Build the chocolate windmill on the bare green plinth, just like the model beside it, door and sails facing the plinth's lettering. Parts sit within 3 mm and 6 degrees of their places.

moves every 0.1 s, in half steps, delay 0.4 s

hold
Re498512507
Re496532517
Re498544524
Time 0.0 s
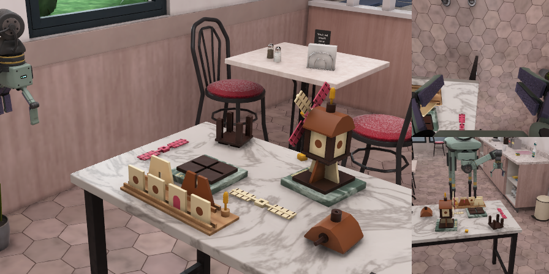C523 R378630585500600500421500561120e310590530

Re499536520
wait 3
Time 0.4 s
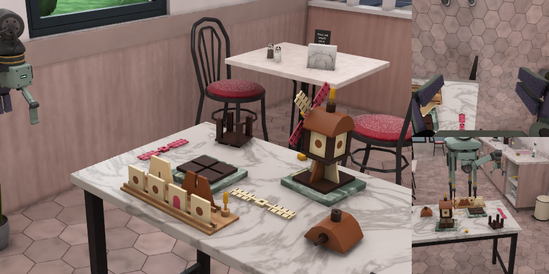C523 R378630585500600500421500561120e309593531

B503499499
B513496496
B527491493
B540486489
B550482487
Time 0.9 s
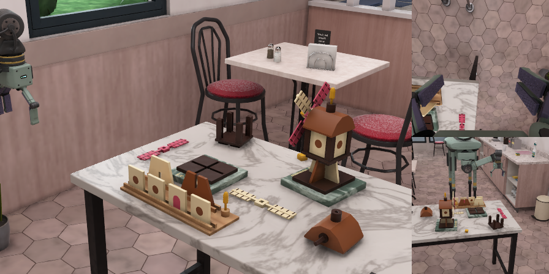C523 R378630585500600500421500561120e309597534

B556480485
B557479485
B555480485
B547483487
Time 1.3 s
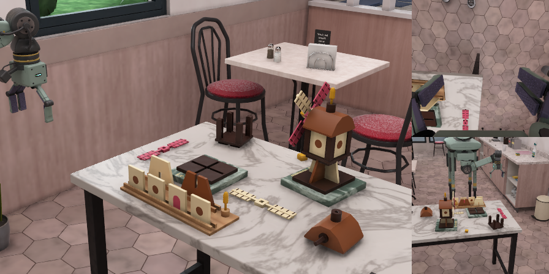C523 R389630590500600500422500562120e320597540

B538487489
B525491493
B512495496
hold
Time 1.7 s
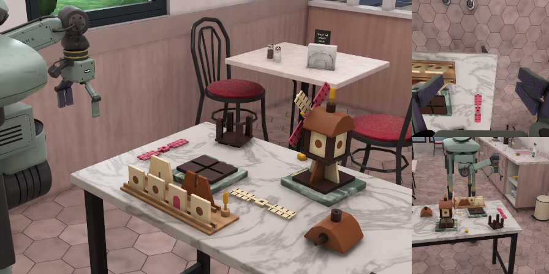C523 R418630601500600500425500566120e346597554

hold
hold
hold
hold
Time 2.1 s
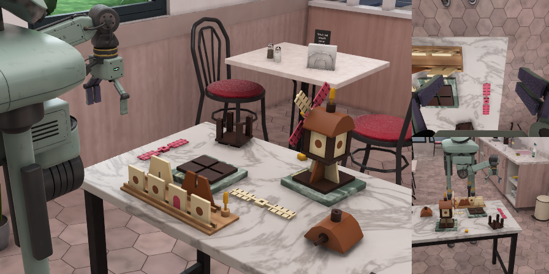C523 R433630606500600500426500568120e360597561

hold
R522500485500492500460
R546502471500482500460
R568506459500464500460e528470510
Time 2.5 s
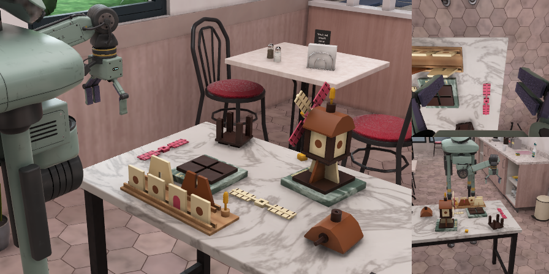C523 R433630606500600500426500568120e360597561

R580508451500446500460e536458510
R584510447500436500460e543470520
R586510445500434500460e548484529
R587514447499434499460e553482528
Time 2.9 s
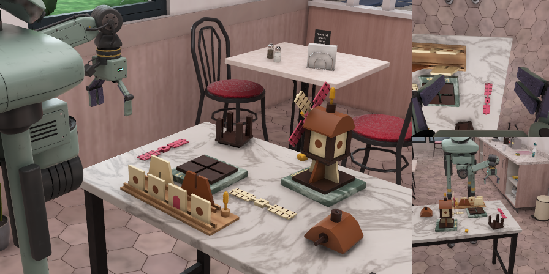C523 R437630603500600500422500563114e362596562

R589514446499434499460e560490532
R586516445499434499460e564504539
R584518447500434497468e566510540
R586522448501434499500e575512540
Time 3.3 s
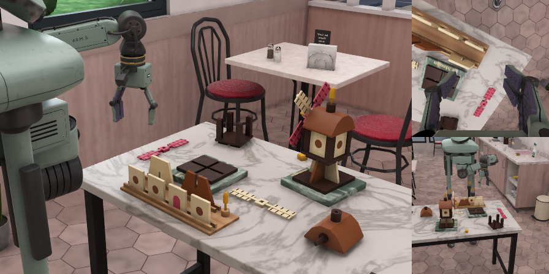C523 R455632592499600500403499525080e371589566

R583526448500436500500e579518539
R581534450499436499500e579516533
R573540455500440497500e569500518
R552544468501458499500
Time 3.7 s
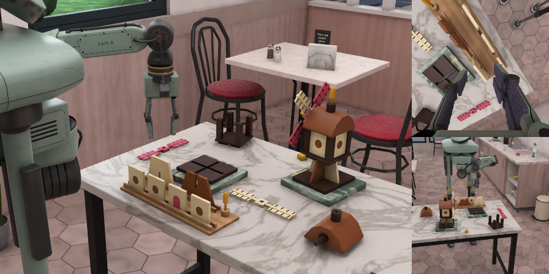C523 R473636581500600500403500476043e385588573

R531542480500476500500
R512526492499490499500
hold
hold
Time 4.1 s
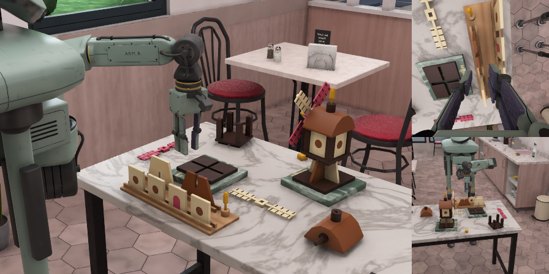C523 R492644569500600500426500432030e404590580

hold
R501518501
R501538501
R500550500
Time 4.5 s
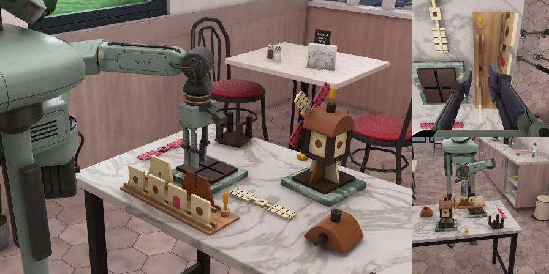C523 R494648567500600500431500427030e405591581

R500552500
R500546500
R499540501e500510503
R500522500e499502501
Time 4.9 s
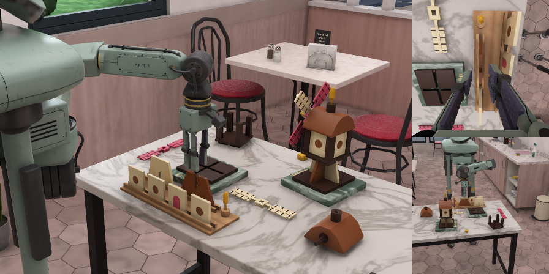C523 R495654567500600500431500428030e406594582

hold
hold
R500500500500500500478
hold
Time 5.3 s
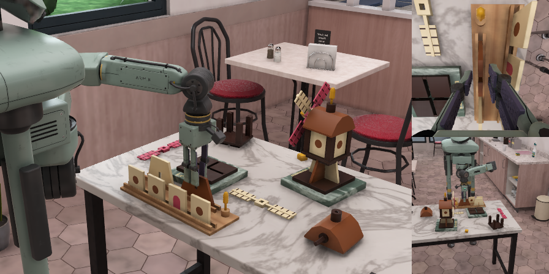C523 R495662567500600500431500428030e406597583

hold
hold
hold
hold
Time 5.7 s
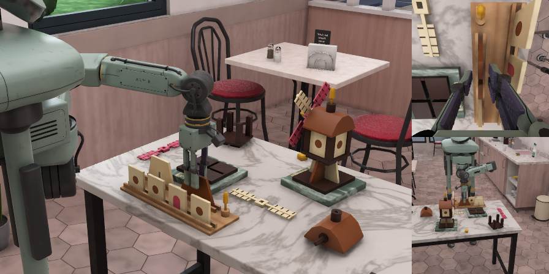C523 R495663567500600500431500428030e406597583

R500496500
R500482500
R500466500500500500497
R499458501
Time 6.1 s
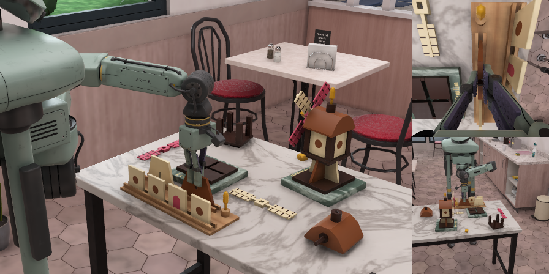C523 R495663567500600500431500428008e406597583

R499462501
R500478500
hold
hold
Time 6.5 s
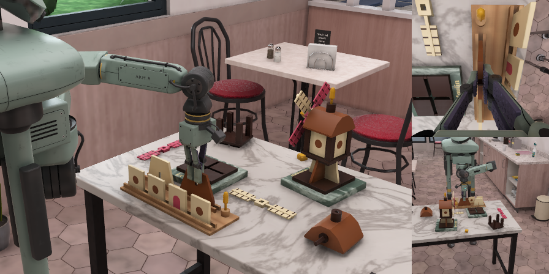C523 R495660567500600500431500428008e406595583

hold
hold
hold
R502478514
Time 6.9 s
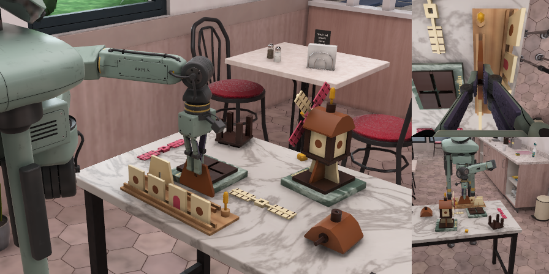C523 R494654568500600500431500428007e405593582

R506458533
R510456564e504488496
R517468593501498499500e511498500
R520486607e520510506
R518500611500498500500e525516510
R518516605e529522511
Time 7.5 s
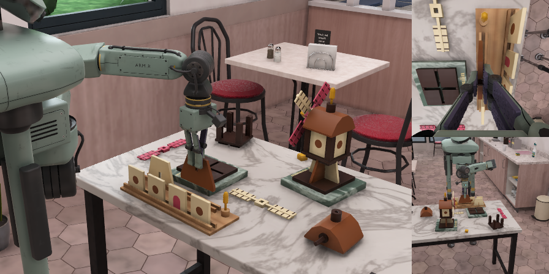C523 R495650571500600500431500428007e405593582

R517532598e528528512
R511544568
R507544537503498500500
R504530513
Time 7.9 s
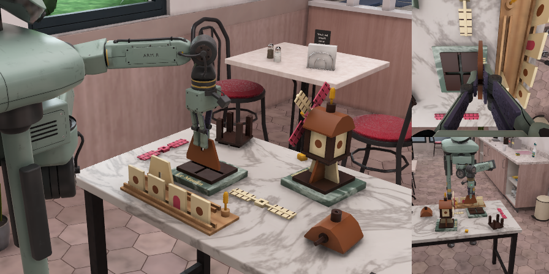C523 R499646592500600499432500427007e409594583

R501512504
R499502501501500499500
hold
R500500500
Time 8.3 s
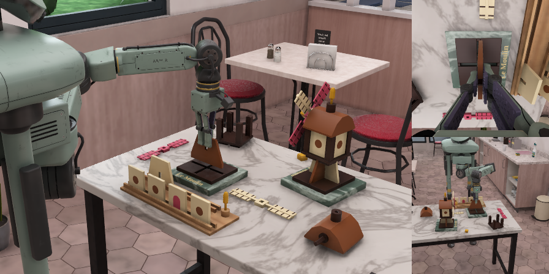C523 R501655607500600500433500426007e414600586

R500504500
R500508500
R500510500
R500510500
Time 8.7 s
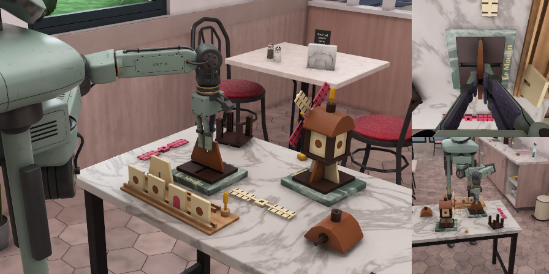C523 R501655608500600500433500426007e414601586

R500512500
R500512500
R500510500
R500510500
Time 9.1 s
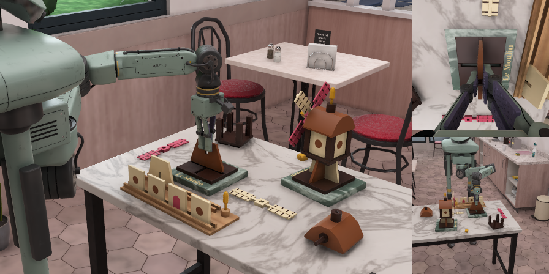C523 R501657608500600500433501426007e414601586

hold
hold
hold
R500500500499500499514
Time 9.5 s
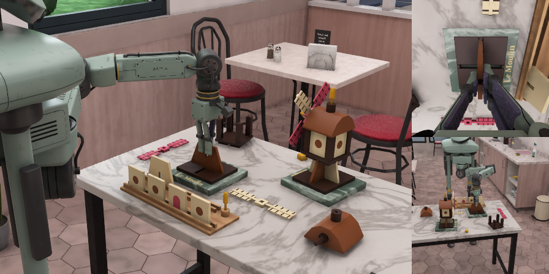C523 R501659608500600500433501426007e413603586

hold
hold
hold
hold
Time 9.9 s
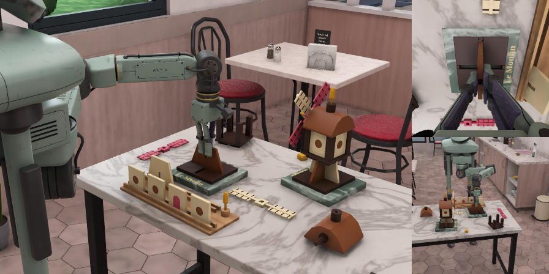C523 R501660608500600500433501426007e413603586

hold
hold
hold
R500476500
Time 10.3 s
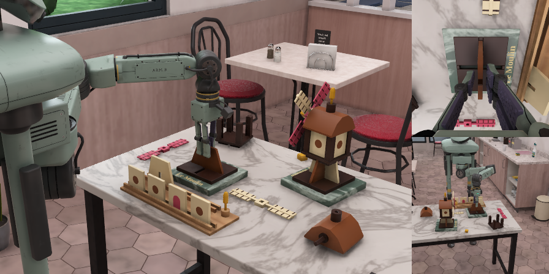C523 R501660608501600500433501426021e413603586

R499452499501500501509e500472492
R493436493e498462489
R484438488e486466488
R460452471500502500500e460472486
R440466452e436478483
R425484442e419486480
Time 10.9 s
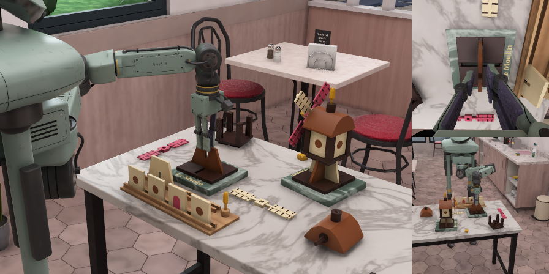C523 R501653607501600500433501426024e413601586

R422500439499502501500e415494478
R425520442e420504478
R433534448e427512480
R452544463e448518488
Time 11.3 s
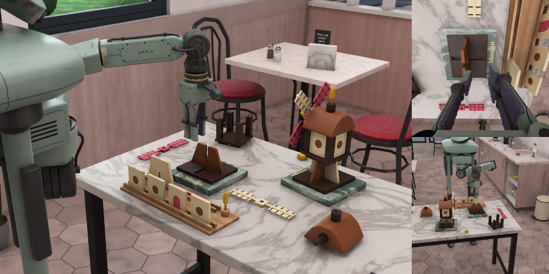C523 R492644600501600501432501427030e405594582

R473544479e472518496
R490528493
hold
hold
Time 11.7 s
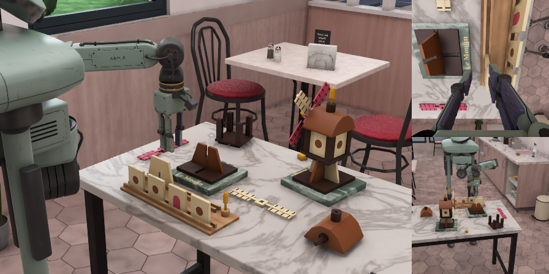C523 R476649588501600501431501427030e388594578

hold
R500522500
R500544500
R500552500
R500544500
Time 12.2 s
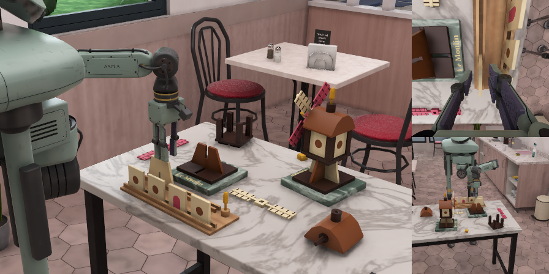C523 R474653587500600500431501427030e384597577

R500526500
R500508500500502500500
hold
R500500500500500500476
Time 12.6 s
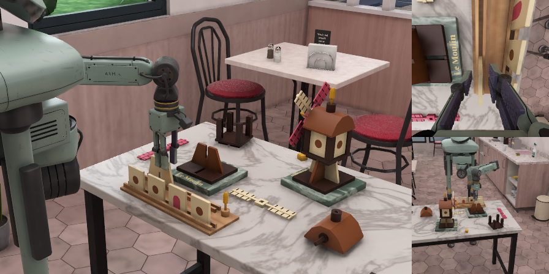C523 R474661587500600500431500427030e384601578

hold
hold
hold
hold
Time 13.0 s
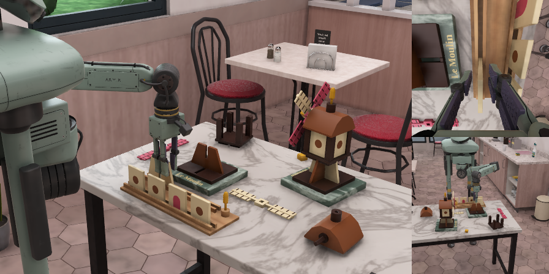C523 R474664587500600500431500428030e384602579

hold
hold
hold
R500496500
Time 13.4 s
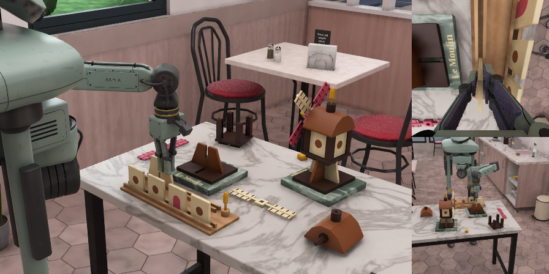C523 R474664587500600500431500428008e384602579

R500482500
R500466500e499480493
R500458500e500476492
R500462500e502480493
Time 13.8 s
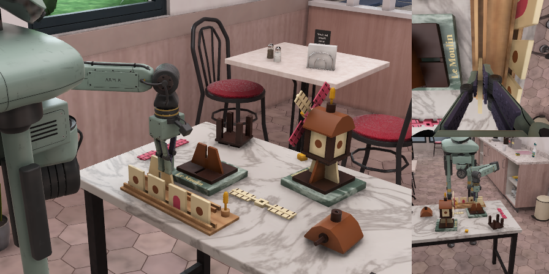C523 R474664587500600500431500428007e384602579

R500478500
hold
hold
hold
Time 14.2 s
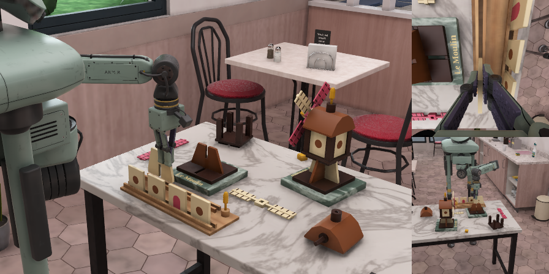C523 R474656587500600500431500428007e384598577

hold
R501478501500510500500
R503456503500524500500
R506446503500540500500
R510448507500554500500
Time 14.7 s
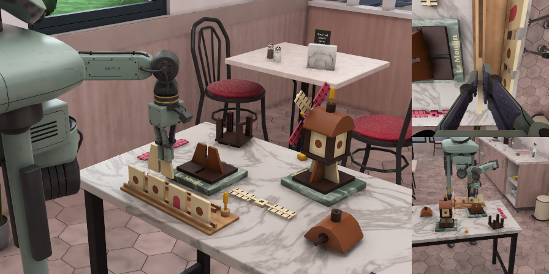C523 R474655587500600500431500428007e384598577

R515450511500562500500e522498509
R521452514500564500500e529496511
R528458518500564500500e536500513
R532464523500564500500e542506516
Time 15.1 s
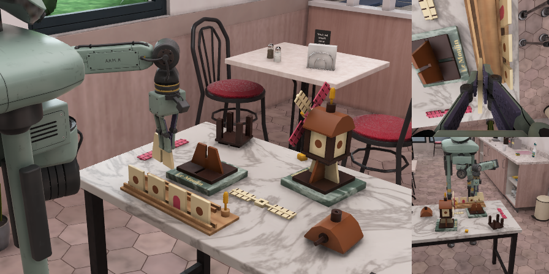C523 R475647587500600500417500444007e385597577

R534472525501562501500e545506516
R539478527503564500500e550506516
R543488529501564499500e549510515
R544496530500562500500e545496507
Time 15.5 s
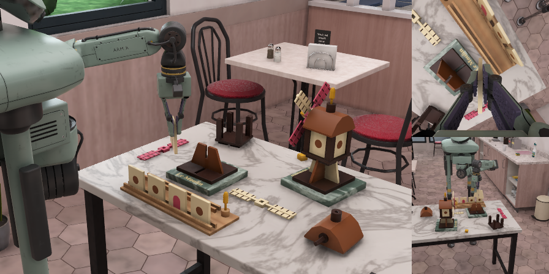C523 R480637591500600499401500488007e391597580

R543506531500562500500e541488503
R540514529501556499500e538500506
R530528521501542499500e527516508
R518536513503526500500
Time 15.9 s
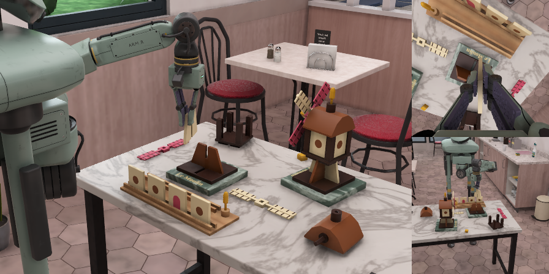C523 R490633597500600499408501540007e404598584

R508524506503512500500
R503506500501504499500
R500500500
hold
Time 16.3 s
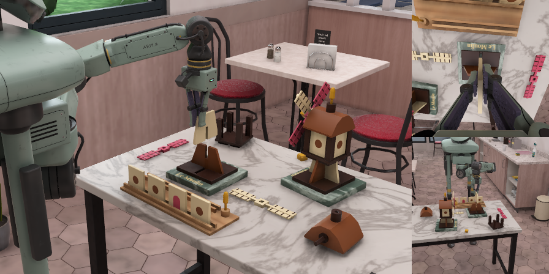C523 R496637602500600499424501565007e410599585

hold
hold
R500502500
R500506500
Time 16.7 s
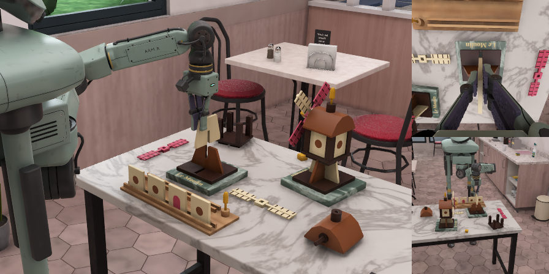C523 R496639602500600500426500568007e410601585

R500510500
R500510500
R500512500
R500512500
R500512500
R500510500
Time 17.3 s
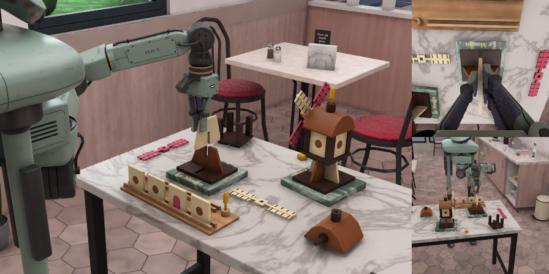C523 R496641602501600500426500568007e410602585

R500510500
R500510500
R500512500
R500510500
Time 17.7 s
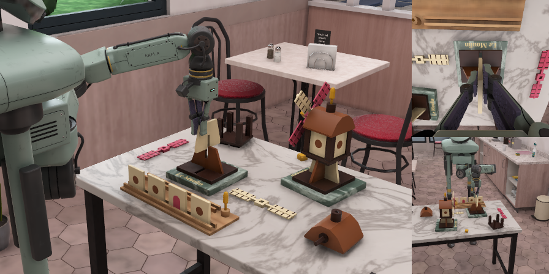C523 R496643602501600500426500568007e410603586

R500510500
R500510500
R500512500
R500512500
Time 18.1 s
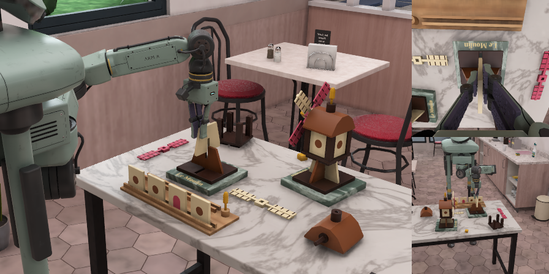C523 R496646602500600500426500568007e410604586

R500512500
R500510500
R500510500
R500510500e497498500
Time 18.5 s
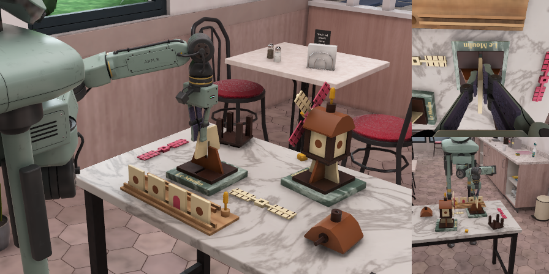C523 R496648602501600500426500568007e409606587

R500512500
R500510500
R500512500
R500510500
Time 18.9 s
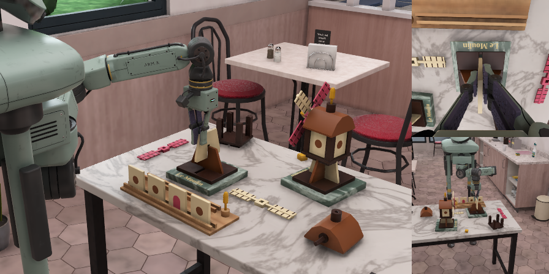C523 R496650602501600500426500568007e409607587

R500510500
R500510500
R500512500
R500512500
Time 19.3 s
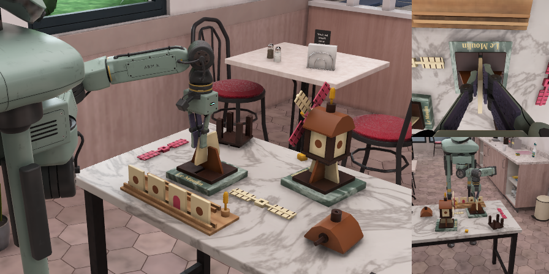C523 R496653602501600500426500568007e409608587

R500512500
R500510500
R500510500
R500510500
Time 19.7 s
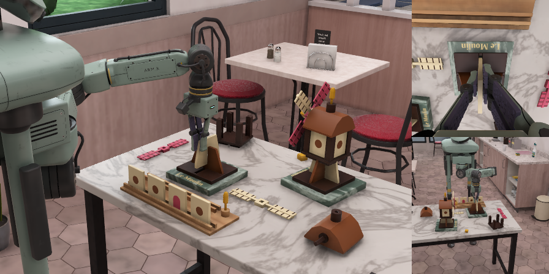C523 R497655602501600500426500568007e408609587

R500510500
R500510500
R500512500
R500514500
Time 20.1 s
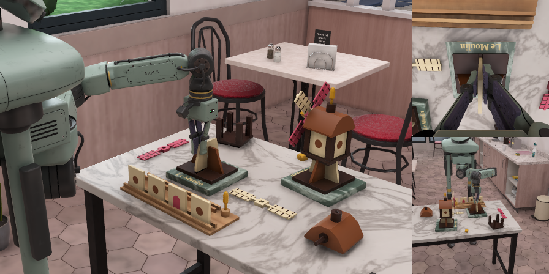C523 R497658602500600500426500568007e408610587

R501500501
hold
R501496501
hold
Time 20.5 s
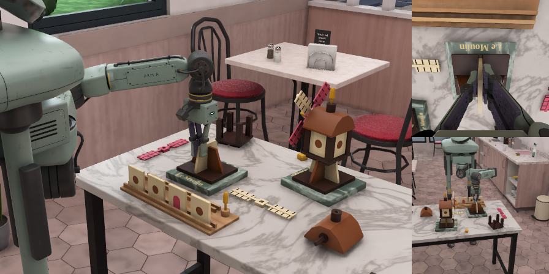C523 R496659602501600501426500568007e408611588

hold
hold
hold
R501496501500500500500
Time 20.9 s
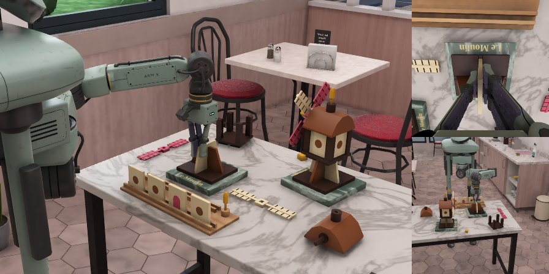C523 R496659602500600500426500568007e408612588

R501494501499500501500
R500496500497498503500
R500502500498498504500
R500506500
R500508500
R500510500
R500510500
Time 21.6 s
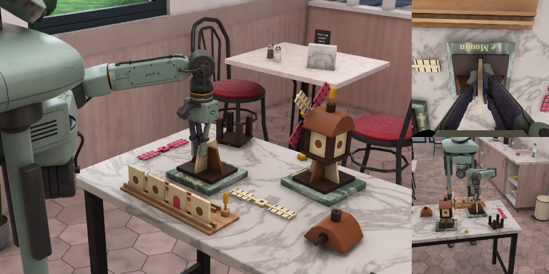C523 R496659602499600498426500567007e409611588

R500506500
hold
hold
R500500500499500501514
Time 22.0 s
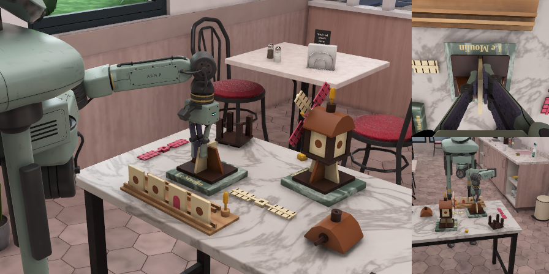C523 R496660602498600498426499567007e410612588

hold
hold
hold
hold
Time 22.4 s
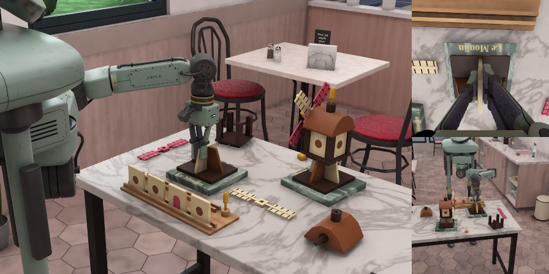C523 R496661602498600498426499567007e410612588

hold
hold
hold
R500476500
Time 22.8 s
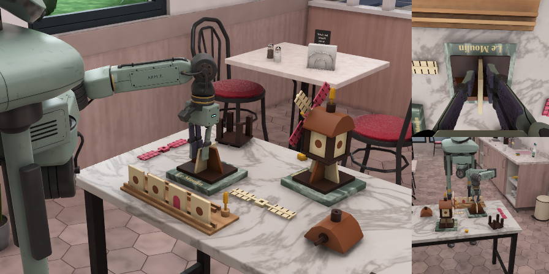C523 R496661602497600498426499567021e410612588

R501452501500500500540
R503438506501500499540e506468495
R506442516503498497540e507466493
R517452542507496493540e514472495
R527462570513494491540
R533476589517492489540
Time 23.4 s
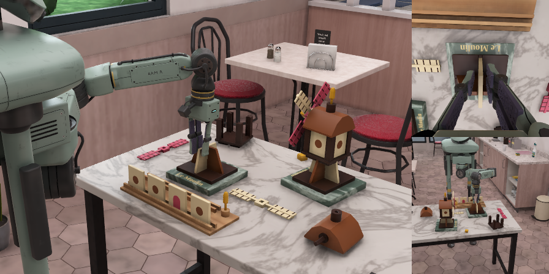C523 R497656603497600498426499567022e411610588

R537486596520492487540
R537496599522492485540e525498501
R537500602523490484539e525500501
R537504602523490484500e530508503
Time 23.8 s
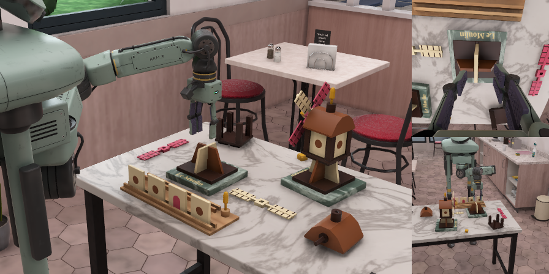C523 R500646611502600503424499565053e414604587

R538508601523492484500e530514503
R537512599523492484500e534516504
R536518601523492484500e532522503
R534528596520492484500e531528501
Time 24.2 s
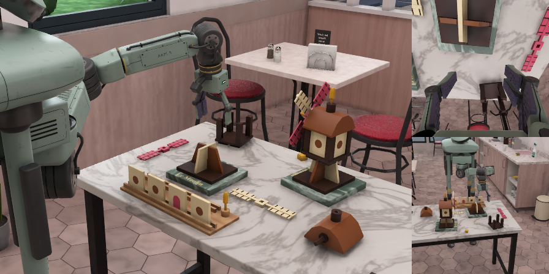C523 R508644632511598517420498560089e420604587

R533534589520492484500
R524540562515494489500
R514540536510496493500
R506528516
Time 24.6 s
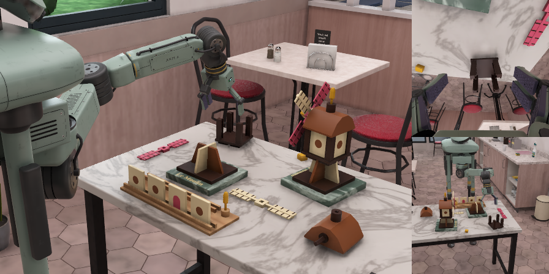C523 R516646656520592535416499554110e430609587

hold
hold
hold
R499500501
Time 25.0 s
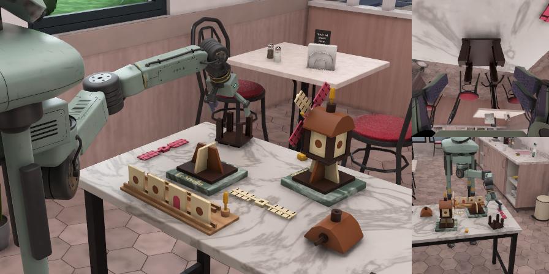C523 R521653667525587542414500551110e434614587

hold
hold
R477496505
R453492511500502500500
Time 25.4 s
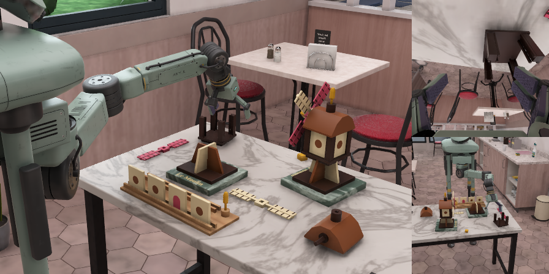C523 R521655667525586544414500550110e433615588

R433486518499504499500
R428488520499504499500e440494503
R448502515500504500500
R468514510
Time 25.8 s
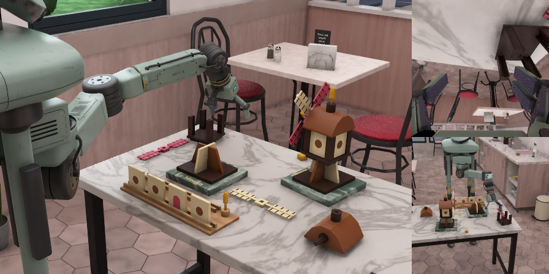C523 R519654668525586544414500550110e432615588

R489516502
hold
R500500500
hold
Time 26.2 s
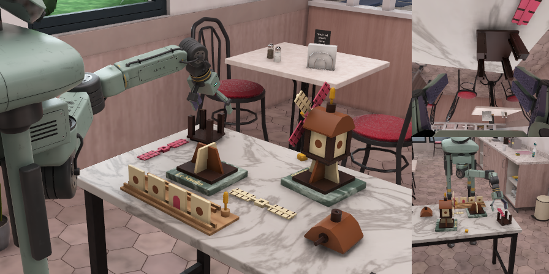C523 R506653672527586543415500553110e420614589

R497500500
R481496503
R467494509
R466500510
R473506509
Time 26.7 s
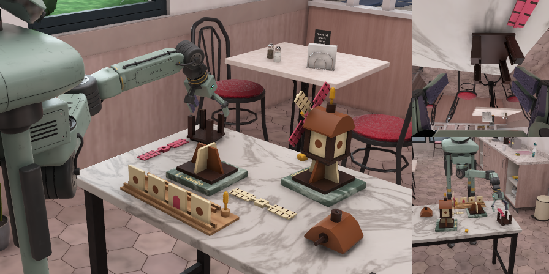C523 R504655672527586543415500553110e419616589

R486506505
hold
hold
hold
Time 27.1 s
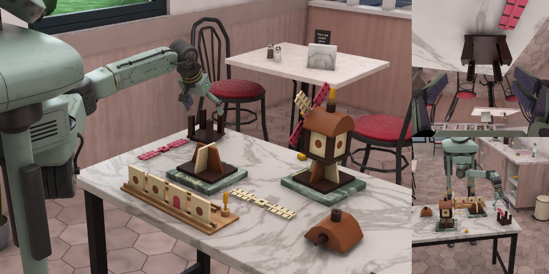C523 R499654673527586543415500553110e415616589

R500520500
R500542500e497512503
R500560500
R500558500
R500554500
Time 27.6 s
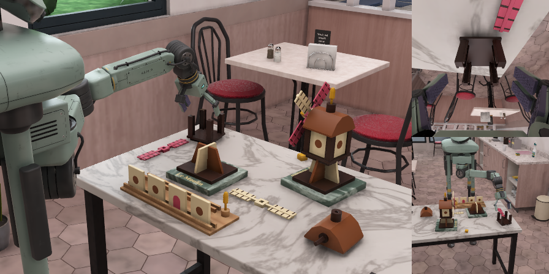C523 R497655674527586543415500553110e414617589

R500546500
R500528500
hold
hold
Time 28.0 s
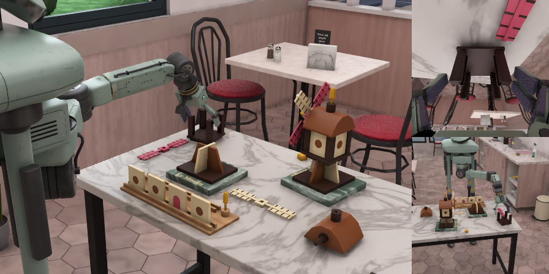C523 R497665674527586543415500553110e412621589

R500498500499500501476
hold
hold
hold
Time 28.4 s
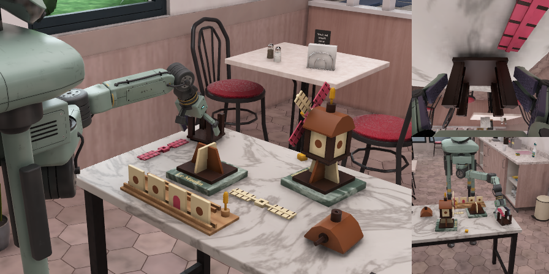C523 R497672674527586543415500553110e412625589

hold
hold
hold
hold
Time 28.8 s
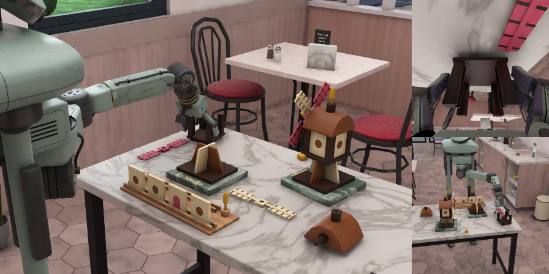C523 R497672674526587542415500553096e412625589

R500498500
R500482500
R500464500
R500454500
R499460499
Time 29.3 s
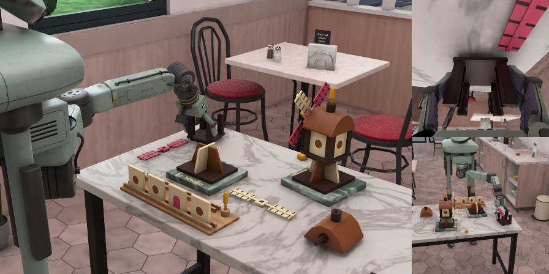C523 R497672674526587542415500553089e412625589

R500476500e497480497
Re499486499
hold
R500498500501500499500
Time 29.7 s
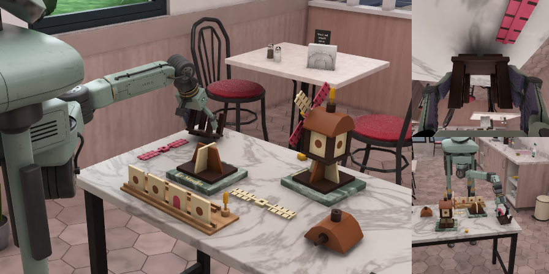C523 R497665674526587542415500553089e413622589

R500498500
hold
R500494500
R500474494499510501500
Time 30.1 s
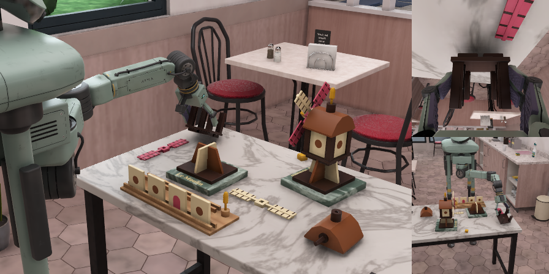C523 R497663674526587542415500553089e413619589

R499450487496522501500
R500434473490540501500
R500434459486556499500
R499442443487564495500
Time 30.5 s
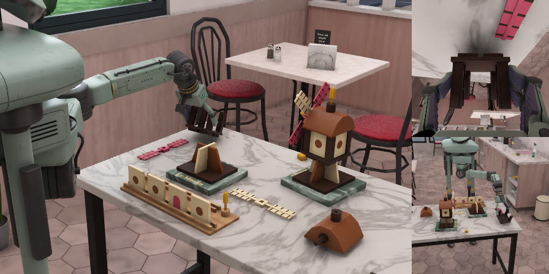C523 R497662674527587542416500554089e413619589

R497452435489564494500e489494500
R496460428491566490500e483500499
R497466423492564486500e482508501
R498476418492564483500
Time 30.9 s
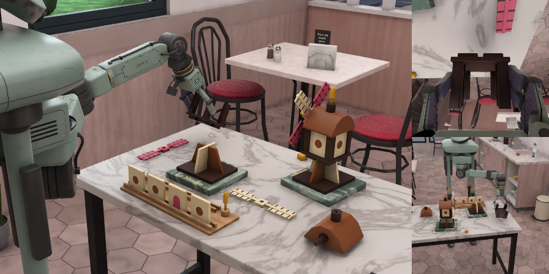C523 R497649667538589525437505578089e413616589

R496480416494564479500
R496486414495564474500
R495488415495562472500
R495494415497560467500e482548498
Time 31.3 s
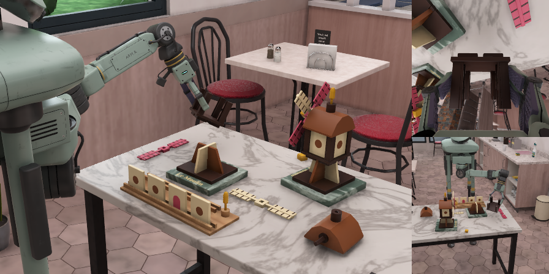C523 R496641652551586498481514597089e409617588

R496500416497556465500
R495508415497554462500
R496518422497548462500
R498530442498534472500
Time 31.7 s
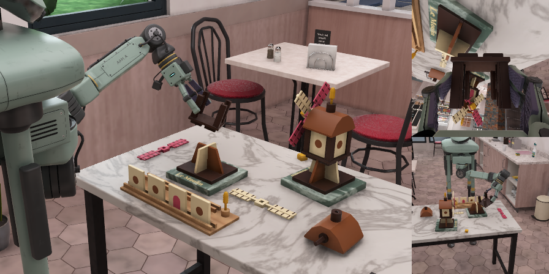C523 R495638634559575471528515595089e405625588

R499536463498520483500
R498524480
hold
hold
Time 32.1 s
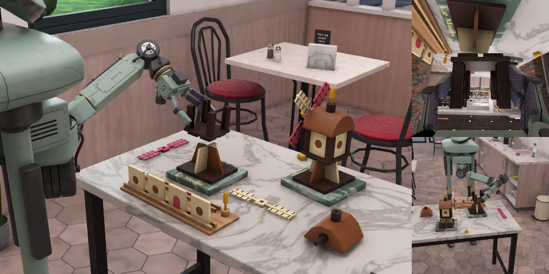C523 R495641617562559448563503578089e402639587

R500500500
hold
hold
R500500500499500499500e496494501
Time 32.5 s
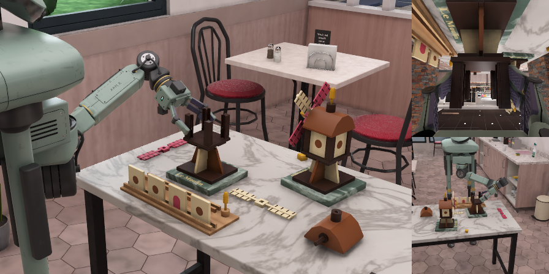C523 R494645614561556444567500574089e401646586

R501504499497500497500e497502500
R500508500496500496500e503510500
R501512501e501510499
R500510500
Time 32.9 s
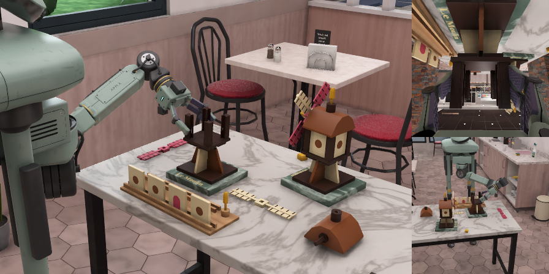C523 R494645614561556444567500574089e402646586

R500510500500500500500
R500510500
R500510500
R500506500
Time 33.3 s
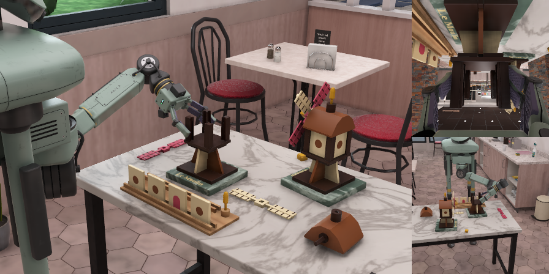C523 R495647614562553443568500574089e401647585

hold
hold
R500502500501500501514
hold
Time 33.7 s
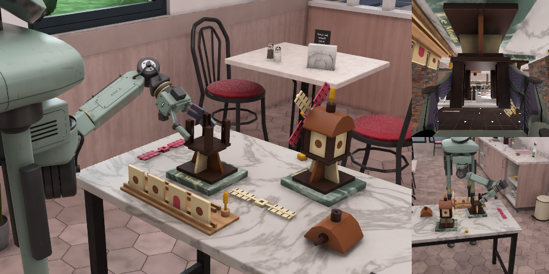C523 R495649614562553443568500574089e401648585

hold
hold
hold
hold
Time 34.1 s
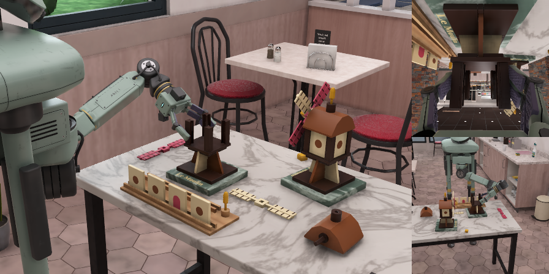C523 R495650614562554443568500574093e401648585

R484486515
R466470531
R453458543
R449456545500500500460e500454508
R450460535501500501460e491454505
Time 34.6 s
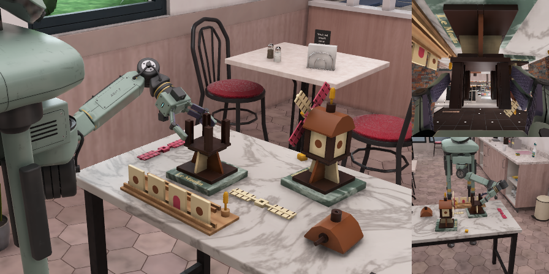C523 R495650614562554443568500574103e401648585

R451468521505500506460
R451484491514500515460e454464494
R449496463520500522460e428468484
R450504443526502528460e416466474
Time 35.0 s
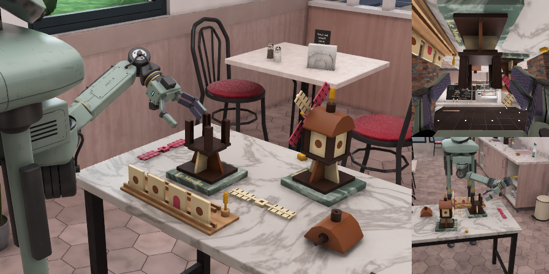C523 R486642622562554443567500574103e401641586

R454510436528502531460e419454471
R456516432530502532466e426454470
R459518432530502532500e440462471
R463518431530502532500e449460471
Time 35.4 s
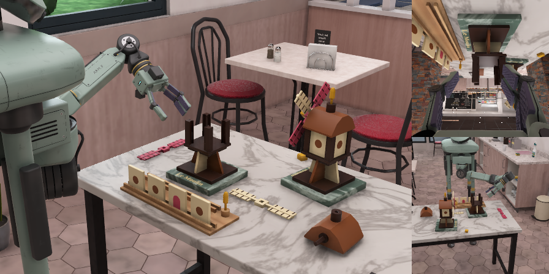C523 R475638621557564448567500574073e392634585

R463522431530500532500e453456470
R465524432530500532500e459436467
R466528434528502531500e466428466
R467534435527502532500e477438472
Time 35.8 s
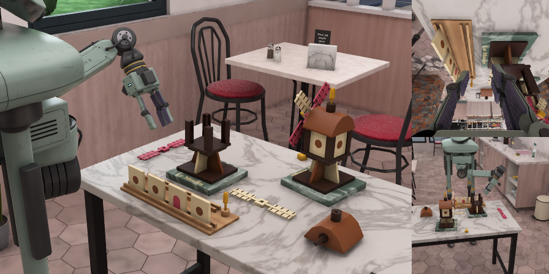C523 R466640607539585464568499573036e376625579

R471540442526502531500e488454481
R479546457519500521500
R487544471511500512500
R495526488503500506500
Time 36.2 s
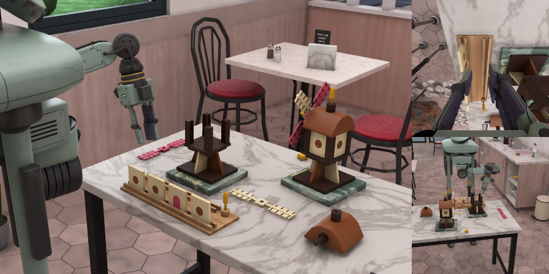C523 R457647591514598488569499573030e366610570

hold
R500500500
hold
R500504500
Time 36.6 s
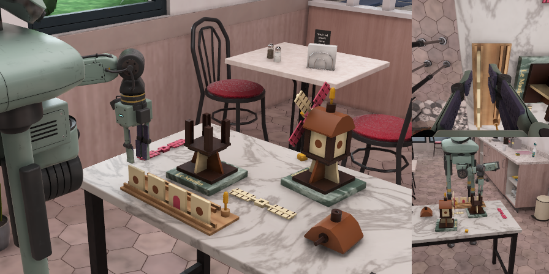C523 R454655583501600500569499573030e365607569

R500520500
R500536500
R499542501e494514500
R500536500
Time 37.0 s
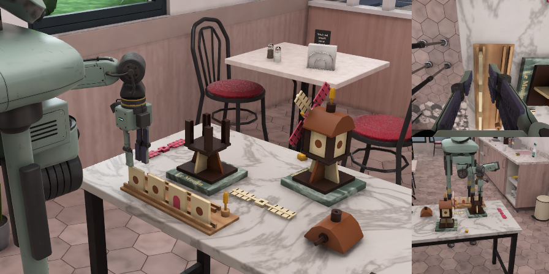C523 R453656582500600500569500573030e365607569

R500522500
R500508500
hold
R500500500500500500478
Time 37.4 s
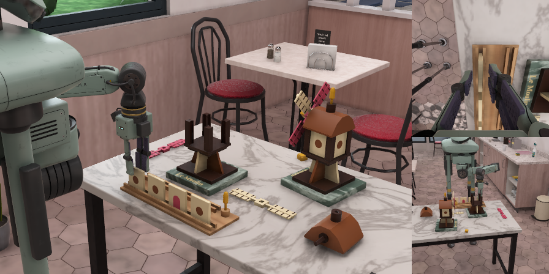C523 R453663582500600499569500573030e364610569

hold
hold
hold
hold
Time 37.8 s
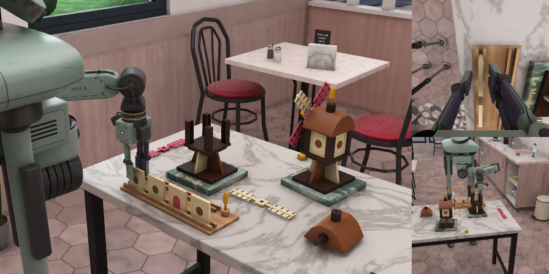C523 R453665582500600499569500573030e364611569

hold
R500496500
R500482500500500500497
R500466500
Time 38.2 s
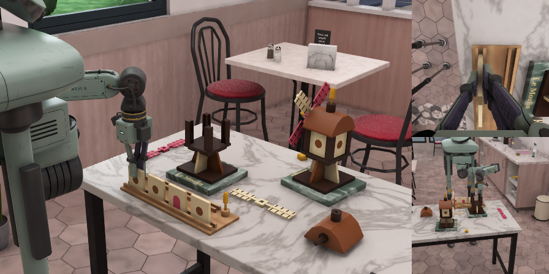C523 R453665582500600499569500573008e364611569

R500458500
R500462500
R500478500
R500494500
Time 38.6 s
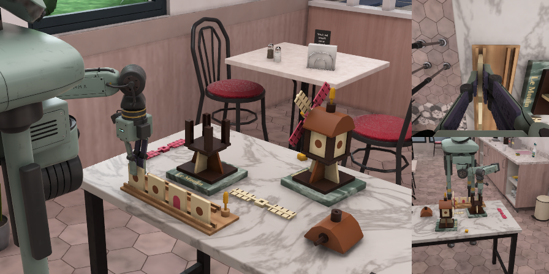C523 R453663582500600499569500573007e364611569

hold
hold
R506476503e506484500
R514452509e517468504
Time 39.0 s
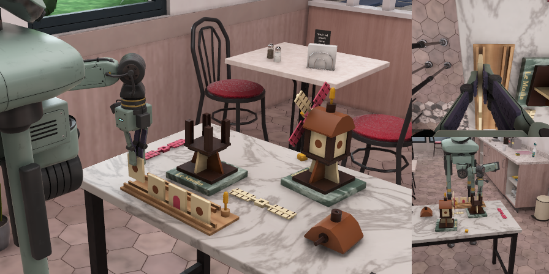C523 R453657582500600499569500572007e365608569

R526430517e532460511
R539420521e546456517
R548416529500498500500e559452519
R553420530e564454520
R558424534e570456520
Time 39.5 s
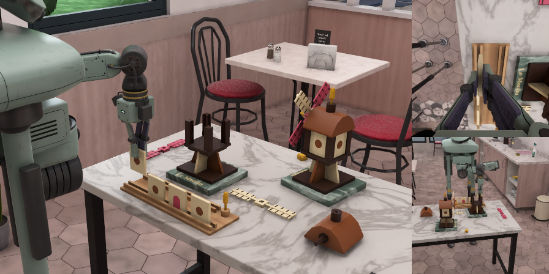C523 R456648584500600499569500573007e368603570

R564428537e576458517
R568434541
R571440541
R575448543e591472514
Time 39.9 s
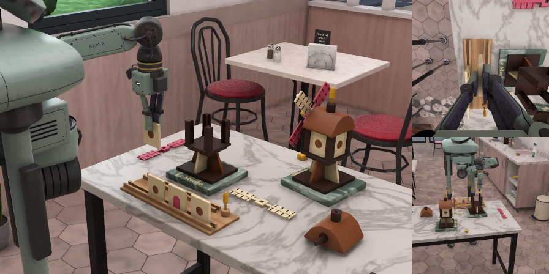C523 R467630591500600499568501573007e382593574

R579458547e595472508
R581470550503498500500
R584484550
R583508549
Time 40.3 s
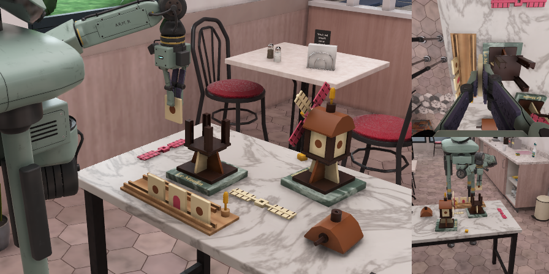C523 R480618598500600499568501573007e395588577

R573530544e582516506
R551542532e552518506
R528542518e521518508
R511530509
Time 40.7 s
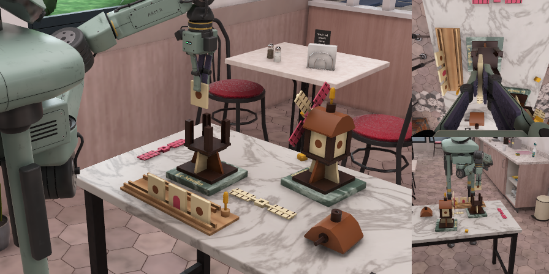C523 R500613610499600499568501574007e422585579

hold
hold
hold
hold
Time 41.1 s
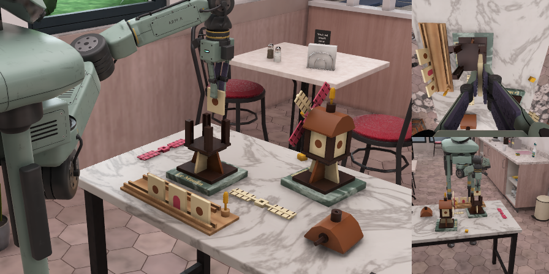C523 R507621614499600499568501574007e429588580

R500504500
R499508501
R499512501
R500512500
R500512500
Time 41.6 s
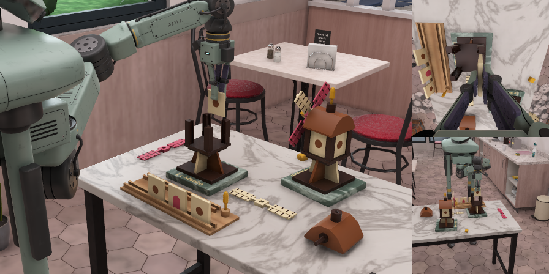C523 R507621614500600500568500574007e429589581

R500512500500498500500
R500512500
R500510500
R500510500
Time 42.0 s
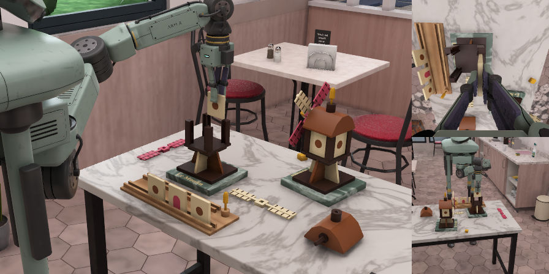C523 R507623614500600500568500574007e428590581

R500512500
R500512500
R499512501
R499510501
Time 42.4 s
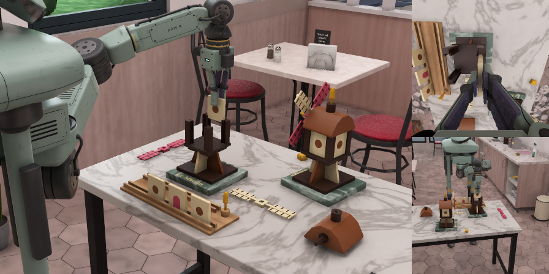C523 R507626614500600500567500574007e428591582

R500510500
R500510500
R500512500
R500512500e497498500
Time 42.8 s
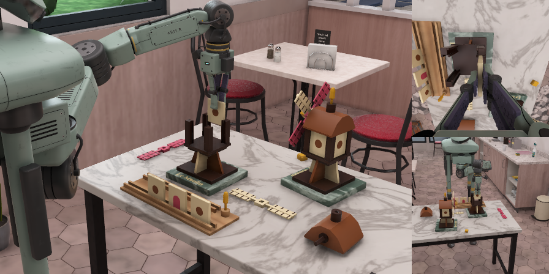C523 R507628615500600500567500574007e427592582

R500510500
R500510500
R501510499
R501512499
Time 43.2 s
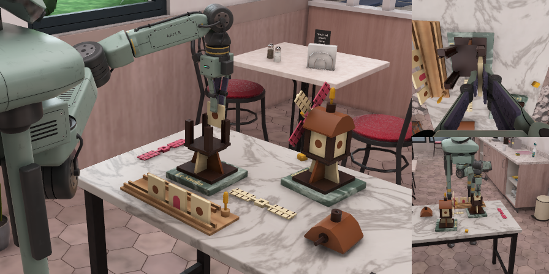C523 R507631615500600500567500574007e426594583

R500510500
R500510500
R500512500
R500512500
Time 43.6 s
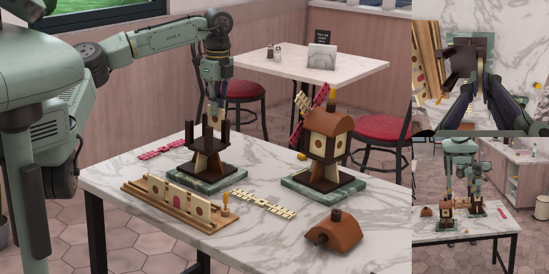C523 R507633615500600500567500574007e426594583

R500512500
R500510500
R500510500
R500510500
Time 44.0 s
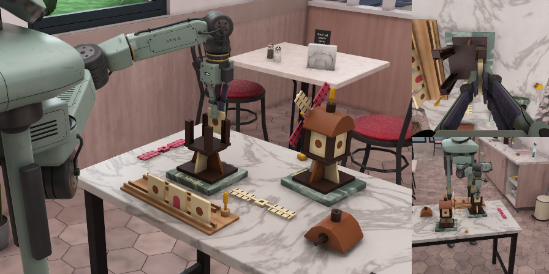C523 R507635614500600500567500574007e425595584

R500512500
R500512500
R500510500
R500506500
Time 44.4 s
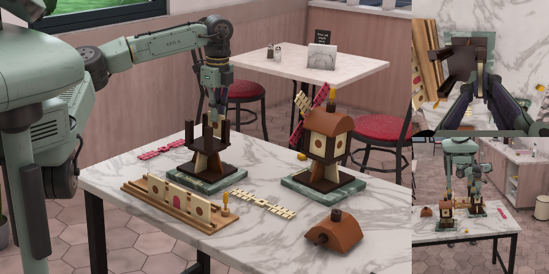C523 R507638614500600500567500574007e425596584

hold
hold
R500500500500500500514
hold
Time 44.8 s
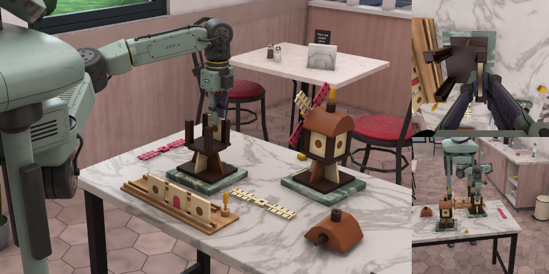C523 R507640614500600500567500574007e424598585

hold
hold
hold
hold
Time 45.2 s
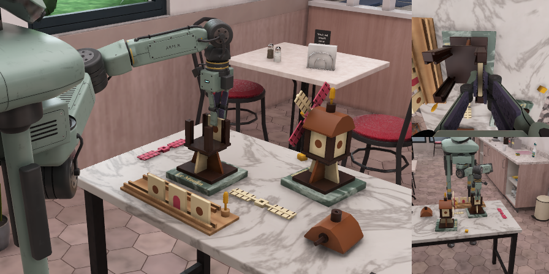C523 R507640614500600500567500574009e424598585

hold
hold
hold
hold
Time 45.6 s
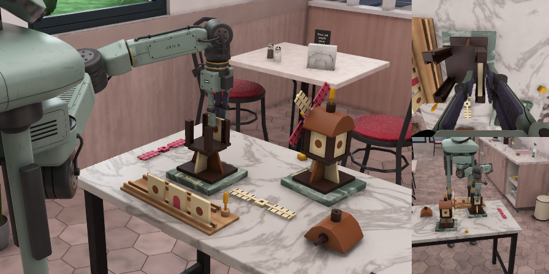C523 R507640614500600500567500574021e424598585

hold
R500476500
R499452499500500500509e510472491
R495440494e505466487
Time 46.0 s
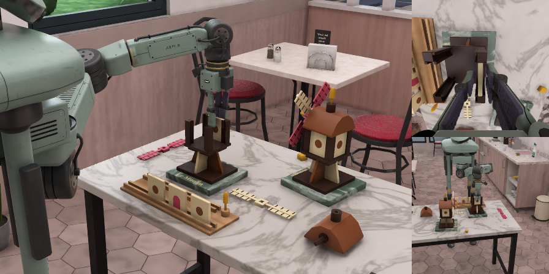C523 R507640614500600500567500574021e424598585

R487448482e493472490
R468464462e461478493
R447480440e432482494
R435494427500502500500e417488492
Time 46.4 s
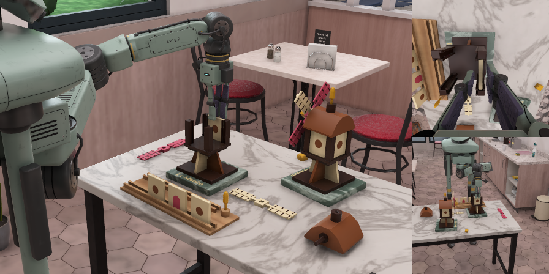C523 R507632614500600500567500574027e425593583

R431508422e415496491
R434518422e417502490
R432526421e420506487
R432532421e423510484
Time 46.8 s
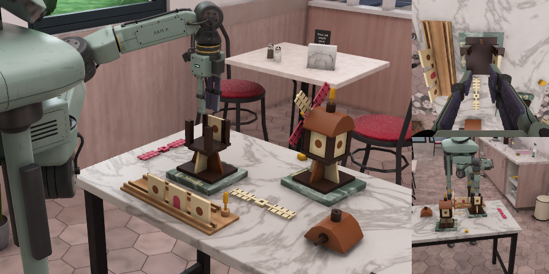C523 R499627605500600500567500574030e417590582

R435538427499502501500e428514484
R438546430e433520486
R442558431e435526486
R450572443e447532489
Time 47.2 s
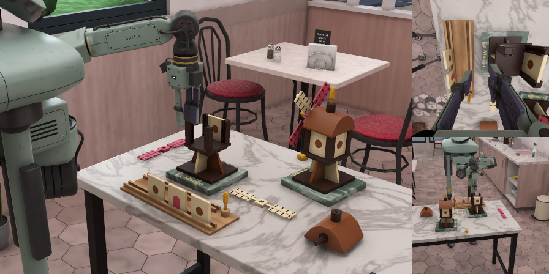C523 R485631588500600501568499574030e399590579

R462580456497502500500e456538494
R477572472e475534499
R491554487e489524502
R496532496
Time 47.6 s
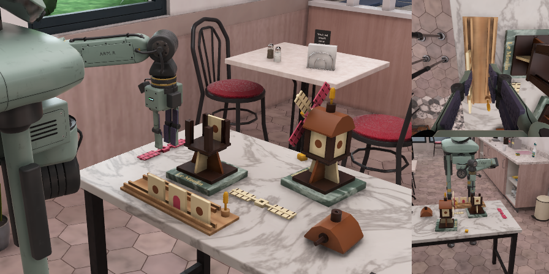C523 R472642574500600501568499573030e384593576

hold
R500500500
hold
R500504500
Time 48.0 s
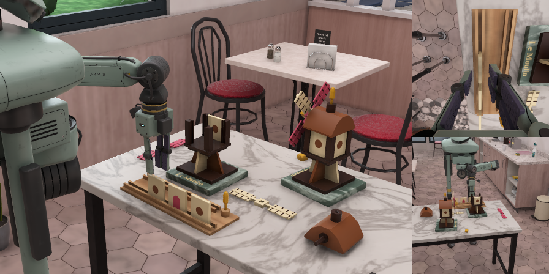C523 R468656569500600500569500572030e378600575

R500518500
R500536500
R500542500
R500538500
R500524500
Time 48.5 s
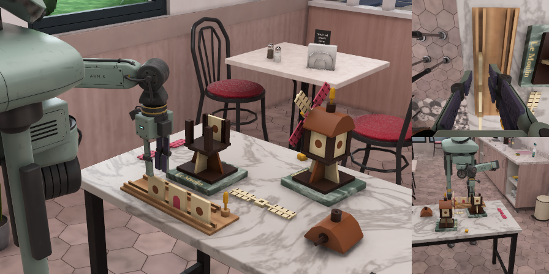C523 R468656569500600500569500572030e378601575

hold
hold
R500498500500500500477
Re500490497
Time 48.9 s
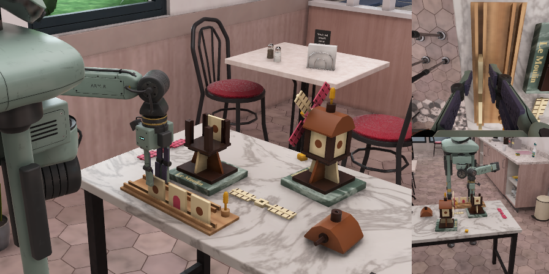C523 R468664569500600500569500572030e378605577

hold
hold
hold
hold
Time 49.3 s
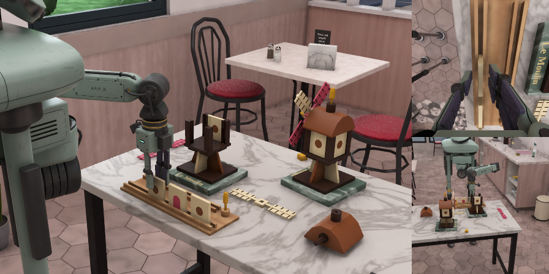C523 R468665569500600500569500572030e378606577

R500498500
R500482500
R500466500
R500458500
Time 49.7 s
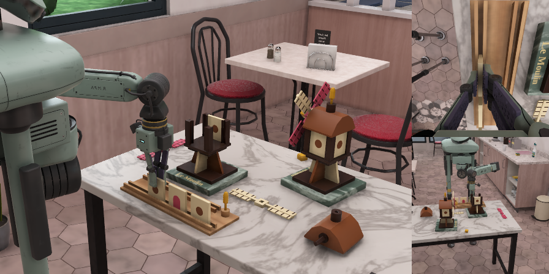C523 R468665569500600500569500572008e378605576

R500464500
R500478500
R500492500
hold
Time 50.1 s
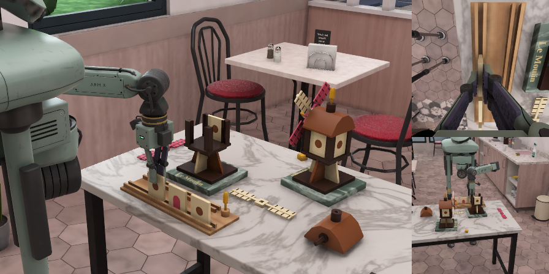C523 R468662569500600500569500572007e378603576

hold
R505474509500490500500
R512446519500476500500e513464493
R521426535500458500500e522446491
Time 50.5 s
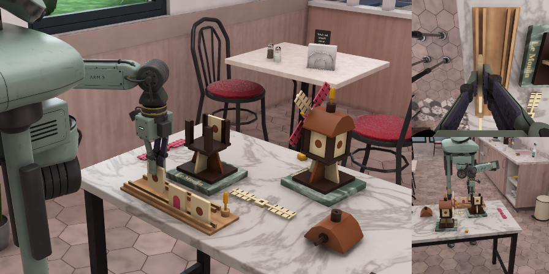C523 R468657569500600500569500572007e378602576

R528422548500442500500e531446493
R534420558500432500500e541468506
R539422562500430500500e548470508
R540426564500432500500e551462502
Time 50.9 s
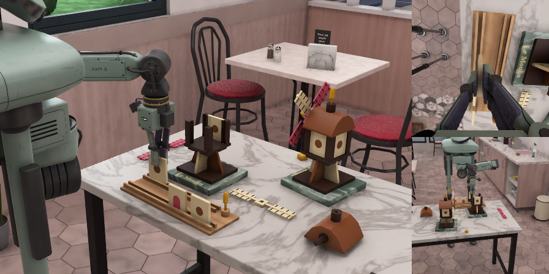C523 R469649571500600500560500580007e379598575

R540428567501430501500e556474508
R538434568501432501500e559478508
R542438572501432499500e565472503
R546442577501430499500e573486509
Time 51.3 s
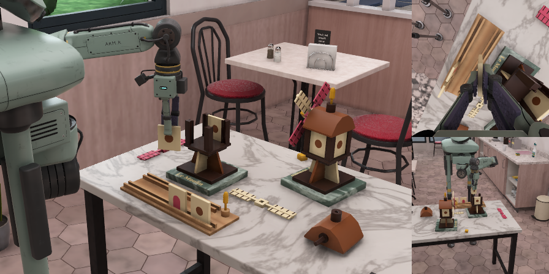C523 R477632584500600499515501599007e387589575

R545456575501434501500e577494510
R541484568501442501500e566496507
R534510558503450500500e549500503
R522534539503466500500e522512507
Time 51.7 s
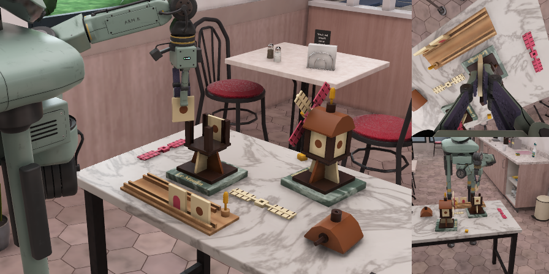C523 R486618599500600499464501593007e400583576

R510546520503480500500e502516509
R504534507
hold
hold
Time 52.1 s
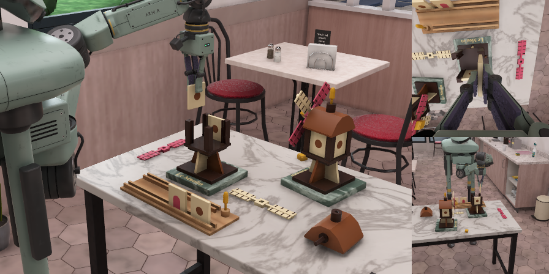C523 R494616612500600499430500571007e415583578

hold
R500502500
R500506500
R499510501
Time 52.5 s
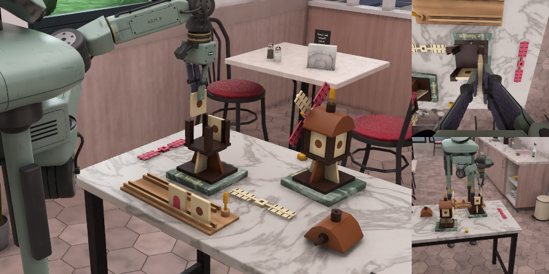C523 R495621614500600500426500567007e415585579

R499510501
R500510500
R500512500
R500512500
R499512501
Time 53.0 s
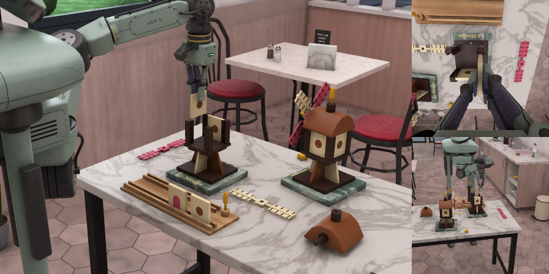C523 R495622614500600500426500568007e415585580

R500510500
R500510500
R500510500
R500512500
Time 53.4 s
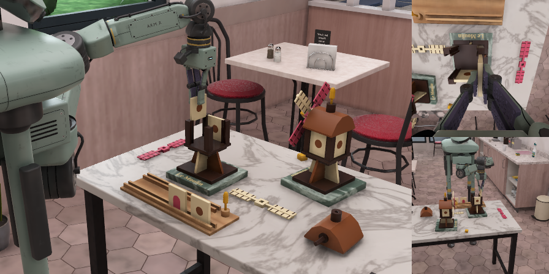C523 R495625614500600500426500568007e414587580

R500512500
R500512500
R500510500
R500510500
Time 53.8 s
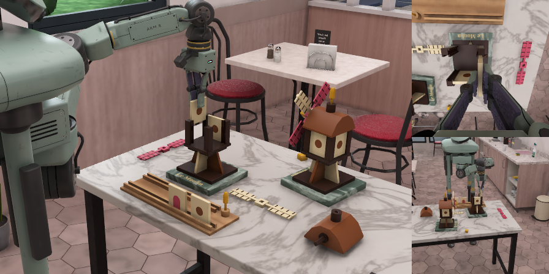C523 R495627614500600500426500568007e414588581

R500510500e499498499
R500512500
R500510500
R500510500
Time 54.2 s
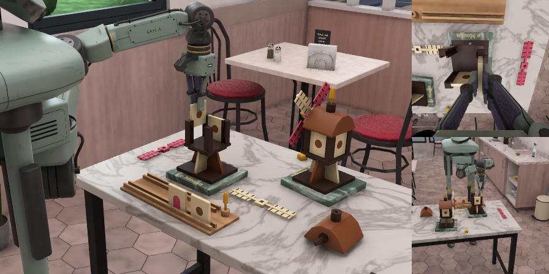C523 R495630614500600500426500567007e413589581

R500512500
R500512500
R500512500
R500510500
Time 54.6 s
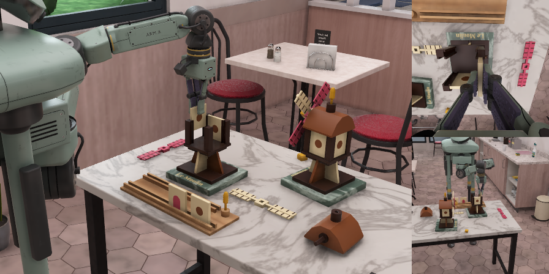C523 R495632614500600500426500568007e413589581

R500510500
R500510500
R500512500
R500512500
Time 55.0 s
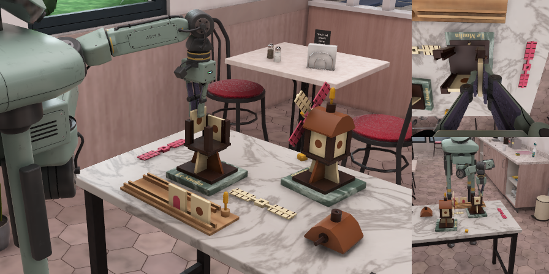C523 R495634614500600500426500568007e412591582

R500510500
R500510500
R500512500
R500512500
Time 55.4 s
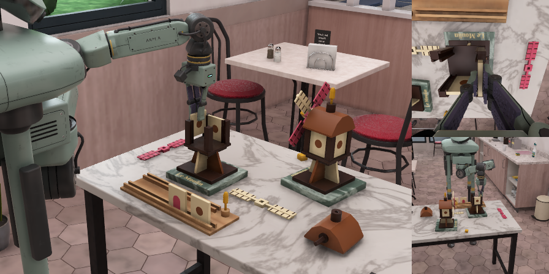C523 R495637614500600500426500568007e412592582

R500510500
hold
hold
R500502500
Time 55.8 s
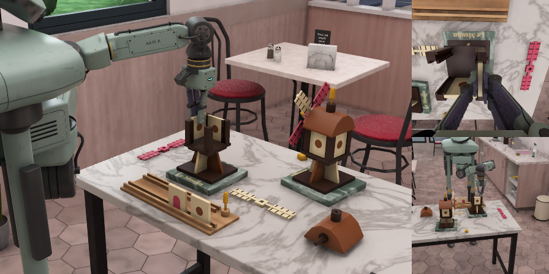C523 R495640614500600500426500568007e411593583

R500502500500500500514
hold
hold
hold
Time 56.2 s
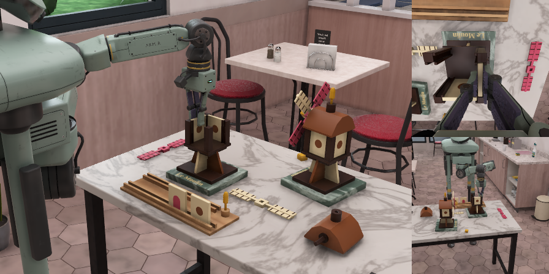C523 R495640614500600500426500568007e411594583

hold
hold
hold
hold
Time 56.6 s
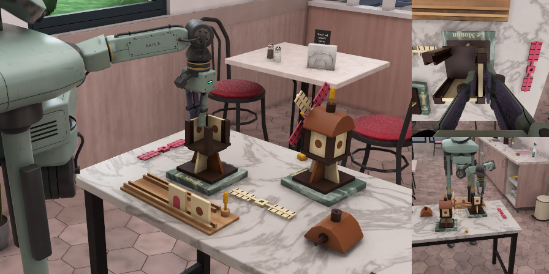C523 R495641614500600500426500568019e411594583

hold
hold
hold
hold
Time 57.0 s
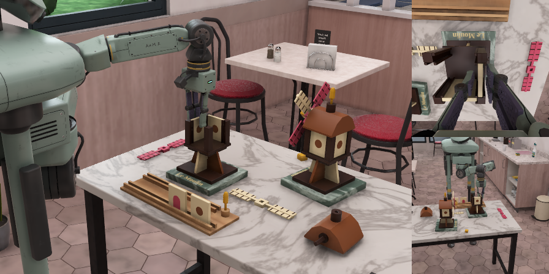C523 R495641614500600500426500568022e411594583

hold
hold
hold
hold
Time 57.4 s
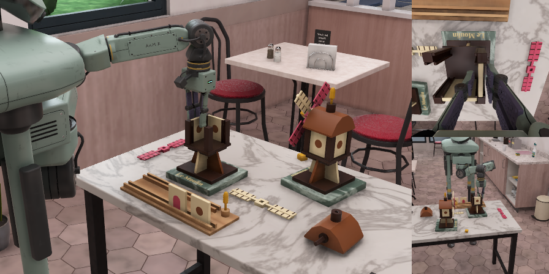C523 R495641614500600500426500568022e411594583

R500474500e503482494
R500450497500498500509e507472490
R500442492500502500500e509472489
R501452480500508500500e503478489
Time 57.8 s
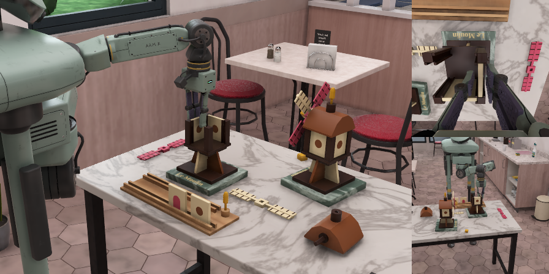C523 R495641614500600500426500568022e411594583

R502464449499524499500e492484491
R502478419500542500500e483490494
R503492402500554500500e480496496
R504504398499558501500e484504501
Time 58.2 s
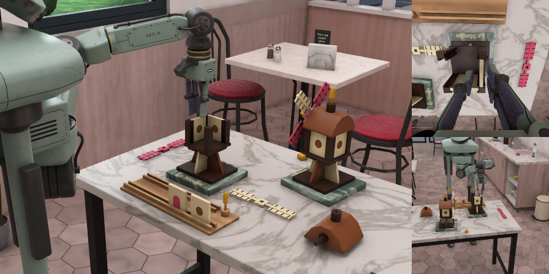C523 R495631613500600500427500568028e412590581

R503512394499562501500e490510504
R503516394499562501500e495514507
R503520394497564500500e502518509
R506526397497562500500e509520510
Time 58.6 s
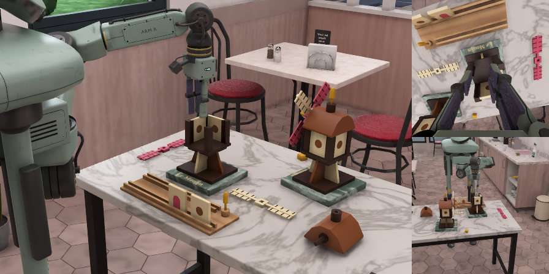C523 R495627596500600500452500587031e409587580

R504532398497562500500e516524512
R504536398499562501500e524526514
R503544402500562500500e529528514
R502554411500560500500e533534516
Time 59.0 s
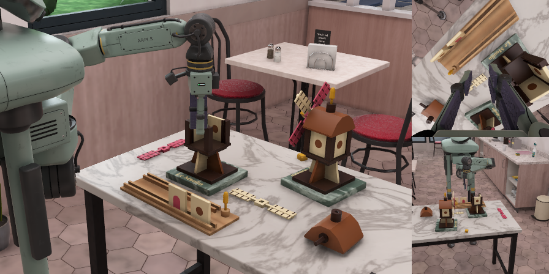C523 R496631574500600500495500600031e408589581

R503566424497558500500e535542517
R503574438497554500500e533546516
R502570460497538500500e524540511
R501554483500520500500
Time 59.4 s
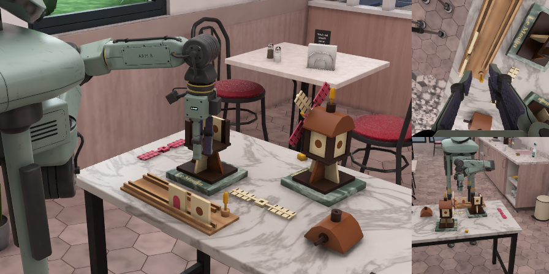C523 R496639553500600501540499592031e413594583

R500530494
hold
hold
hold
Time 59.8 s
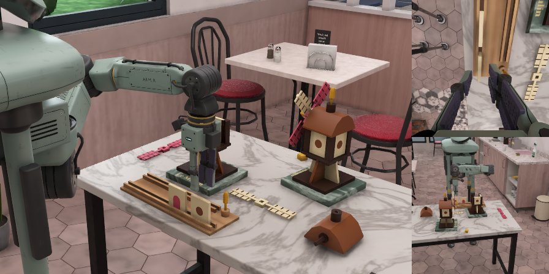C523 R497654541500600500567500574031e419603586

hold
R500520500
R500538500
R500544500
R500540500
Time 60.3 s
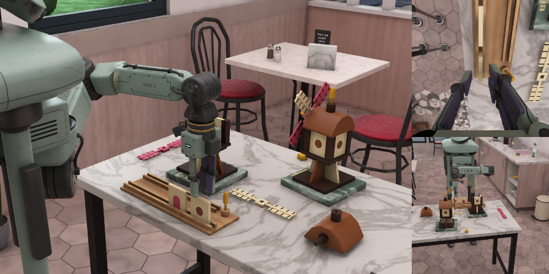C523 R497656541500600500569500573031e420605587

R500524500
hold
hold
R500498500500500500477
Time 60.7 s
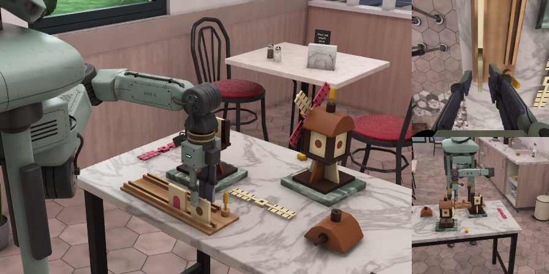C523 R497664541500600500569500573030e420608588

hold
hold
hold
hold
hold
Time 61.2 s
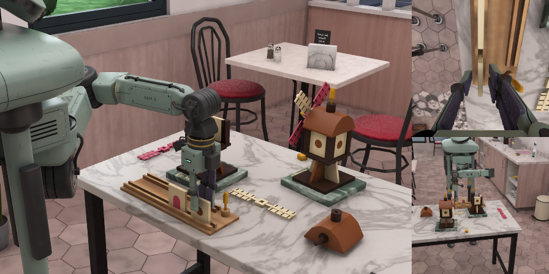C523 R497666541500600500569500573030e420610588

R500498500
R500482500
R500464500e497482497
R500460500e499478496
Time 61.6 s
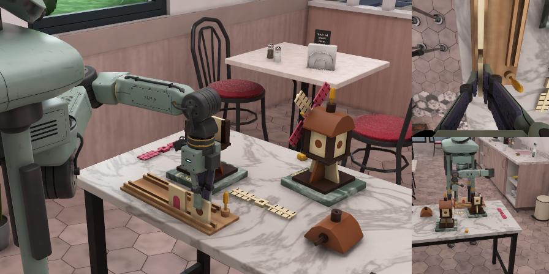C523 R497665541500600500569500573008e420610588

R500464500e499480496
R500478500e499490499
Re499494499
hold
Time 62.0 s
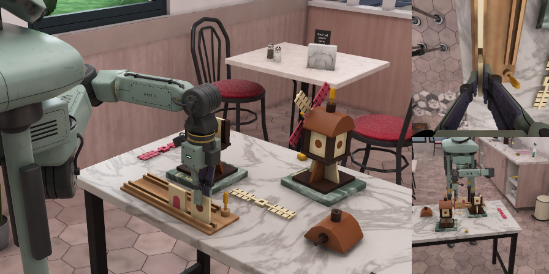C523 R497662541500600500569500573007e420608588

R500500500
R500496500
R501474501500492500500
R501448504500482500500
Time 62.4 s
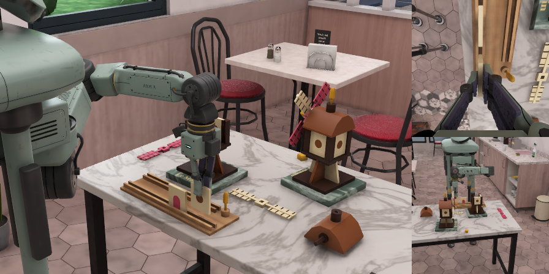C523 R497657541500600500569500573007e420605587

R501424510500466500500e491452487
R505410520500452500500e488440481
R507406534499444501500e485438478
R508410547499442501500e484444477
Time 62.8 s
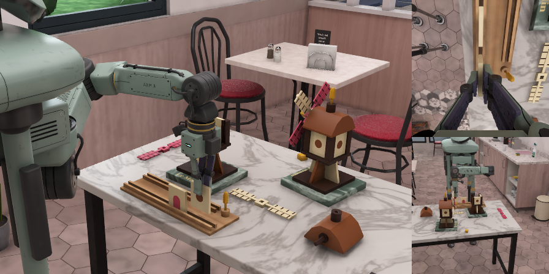C523 R497655541500600500567500574007e420604587

R512418563500440500500e484448477
R514428574500442500500e490456477
R515442584501442501500e495462480
R516452591501442501500e507486493
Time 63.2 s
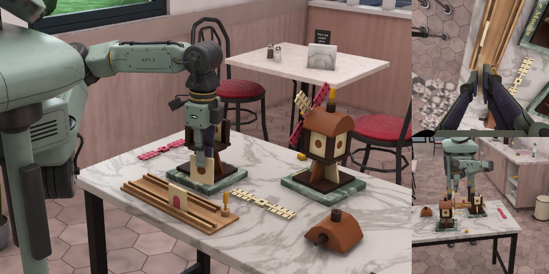C523 R498637545500600500541500591007e417593583

R517464596503442500500e517506504
R520476598501442499500e518504502
R520486601501442501500e521494497
R520494601501442501500e526490495
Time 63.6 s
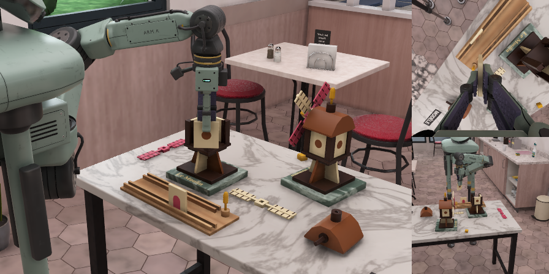C523 R501621561499600499498501600007e415583578

R520508598503444500500e526498498
R517520593503450500500e525506501
R511532566503466500500
R508538539503482500500
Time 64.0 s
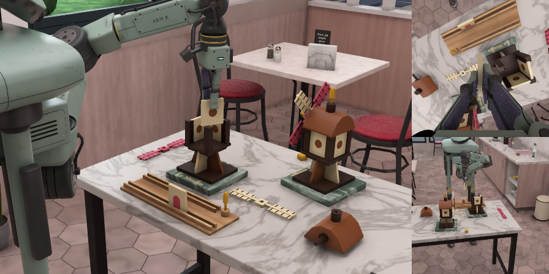C523 R504615582499600499456501590007e419583578

R504526516501494499500
R503512506
hold
hold
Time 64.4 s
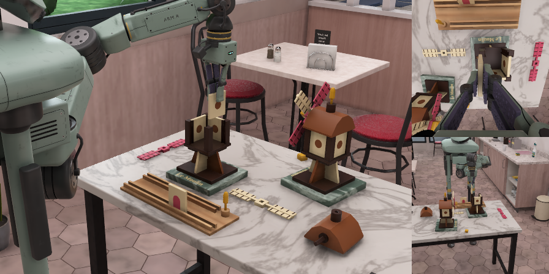C523 R508618600499600499428500569007e425584579

hold
R499504499
R497508500
R499510501
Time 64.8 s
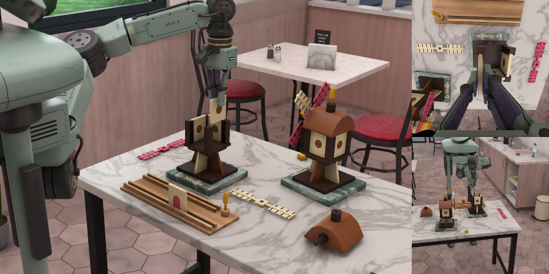C523 R508621602499600499426500567007e425586580

R500512500
R500512500
R500512500
R500512500
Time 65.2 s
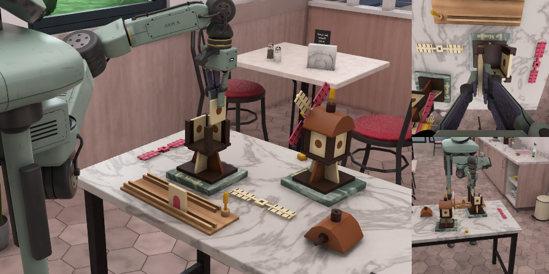C523 R508622602499600499426500567007e424586580

R500512500
R500510500
R500510500
R500510500
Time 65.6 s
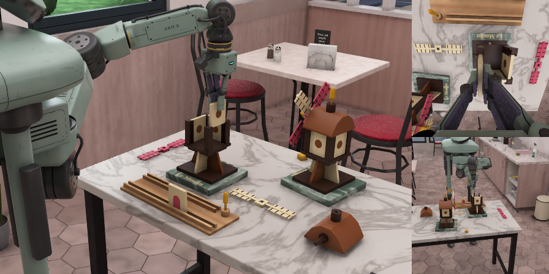C523 R508625602499600499426500567007e424587580

R500512500
R500510500
R500510500e497498500
R500512500
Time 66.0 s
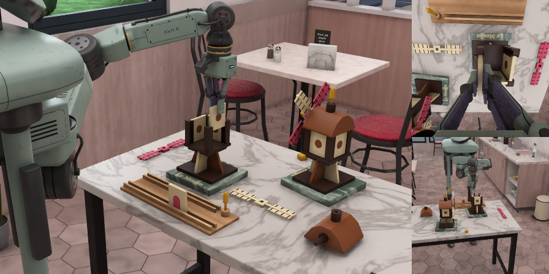C523 R508627602499600499426500567007e423588581

R500512500
R500512500
R500510500
R500510500
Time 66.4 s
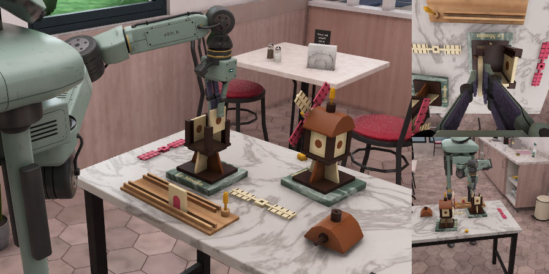C523 R508630602499600499426500567007e423589581

R500510500
R500512500
R500512500
R500510500
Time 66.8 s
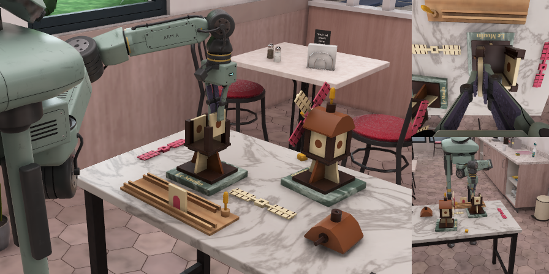C523 R508632602499600499426500567007e422590582

R500510500
R500510500
R500512500
R500512500
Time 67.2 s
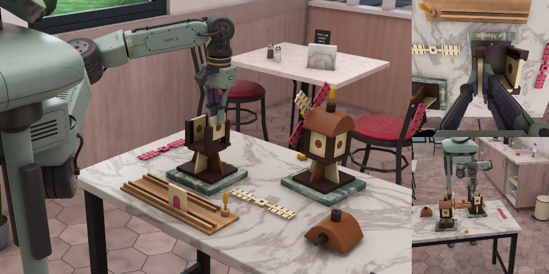C523 R508635602499600499426500567007e422591582

R500512500
R500510500
R500510500
R500512500
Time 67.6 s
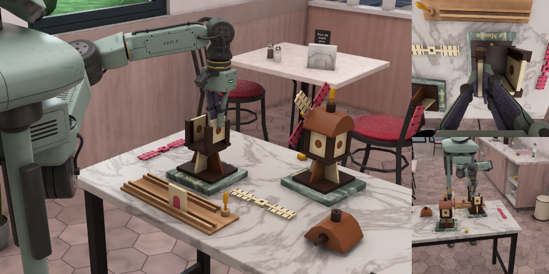C523 R508637602499600499426500567007e422592583

R500510500e499498499
R500506500
hold
hold
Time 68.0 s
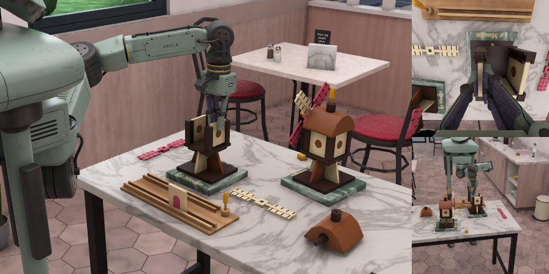C523 R508639602499600499426500567007e421594583

R500502500500500500513
hold
hold
hold
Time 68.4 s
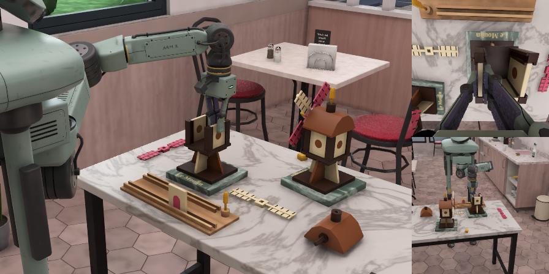C523 R508641602500600500426500567007e421593583

hold
hold
R500474500
R499448499500500500509
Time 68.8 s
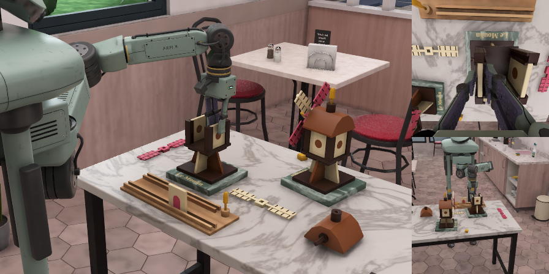C523 R508641602500600500426500567021e421594583

R496438490500496500500
R490446480500488500500e496468487
R476464457500470500500
R466484436500450500500e458490495
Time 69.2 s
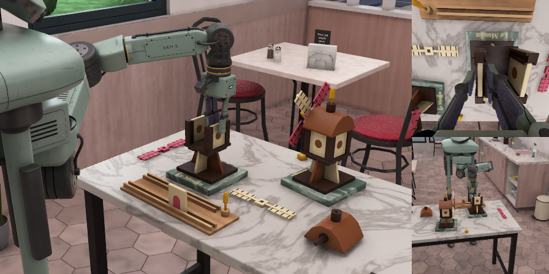C523 R508639602500600499426500567021e421593583

R458498425500440500500e449494495
R455510422499434501500e448502496
R454520417499432501500e449508498
R455526419499432501500e456518502
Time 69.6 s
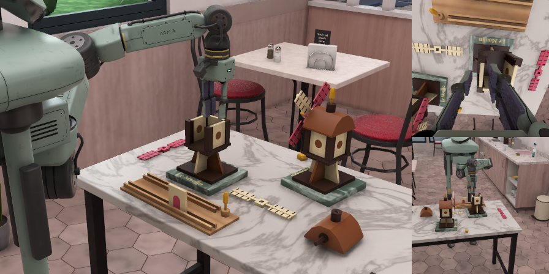C523 R506628597500600500419500559030e419587580

R458532422499432501500e459518503
R460538428499432501500e462508497
R460550428497432500500e466518501
R463558433499432499500e467518500
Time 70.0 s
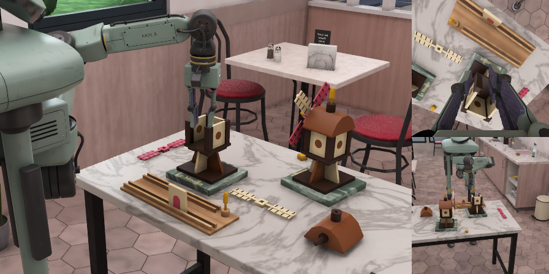C523 R496629581500600500401500516030e408587580

R471566448500434500500
R476572459499438501500e482514501
R486570473497456500500e494538514
R493558487499476499500e498540515
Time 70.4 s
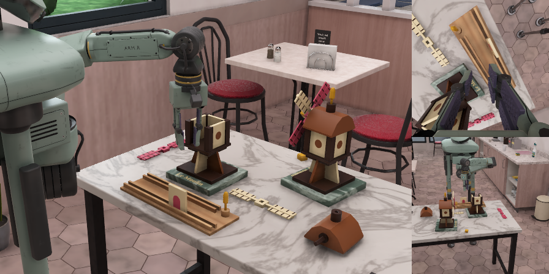C523 R488638564500600500406500467030e400590579

R497534494500490500500
hold
R500500500
hold
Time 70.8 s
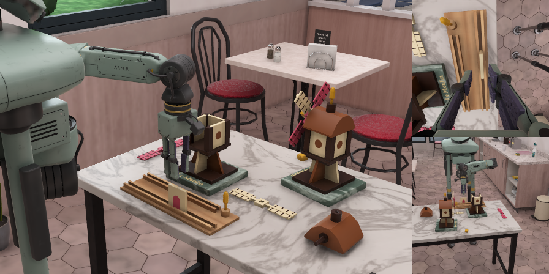C523 R483652555500600500428500431030e396594580

hold
hold
R500518500
R500538500500498500500
R500546500
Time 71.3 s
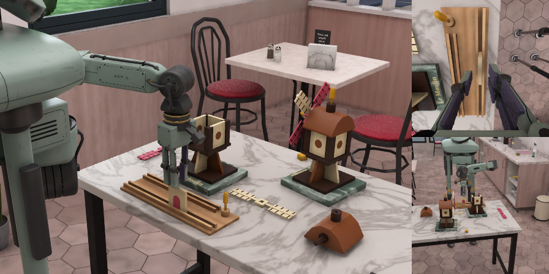C523 R482656555500600500431500428030e396596581

R500540500
R500522500
R500508500
hold
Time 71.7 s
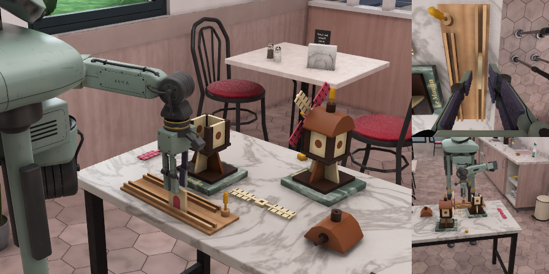C523 R482662555500600500431500427030e396598582

R500500500500500500478
hold
hold
hold
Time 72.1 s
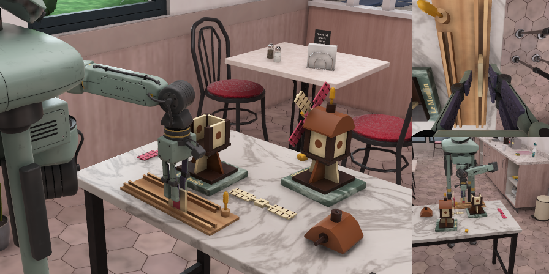C523 R482666555500600500431500427030e397600583

hold
hold
R500496500
R500482500500500500497
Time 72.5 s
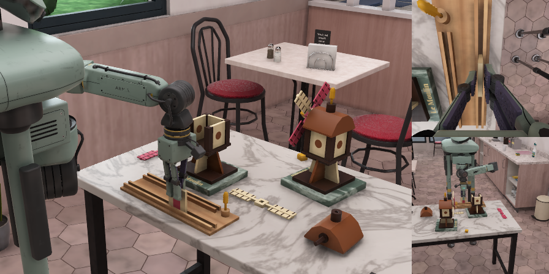C523 R482666555500600500431500427009e397600583

R500466500
R500460500
R500462500
R500476500
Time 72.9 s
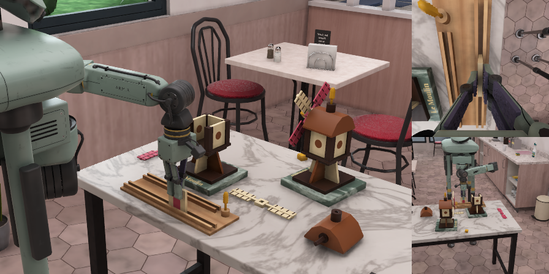C523 R482665555500600500431500427008e397600583

hold
hold
hold
R502476509e496488496
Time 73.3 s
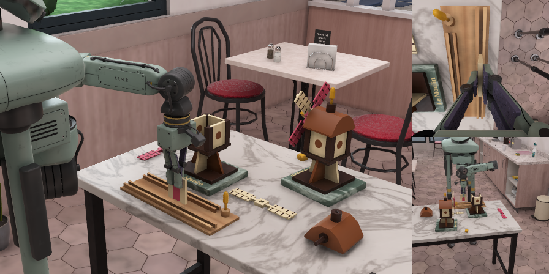C523 R482657555500600500431500427007e396597582

R506450521e498478491
R511430541e500478492
R516424559e507480493
R520424572e513480496
R522428575e520480498
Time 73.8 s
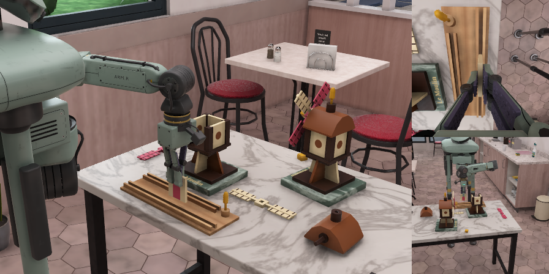C523 R483655555500600500431500427007e396596581

R522432577e526480498
R524434582500498500500e530480497
R525438586
R523444587
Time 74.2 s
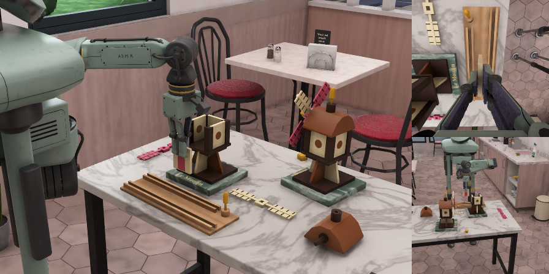C523 R486640567500600500431500427007e397592580

R522458583
R521474576
R516498556
R510518532
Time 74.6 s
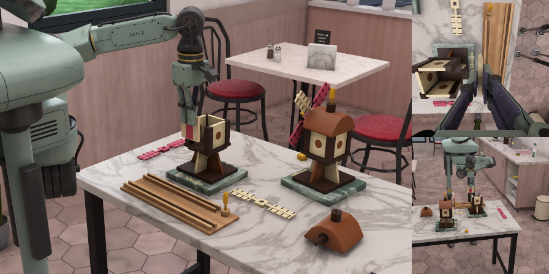C523 R490625584500600499432499427007e404588579

R505518514
hold
hold
hold
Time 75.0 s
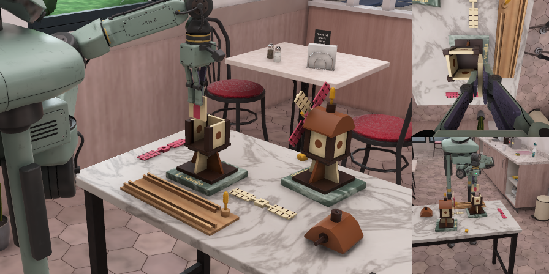C523 R495619599500600499432499427007e412588580

hold
R500504500501498499500
R500508500
R500512500500498500500e496498498
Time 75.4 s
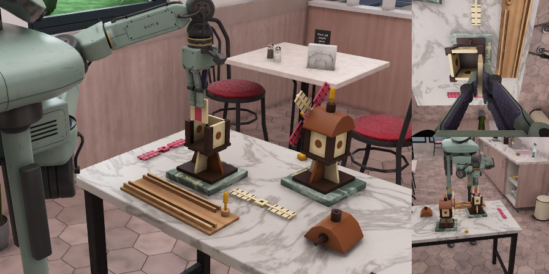C523 R495622601500600500432499427007e412589581

R500512500
R500510500
R500510500
R500512500
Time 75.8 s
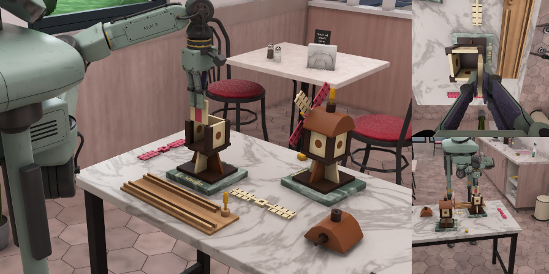C523 R495623601500600500433500426007e412589581

R500512500
R500510500
R500510500
R500512500
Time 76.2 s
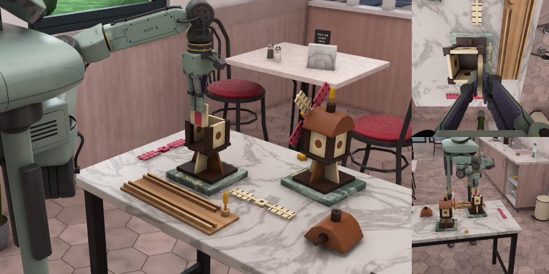C523 R495625601500600500433500426007e411589581

R500512500
R500512500
R500510500
R500510500
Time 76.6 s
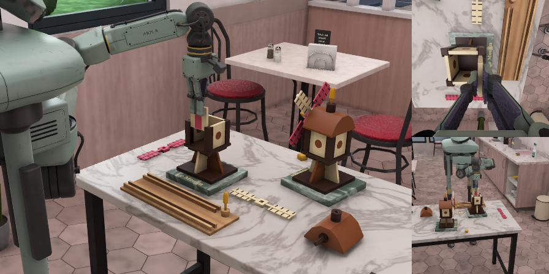C523 R495628601500600500433500426007e411591582

R500512500
R500512500
R500510500
R500510500
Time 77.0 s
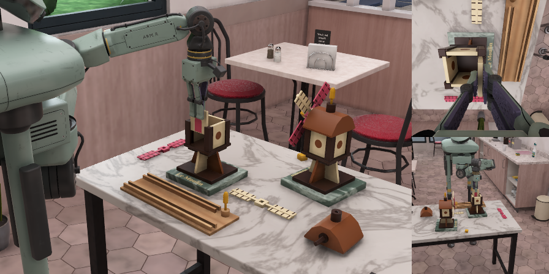C523 R495630601500600500433500426007e410592582

R500510500
R499512499
R499512499
R500510500
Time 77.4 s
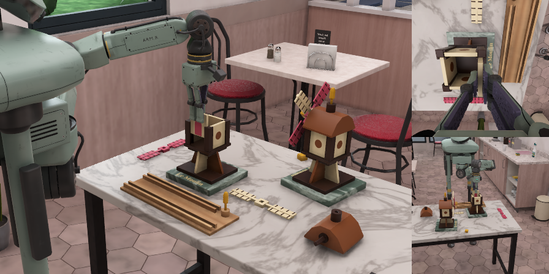C523 R495633601500600500433500426007e410593583

R500510500
R500512500
R500512500
R500510500
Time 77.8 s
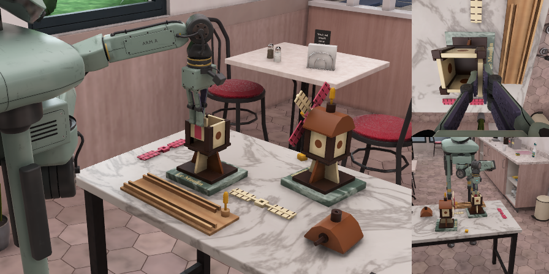C523 R495635601500600500433500426007e409595583

R500510500
R500510500e500498500
R499512501e500498500
R500512500
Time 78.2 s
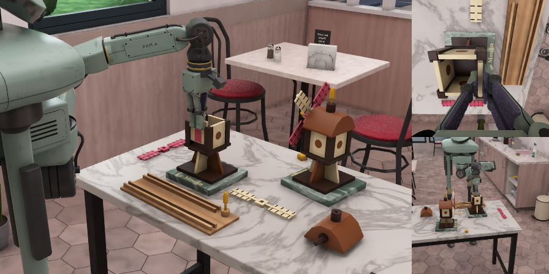C523 R495638601500600500433500426007e409596584

R500510500
hold
R500502500
R500502500
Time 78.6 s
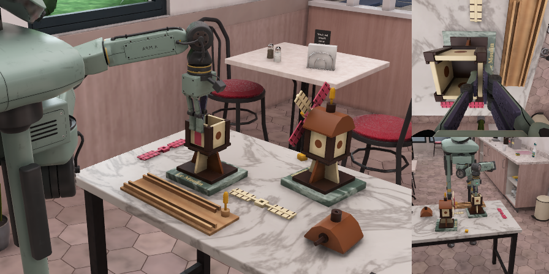C523 R495640601500600500433500426007e408596584

hold
hold
R500502500500500500514
hold
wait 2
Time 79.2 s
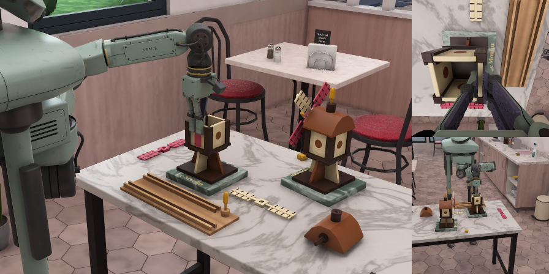C523 R495641601500600500433500426007e408597584

hold
hold
hold
hold
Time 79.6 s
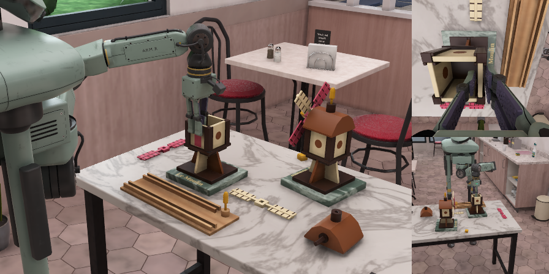C523 R495641601500600500433500426021e408597584

R500474500
R501448499500500500525
R507442493
R518454484
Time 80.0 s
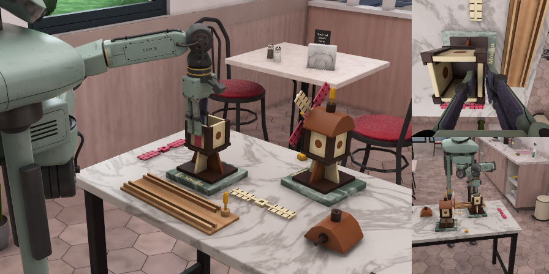C523 R495641601500600500433500426021e408597584

R543472461e537476493
R566486439e554478494
R579500427e567486496
R579508427e571492494
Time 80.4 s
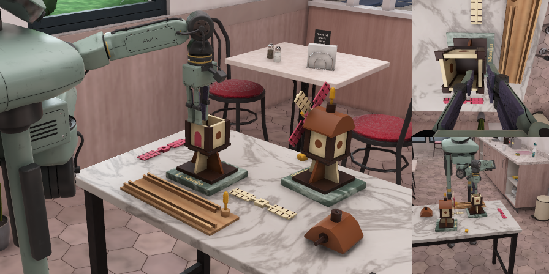C523 R496631600500600500433500426028e410593583

R581512423e574496492
R582516421e577498489
R581518425e577500486
R579520427e580504483
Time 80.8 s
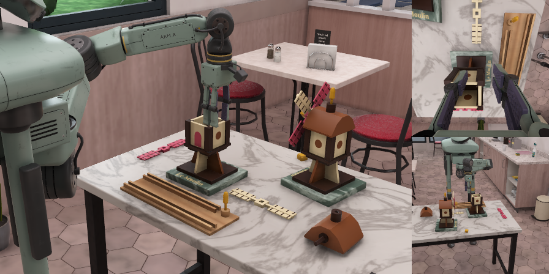C523 R510629587500600500433500426046e421589582

R580520424e579506479
R581522423e582508474
R579524427e581510469
R579526427e582512465
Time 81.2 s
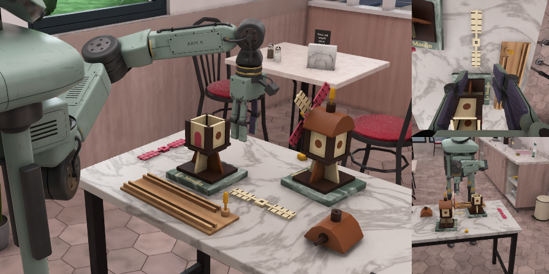C523 R527633571499600500433500426046e437589579

R580528424e581514461
R578530425e580516457
R579532427e580520451
R576534430e576524446
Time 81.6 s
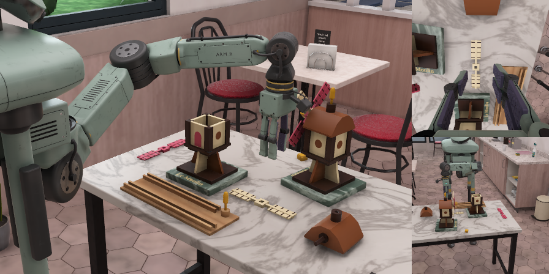C523 R545638555499600500433500426046e455590574

R575542428e575528442
R572546434e568528440
R553546451
R532544470
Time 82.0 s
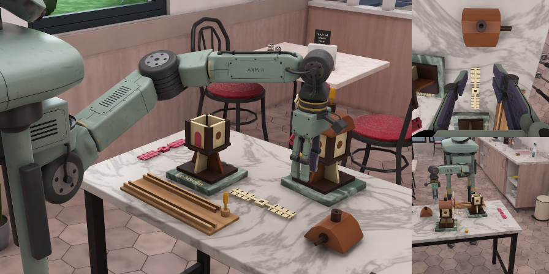C523 R561644539499600500433500426046e473594564

R515528489
hold
R500500500
hold
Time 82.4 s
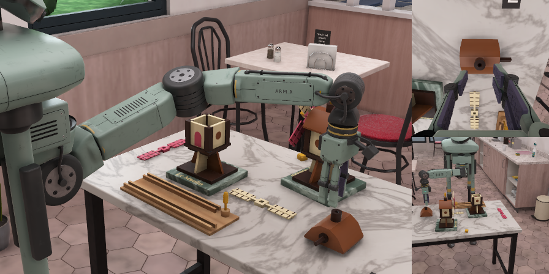C523 R575654527499600500433500426046e488600552

R500502500
R500516503
R500532503
R501538501
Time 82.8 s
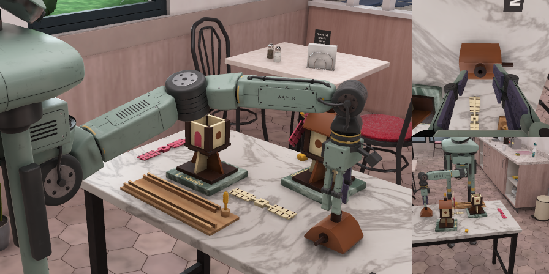C523 R576656526500600500433500426046e489602551

R501534499
R499520499
hold
hold
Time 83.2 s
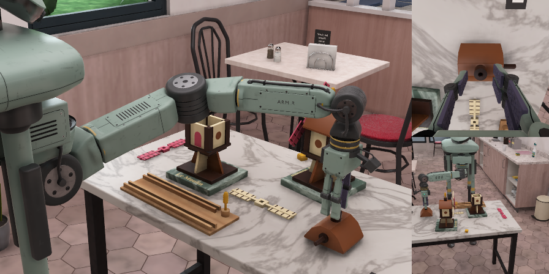C523 R576661526500600500433500426046e489604551

R500498500500500500473
hold
hold
hold
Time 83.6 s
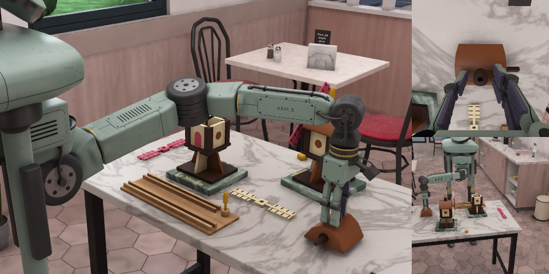C523 R576664526500600500433500426046e489606552

hold
hold
hold
hold
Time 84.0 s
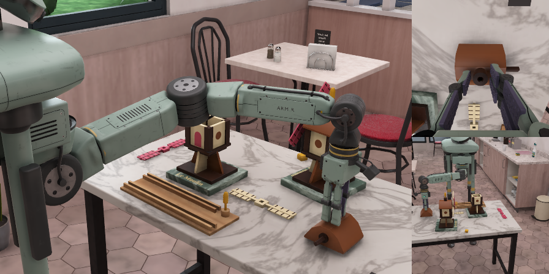C523 R576664526500600500433500426027e489606552

R501498499
R501482499
R500464500
R500454500e498474491
R500460500
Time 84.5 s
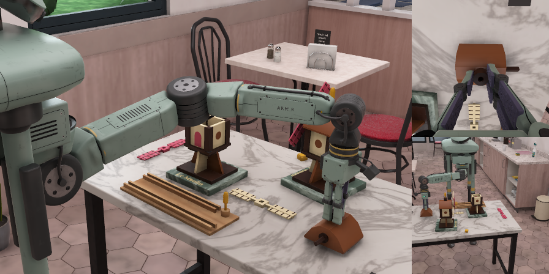C523 R576664526500600500433500426023e489606552

R500476500
hold
hold
hold
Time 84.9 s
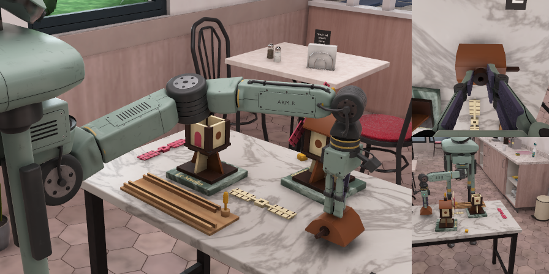C523 R576658526500600500433500426023e489603551

R490476512
R478454526
R460438545
R447436557e444464543
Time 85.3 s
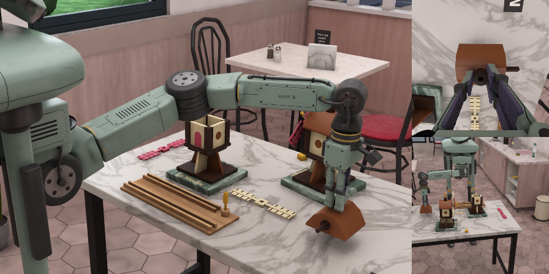C523 R576655526500600500433500426023e489602550

R439442567e439464546
R436442570e435466544
R435446574e435472541
R435448571e433474537
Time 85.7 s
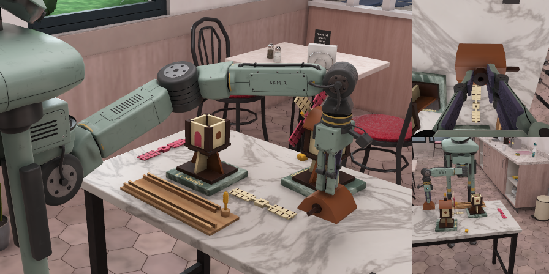C523 R568644534500600500433500426023e481596557

R435450571e435476533
R436452572e437478529
R435454574e437482526
R435456574e437484523
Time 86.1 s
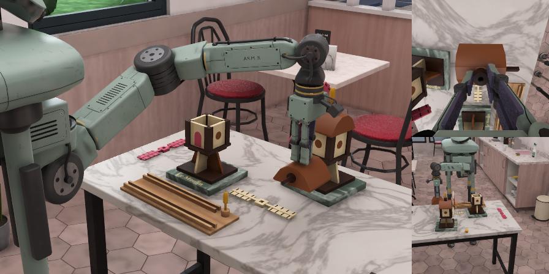C523 R556634548500600500433500426023e471591564

R430456575e437484520
R432458574e440486517
R432462576e443488515
R432462576e446490512
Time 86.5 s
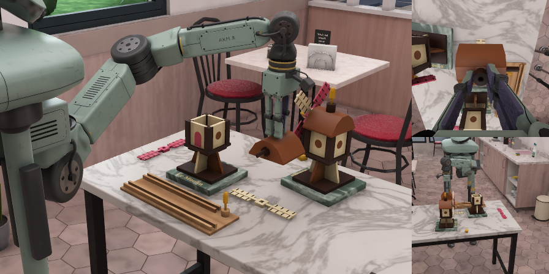C523 R542624563500600500433500426023e457586571

R430466578e446492509
R430470578e450494508
R429476579e450496508
R430484575e453500508
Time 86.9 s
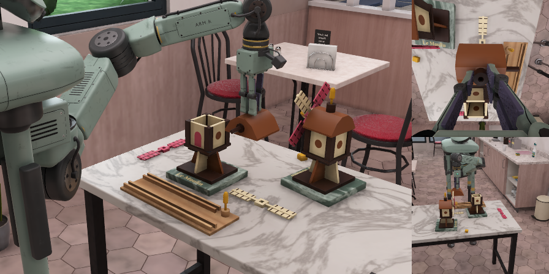C523 R528616579500600500433500426023e443583575

R432500574e453508511
R442518564e459514511
R460534545e466518513
R479540522e478520512
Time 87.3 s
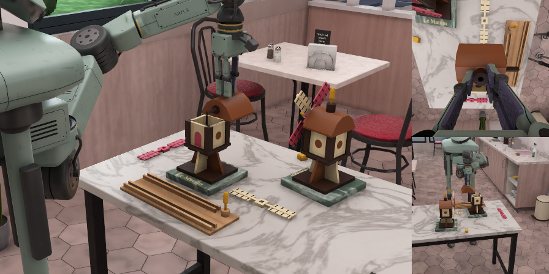C523 R513610596500600500433500426023e432582577

R494528505e490512507
hold
R500498500
hold
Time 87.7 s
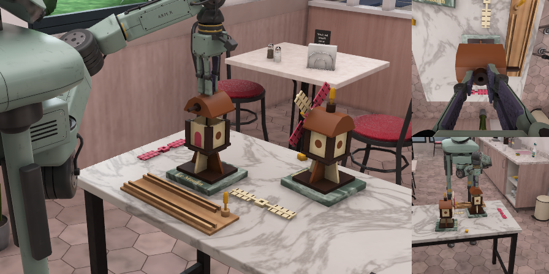C523 R502615608500600500433500426023e423585579

R500498500
hold
R500500500499500501500
R500504500
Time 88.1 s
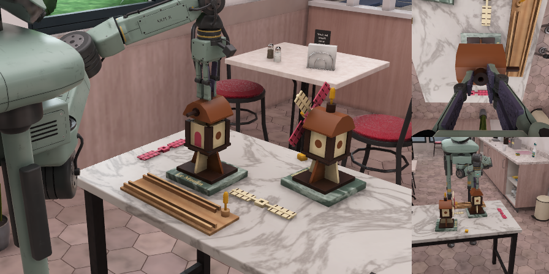C523 R501618608500600500433500426023e421587580

R500508500
R500508500500498500500
R499506501
R499508501
R499508499
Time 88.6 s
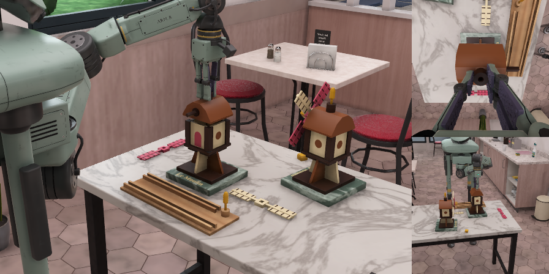C523 R502619608499600499433499426023e421587581

R499508499500502500500
R499504499
hold
hold
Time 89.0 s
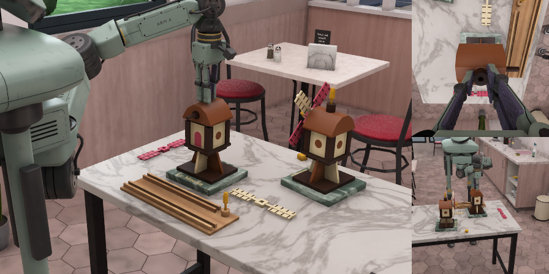C523 R501620608499600499434499425023e421588581

hold
R501502499500500500515
hold
R500502500
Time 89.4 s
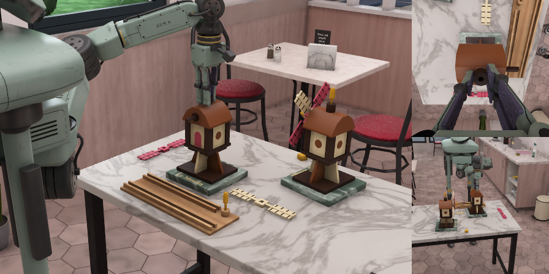C523 R501621608499600500433499426023e420589581

hold
hold
hold
hold
hold
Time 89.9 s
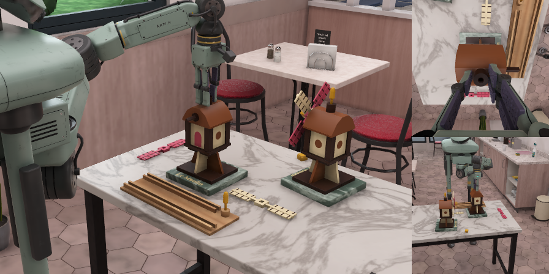C523 R501622608499600500433499426033e420589581

R500476500
R501454499500500500496
R503450489501500501500
R507464478504502502500e508474488
R512490451508508503500e495478488
R516510426513514505500e489484491
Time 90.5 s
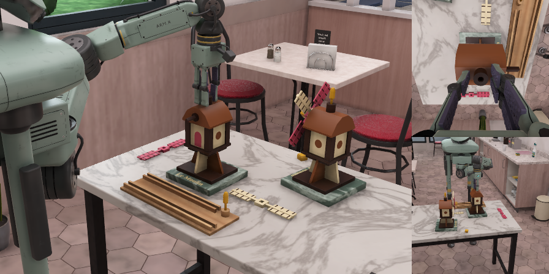C523 R501620608499600499433499426038e421588581

R519530412517518506500e492490494
R519538409517520506500e500490494
R519544409515522508500e510490493
R518546410517522509500e521496497
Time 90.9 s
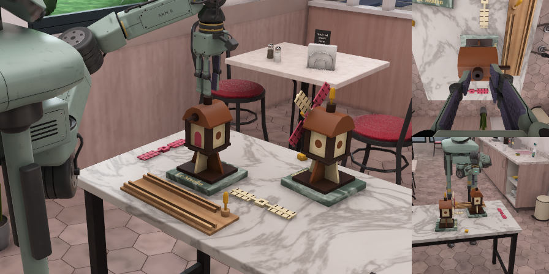C523 R503613601498600504430501428034e422583578

R519550412517520509500e539518507
R519552412517520509500e551522508
R519554414515520511500e555508498
R516554414516520512500e561496487
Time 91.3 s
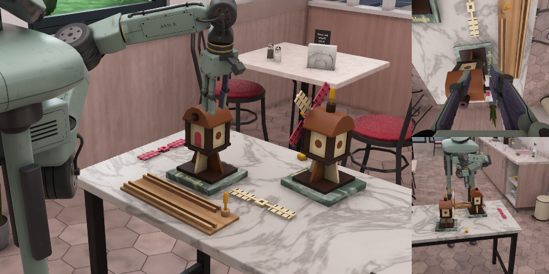C523 R507620584495599516421505438034e422581577

R516556417516520512500e567494482
R516562420515520513500
R516568426515520513500
R512568437514518512500
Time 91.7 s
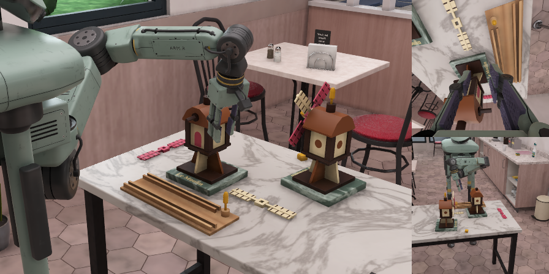C523 R511631565491595530413507452034e432583577

R506562459508512509500
R501550483504506504500
R500528497
hold
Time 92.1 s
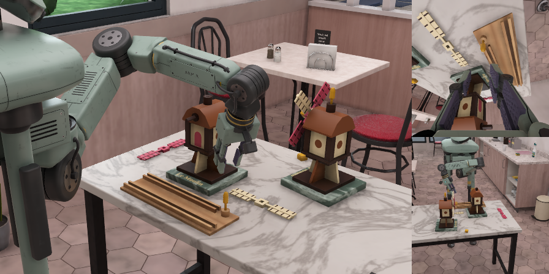C523 R514645548487589543406503466034e448583573

hold
hold
R498516510497500500500e491502505
R494532520
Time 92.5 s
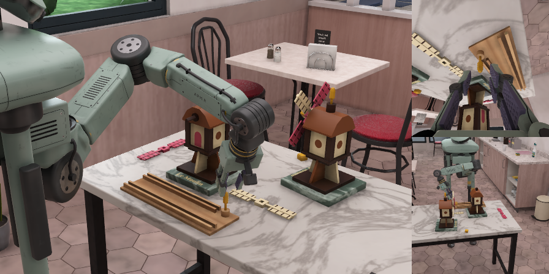C523 R515655543486586548404500472034e456587571

R492542527
R493544525
R493544522
R494536517
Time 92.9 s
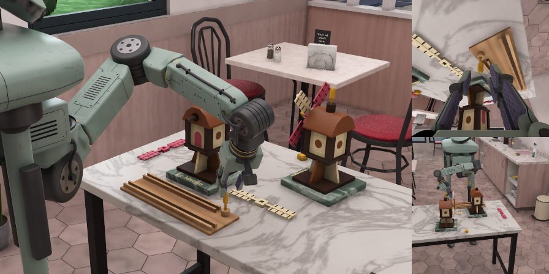C523 R515656543486587547404500472034e455587572

R497520511
hold
hold
R500500500500500500477
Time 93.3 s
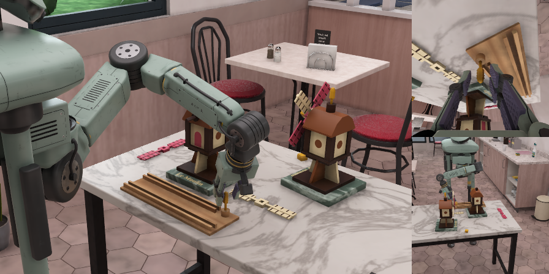C523 R513666549486587547404500472034e453591575

hold
hold
hold
hold
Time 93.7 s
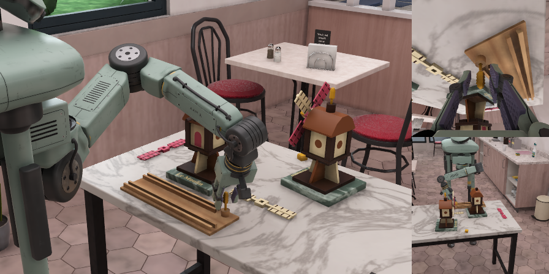C523 R513668550486587547404500472034e453593576

hold
R500496500
R500480500
R500466500e490478495
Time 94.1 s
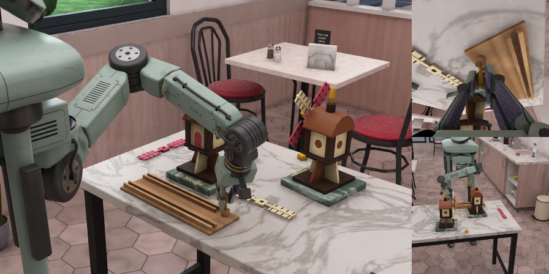C523 R513668550486587547404500472013e453593576

R500460500e489476494
R500464500e490480495
R500478500
hold
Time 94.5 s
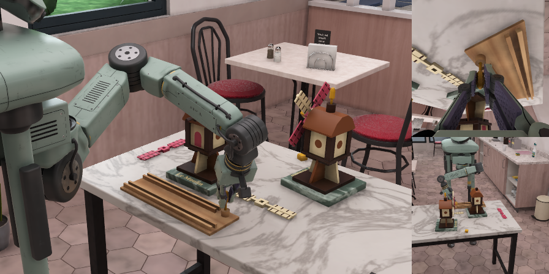C523 R513667550486587547404500472013e452592576

hold
hold
R500474503499504501500
R500448508497510500500
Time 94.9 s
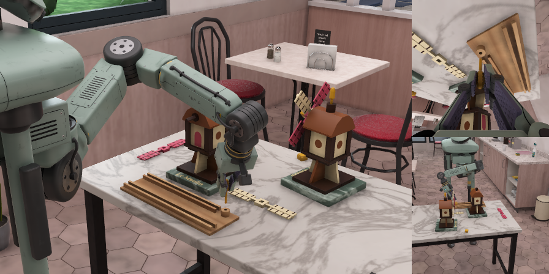C523 R513659550486587547404500472013e451588575

R496424522496522498500
R493414537494532500500e428472507
R489412551494538500500
R488414560496538498500
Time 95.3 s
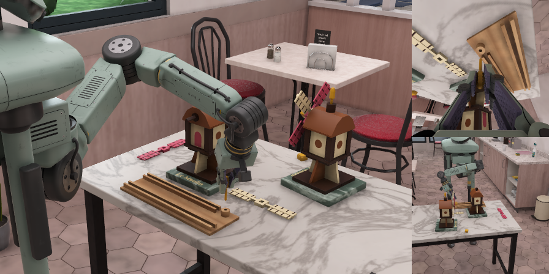C523 R513656550487587547403499474013e450587575

R486420567497538500500
R486426573499538499500
R486430576499538499500e426512511
R485434579501538499500e432514509
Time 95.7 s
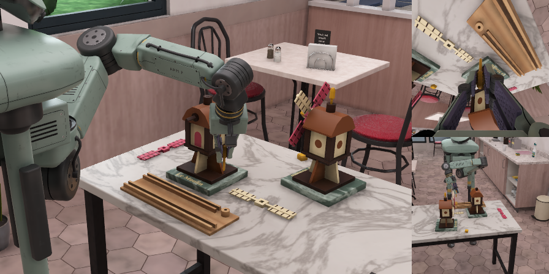C523 R511638559499589545400500497013e436583576

R484436583503540497500e439518507
R482440584503540497500
R482442587504538499500
R484448586506536497500
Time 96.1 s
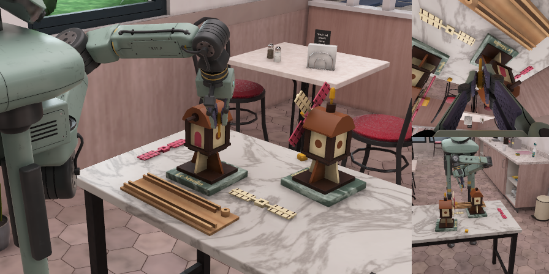C523 R508622574512590542403501525013e419585579

R482460584507534496500
R484474577506530497500e470524503
R489496559504520499500
R494514532
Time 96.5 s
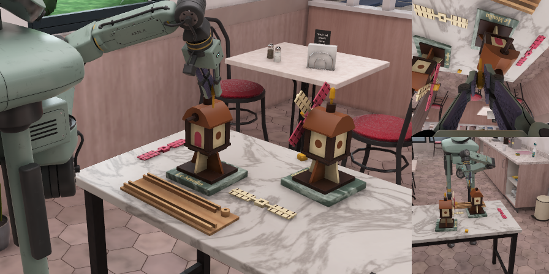C523 R504609592525589538414502552013e408589581

R498516513503502500500
hold
hold
R500500500
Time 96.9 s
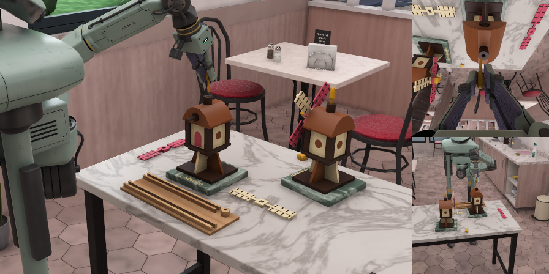C523 R501605607533588535425502567013e402595582

hold
R499506501
R499510501
R500512500
R500510500
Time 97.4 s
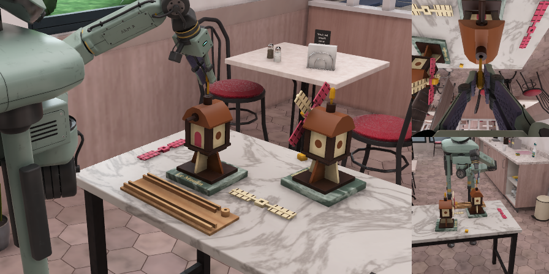C523 R501607608533587536426501567013e401596582

R500512500500502500500
R500512500
R500512500
R500510500
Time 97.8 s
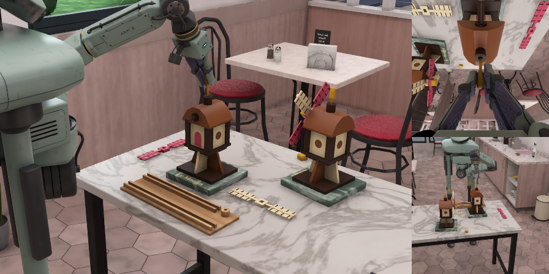C523 R501608608533587536426501567013e401597583

R500510500
R500512500
R500512500
R500512500
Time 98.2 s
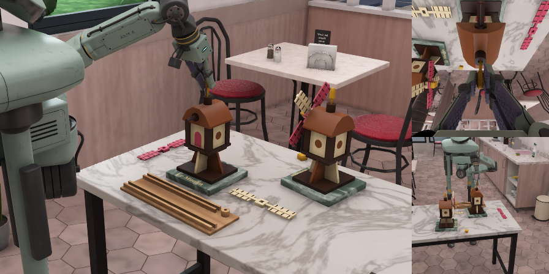C523 R501611608534587536426501567013e400599583

hold
hold
hold
hold
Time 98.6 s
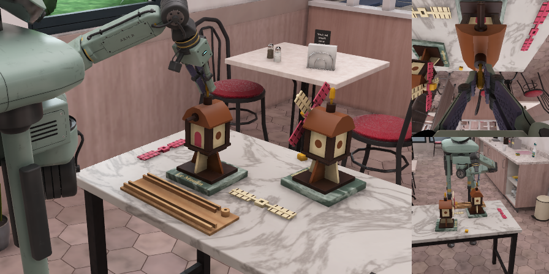C523 R501613608534587536426501568013e400600583

R500500500
hold
hold
hold
R500500500500500500514
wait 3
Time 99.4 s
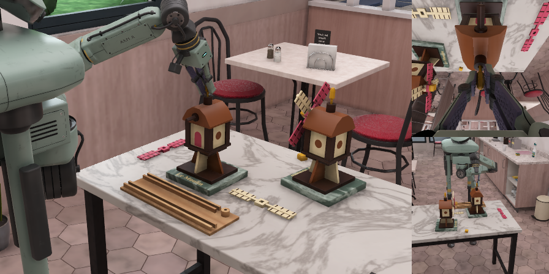C523 R501614608534587536426501567013e399601584

hold
hold
hold
hold
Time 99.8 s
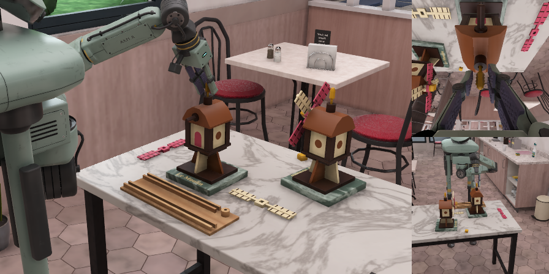C523 R501614608534587536426501567027e399601584

hold
hold
hold
R492478491
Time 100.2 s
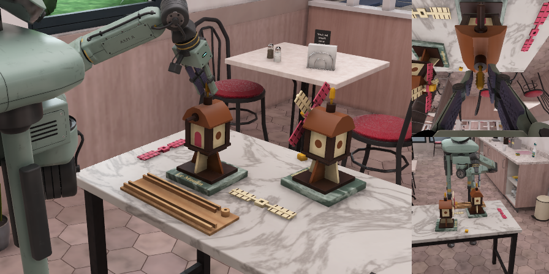C523 R501614608534587536426501567027e399601584

R482454481500500500519
R478438474
R486442470500504503500
R510458458500514508500e522462491
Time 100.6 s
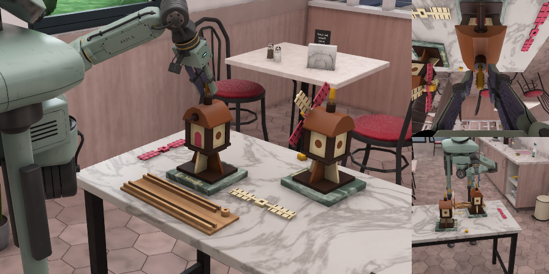C523 R501614608534587535426501567027e399601584

R536480445502526517500e544464495
R559512437503538524500e566476501
R569540436503546527500e578494507
R570560443503550527500e576506509
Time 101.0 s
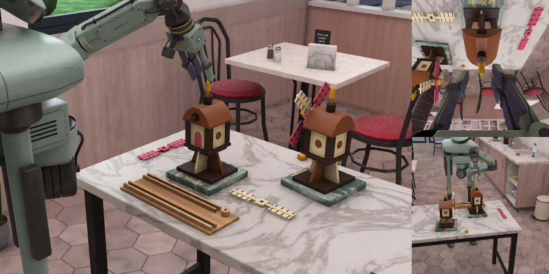C523 R497602602533588535428500569046e399596582

R563570450502550526500e570516509
R560578453499552525500e569526510
R554582458498552524500e563532510
R551590461498554521500e562540508
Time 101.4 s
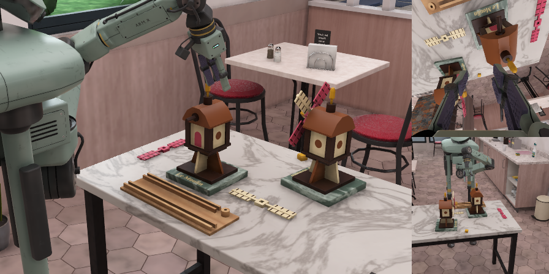C523 R510606589527592528452488587046e412591582

R547592465496552520500e558544507
R542596466495552518500e556548505
R539596469495552518500e554546502
R535598473494554517500e550550501
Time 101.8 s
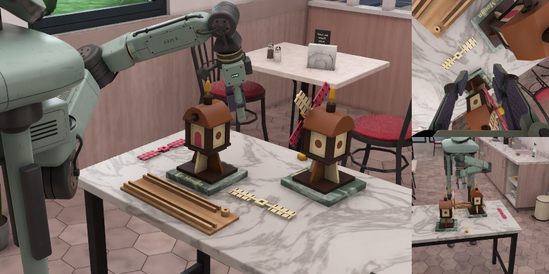C523 R522623579518597519491482598046e427595584

R534600474491556517500e548556499
R526602478491554514500e540558499
R520600484491550511500e531558498
R513582491493534507500e516544499
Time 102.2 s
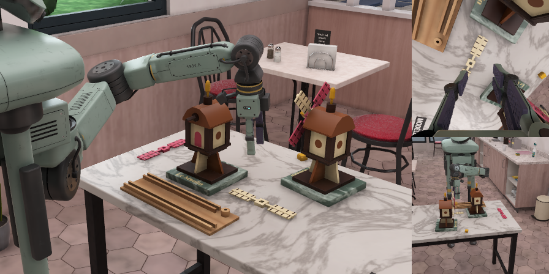C523 R531643572509599510531488594046e439605585

R507560493496518504500
R503532497
R500510500500502500500
hold
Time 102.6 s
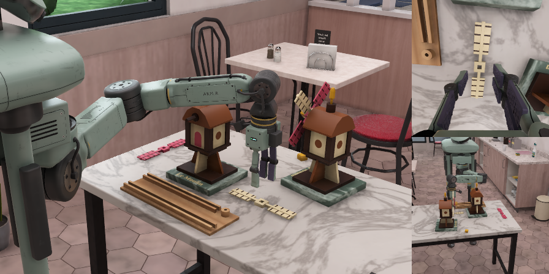C523 R537665568501600501565499576046e448617584

hold
hold
hold
R500514500
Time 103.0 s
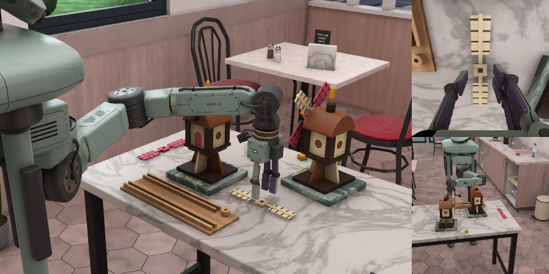C523 R537671568500600500569500573046e449622584

R500530500
R500538500
R500534500
R500518500
R500506500
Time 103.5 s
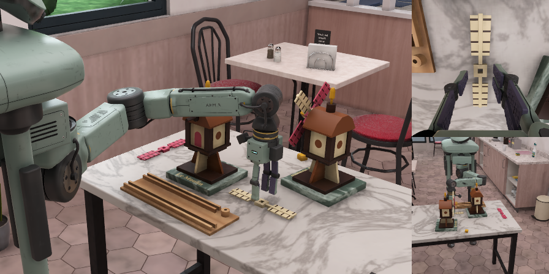C523 R537673568500600500569500573046e449622584

hold
R500500500500500500478
hold
hold
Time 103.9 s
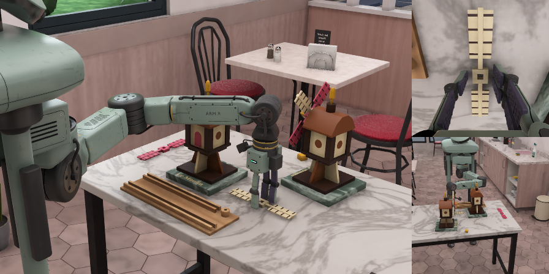C523 R537678568500600500569500573046e449626584

hold
hold
hold
R500490500
R500472500
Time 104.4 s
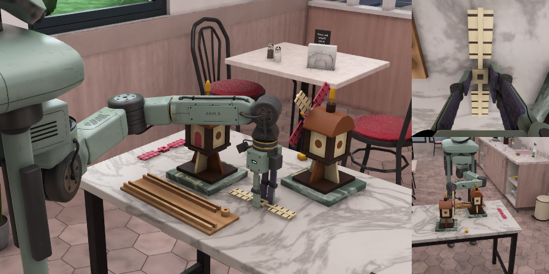C523 R537678568500600500569500573028e449626584

R500460500e501476499
R500458500e501476499
R500470500e501482499
R500486500
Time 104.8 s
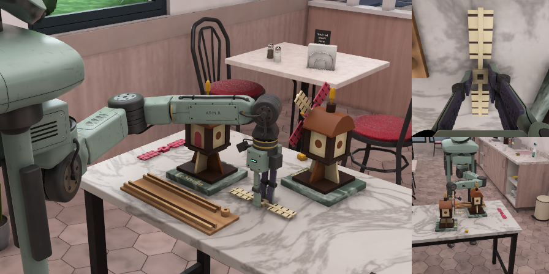C523 R537677568500600500569500573027e449626584

R500498500
hold
hold
R490480495
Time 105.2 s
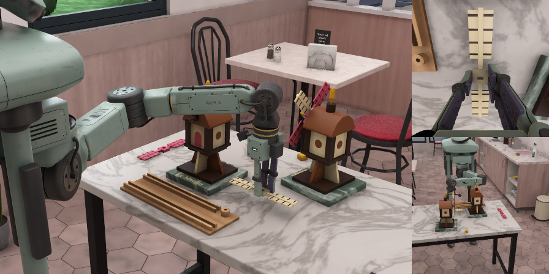C523 R537670568500600500569500573027e449621584

R478462488
R452462474
R428476457e446488515
R413488450e436494516
R413494450e433484513
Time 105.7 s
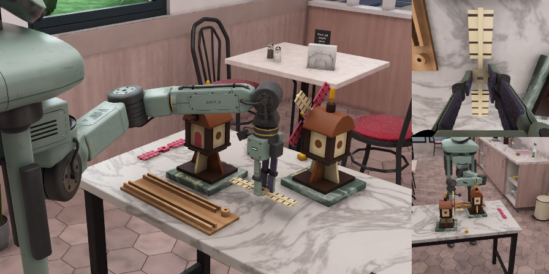C523 R537668567500600500569500573027e449620584

R429498459e443466506
R446498468e455472504
R470500482e477490502
Re493498501
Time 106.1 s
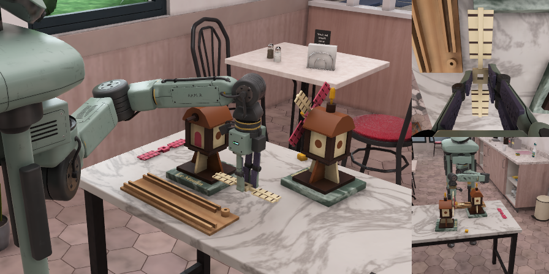C523 R523662559501600501569499573027e438618587

hold
R500500500
hold
B499503500
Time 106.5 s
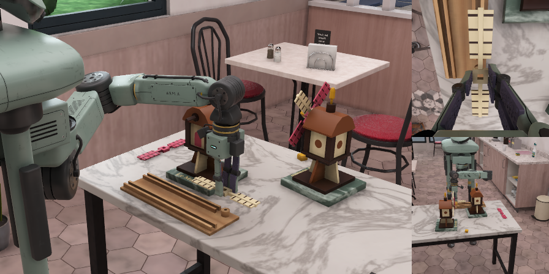C523 R511662553500600500569499573027e429613588

B498507500
B497512500
B495517500
B494522500
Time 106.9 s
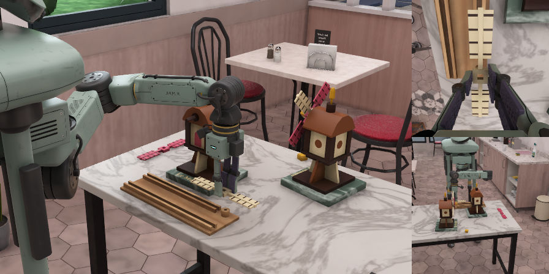C523 R511662553500600500569500573027e429613588

B493526500
B491530500
B490534500
B490537501
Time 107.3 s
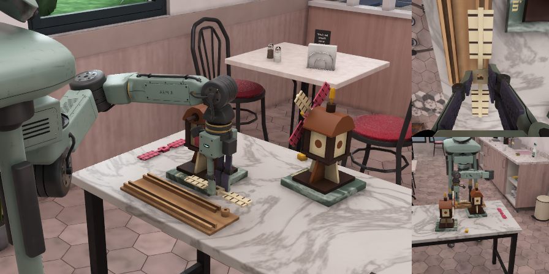C523 R505662556500600500569500573027e423613591

B489540501
B489541500
B488543500
B488543500
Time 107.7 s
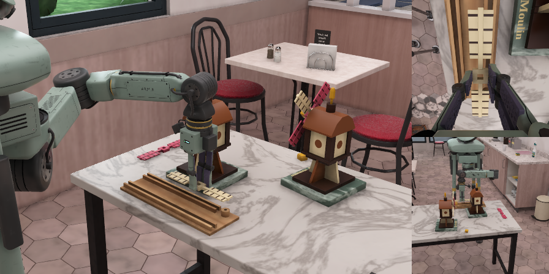C523 R494662561500600500569500573027e413613596

B487544500
B487544500
B488543501
B489541501
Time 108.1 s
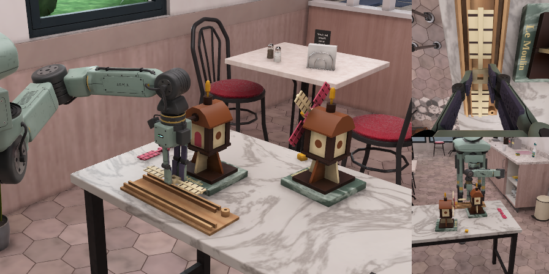C523 R477662570500600500569500573027e397613604

B489539500
B490536500
B491533500
B491530500
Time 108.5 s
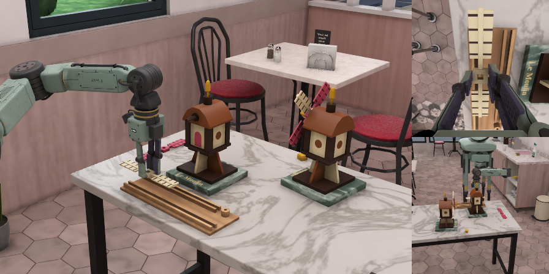C523 R460662579500600500568500573027e379613613

B492526500
B494522500
B496516500
B497512500
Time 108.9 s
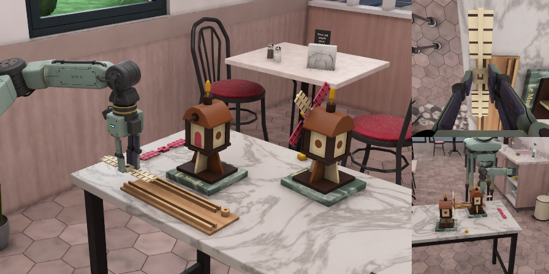C523 R446662586500600500568500573027e365613621

B498507501
hold
hold
hold
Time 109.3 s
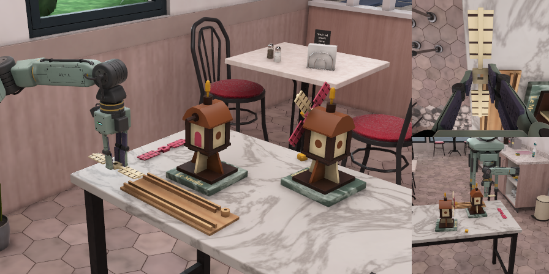C523 R438662590500600500568500573027e356613625

hold
hold
R517490489506496495500
R535482482513492488500
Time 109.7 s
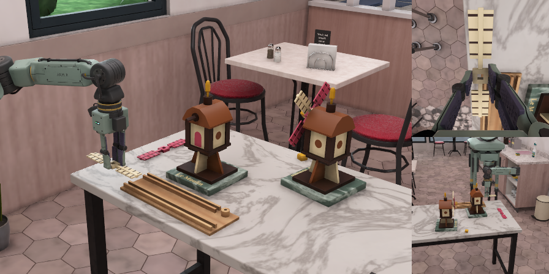C523 R437662591500600500568500573027e354613626

R542476480522486480500
R540476485525480471500
R537476487527478467500
R537474487528480466500e512458489
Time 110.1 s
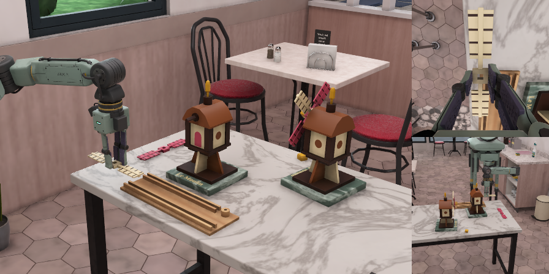C523 R439661589502600503567497574027e355612626

R539474489527480464500
R537474490526480463500
R536474492523482463500
R537472493523482463500
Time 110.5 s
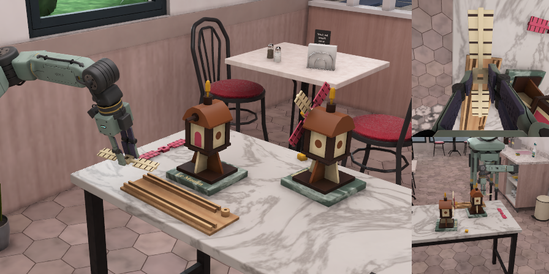C523 R447656586521595523552469580027e360606624

R537472493521484461500
R537472493522484458500e538476479
R538472494522486458500
R538470494522486458500
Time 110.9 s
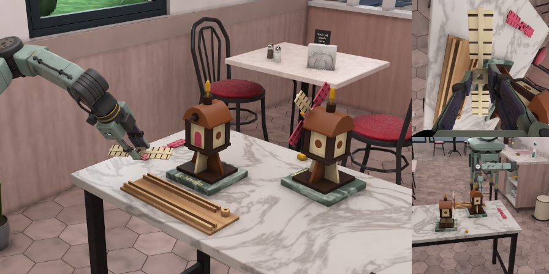C523 R456649584542578546525441577027e367597620

R537470496520488457500
R538472497519490455500
R538472500517492454500e545500478
R538474503517494457500e542504480
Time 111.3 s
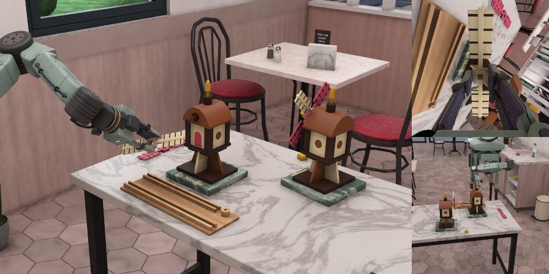C523 R464644583555557560501427569027e373594616

R541474506519496455500e542508480
R541478512516496458500e539510480
R539484519511498468500
R534488523508500479500
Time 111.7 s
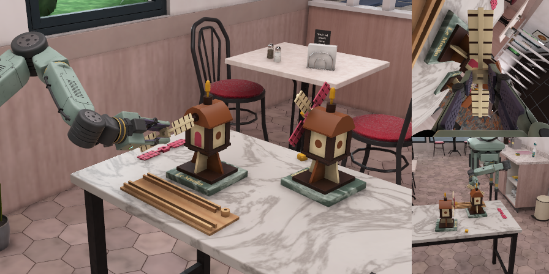C523 R472638583565529571471423557027e383594612

R522494515505502490500
hold
hold
hold
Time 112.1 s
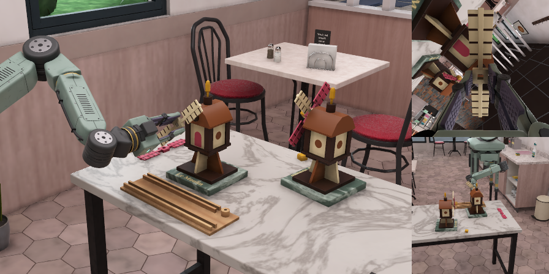C523 R481634587567502574449429548027e391596608

R503500503
R505498506501500499500
R507498507
R507500507
R507500507
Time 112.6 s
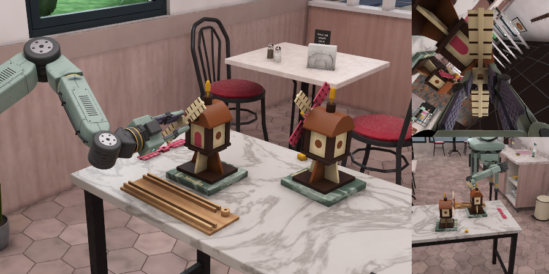C523 R482633587568501574448429548027e391596608

R507500507
R507500507
R507500507
R507500507
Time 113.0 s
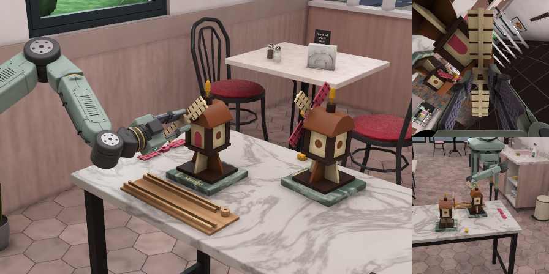C523 R483633588568500574448429548027e391597608

R507500507
R507500507e499494499
R507500507
R507500507
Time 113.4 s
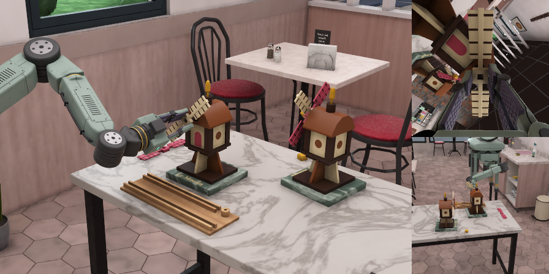C523 R485633590568500574448429548027e391597609

R507500507
R507500507
R507500507
R507500507
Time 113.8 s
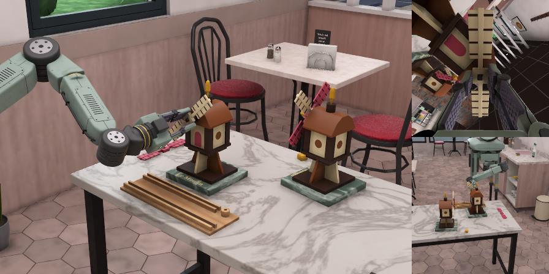C523 R486633592568500574448429548027e391596609

R507500507e500508503
R505500506e498514507
hold
R500500503
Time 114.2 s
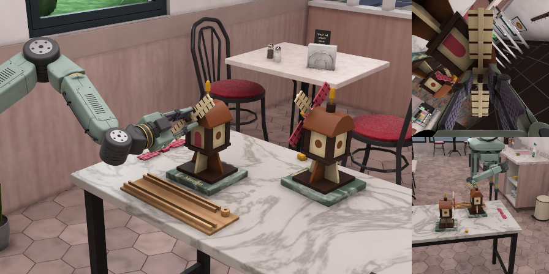C523 R488633593568500574448429548027e390597609

hold
R500500500
R500500500500500500514
hold
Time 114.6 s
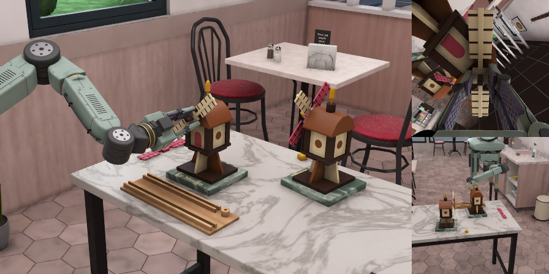C523 R489633594568500574448429548027e390599610

R500500500
hold
hold
hold
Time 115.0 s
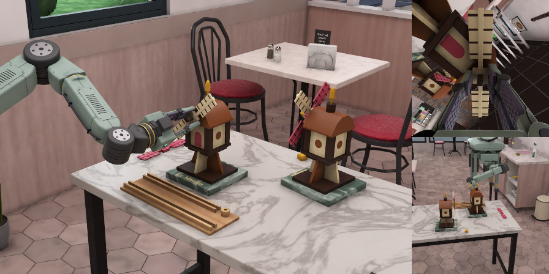C523 R489633595568500574448429548028e390599610

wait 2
R482500481499500501504
R462502464496500501500
R439506464483498505500e483500511
R420512473467498509500e458504525
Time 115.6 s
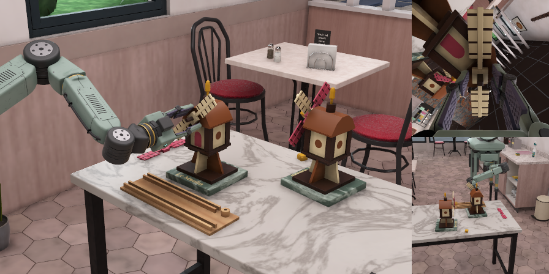C523 R489633595568500574448429548042e390599610

R413518494459496511500e435516541
R414522516457496512500e415528549
R422528536456494514500e400532548
R427530551454492515500e391540544
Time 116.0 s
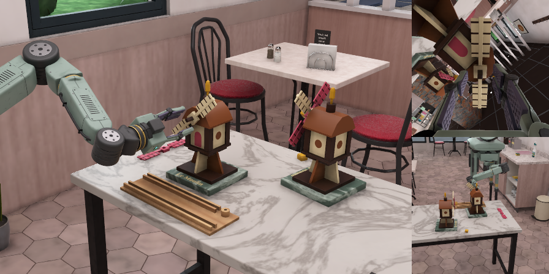C523 R482634589567505574449431552046e389599611

R441532563454490515500e391544535
R453534573456488514500e397546527
R466534578457486515500e416544518
R476532580458486517500e436540510
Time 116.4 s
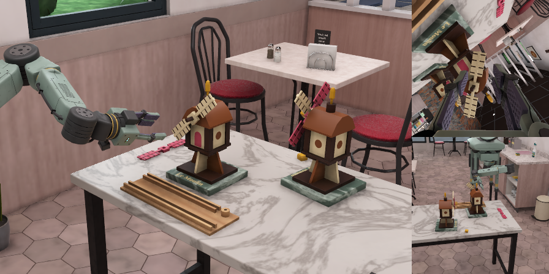C523 R464639591564533569453446570046e372604620

R487532583458486517500e456534505
R498532586458484517500
R506532584460484518500
R514534583461482520500
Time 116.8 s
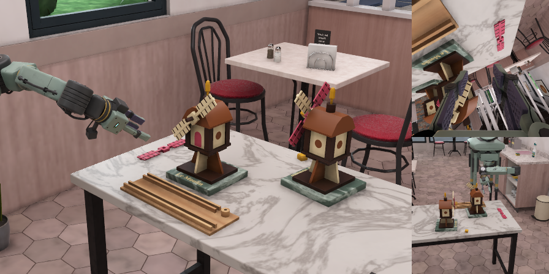C523 R453645606553561559452465580046e350613626

R520532577465482521500
R525532577465480521500e564502496
R531534575467480523500e578496490
R535534574468480524500e591496484
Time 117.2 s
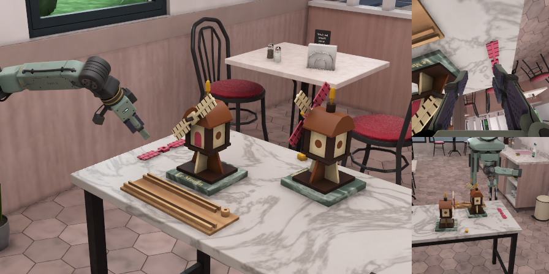C523 R452652624538583541446484582046e345620627

R537534567469480523500
R534534558475482520500
R528538545482486516500
R524538535491492511500
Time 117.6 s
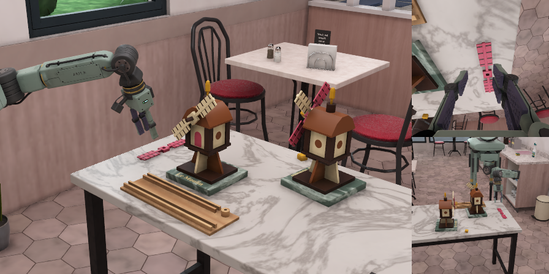C523 R457660640519596520436496577046e358621626

R516530520497496506500
hold
hold
hold
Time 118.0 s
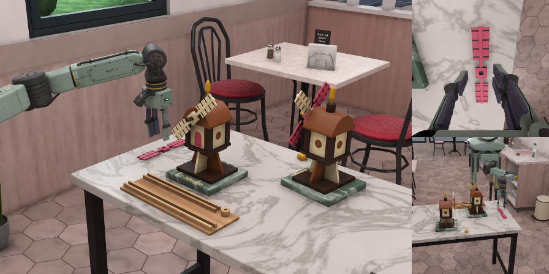C523 R465667652503600501427501568046e379622620

R501502501
R501516501
R500530500
R499534499
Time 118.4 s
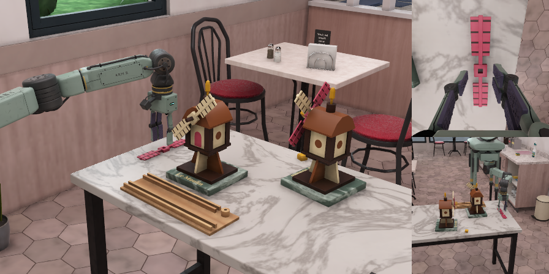C523 R466671655500600499426501567046e385623618

R500530500
R500520500
hold
hold
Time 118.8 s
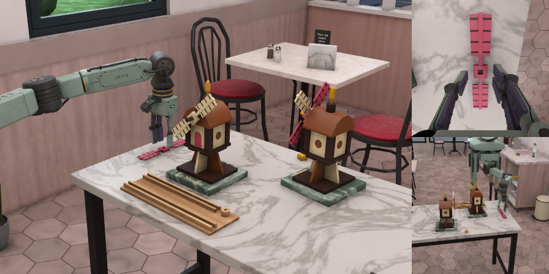C523 R467674655500600500426500567046e385624618

R500498500500498500479
R500500500
hold
hold
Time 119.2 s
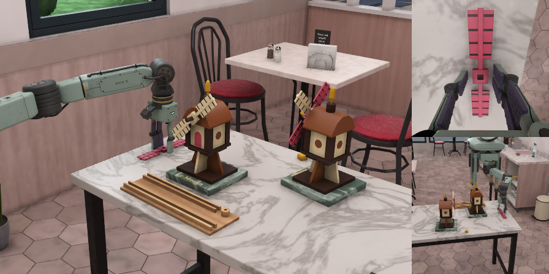C523 R467678655500600500426500567046e384627618

hold
hold
R500496500
R500482500500500500496
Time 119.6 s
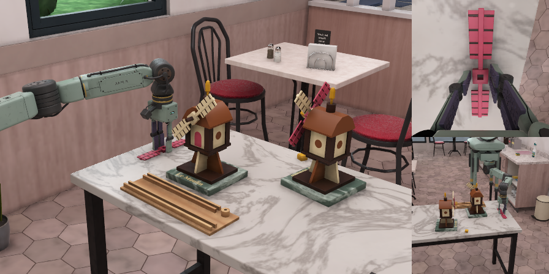C523 R467678655500600500425500566030e384627618

R500464500
R500458500e503472497
R500460500
R500476500
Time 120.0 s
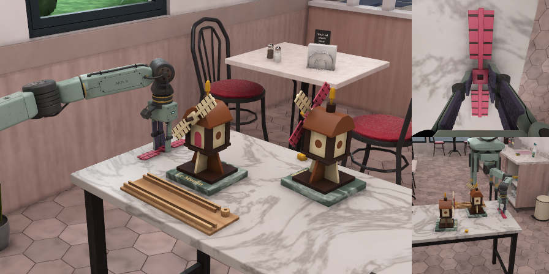C523 R467678655500600500425500566028e384627618

hold
hold
hold
hold
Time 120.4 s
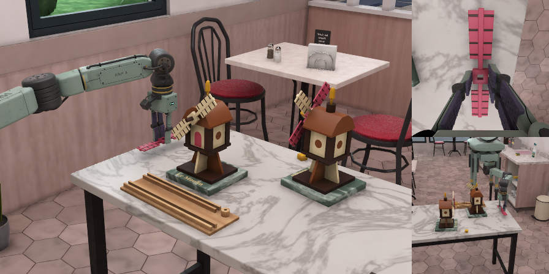C523 R467670655501600500425500567027e385622618

R499476499504510496500
R496450496510520493500
R489430488519534488500
R485428481526546484500
R478432474530552483500e407474529
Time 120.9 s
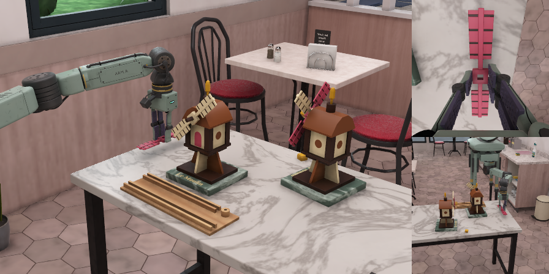C523 R467669655501600500426500567027e385622617

R473436462533554486500
R471444454536552489500
R471452445539550492500
R471456439540550493500
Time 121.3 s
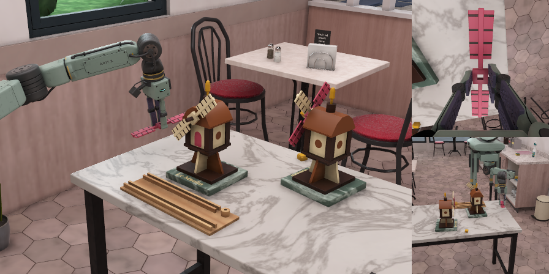C523 R464655652513598515447494585027e374617622

R473462435543548496500e435476500
R476468430545546499500e445470496
R482474427547544500500
R490480425549542503500
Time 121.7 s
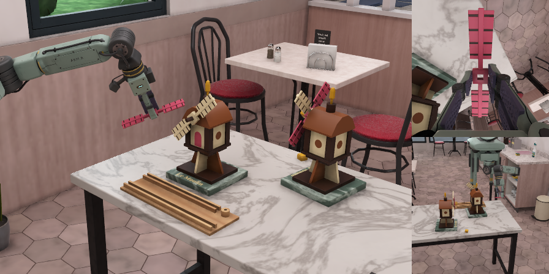C523 R458643642530589534480471594027e355613626

R493484422552540504500
R502488422552536506500
R509490421555534509500e529446484
R520492424556530511500e556460487
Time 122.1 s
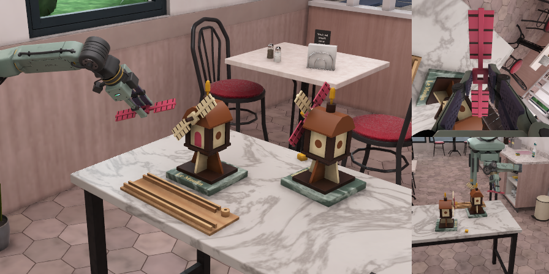C523 R453636627545574550510440580027e342608625

R527494423559528511500e578476488
R537496428559524511500e598488486
R545498434560520512500e611486476
R553500440562516514500e618478462
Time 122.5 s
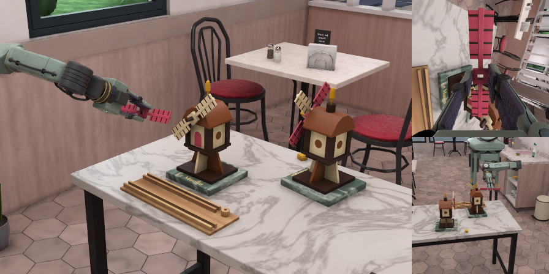C523 R454634610557554562531416544027e344599623

R560500444562514514500e616490458
R568500456560510515500e609498454
R571502467557506515500e597514457
R563500486542504510500e565516470
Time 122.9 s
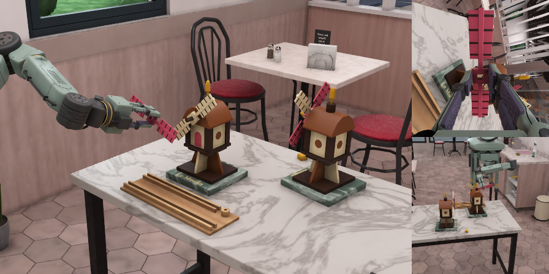C523 R462633595564529571543410498027e363595620

R552500501525502507500
R529500508
R510502505501500501500
hold
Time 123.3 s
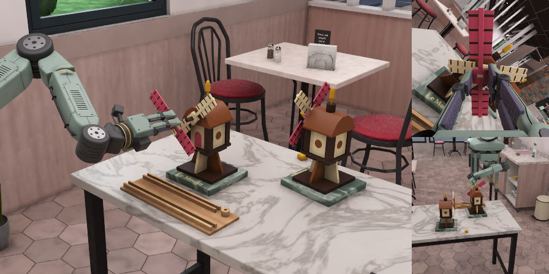C523 R477633586567505574551424459027e386594610

hold
hold
R503498503
R505498506
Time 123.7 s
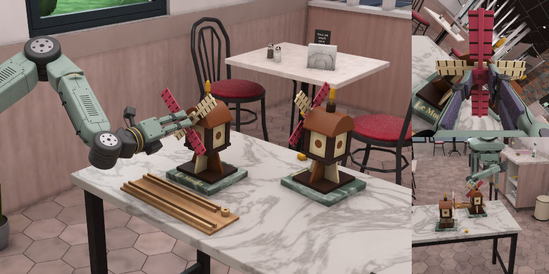C523 R482633587567501574552429453027e392596608

R508498509
R508500509
R505500509
R505500509
R507500507
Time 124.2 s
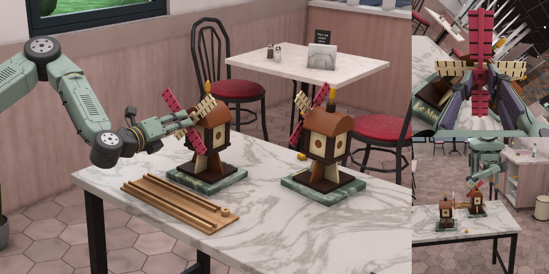C523 R483633588567501574552429453027e392596608

R508500506
R507500505
R505500506
R507500507
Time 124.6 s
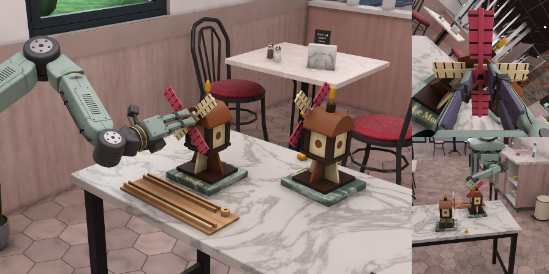C523 R484633590567501574552429453027e391596608

R507500507
R505500506
R505500506
R504500504
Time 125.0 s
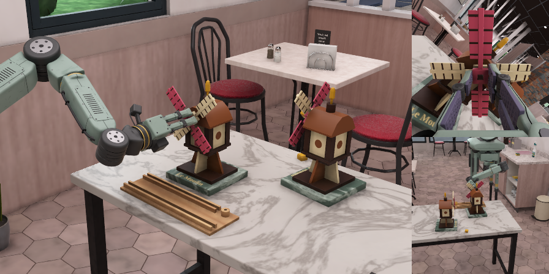C523 R486633591567501574552429453027e391596608

hold
hold
R500500500500500500514
hold
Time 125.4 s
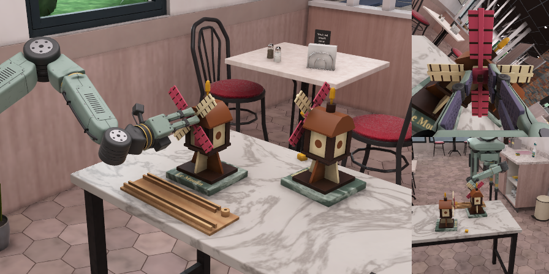C523 R487633593567501574552429453027e391596609

hold
hold
hold
hold
R486500485
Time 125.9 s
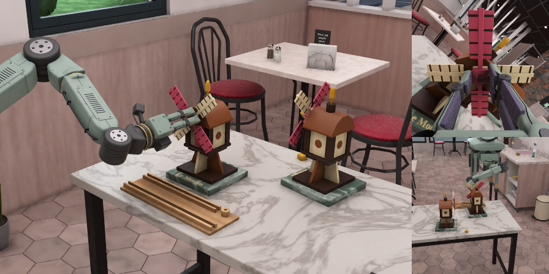C523 R487633593567501574552429453033e391596609

R473496473
R469478466499502501500e493504504
R473452471500502500503e486498508
R478426476500500500500
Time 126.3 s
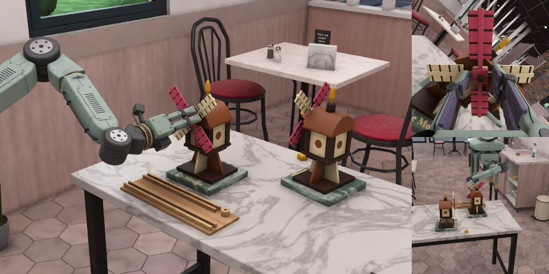C523 R487633593567501574552429453042e391596609

R485406484e479478503
R491400490e477488508
R494404497
R499422499
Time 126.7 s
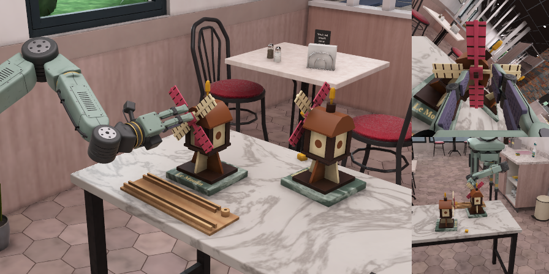C523 R481629586568501573552429453042e389596610

R499444499
R500470500
hold
hold
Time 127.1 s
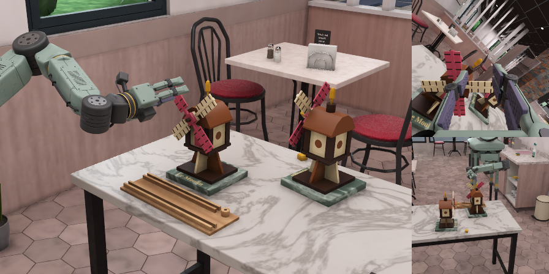C523 R479606584568502574552429453045e384590610

hold
hold
hold
hold
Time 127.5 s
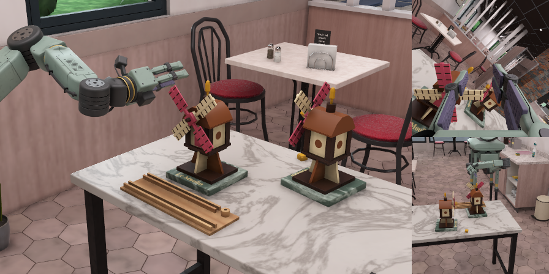C523 R479601584568502574552429453045e383589610

B501502498
B502504495
B503506493
B503509491
B504511489
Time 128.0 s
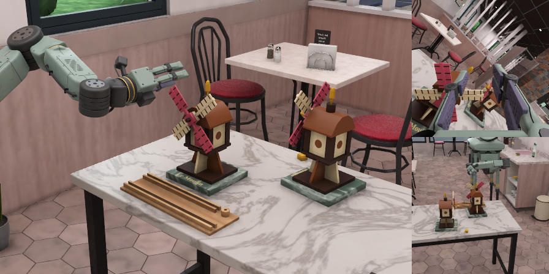C523 R479601584568501574552429453045e383589610

R500500500 B505513486
B506515484
B507517482
B508519480
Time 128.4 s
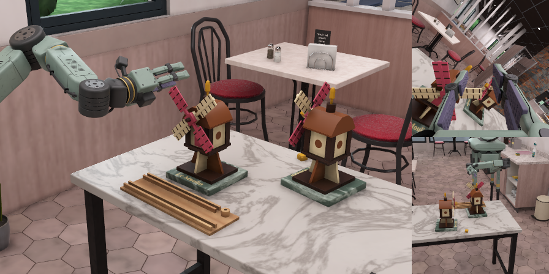C523 R480601583569501572551429452045e384589611

B509521478
B509523476
B510525474
B511527472
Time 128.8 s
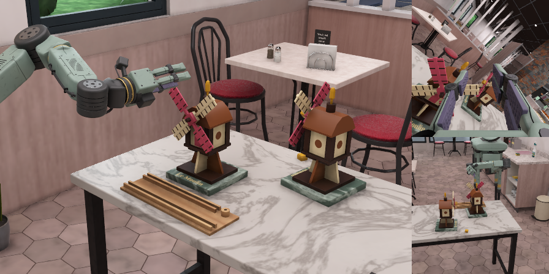C523 R481601581573501569549429450045e386589613

B512529470
B513530468
B514531467
B514533464
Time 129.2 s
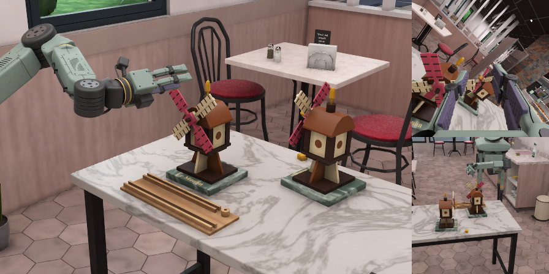C523 R482601577578501563545429446045e390589617

B514535463
B515536462
B517538460
B517538460
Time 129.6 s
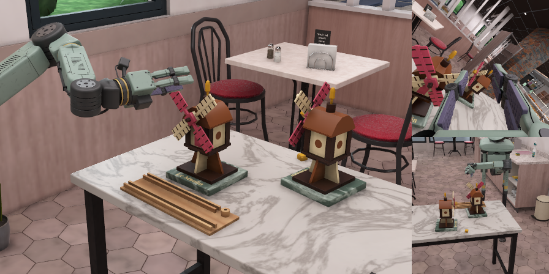C523 R484601573583501555539429442045e396589621

B517541457
B517541457
B519543454
B519543454
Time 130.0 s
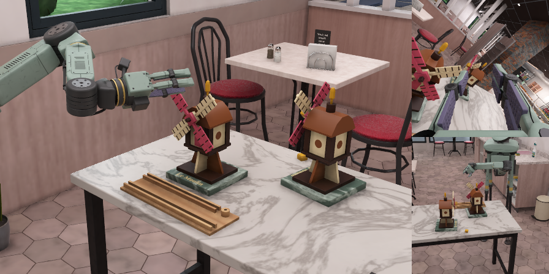C523 R485601568589501545533429438045e403589625

B519543454
B519544453
B520545452
B520546451
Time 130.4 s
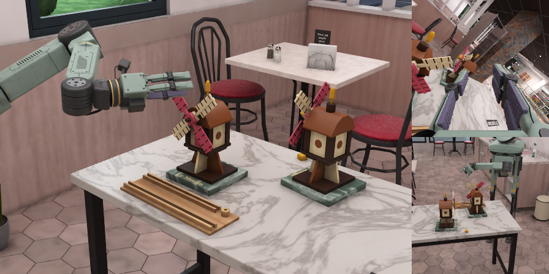C523 R485601562594501533524429434045e411589629

B520546452
B520547450
B521547450
B521546451
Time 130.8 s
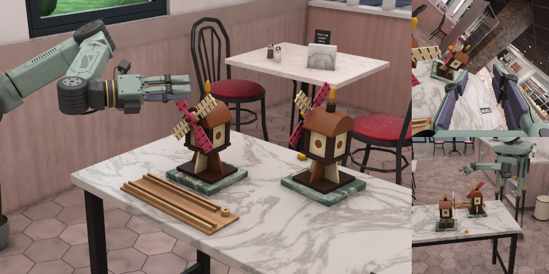C523 R485601555598501520515429431045e421589632

B520546451
B520546451
B520546451
B521547450
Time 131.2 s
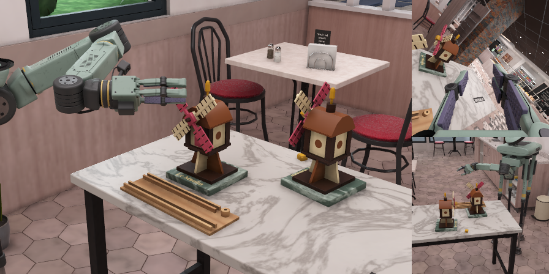C523 R483601548600501505504429430045e432589634

B520545452
B520546451
B519544453
B519544453
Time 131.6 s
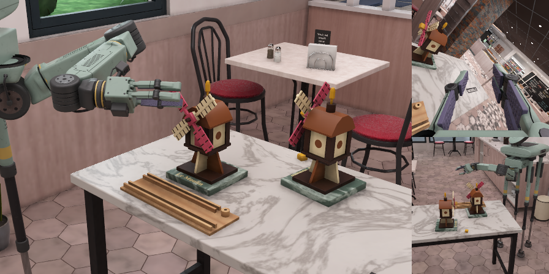C523 R481601542600501490494429430045e443589634

B519543455
B518542456
B517540457
B517539458
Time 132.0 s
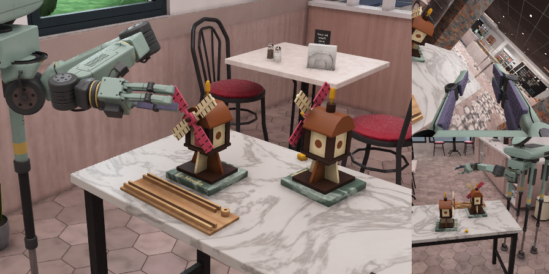C523 R478601536597501476484429432045e453589633

B517539459
B516537461
B515536461
B515535463
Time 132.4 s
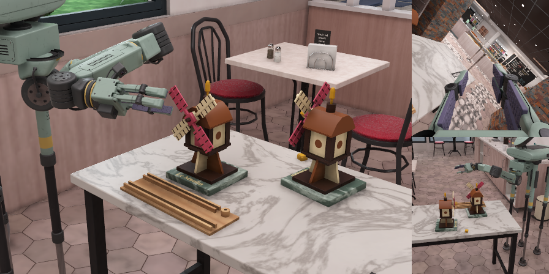C523 R474601531593501464475429434045e463589630

B514534465
B513532467
B513530468
B512528470
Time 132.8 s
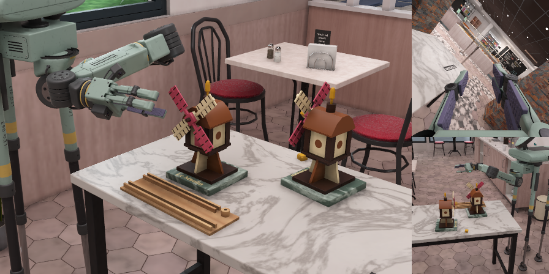C523 R470601527588501453468429438045e471589627

B511527471
B510525474
B509523476
B509520478
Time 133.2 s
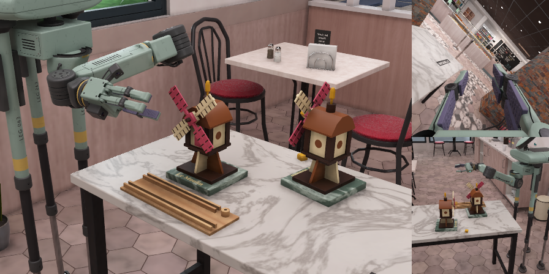C523 R467601524583501445462429441045e477589623

B508518480
B507516483
B506515485
B505513487
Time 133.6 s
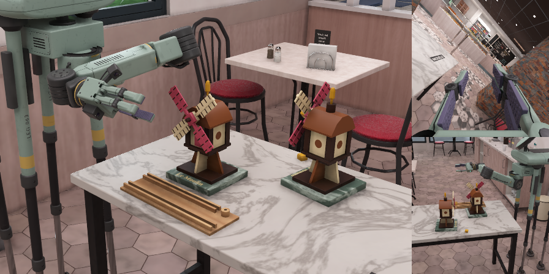C523 R464601522579501438457429444045e482589620

B504511489
B503508491
B502506493
B501504496
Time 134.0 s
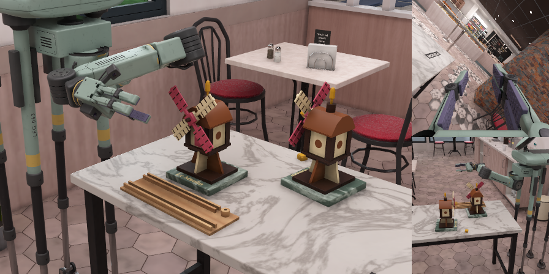C523 R462601520576501434455429446045e485589617

hold
hold
hold
R519500521497500508500
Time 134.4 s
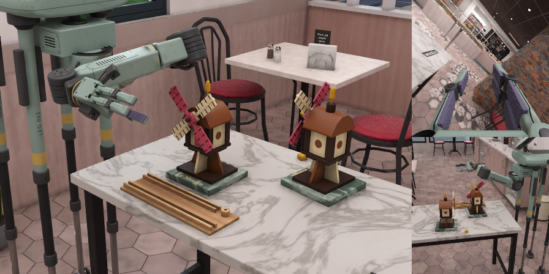C523 R461601520574501433453429448045e487589616

R542498543491500519500
R564498563483496538500
R573496574477494551500
R577498578475492558500e551578594
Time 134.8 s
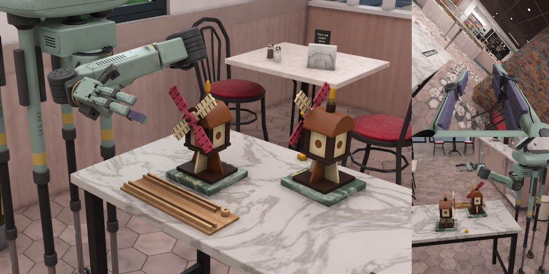C523 R461601520574501432454428448045e487589616

R582500580474488560500e542580592
R583502581474484560500e531584583
R580506581474482560500e519568586
R577508578475480558500e509548587
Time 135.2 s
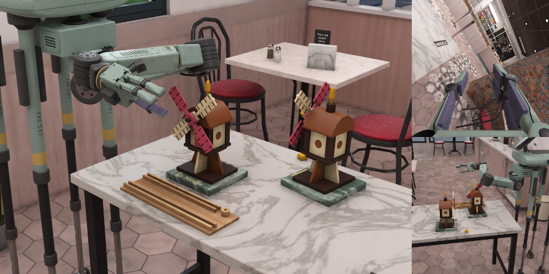C523 R475600534573515433479412458045e497599631

R579508580478476559500e503534589
R580512581478472559500e498530586
R577516581478470556500e493532572
R576520580479468554500e489524573
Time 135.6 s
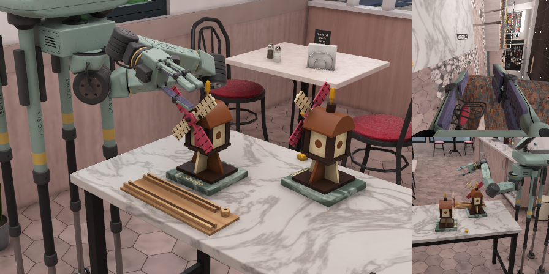C523 R492601551569534436524406476045e503615650

R577522578482466554500
R575522578482464552500
R576528580484462550500e482502566
R576532577487458550500
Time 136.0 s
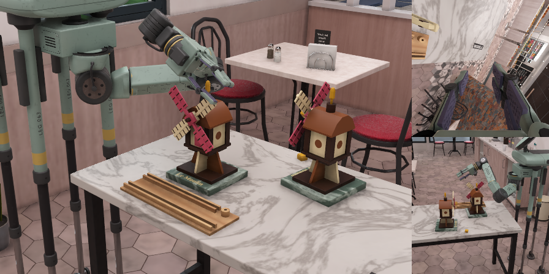C523 R511605571562555443568427504045e502624672

R575530581488456549500
R573538577488454546500e482486552
R575542575490452545500
R570540576493450542500
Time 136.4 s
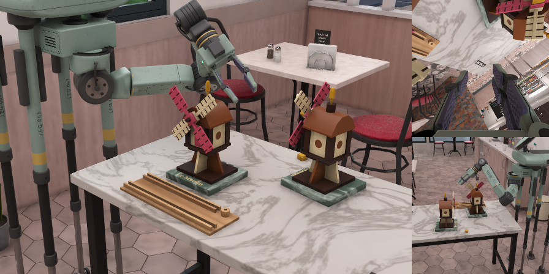C523 R527610588553570452585459533045e499627684

R569548572495450542500e482466536
R569552572497448541500e478450542
R569552578497444538500e488474522
R567560569500442535500e499496501
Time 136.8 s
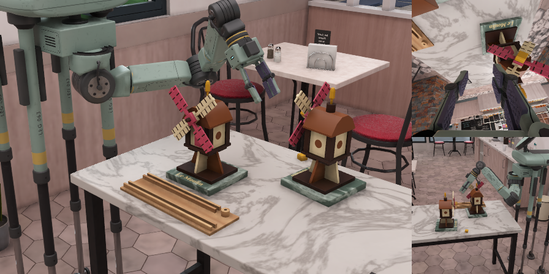C523 R541617602543582461579488561045e497627691

R563568562503444533500e502482496
R558570560504444531500e503482492
R557574562506440530500e511496479
R552582556509440527500e517512468
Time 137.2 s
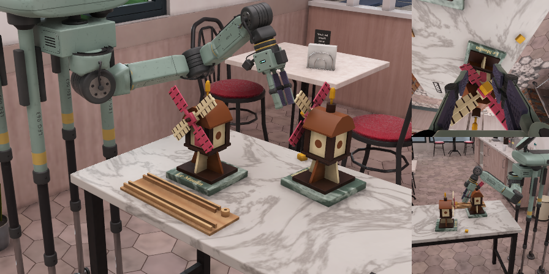C523 R555628618529592472549510587045e494621697

R548590549513440526500e517516462
R538596541513440523500e520520460
R530598532513444520500e519524458
R519586521512460513500e511526471
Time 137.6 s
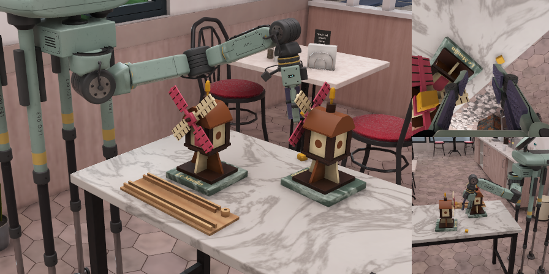C523 R569646632513598487500513599045e496620693

R510566507508478506500e503524486
R501532501
hold
hold
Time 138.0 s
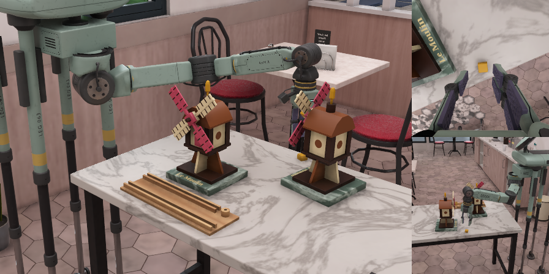C523 R575664640501600498463503593045e499624686

R501500499500500500500
hold
hold
R500516500500498500500
R500530500
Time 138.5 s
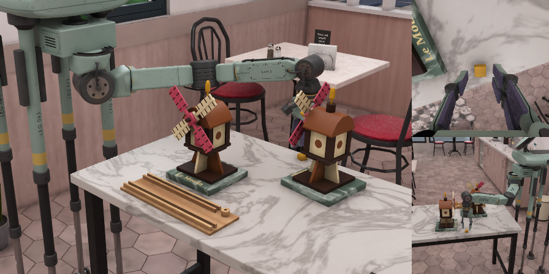C523 R576671640500600500458500591045e499627684

R500538500501498501500
R500532500
R500520500
hold
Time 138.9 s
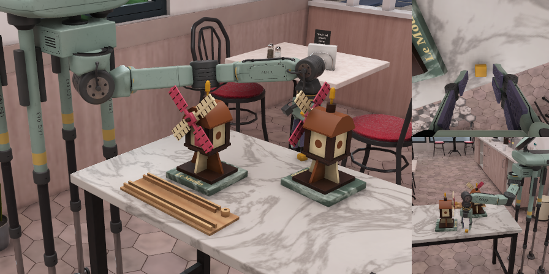C523 R576672640500600500457500590045e499628684

hold
R500498500500500500476
hold
hold
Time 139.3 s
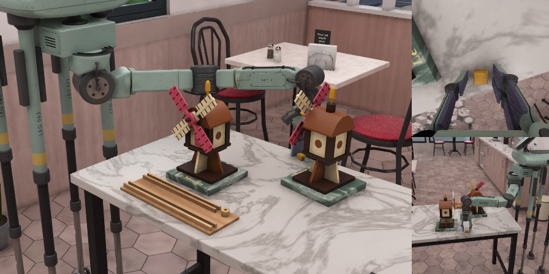C523 R576678640499600501456499590045e499631684

hold
hold
hold
hold
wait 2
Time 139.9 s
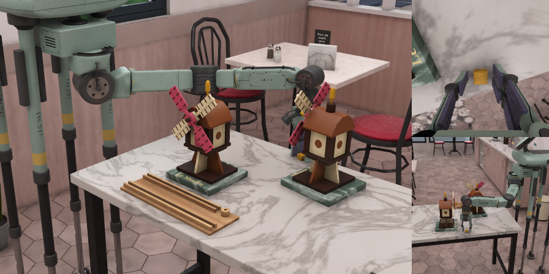C523 R576678640499600501456499590044e499631684

hold
R500498500
R500482500
R500464500
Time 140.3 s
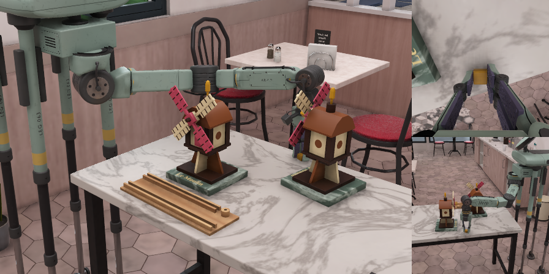C523 R576678640499600501456499590024e499631684

R500458500
R500464500
R500480500
hold
hold
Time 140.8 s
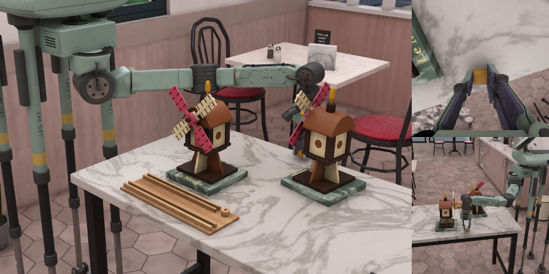C523 R576674640499600501456499590024e499629684

hold
B498498502
B496495504
B493491508
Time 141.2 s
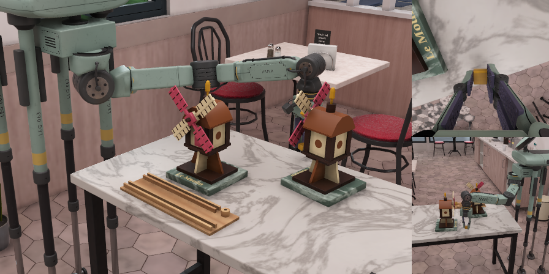C523 R576670640499600501456499590024e500627683

B490486511
B486482515
B483479517
R500498500 B481475520
B479472523
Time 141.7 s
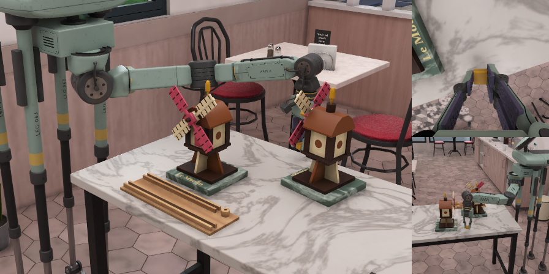C523 R574670642499600501455499589024e497627684

B477469526
B474465528
B472462530
B471461531
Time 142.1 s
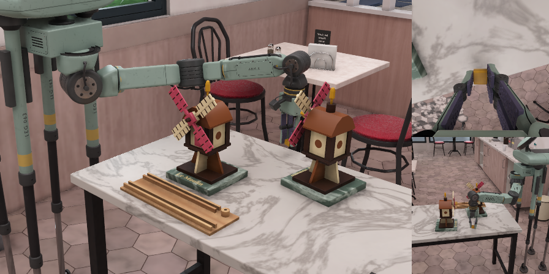C523 R566670650499600500451499587024e487627688

B470459533
B469457535
B467456536
B466454537
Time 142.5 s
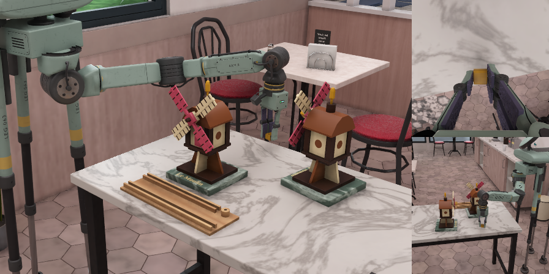C523 R551669663499600500444499583024e469627694

B466454537
B467454537
B466454538
B466454537
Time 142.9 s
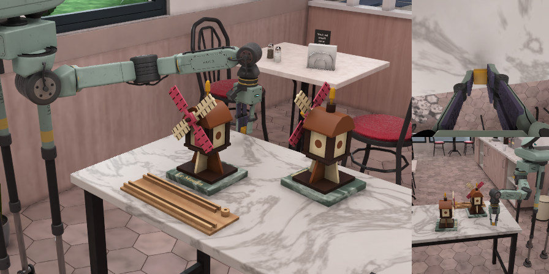C523 R531670676499600500436499576024e446627699

B467455536
B468456535
B470458534
B470459533
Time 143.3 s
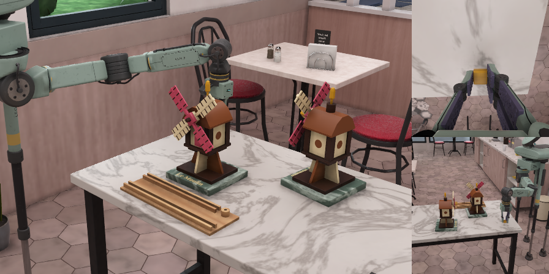C523 R508670689499600500427499569024e421627702

B472462531
B473464529
B476468526
B478471524
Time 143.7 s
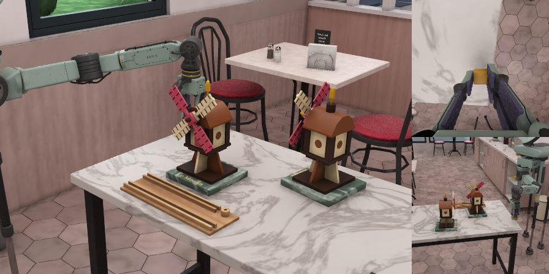C523 R485670698499600500421499561024e397627702

B480474522
B483478518
B485481516
B488485512
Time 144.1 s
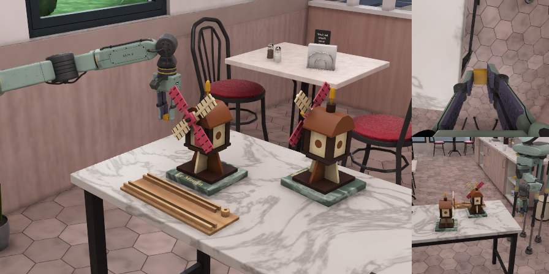C523 R465669703499600500416499554024e377627700

B491489509
B495493506
B498497503
hold
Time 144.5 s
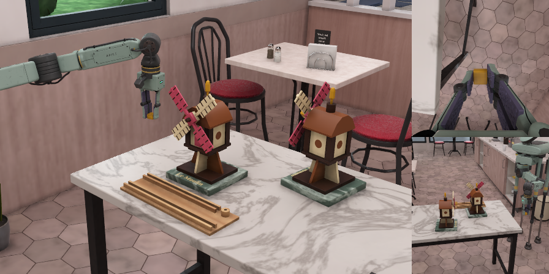C523 R452669706499600500413499549024e364627698

hold
hold
R504490475504504496500
R508478447509508492500
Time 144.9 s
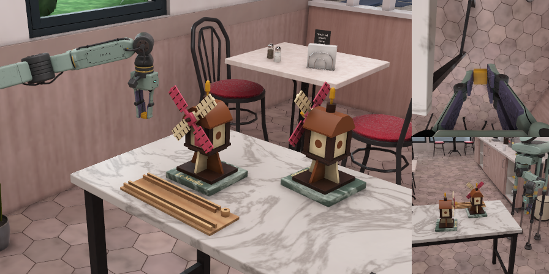C523 R447669707499600500412499547024e360627697

R512464421518516487500
R514456409525522480500e487488509
R515452402529524479500e493480504
R515452402531524480500e504472496
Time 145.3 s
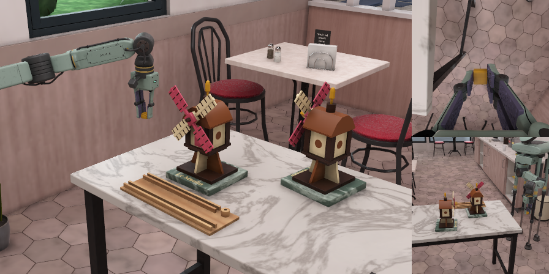C523 R448669706500600501412500548024e360627697

R517454403532524481500e518468487
R517456400532524481500e525464480
R515460399533522483500e535466470
R517458400535522484500e541458462
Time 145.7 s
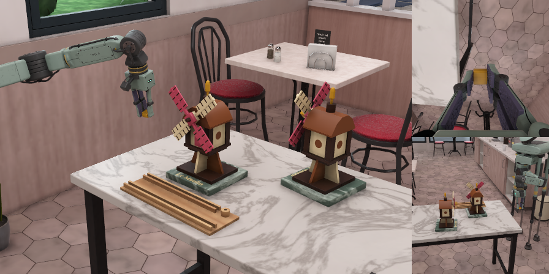C523 R450660687515597518420501560024e357625699

R518460396537522485500e544438451
R518462396537520485500e545422440
R518464396539520486500e550430427
R518468396539518489500e554454420
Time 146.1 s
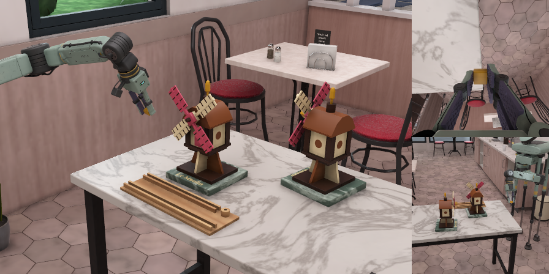C523 R454651666532588536431495572024e362618695

R520470395539516489500e557466409
R521472393541514489500e555468400
R523474395541514489500e551474393
R523478395543512490500e547482386
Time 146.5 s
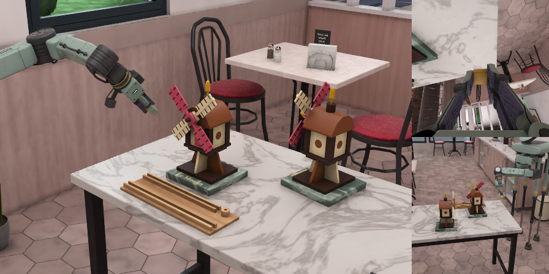C523 R458642644548570553442480579024e372604682

R526480392543512490500e542490377
R528484392544510492500e536500371
R533488394544508492500e529510370
R540494398543506493500e522522371
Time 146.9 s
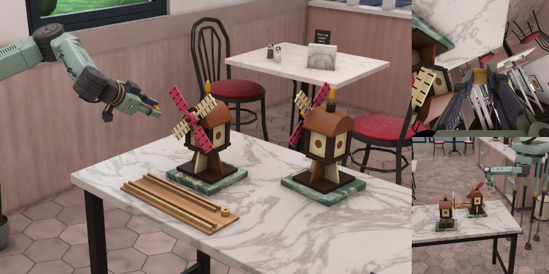C523 R462636621559548565448461576024e384597661

R549500414540506493500e516532382
R553504440533504494500e508534411
R550506478521504497500
R542506507511502498500
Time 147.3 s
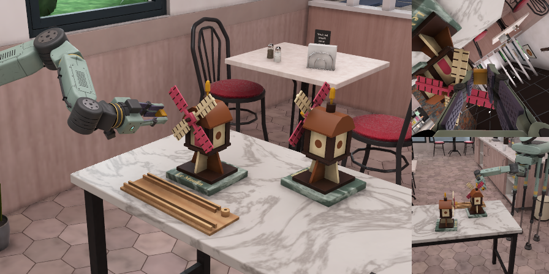C523 R468633599565522572449441563024e392597634

R528504518
hold
Re503506506
hold
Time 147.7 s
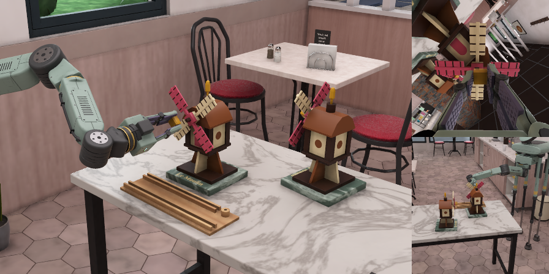C523 R478633585567501574448430549024e394603614

R501502501
hold
R503500503
R505500506501498501500
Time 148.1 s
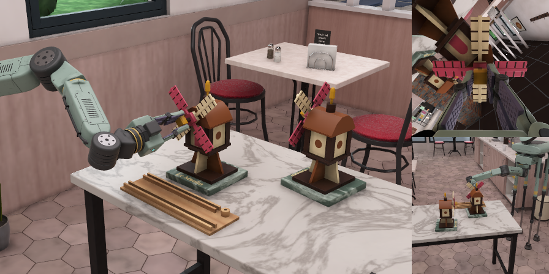C523 R482633587568500574448429548024e395605614

R508500509
R510500507
R508500509
R507502507
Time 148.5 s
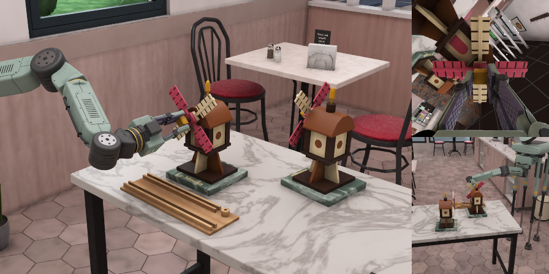C523 R483633588567500574448429547024e395605614

R505502506
R505500506
R505500506
R505500506
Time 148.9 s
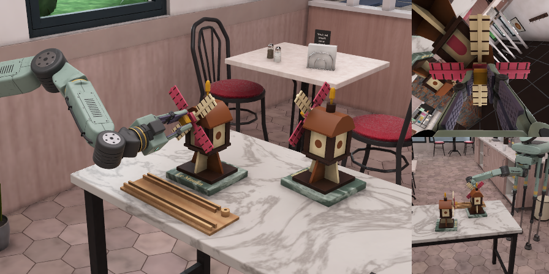C523 R484633589567500574448429547024e395606615

hold
hold
hold
hold
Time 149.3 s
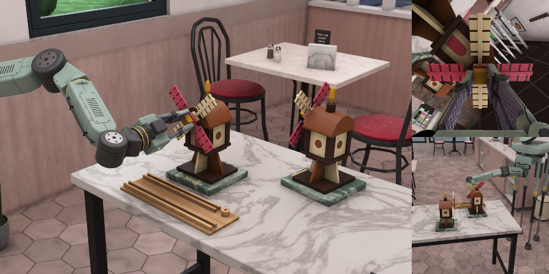C523 R485633590567500574448429547024e395606615

hold
R500500500500500500513
hold
hold
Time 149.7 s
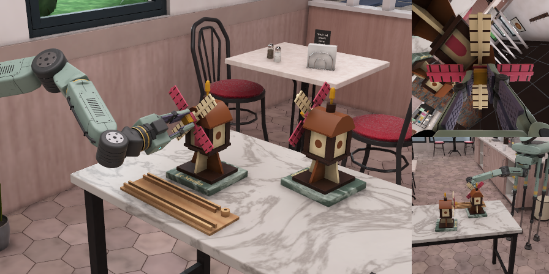C523 R486633591567500574448429547024e395606616

hold
hold
hold
hold
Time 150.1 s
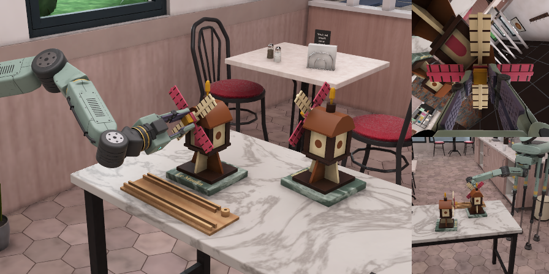C523 R486633591567500574448429547032e395606616

hold
R485500484
R469500466499500499533
R454498447
R446496438e494494464
R442490434e486476453
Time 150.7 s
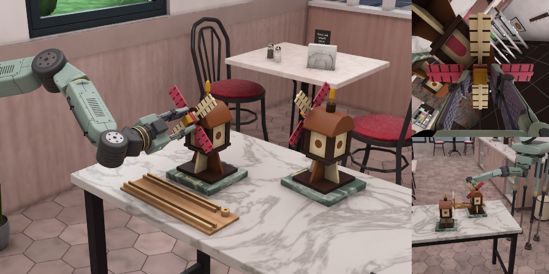C523 R486633591567500574448429547037e395606616

R442482434e476454441
R455476451e474452448
R469478466e479464462
R485488484e488482481
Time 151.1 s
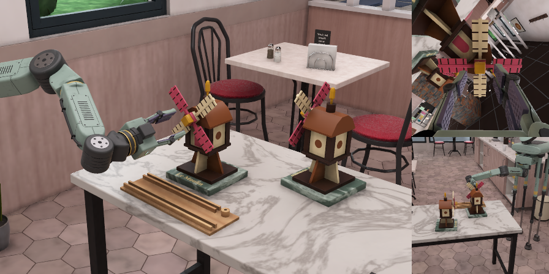C523 R477633581567500574447429547053e395606611

R496496496
hold
R500500500
hold
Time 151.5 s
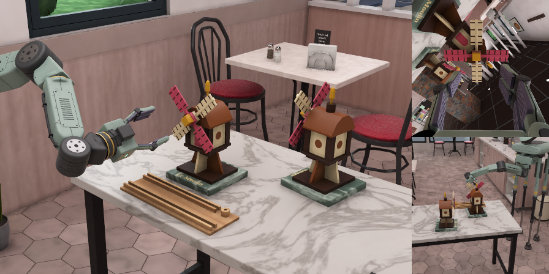C523 R467629570567499574447429547070e390597601

hold
hold
hold
hold
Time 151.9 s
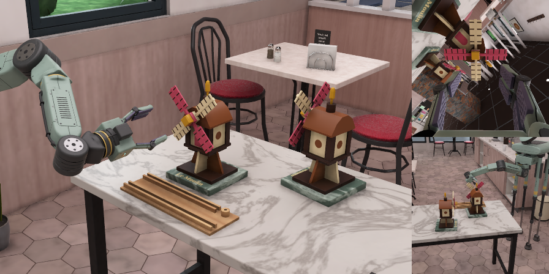C523 R466628569567500574447429547070e389596600

hold
hold
hold
hold
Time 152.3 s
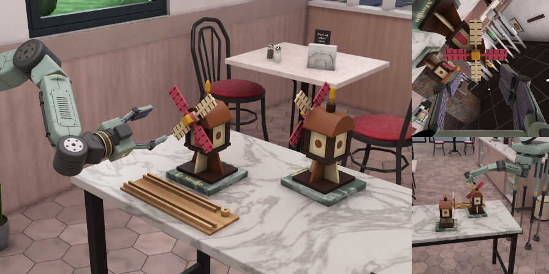C523 R466628569567500574447429547070e389596600

hold
hold
hold
hold
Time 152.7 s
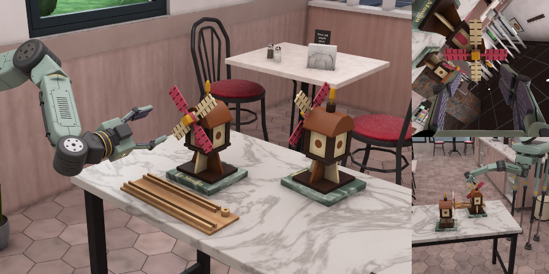C523 R466628569567500574447429547070e389596600

done
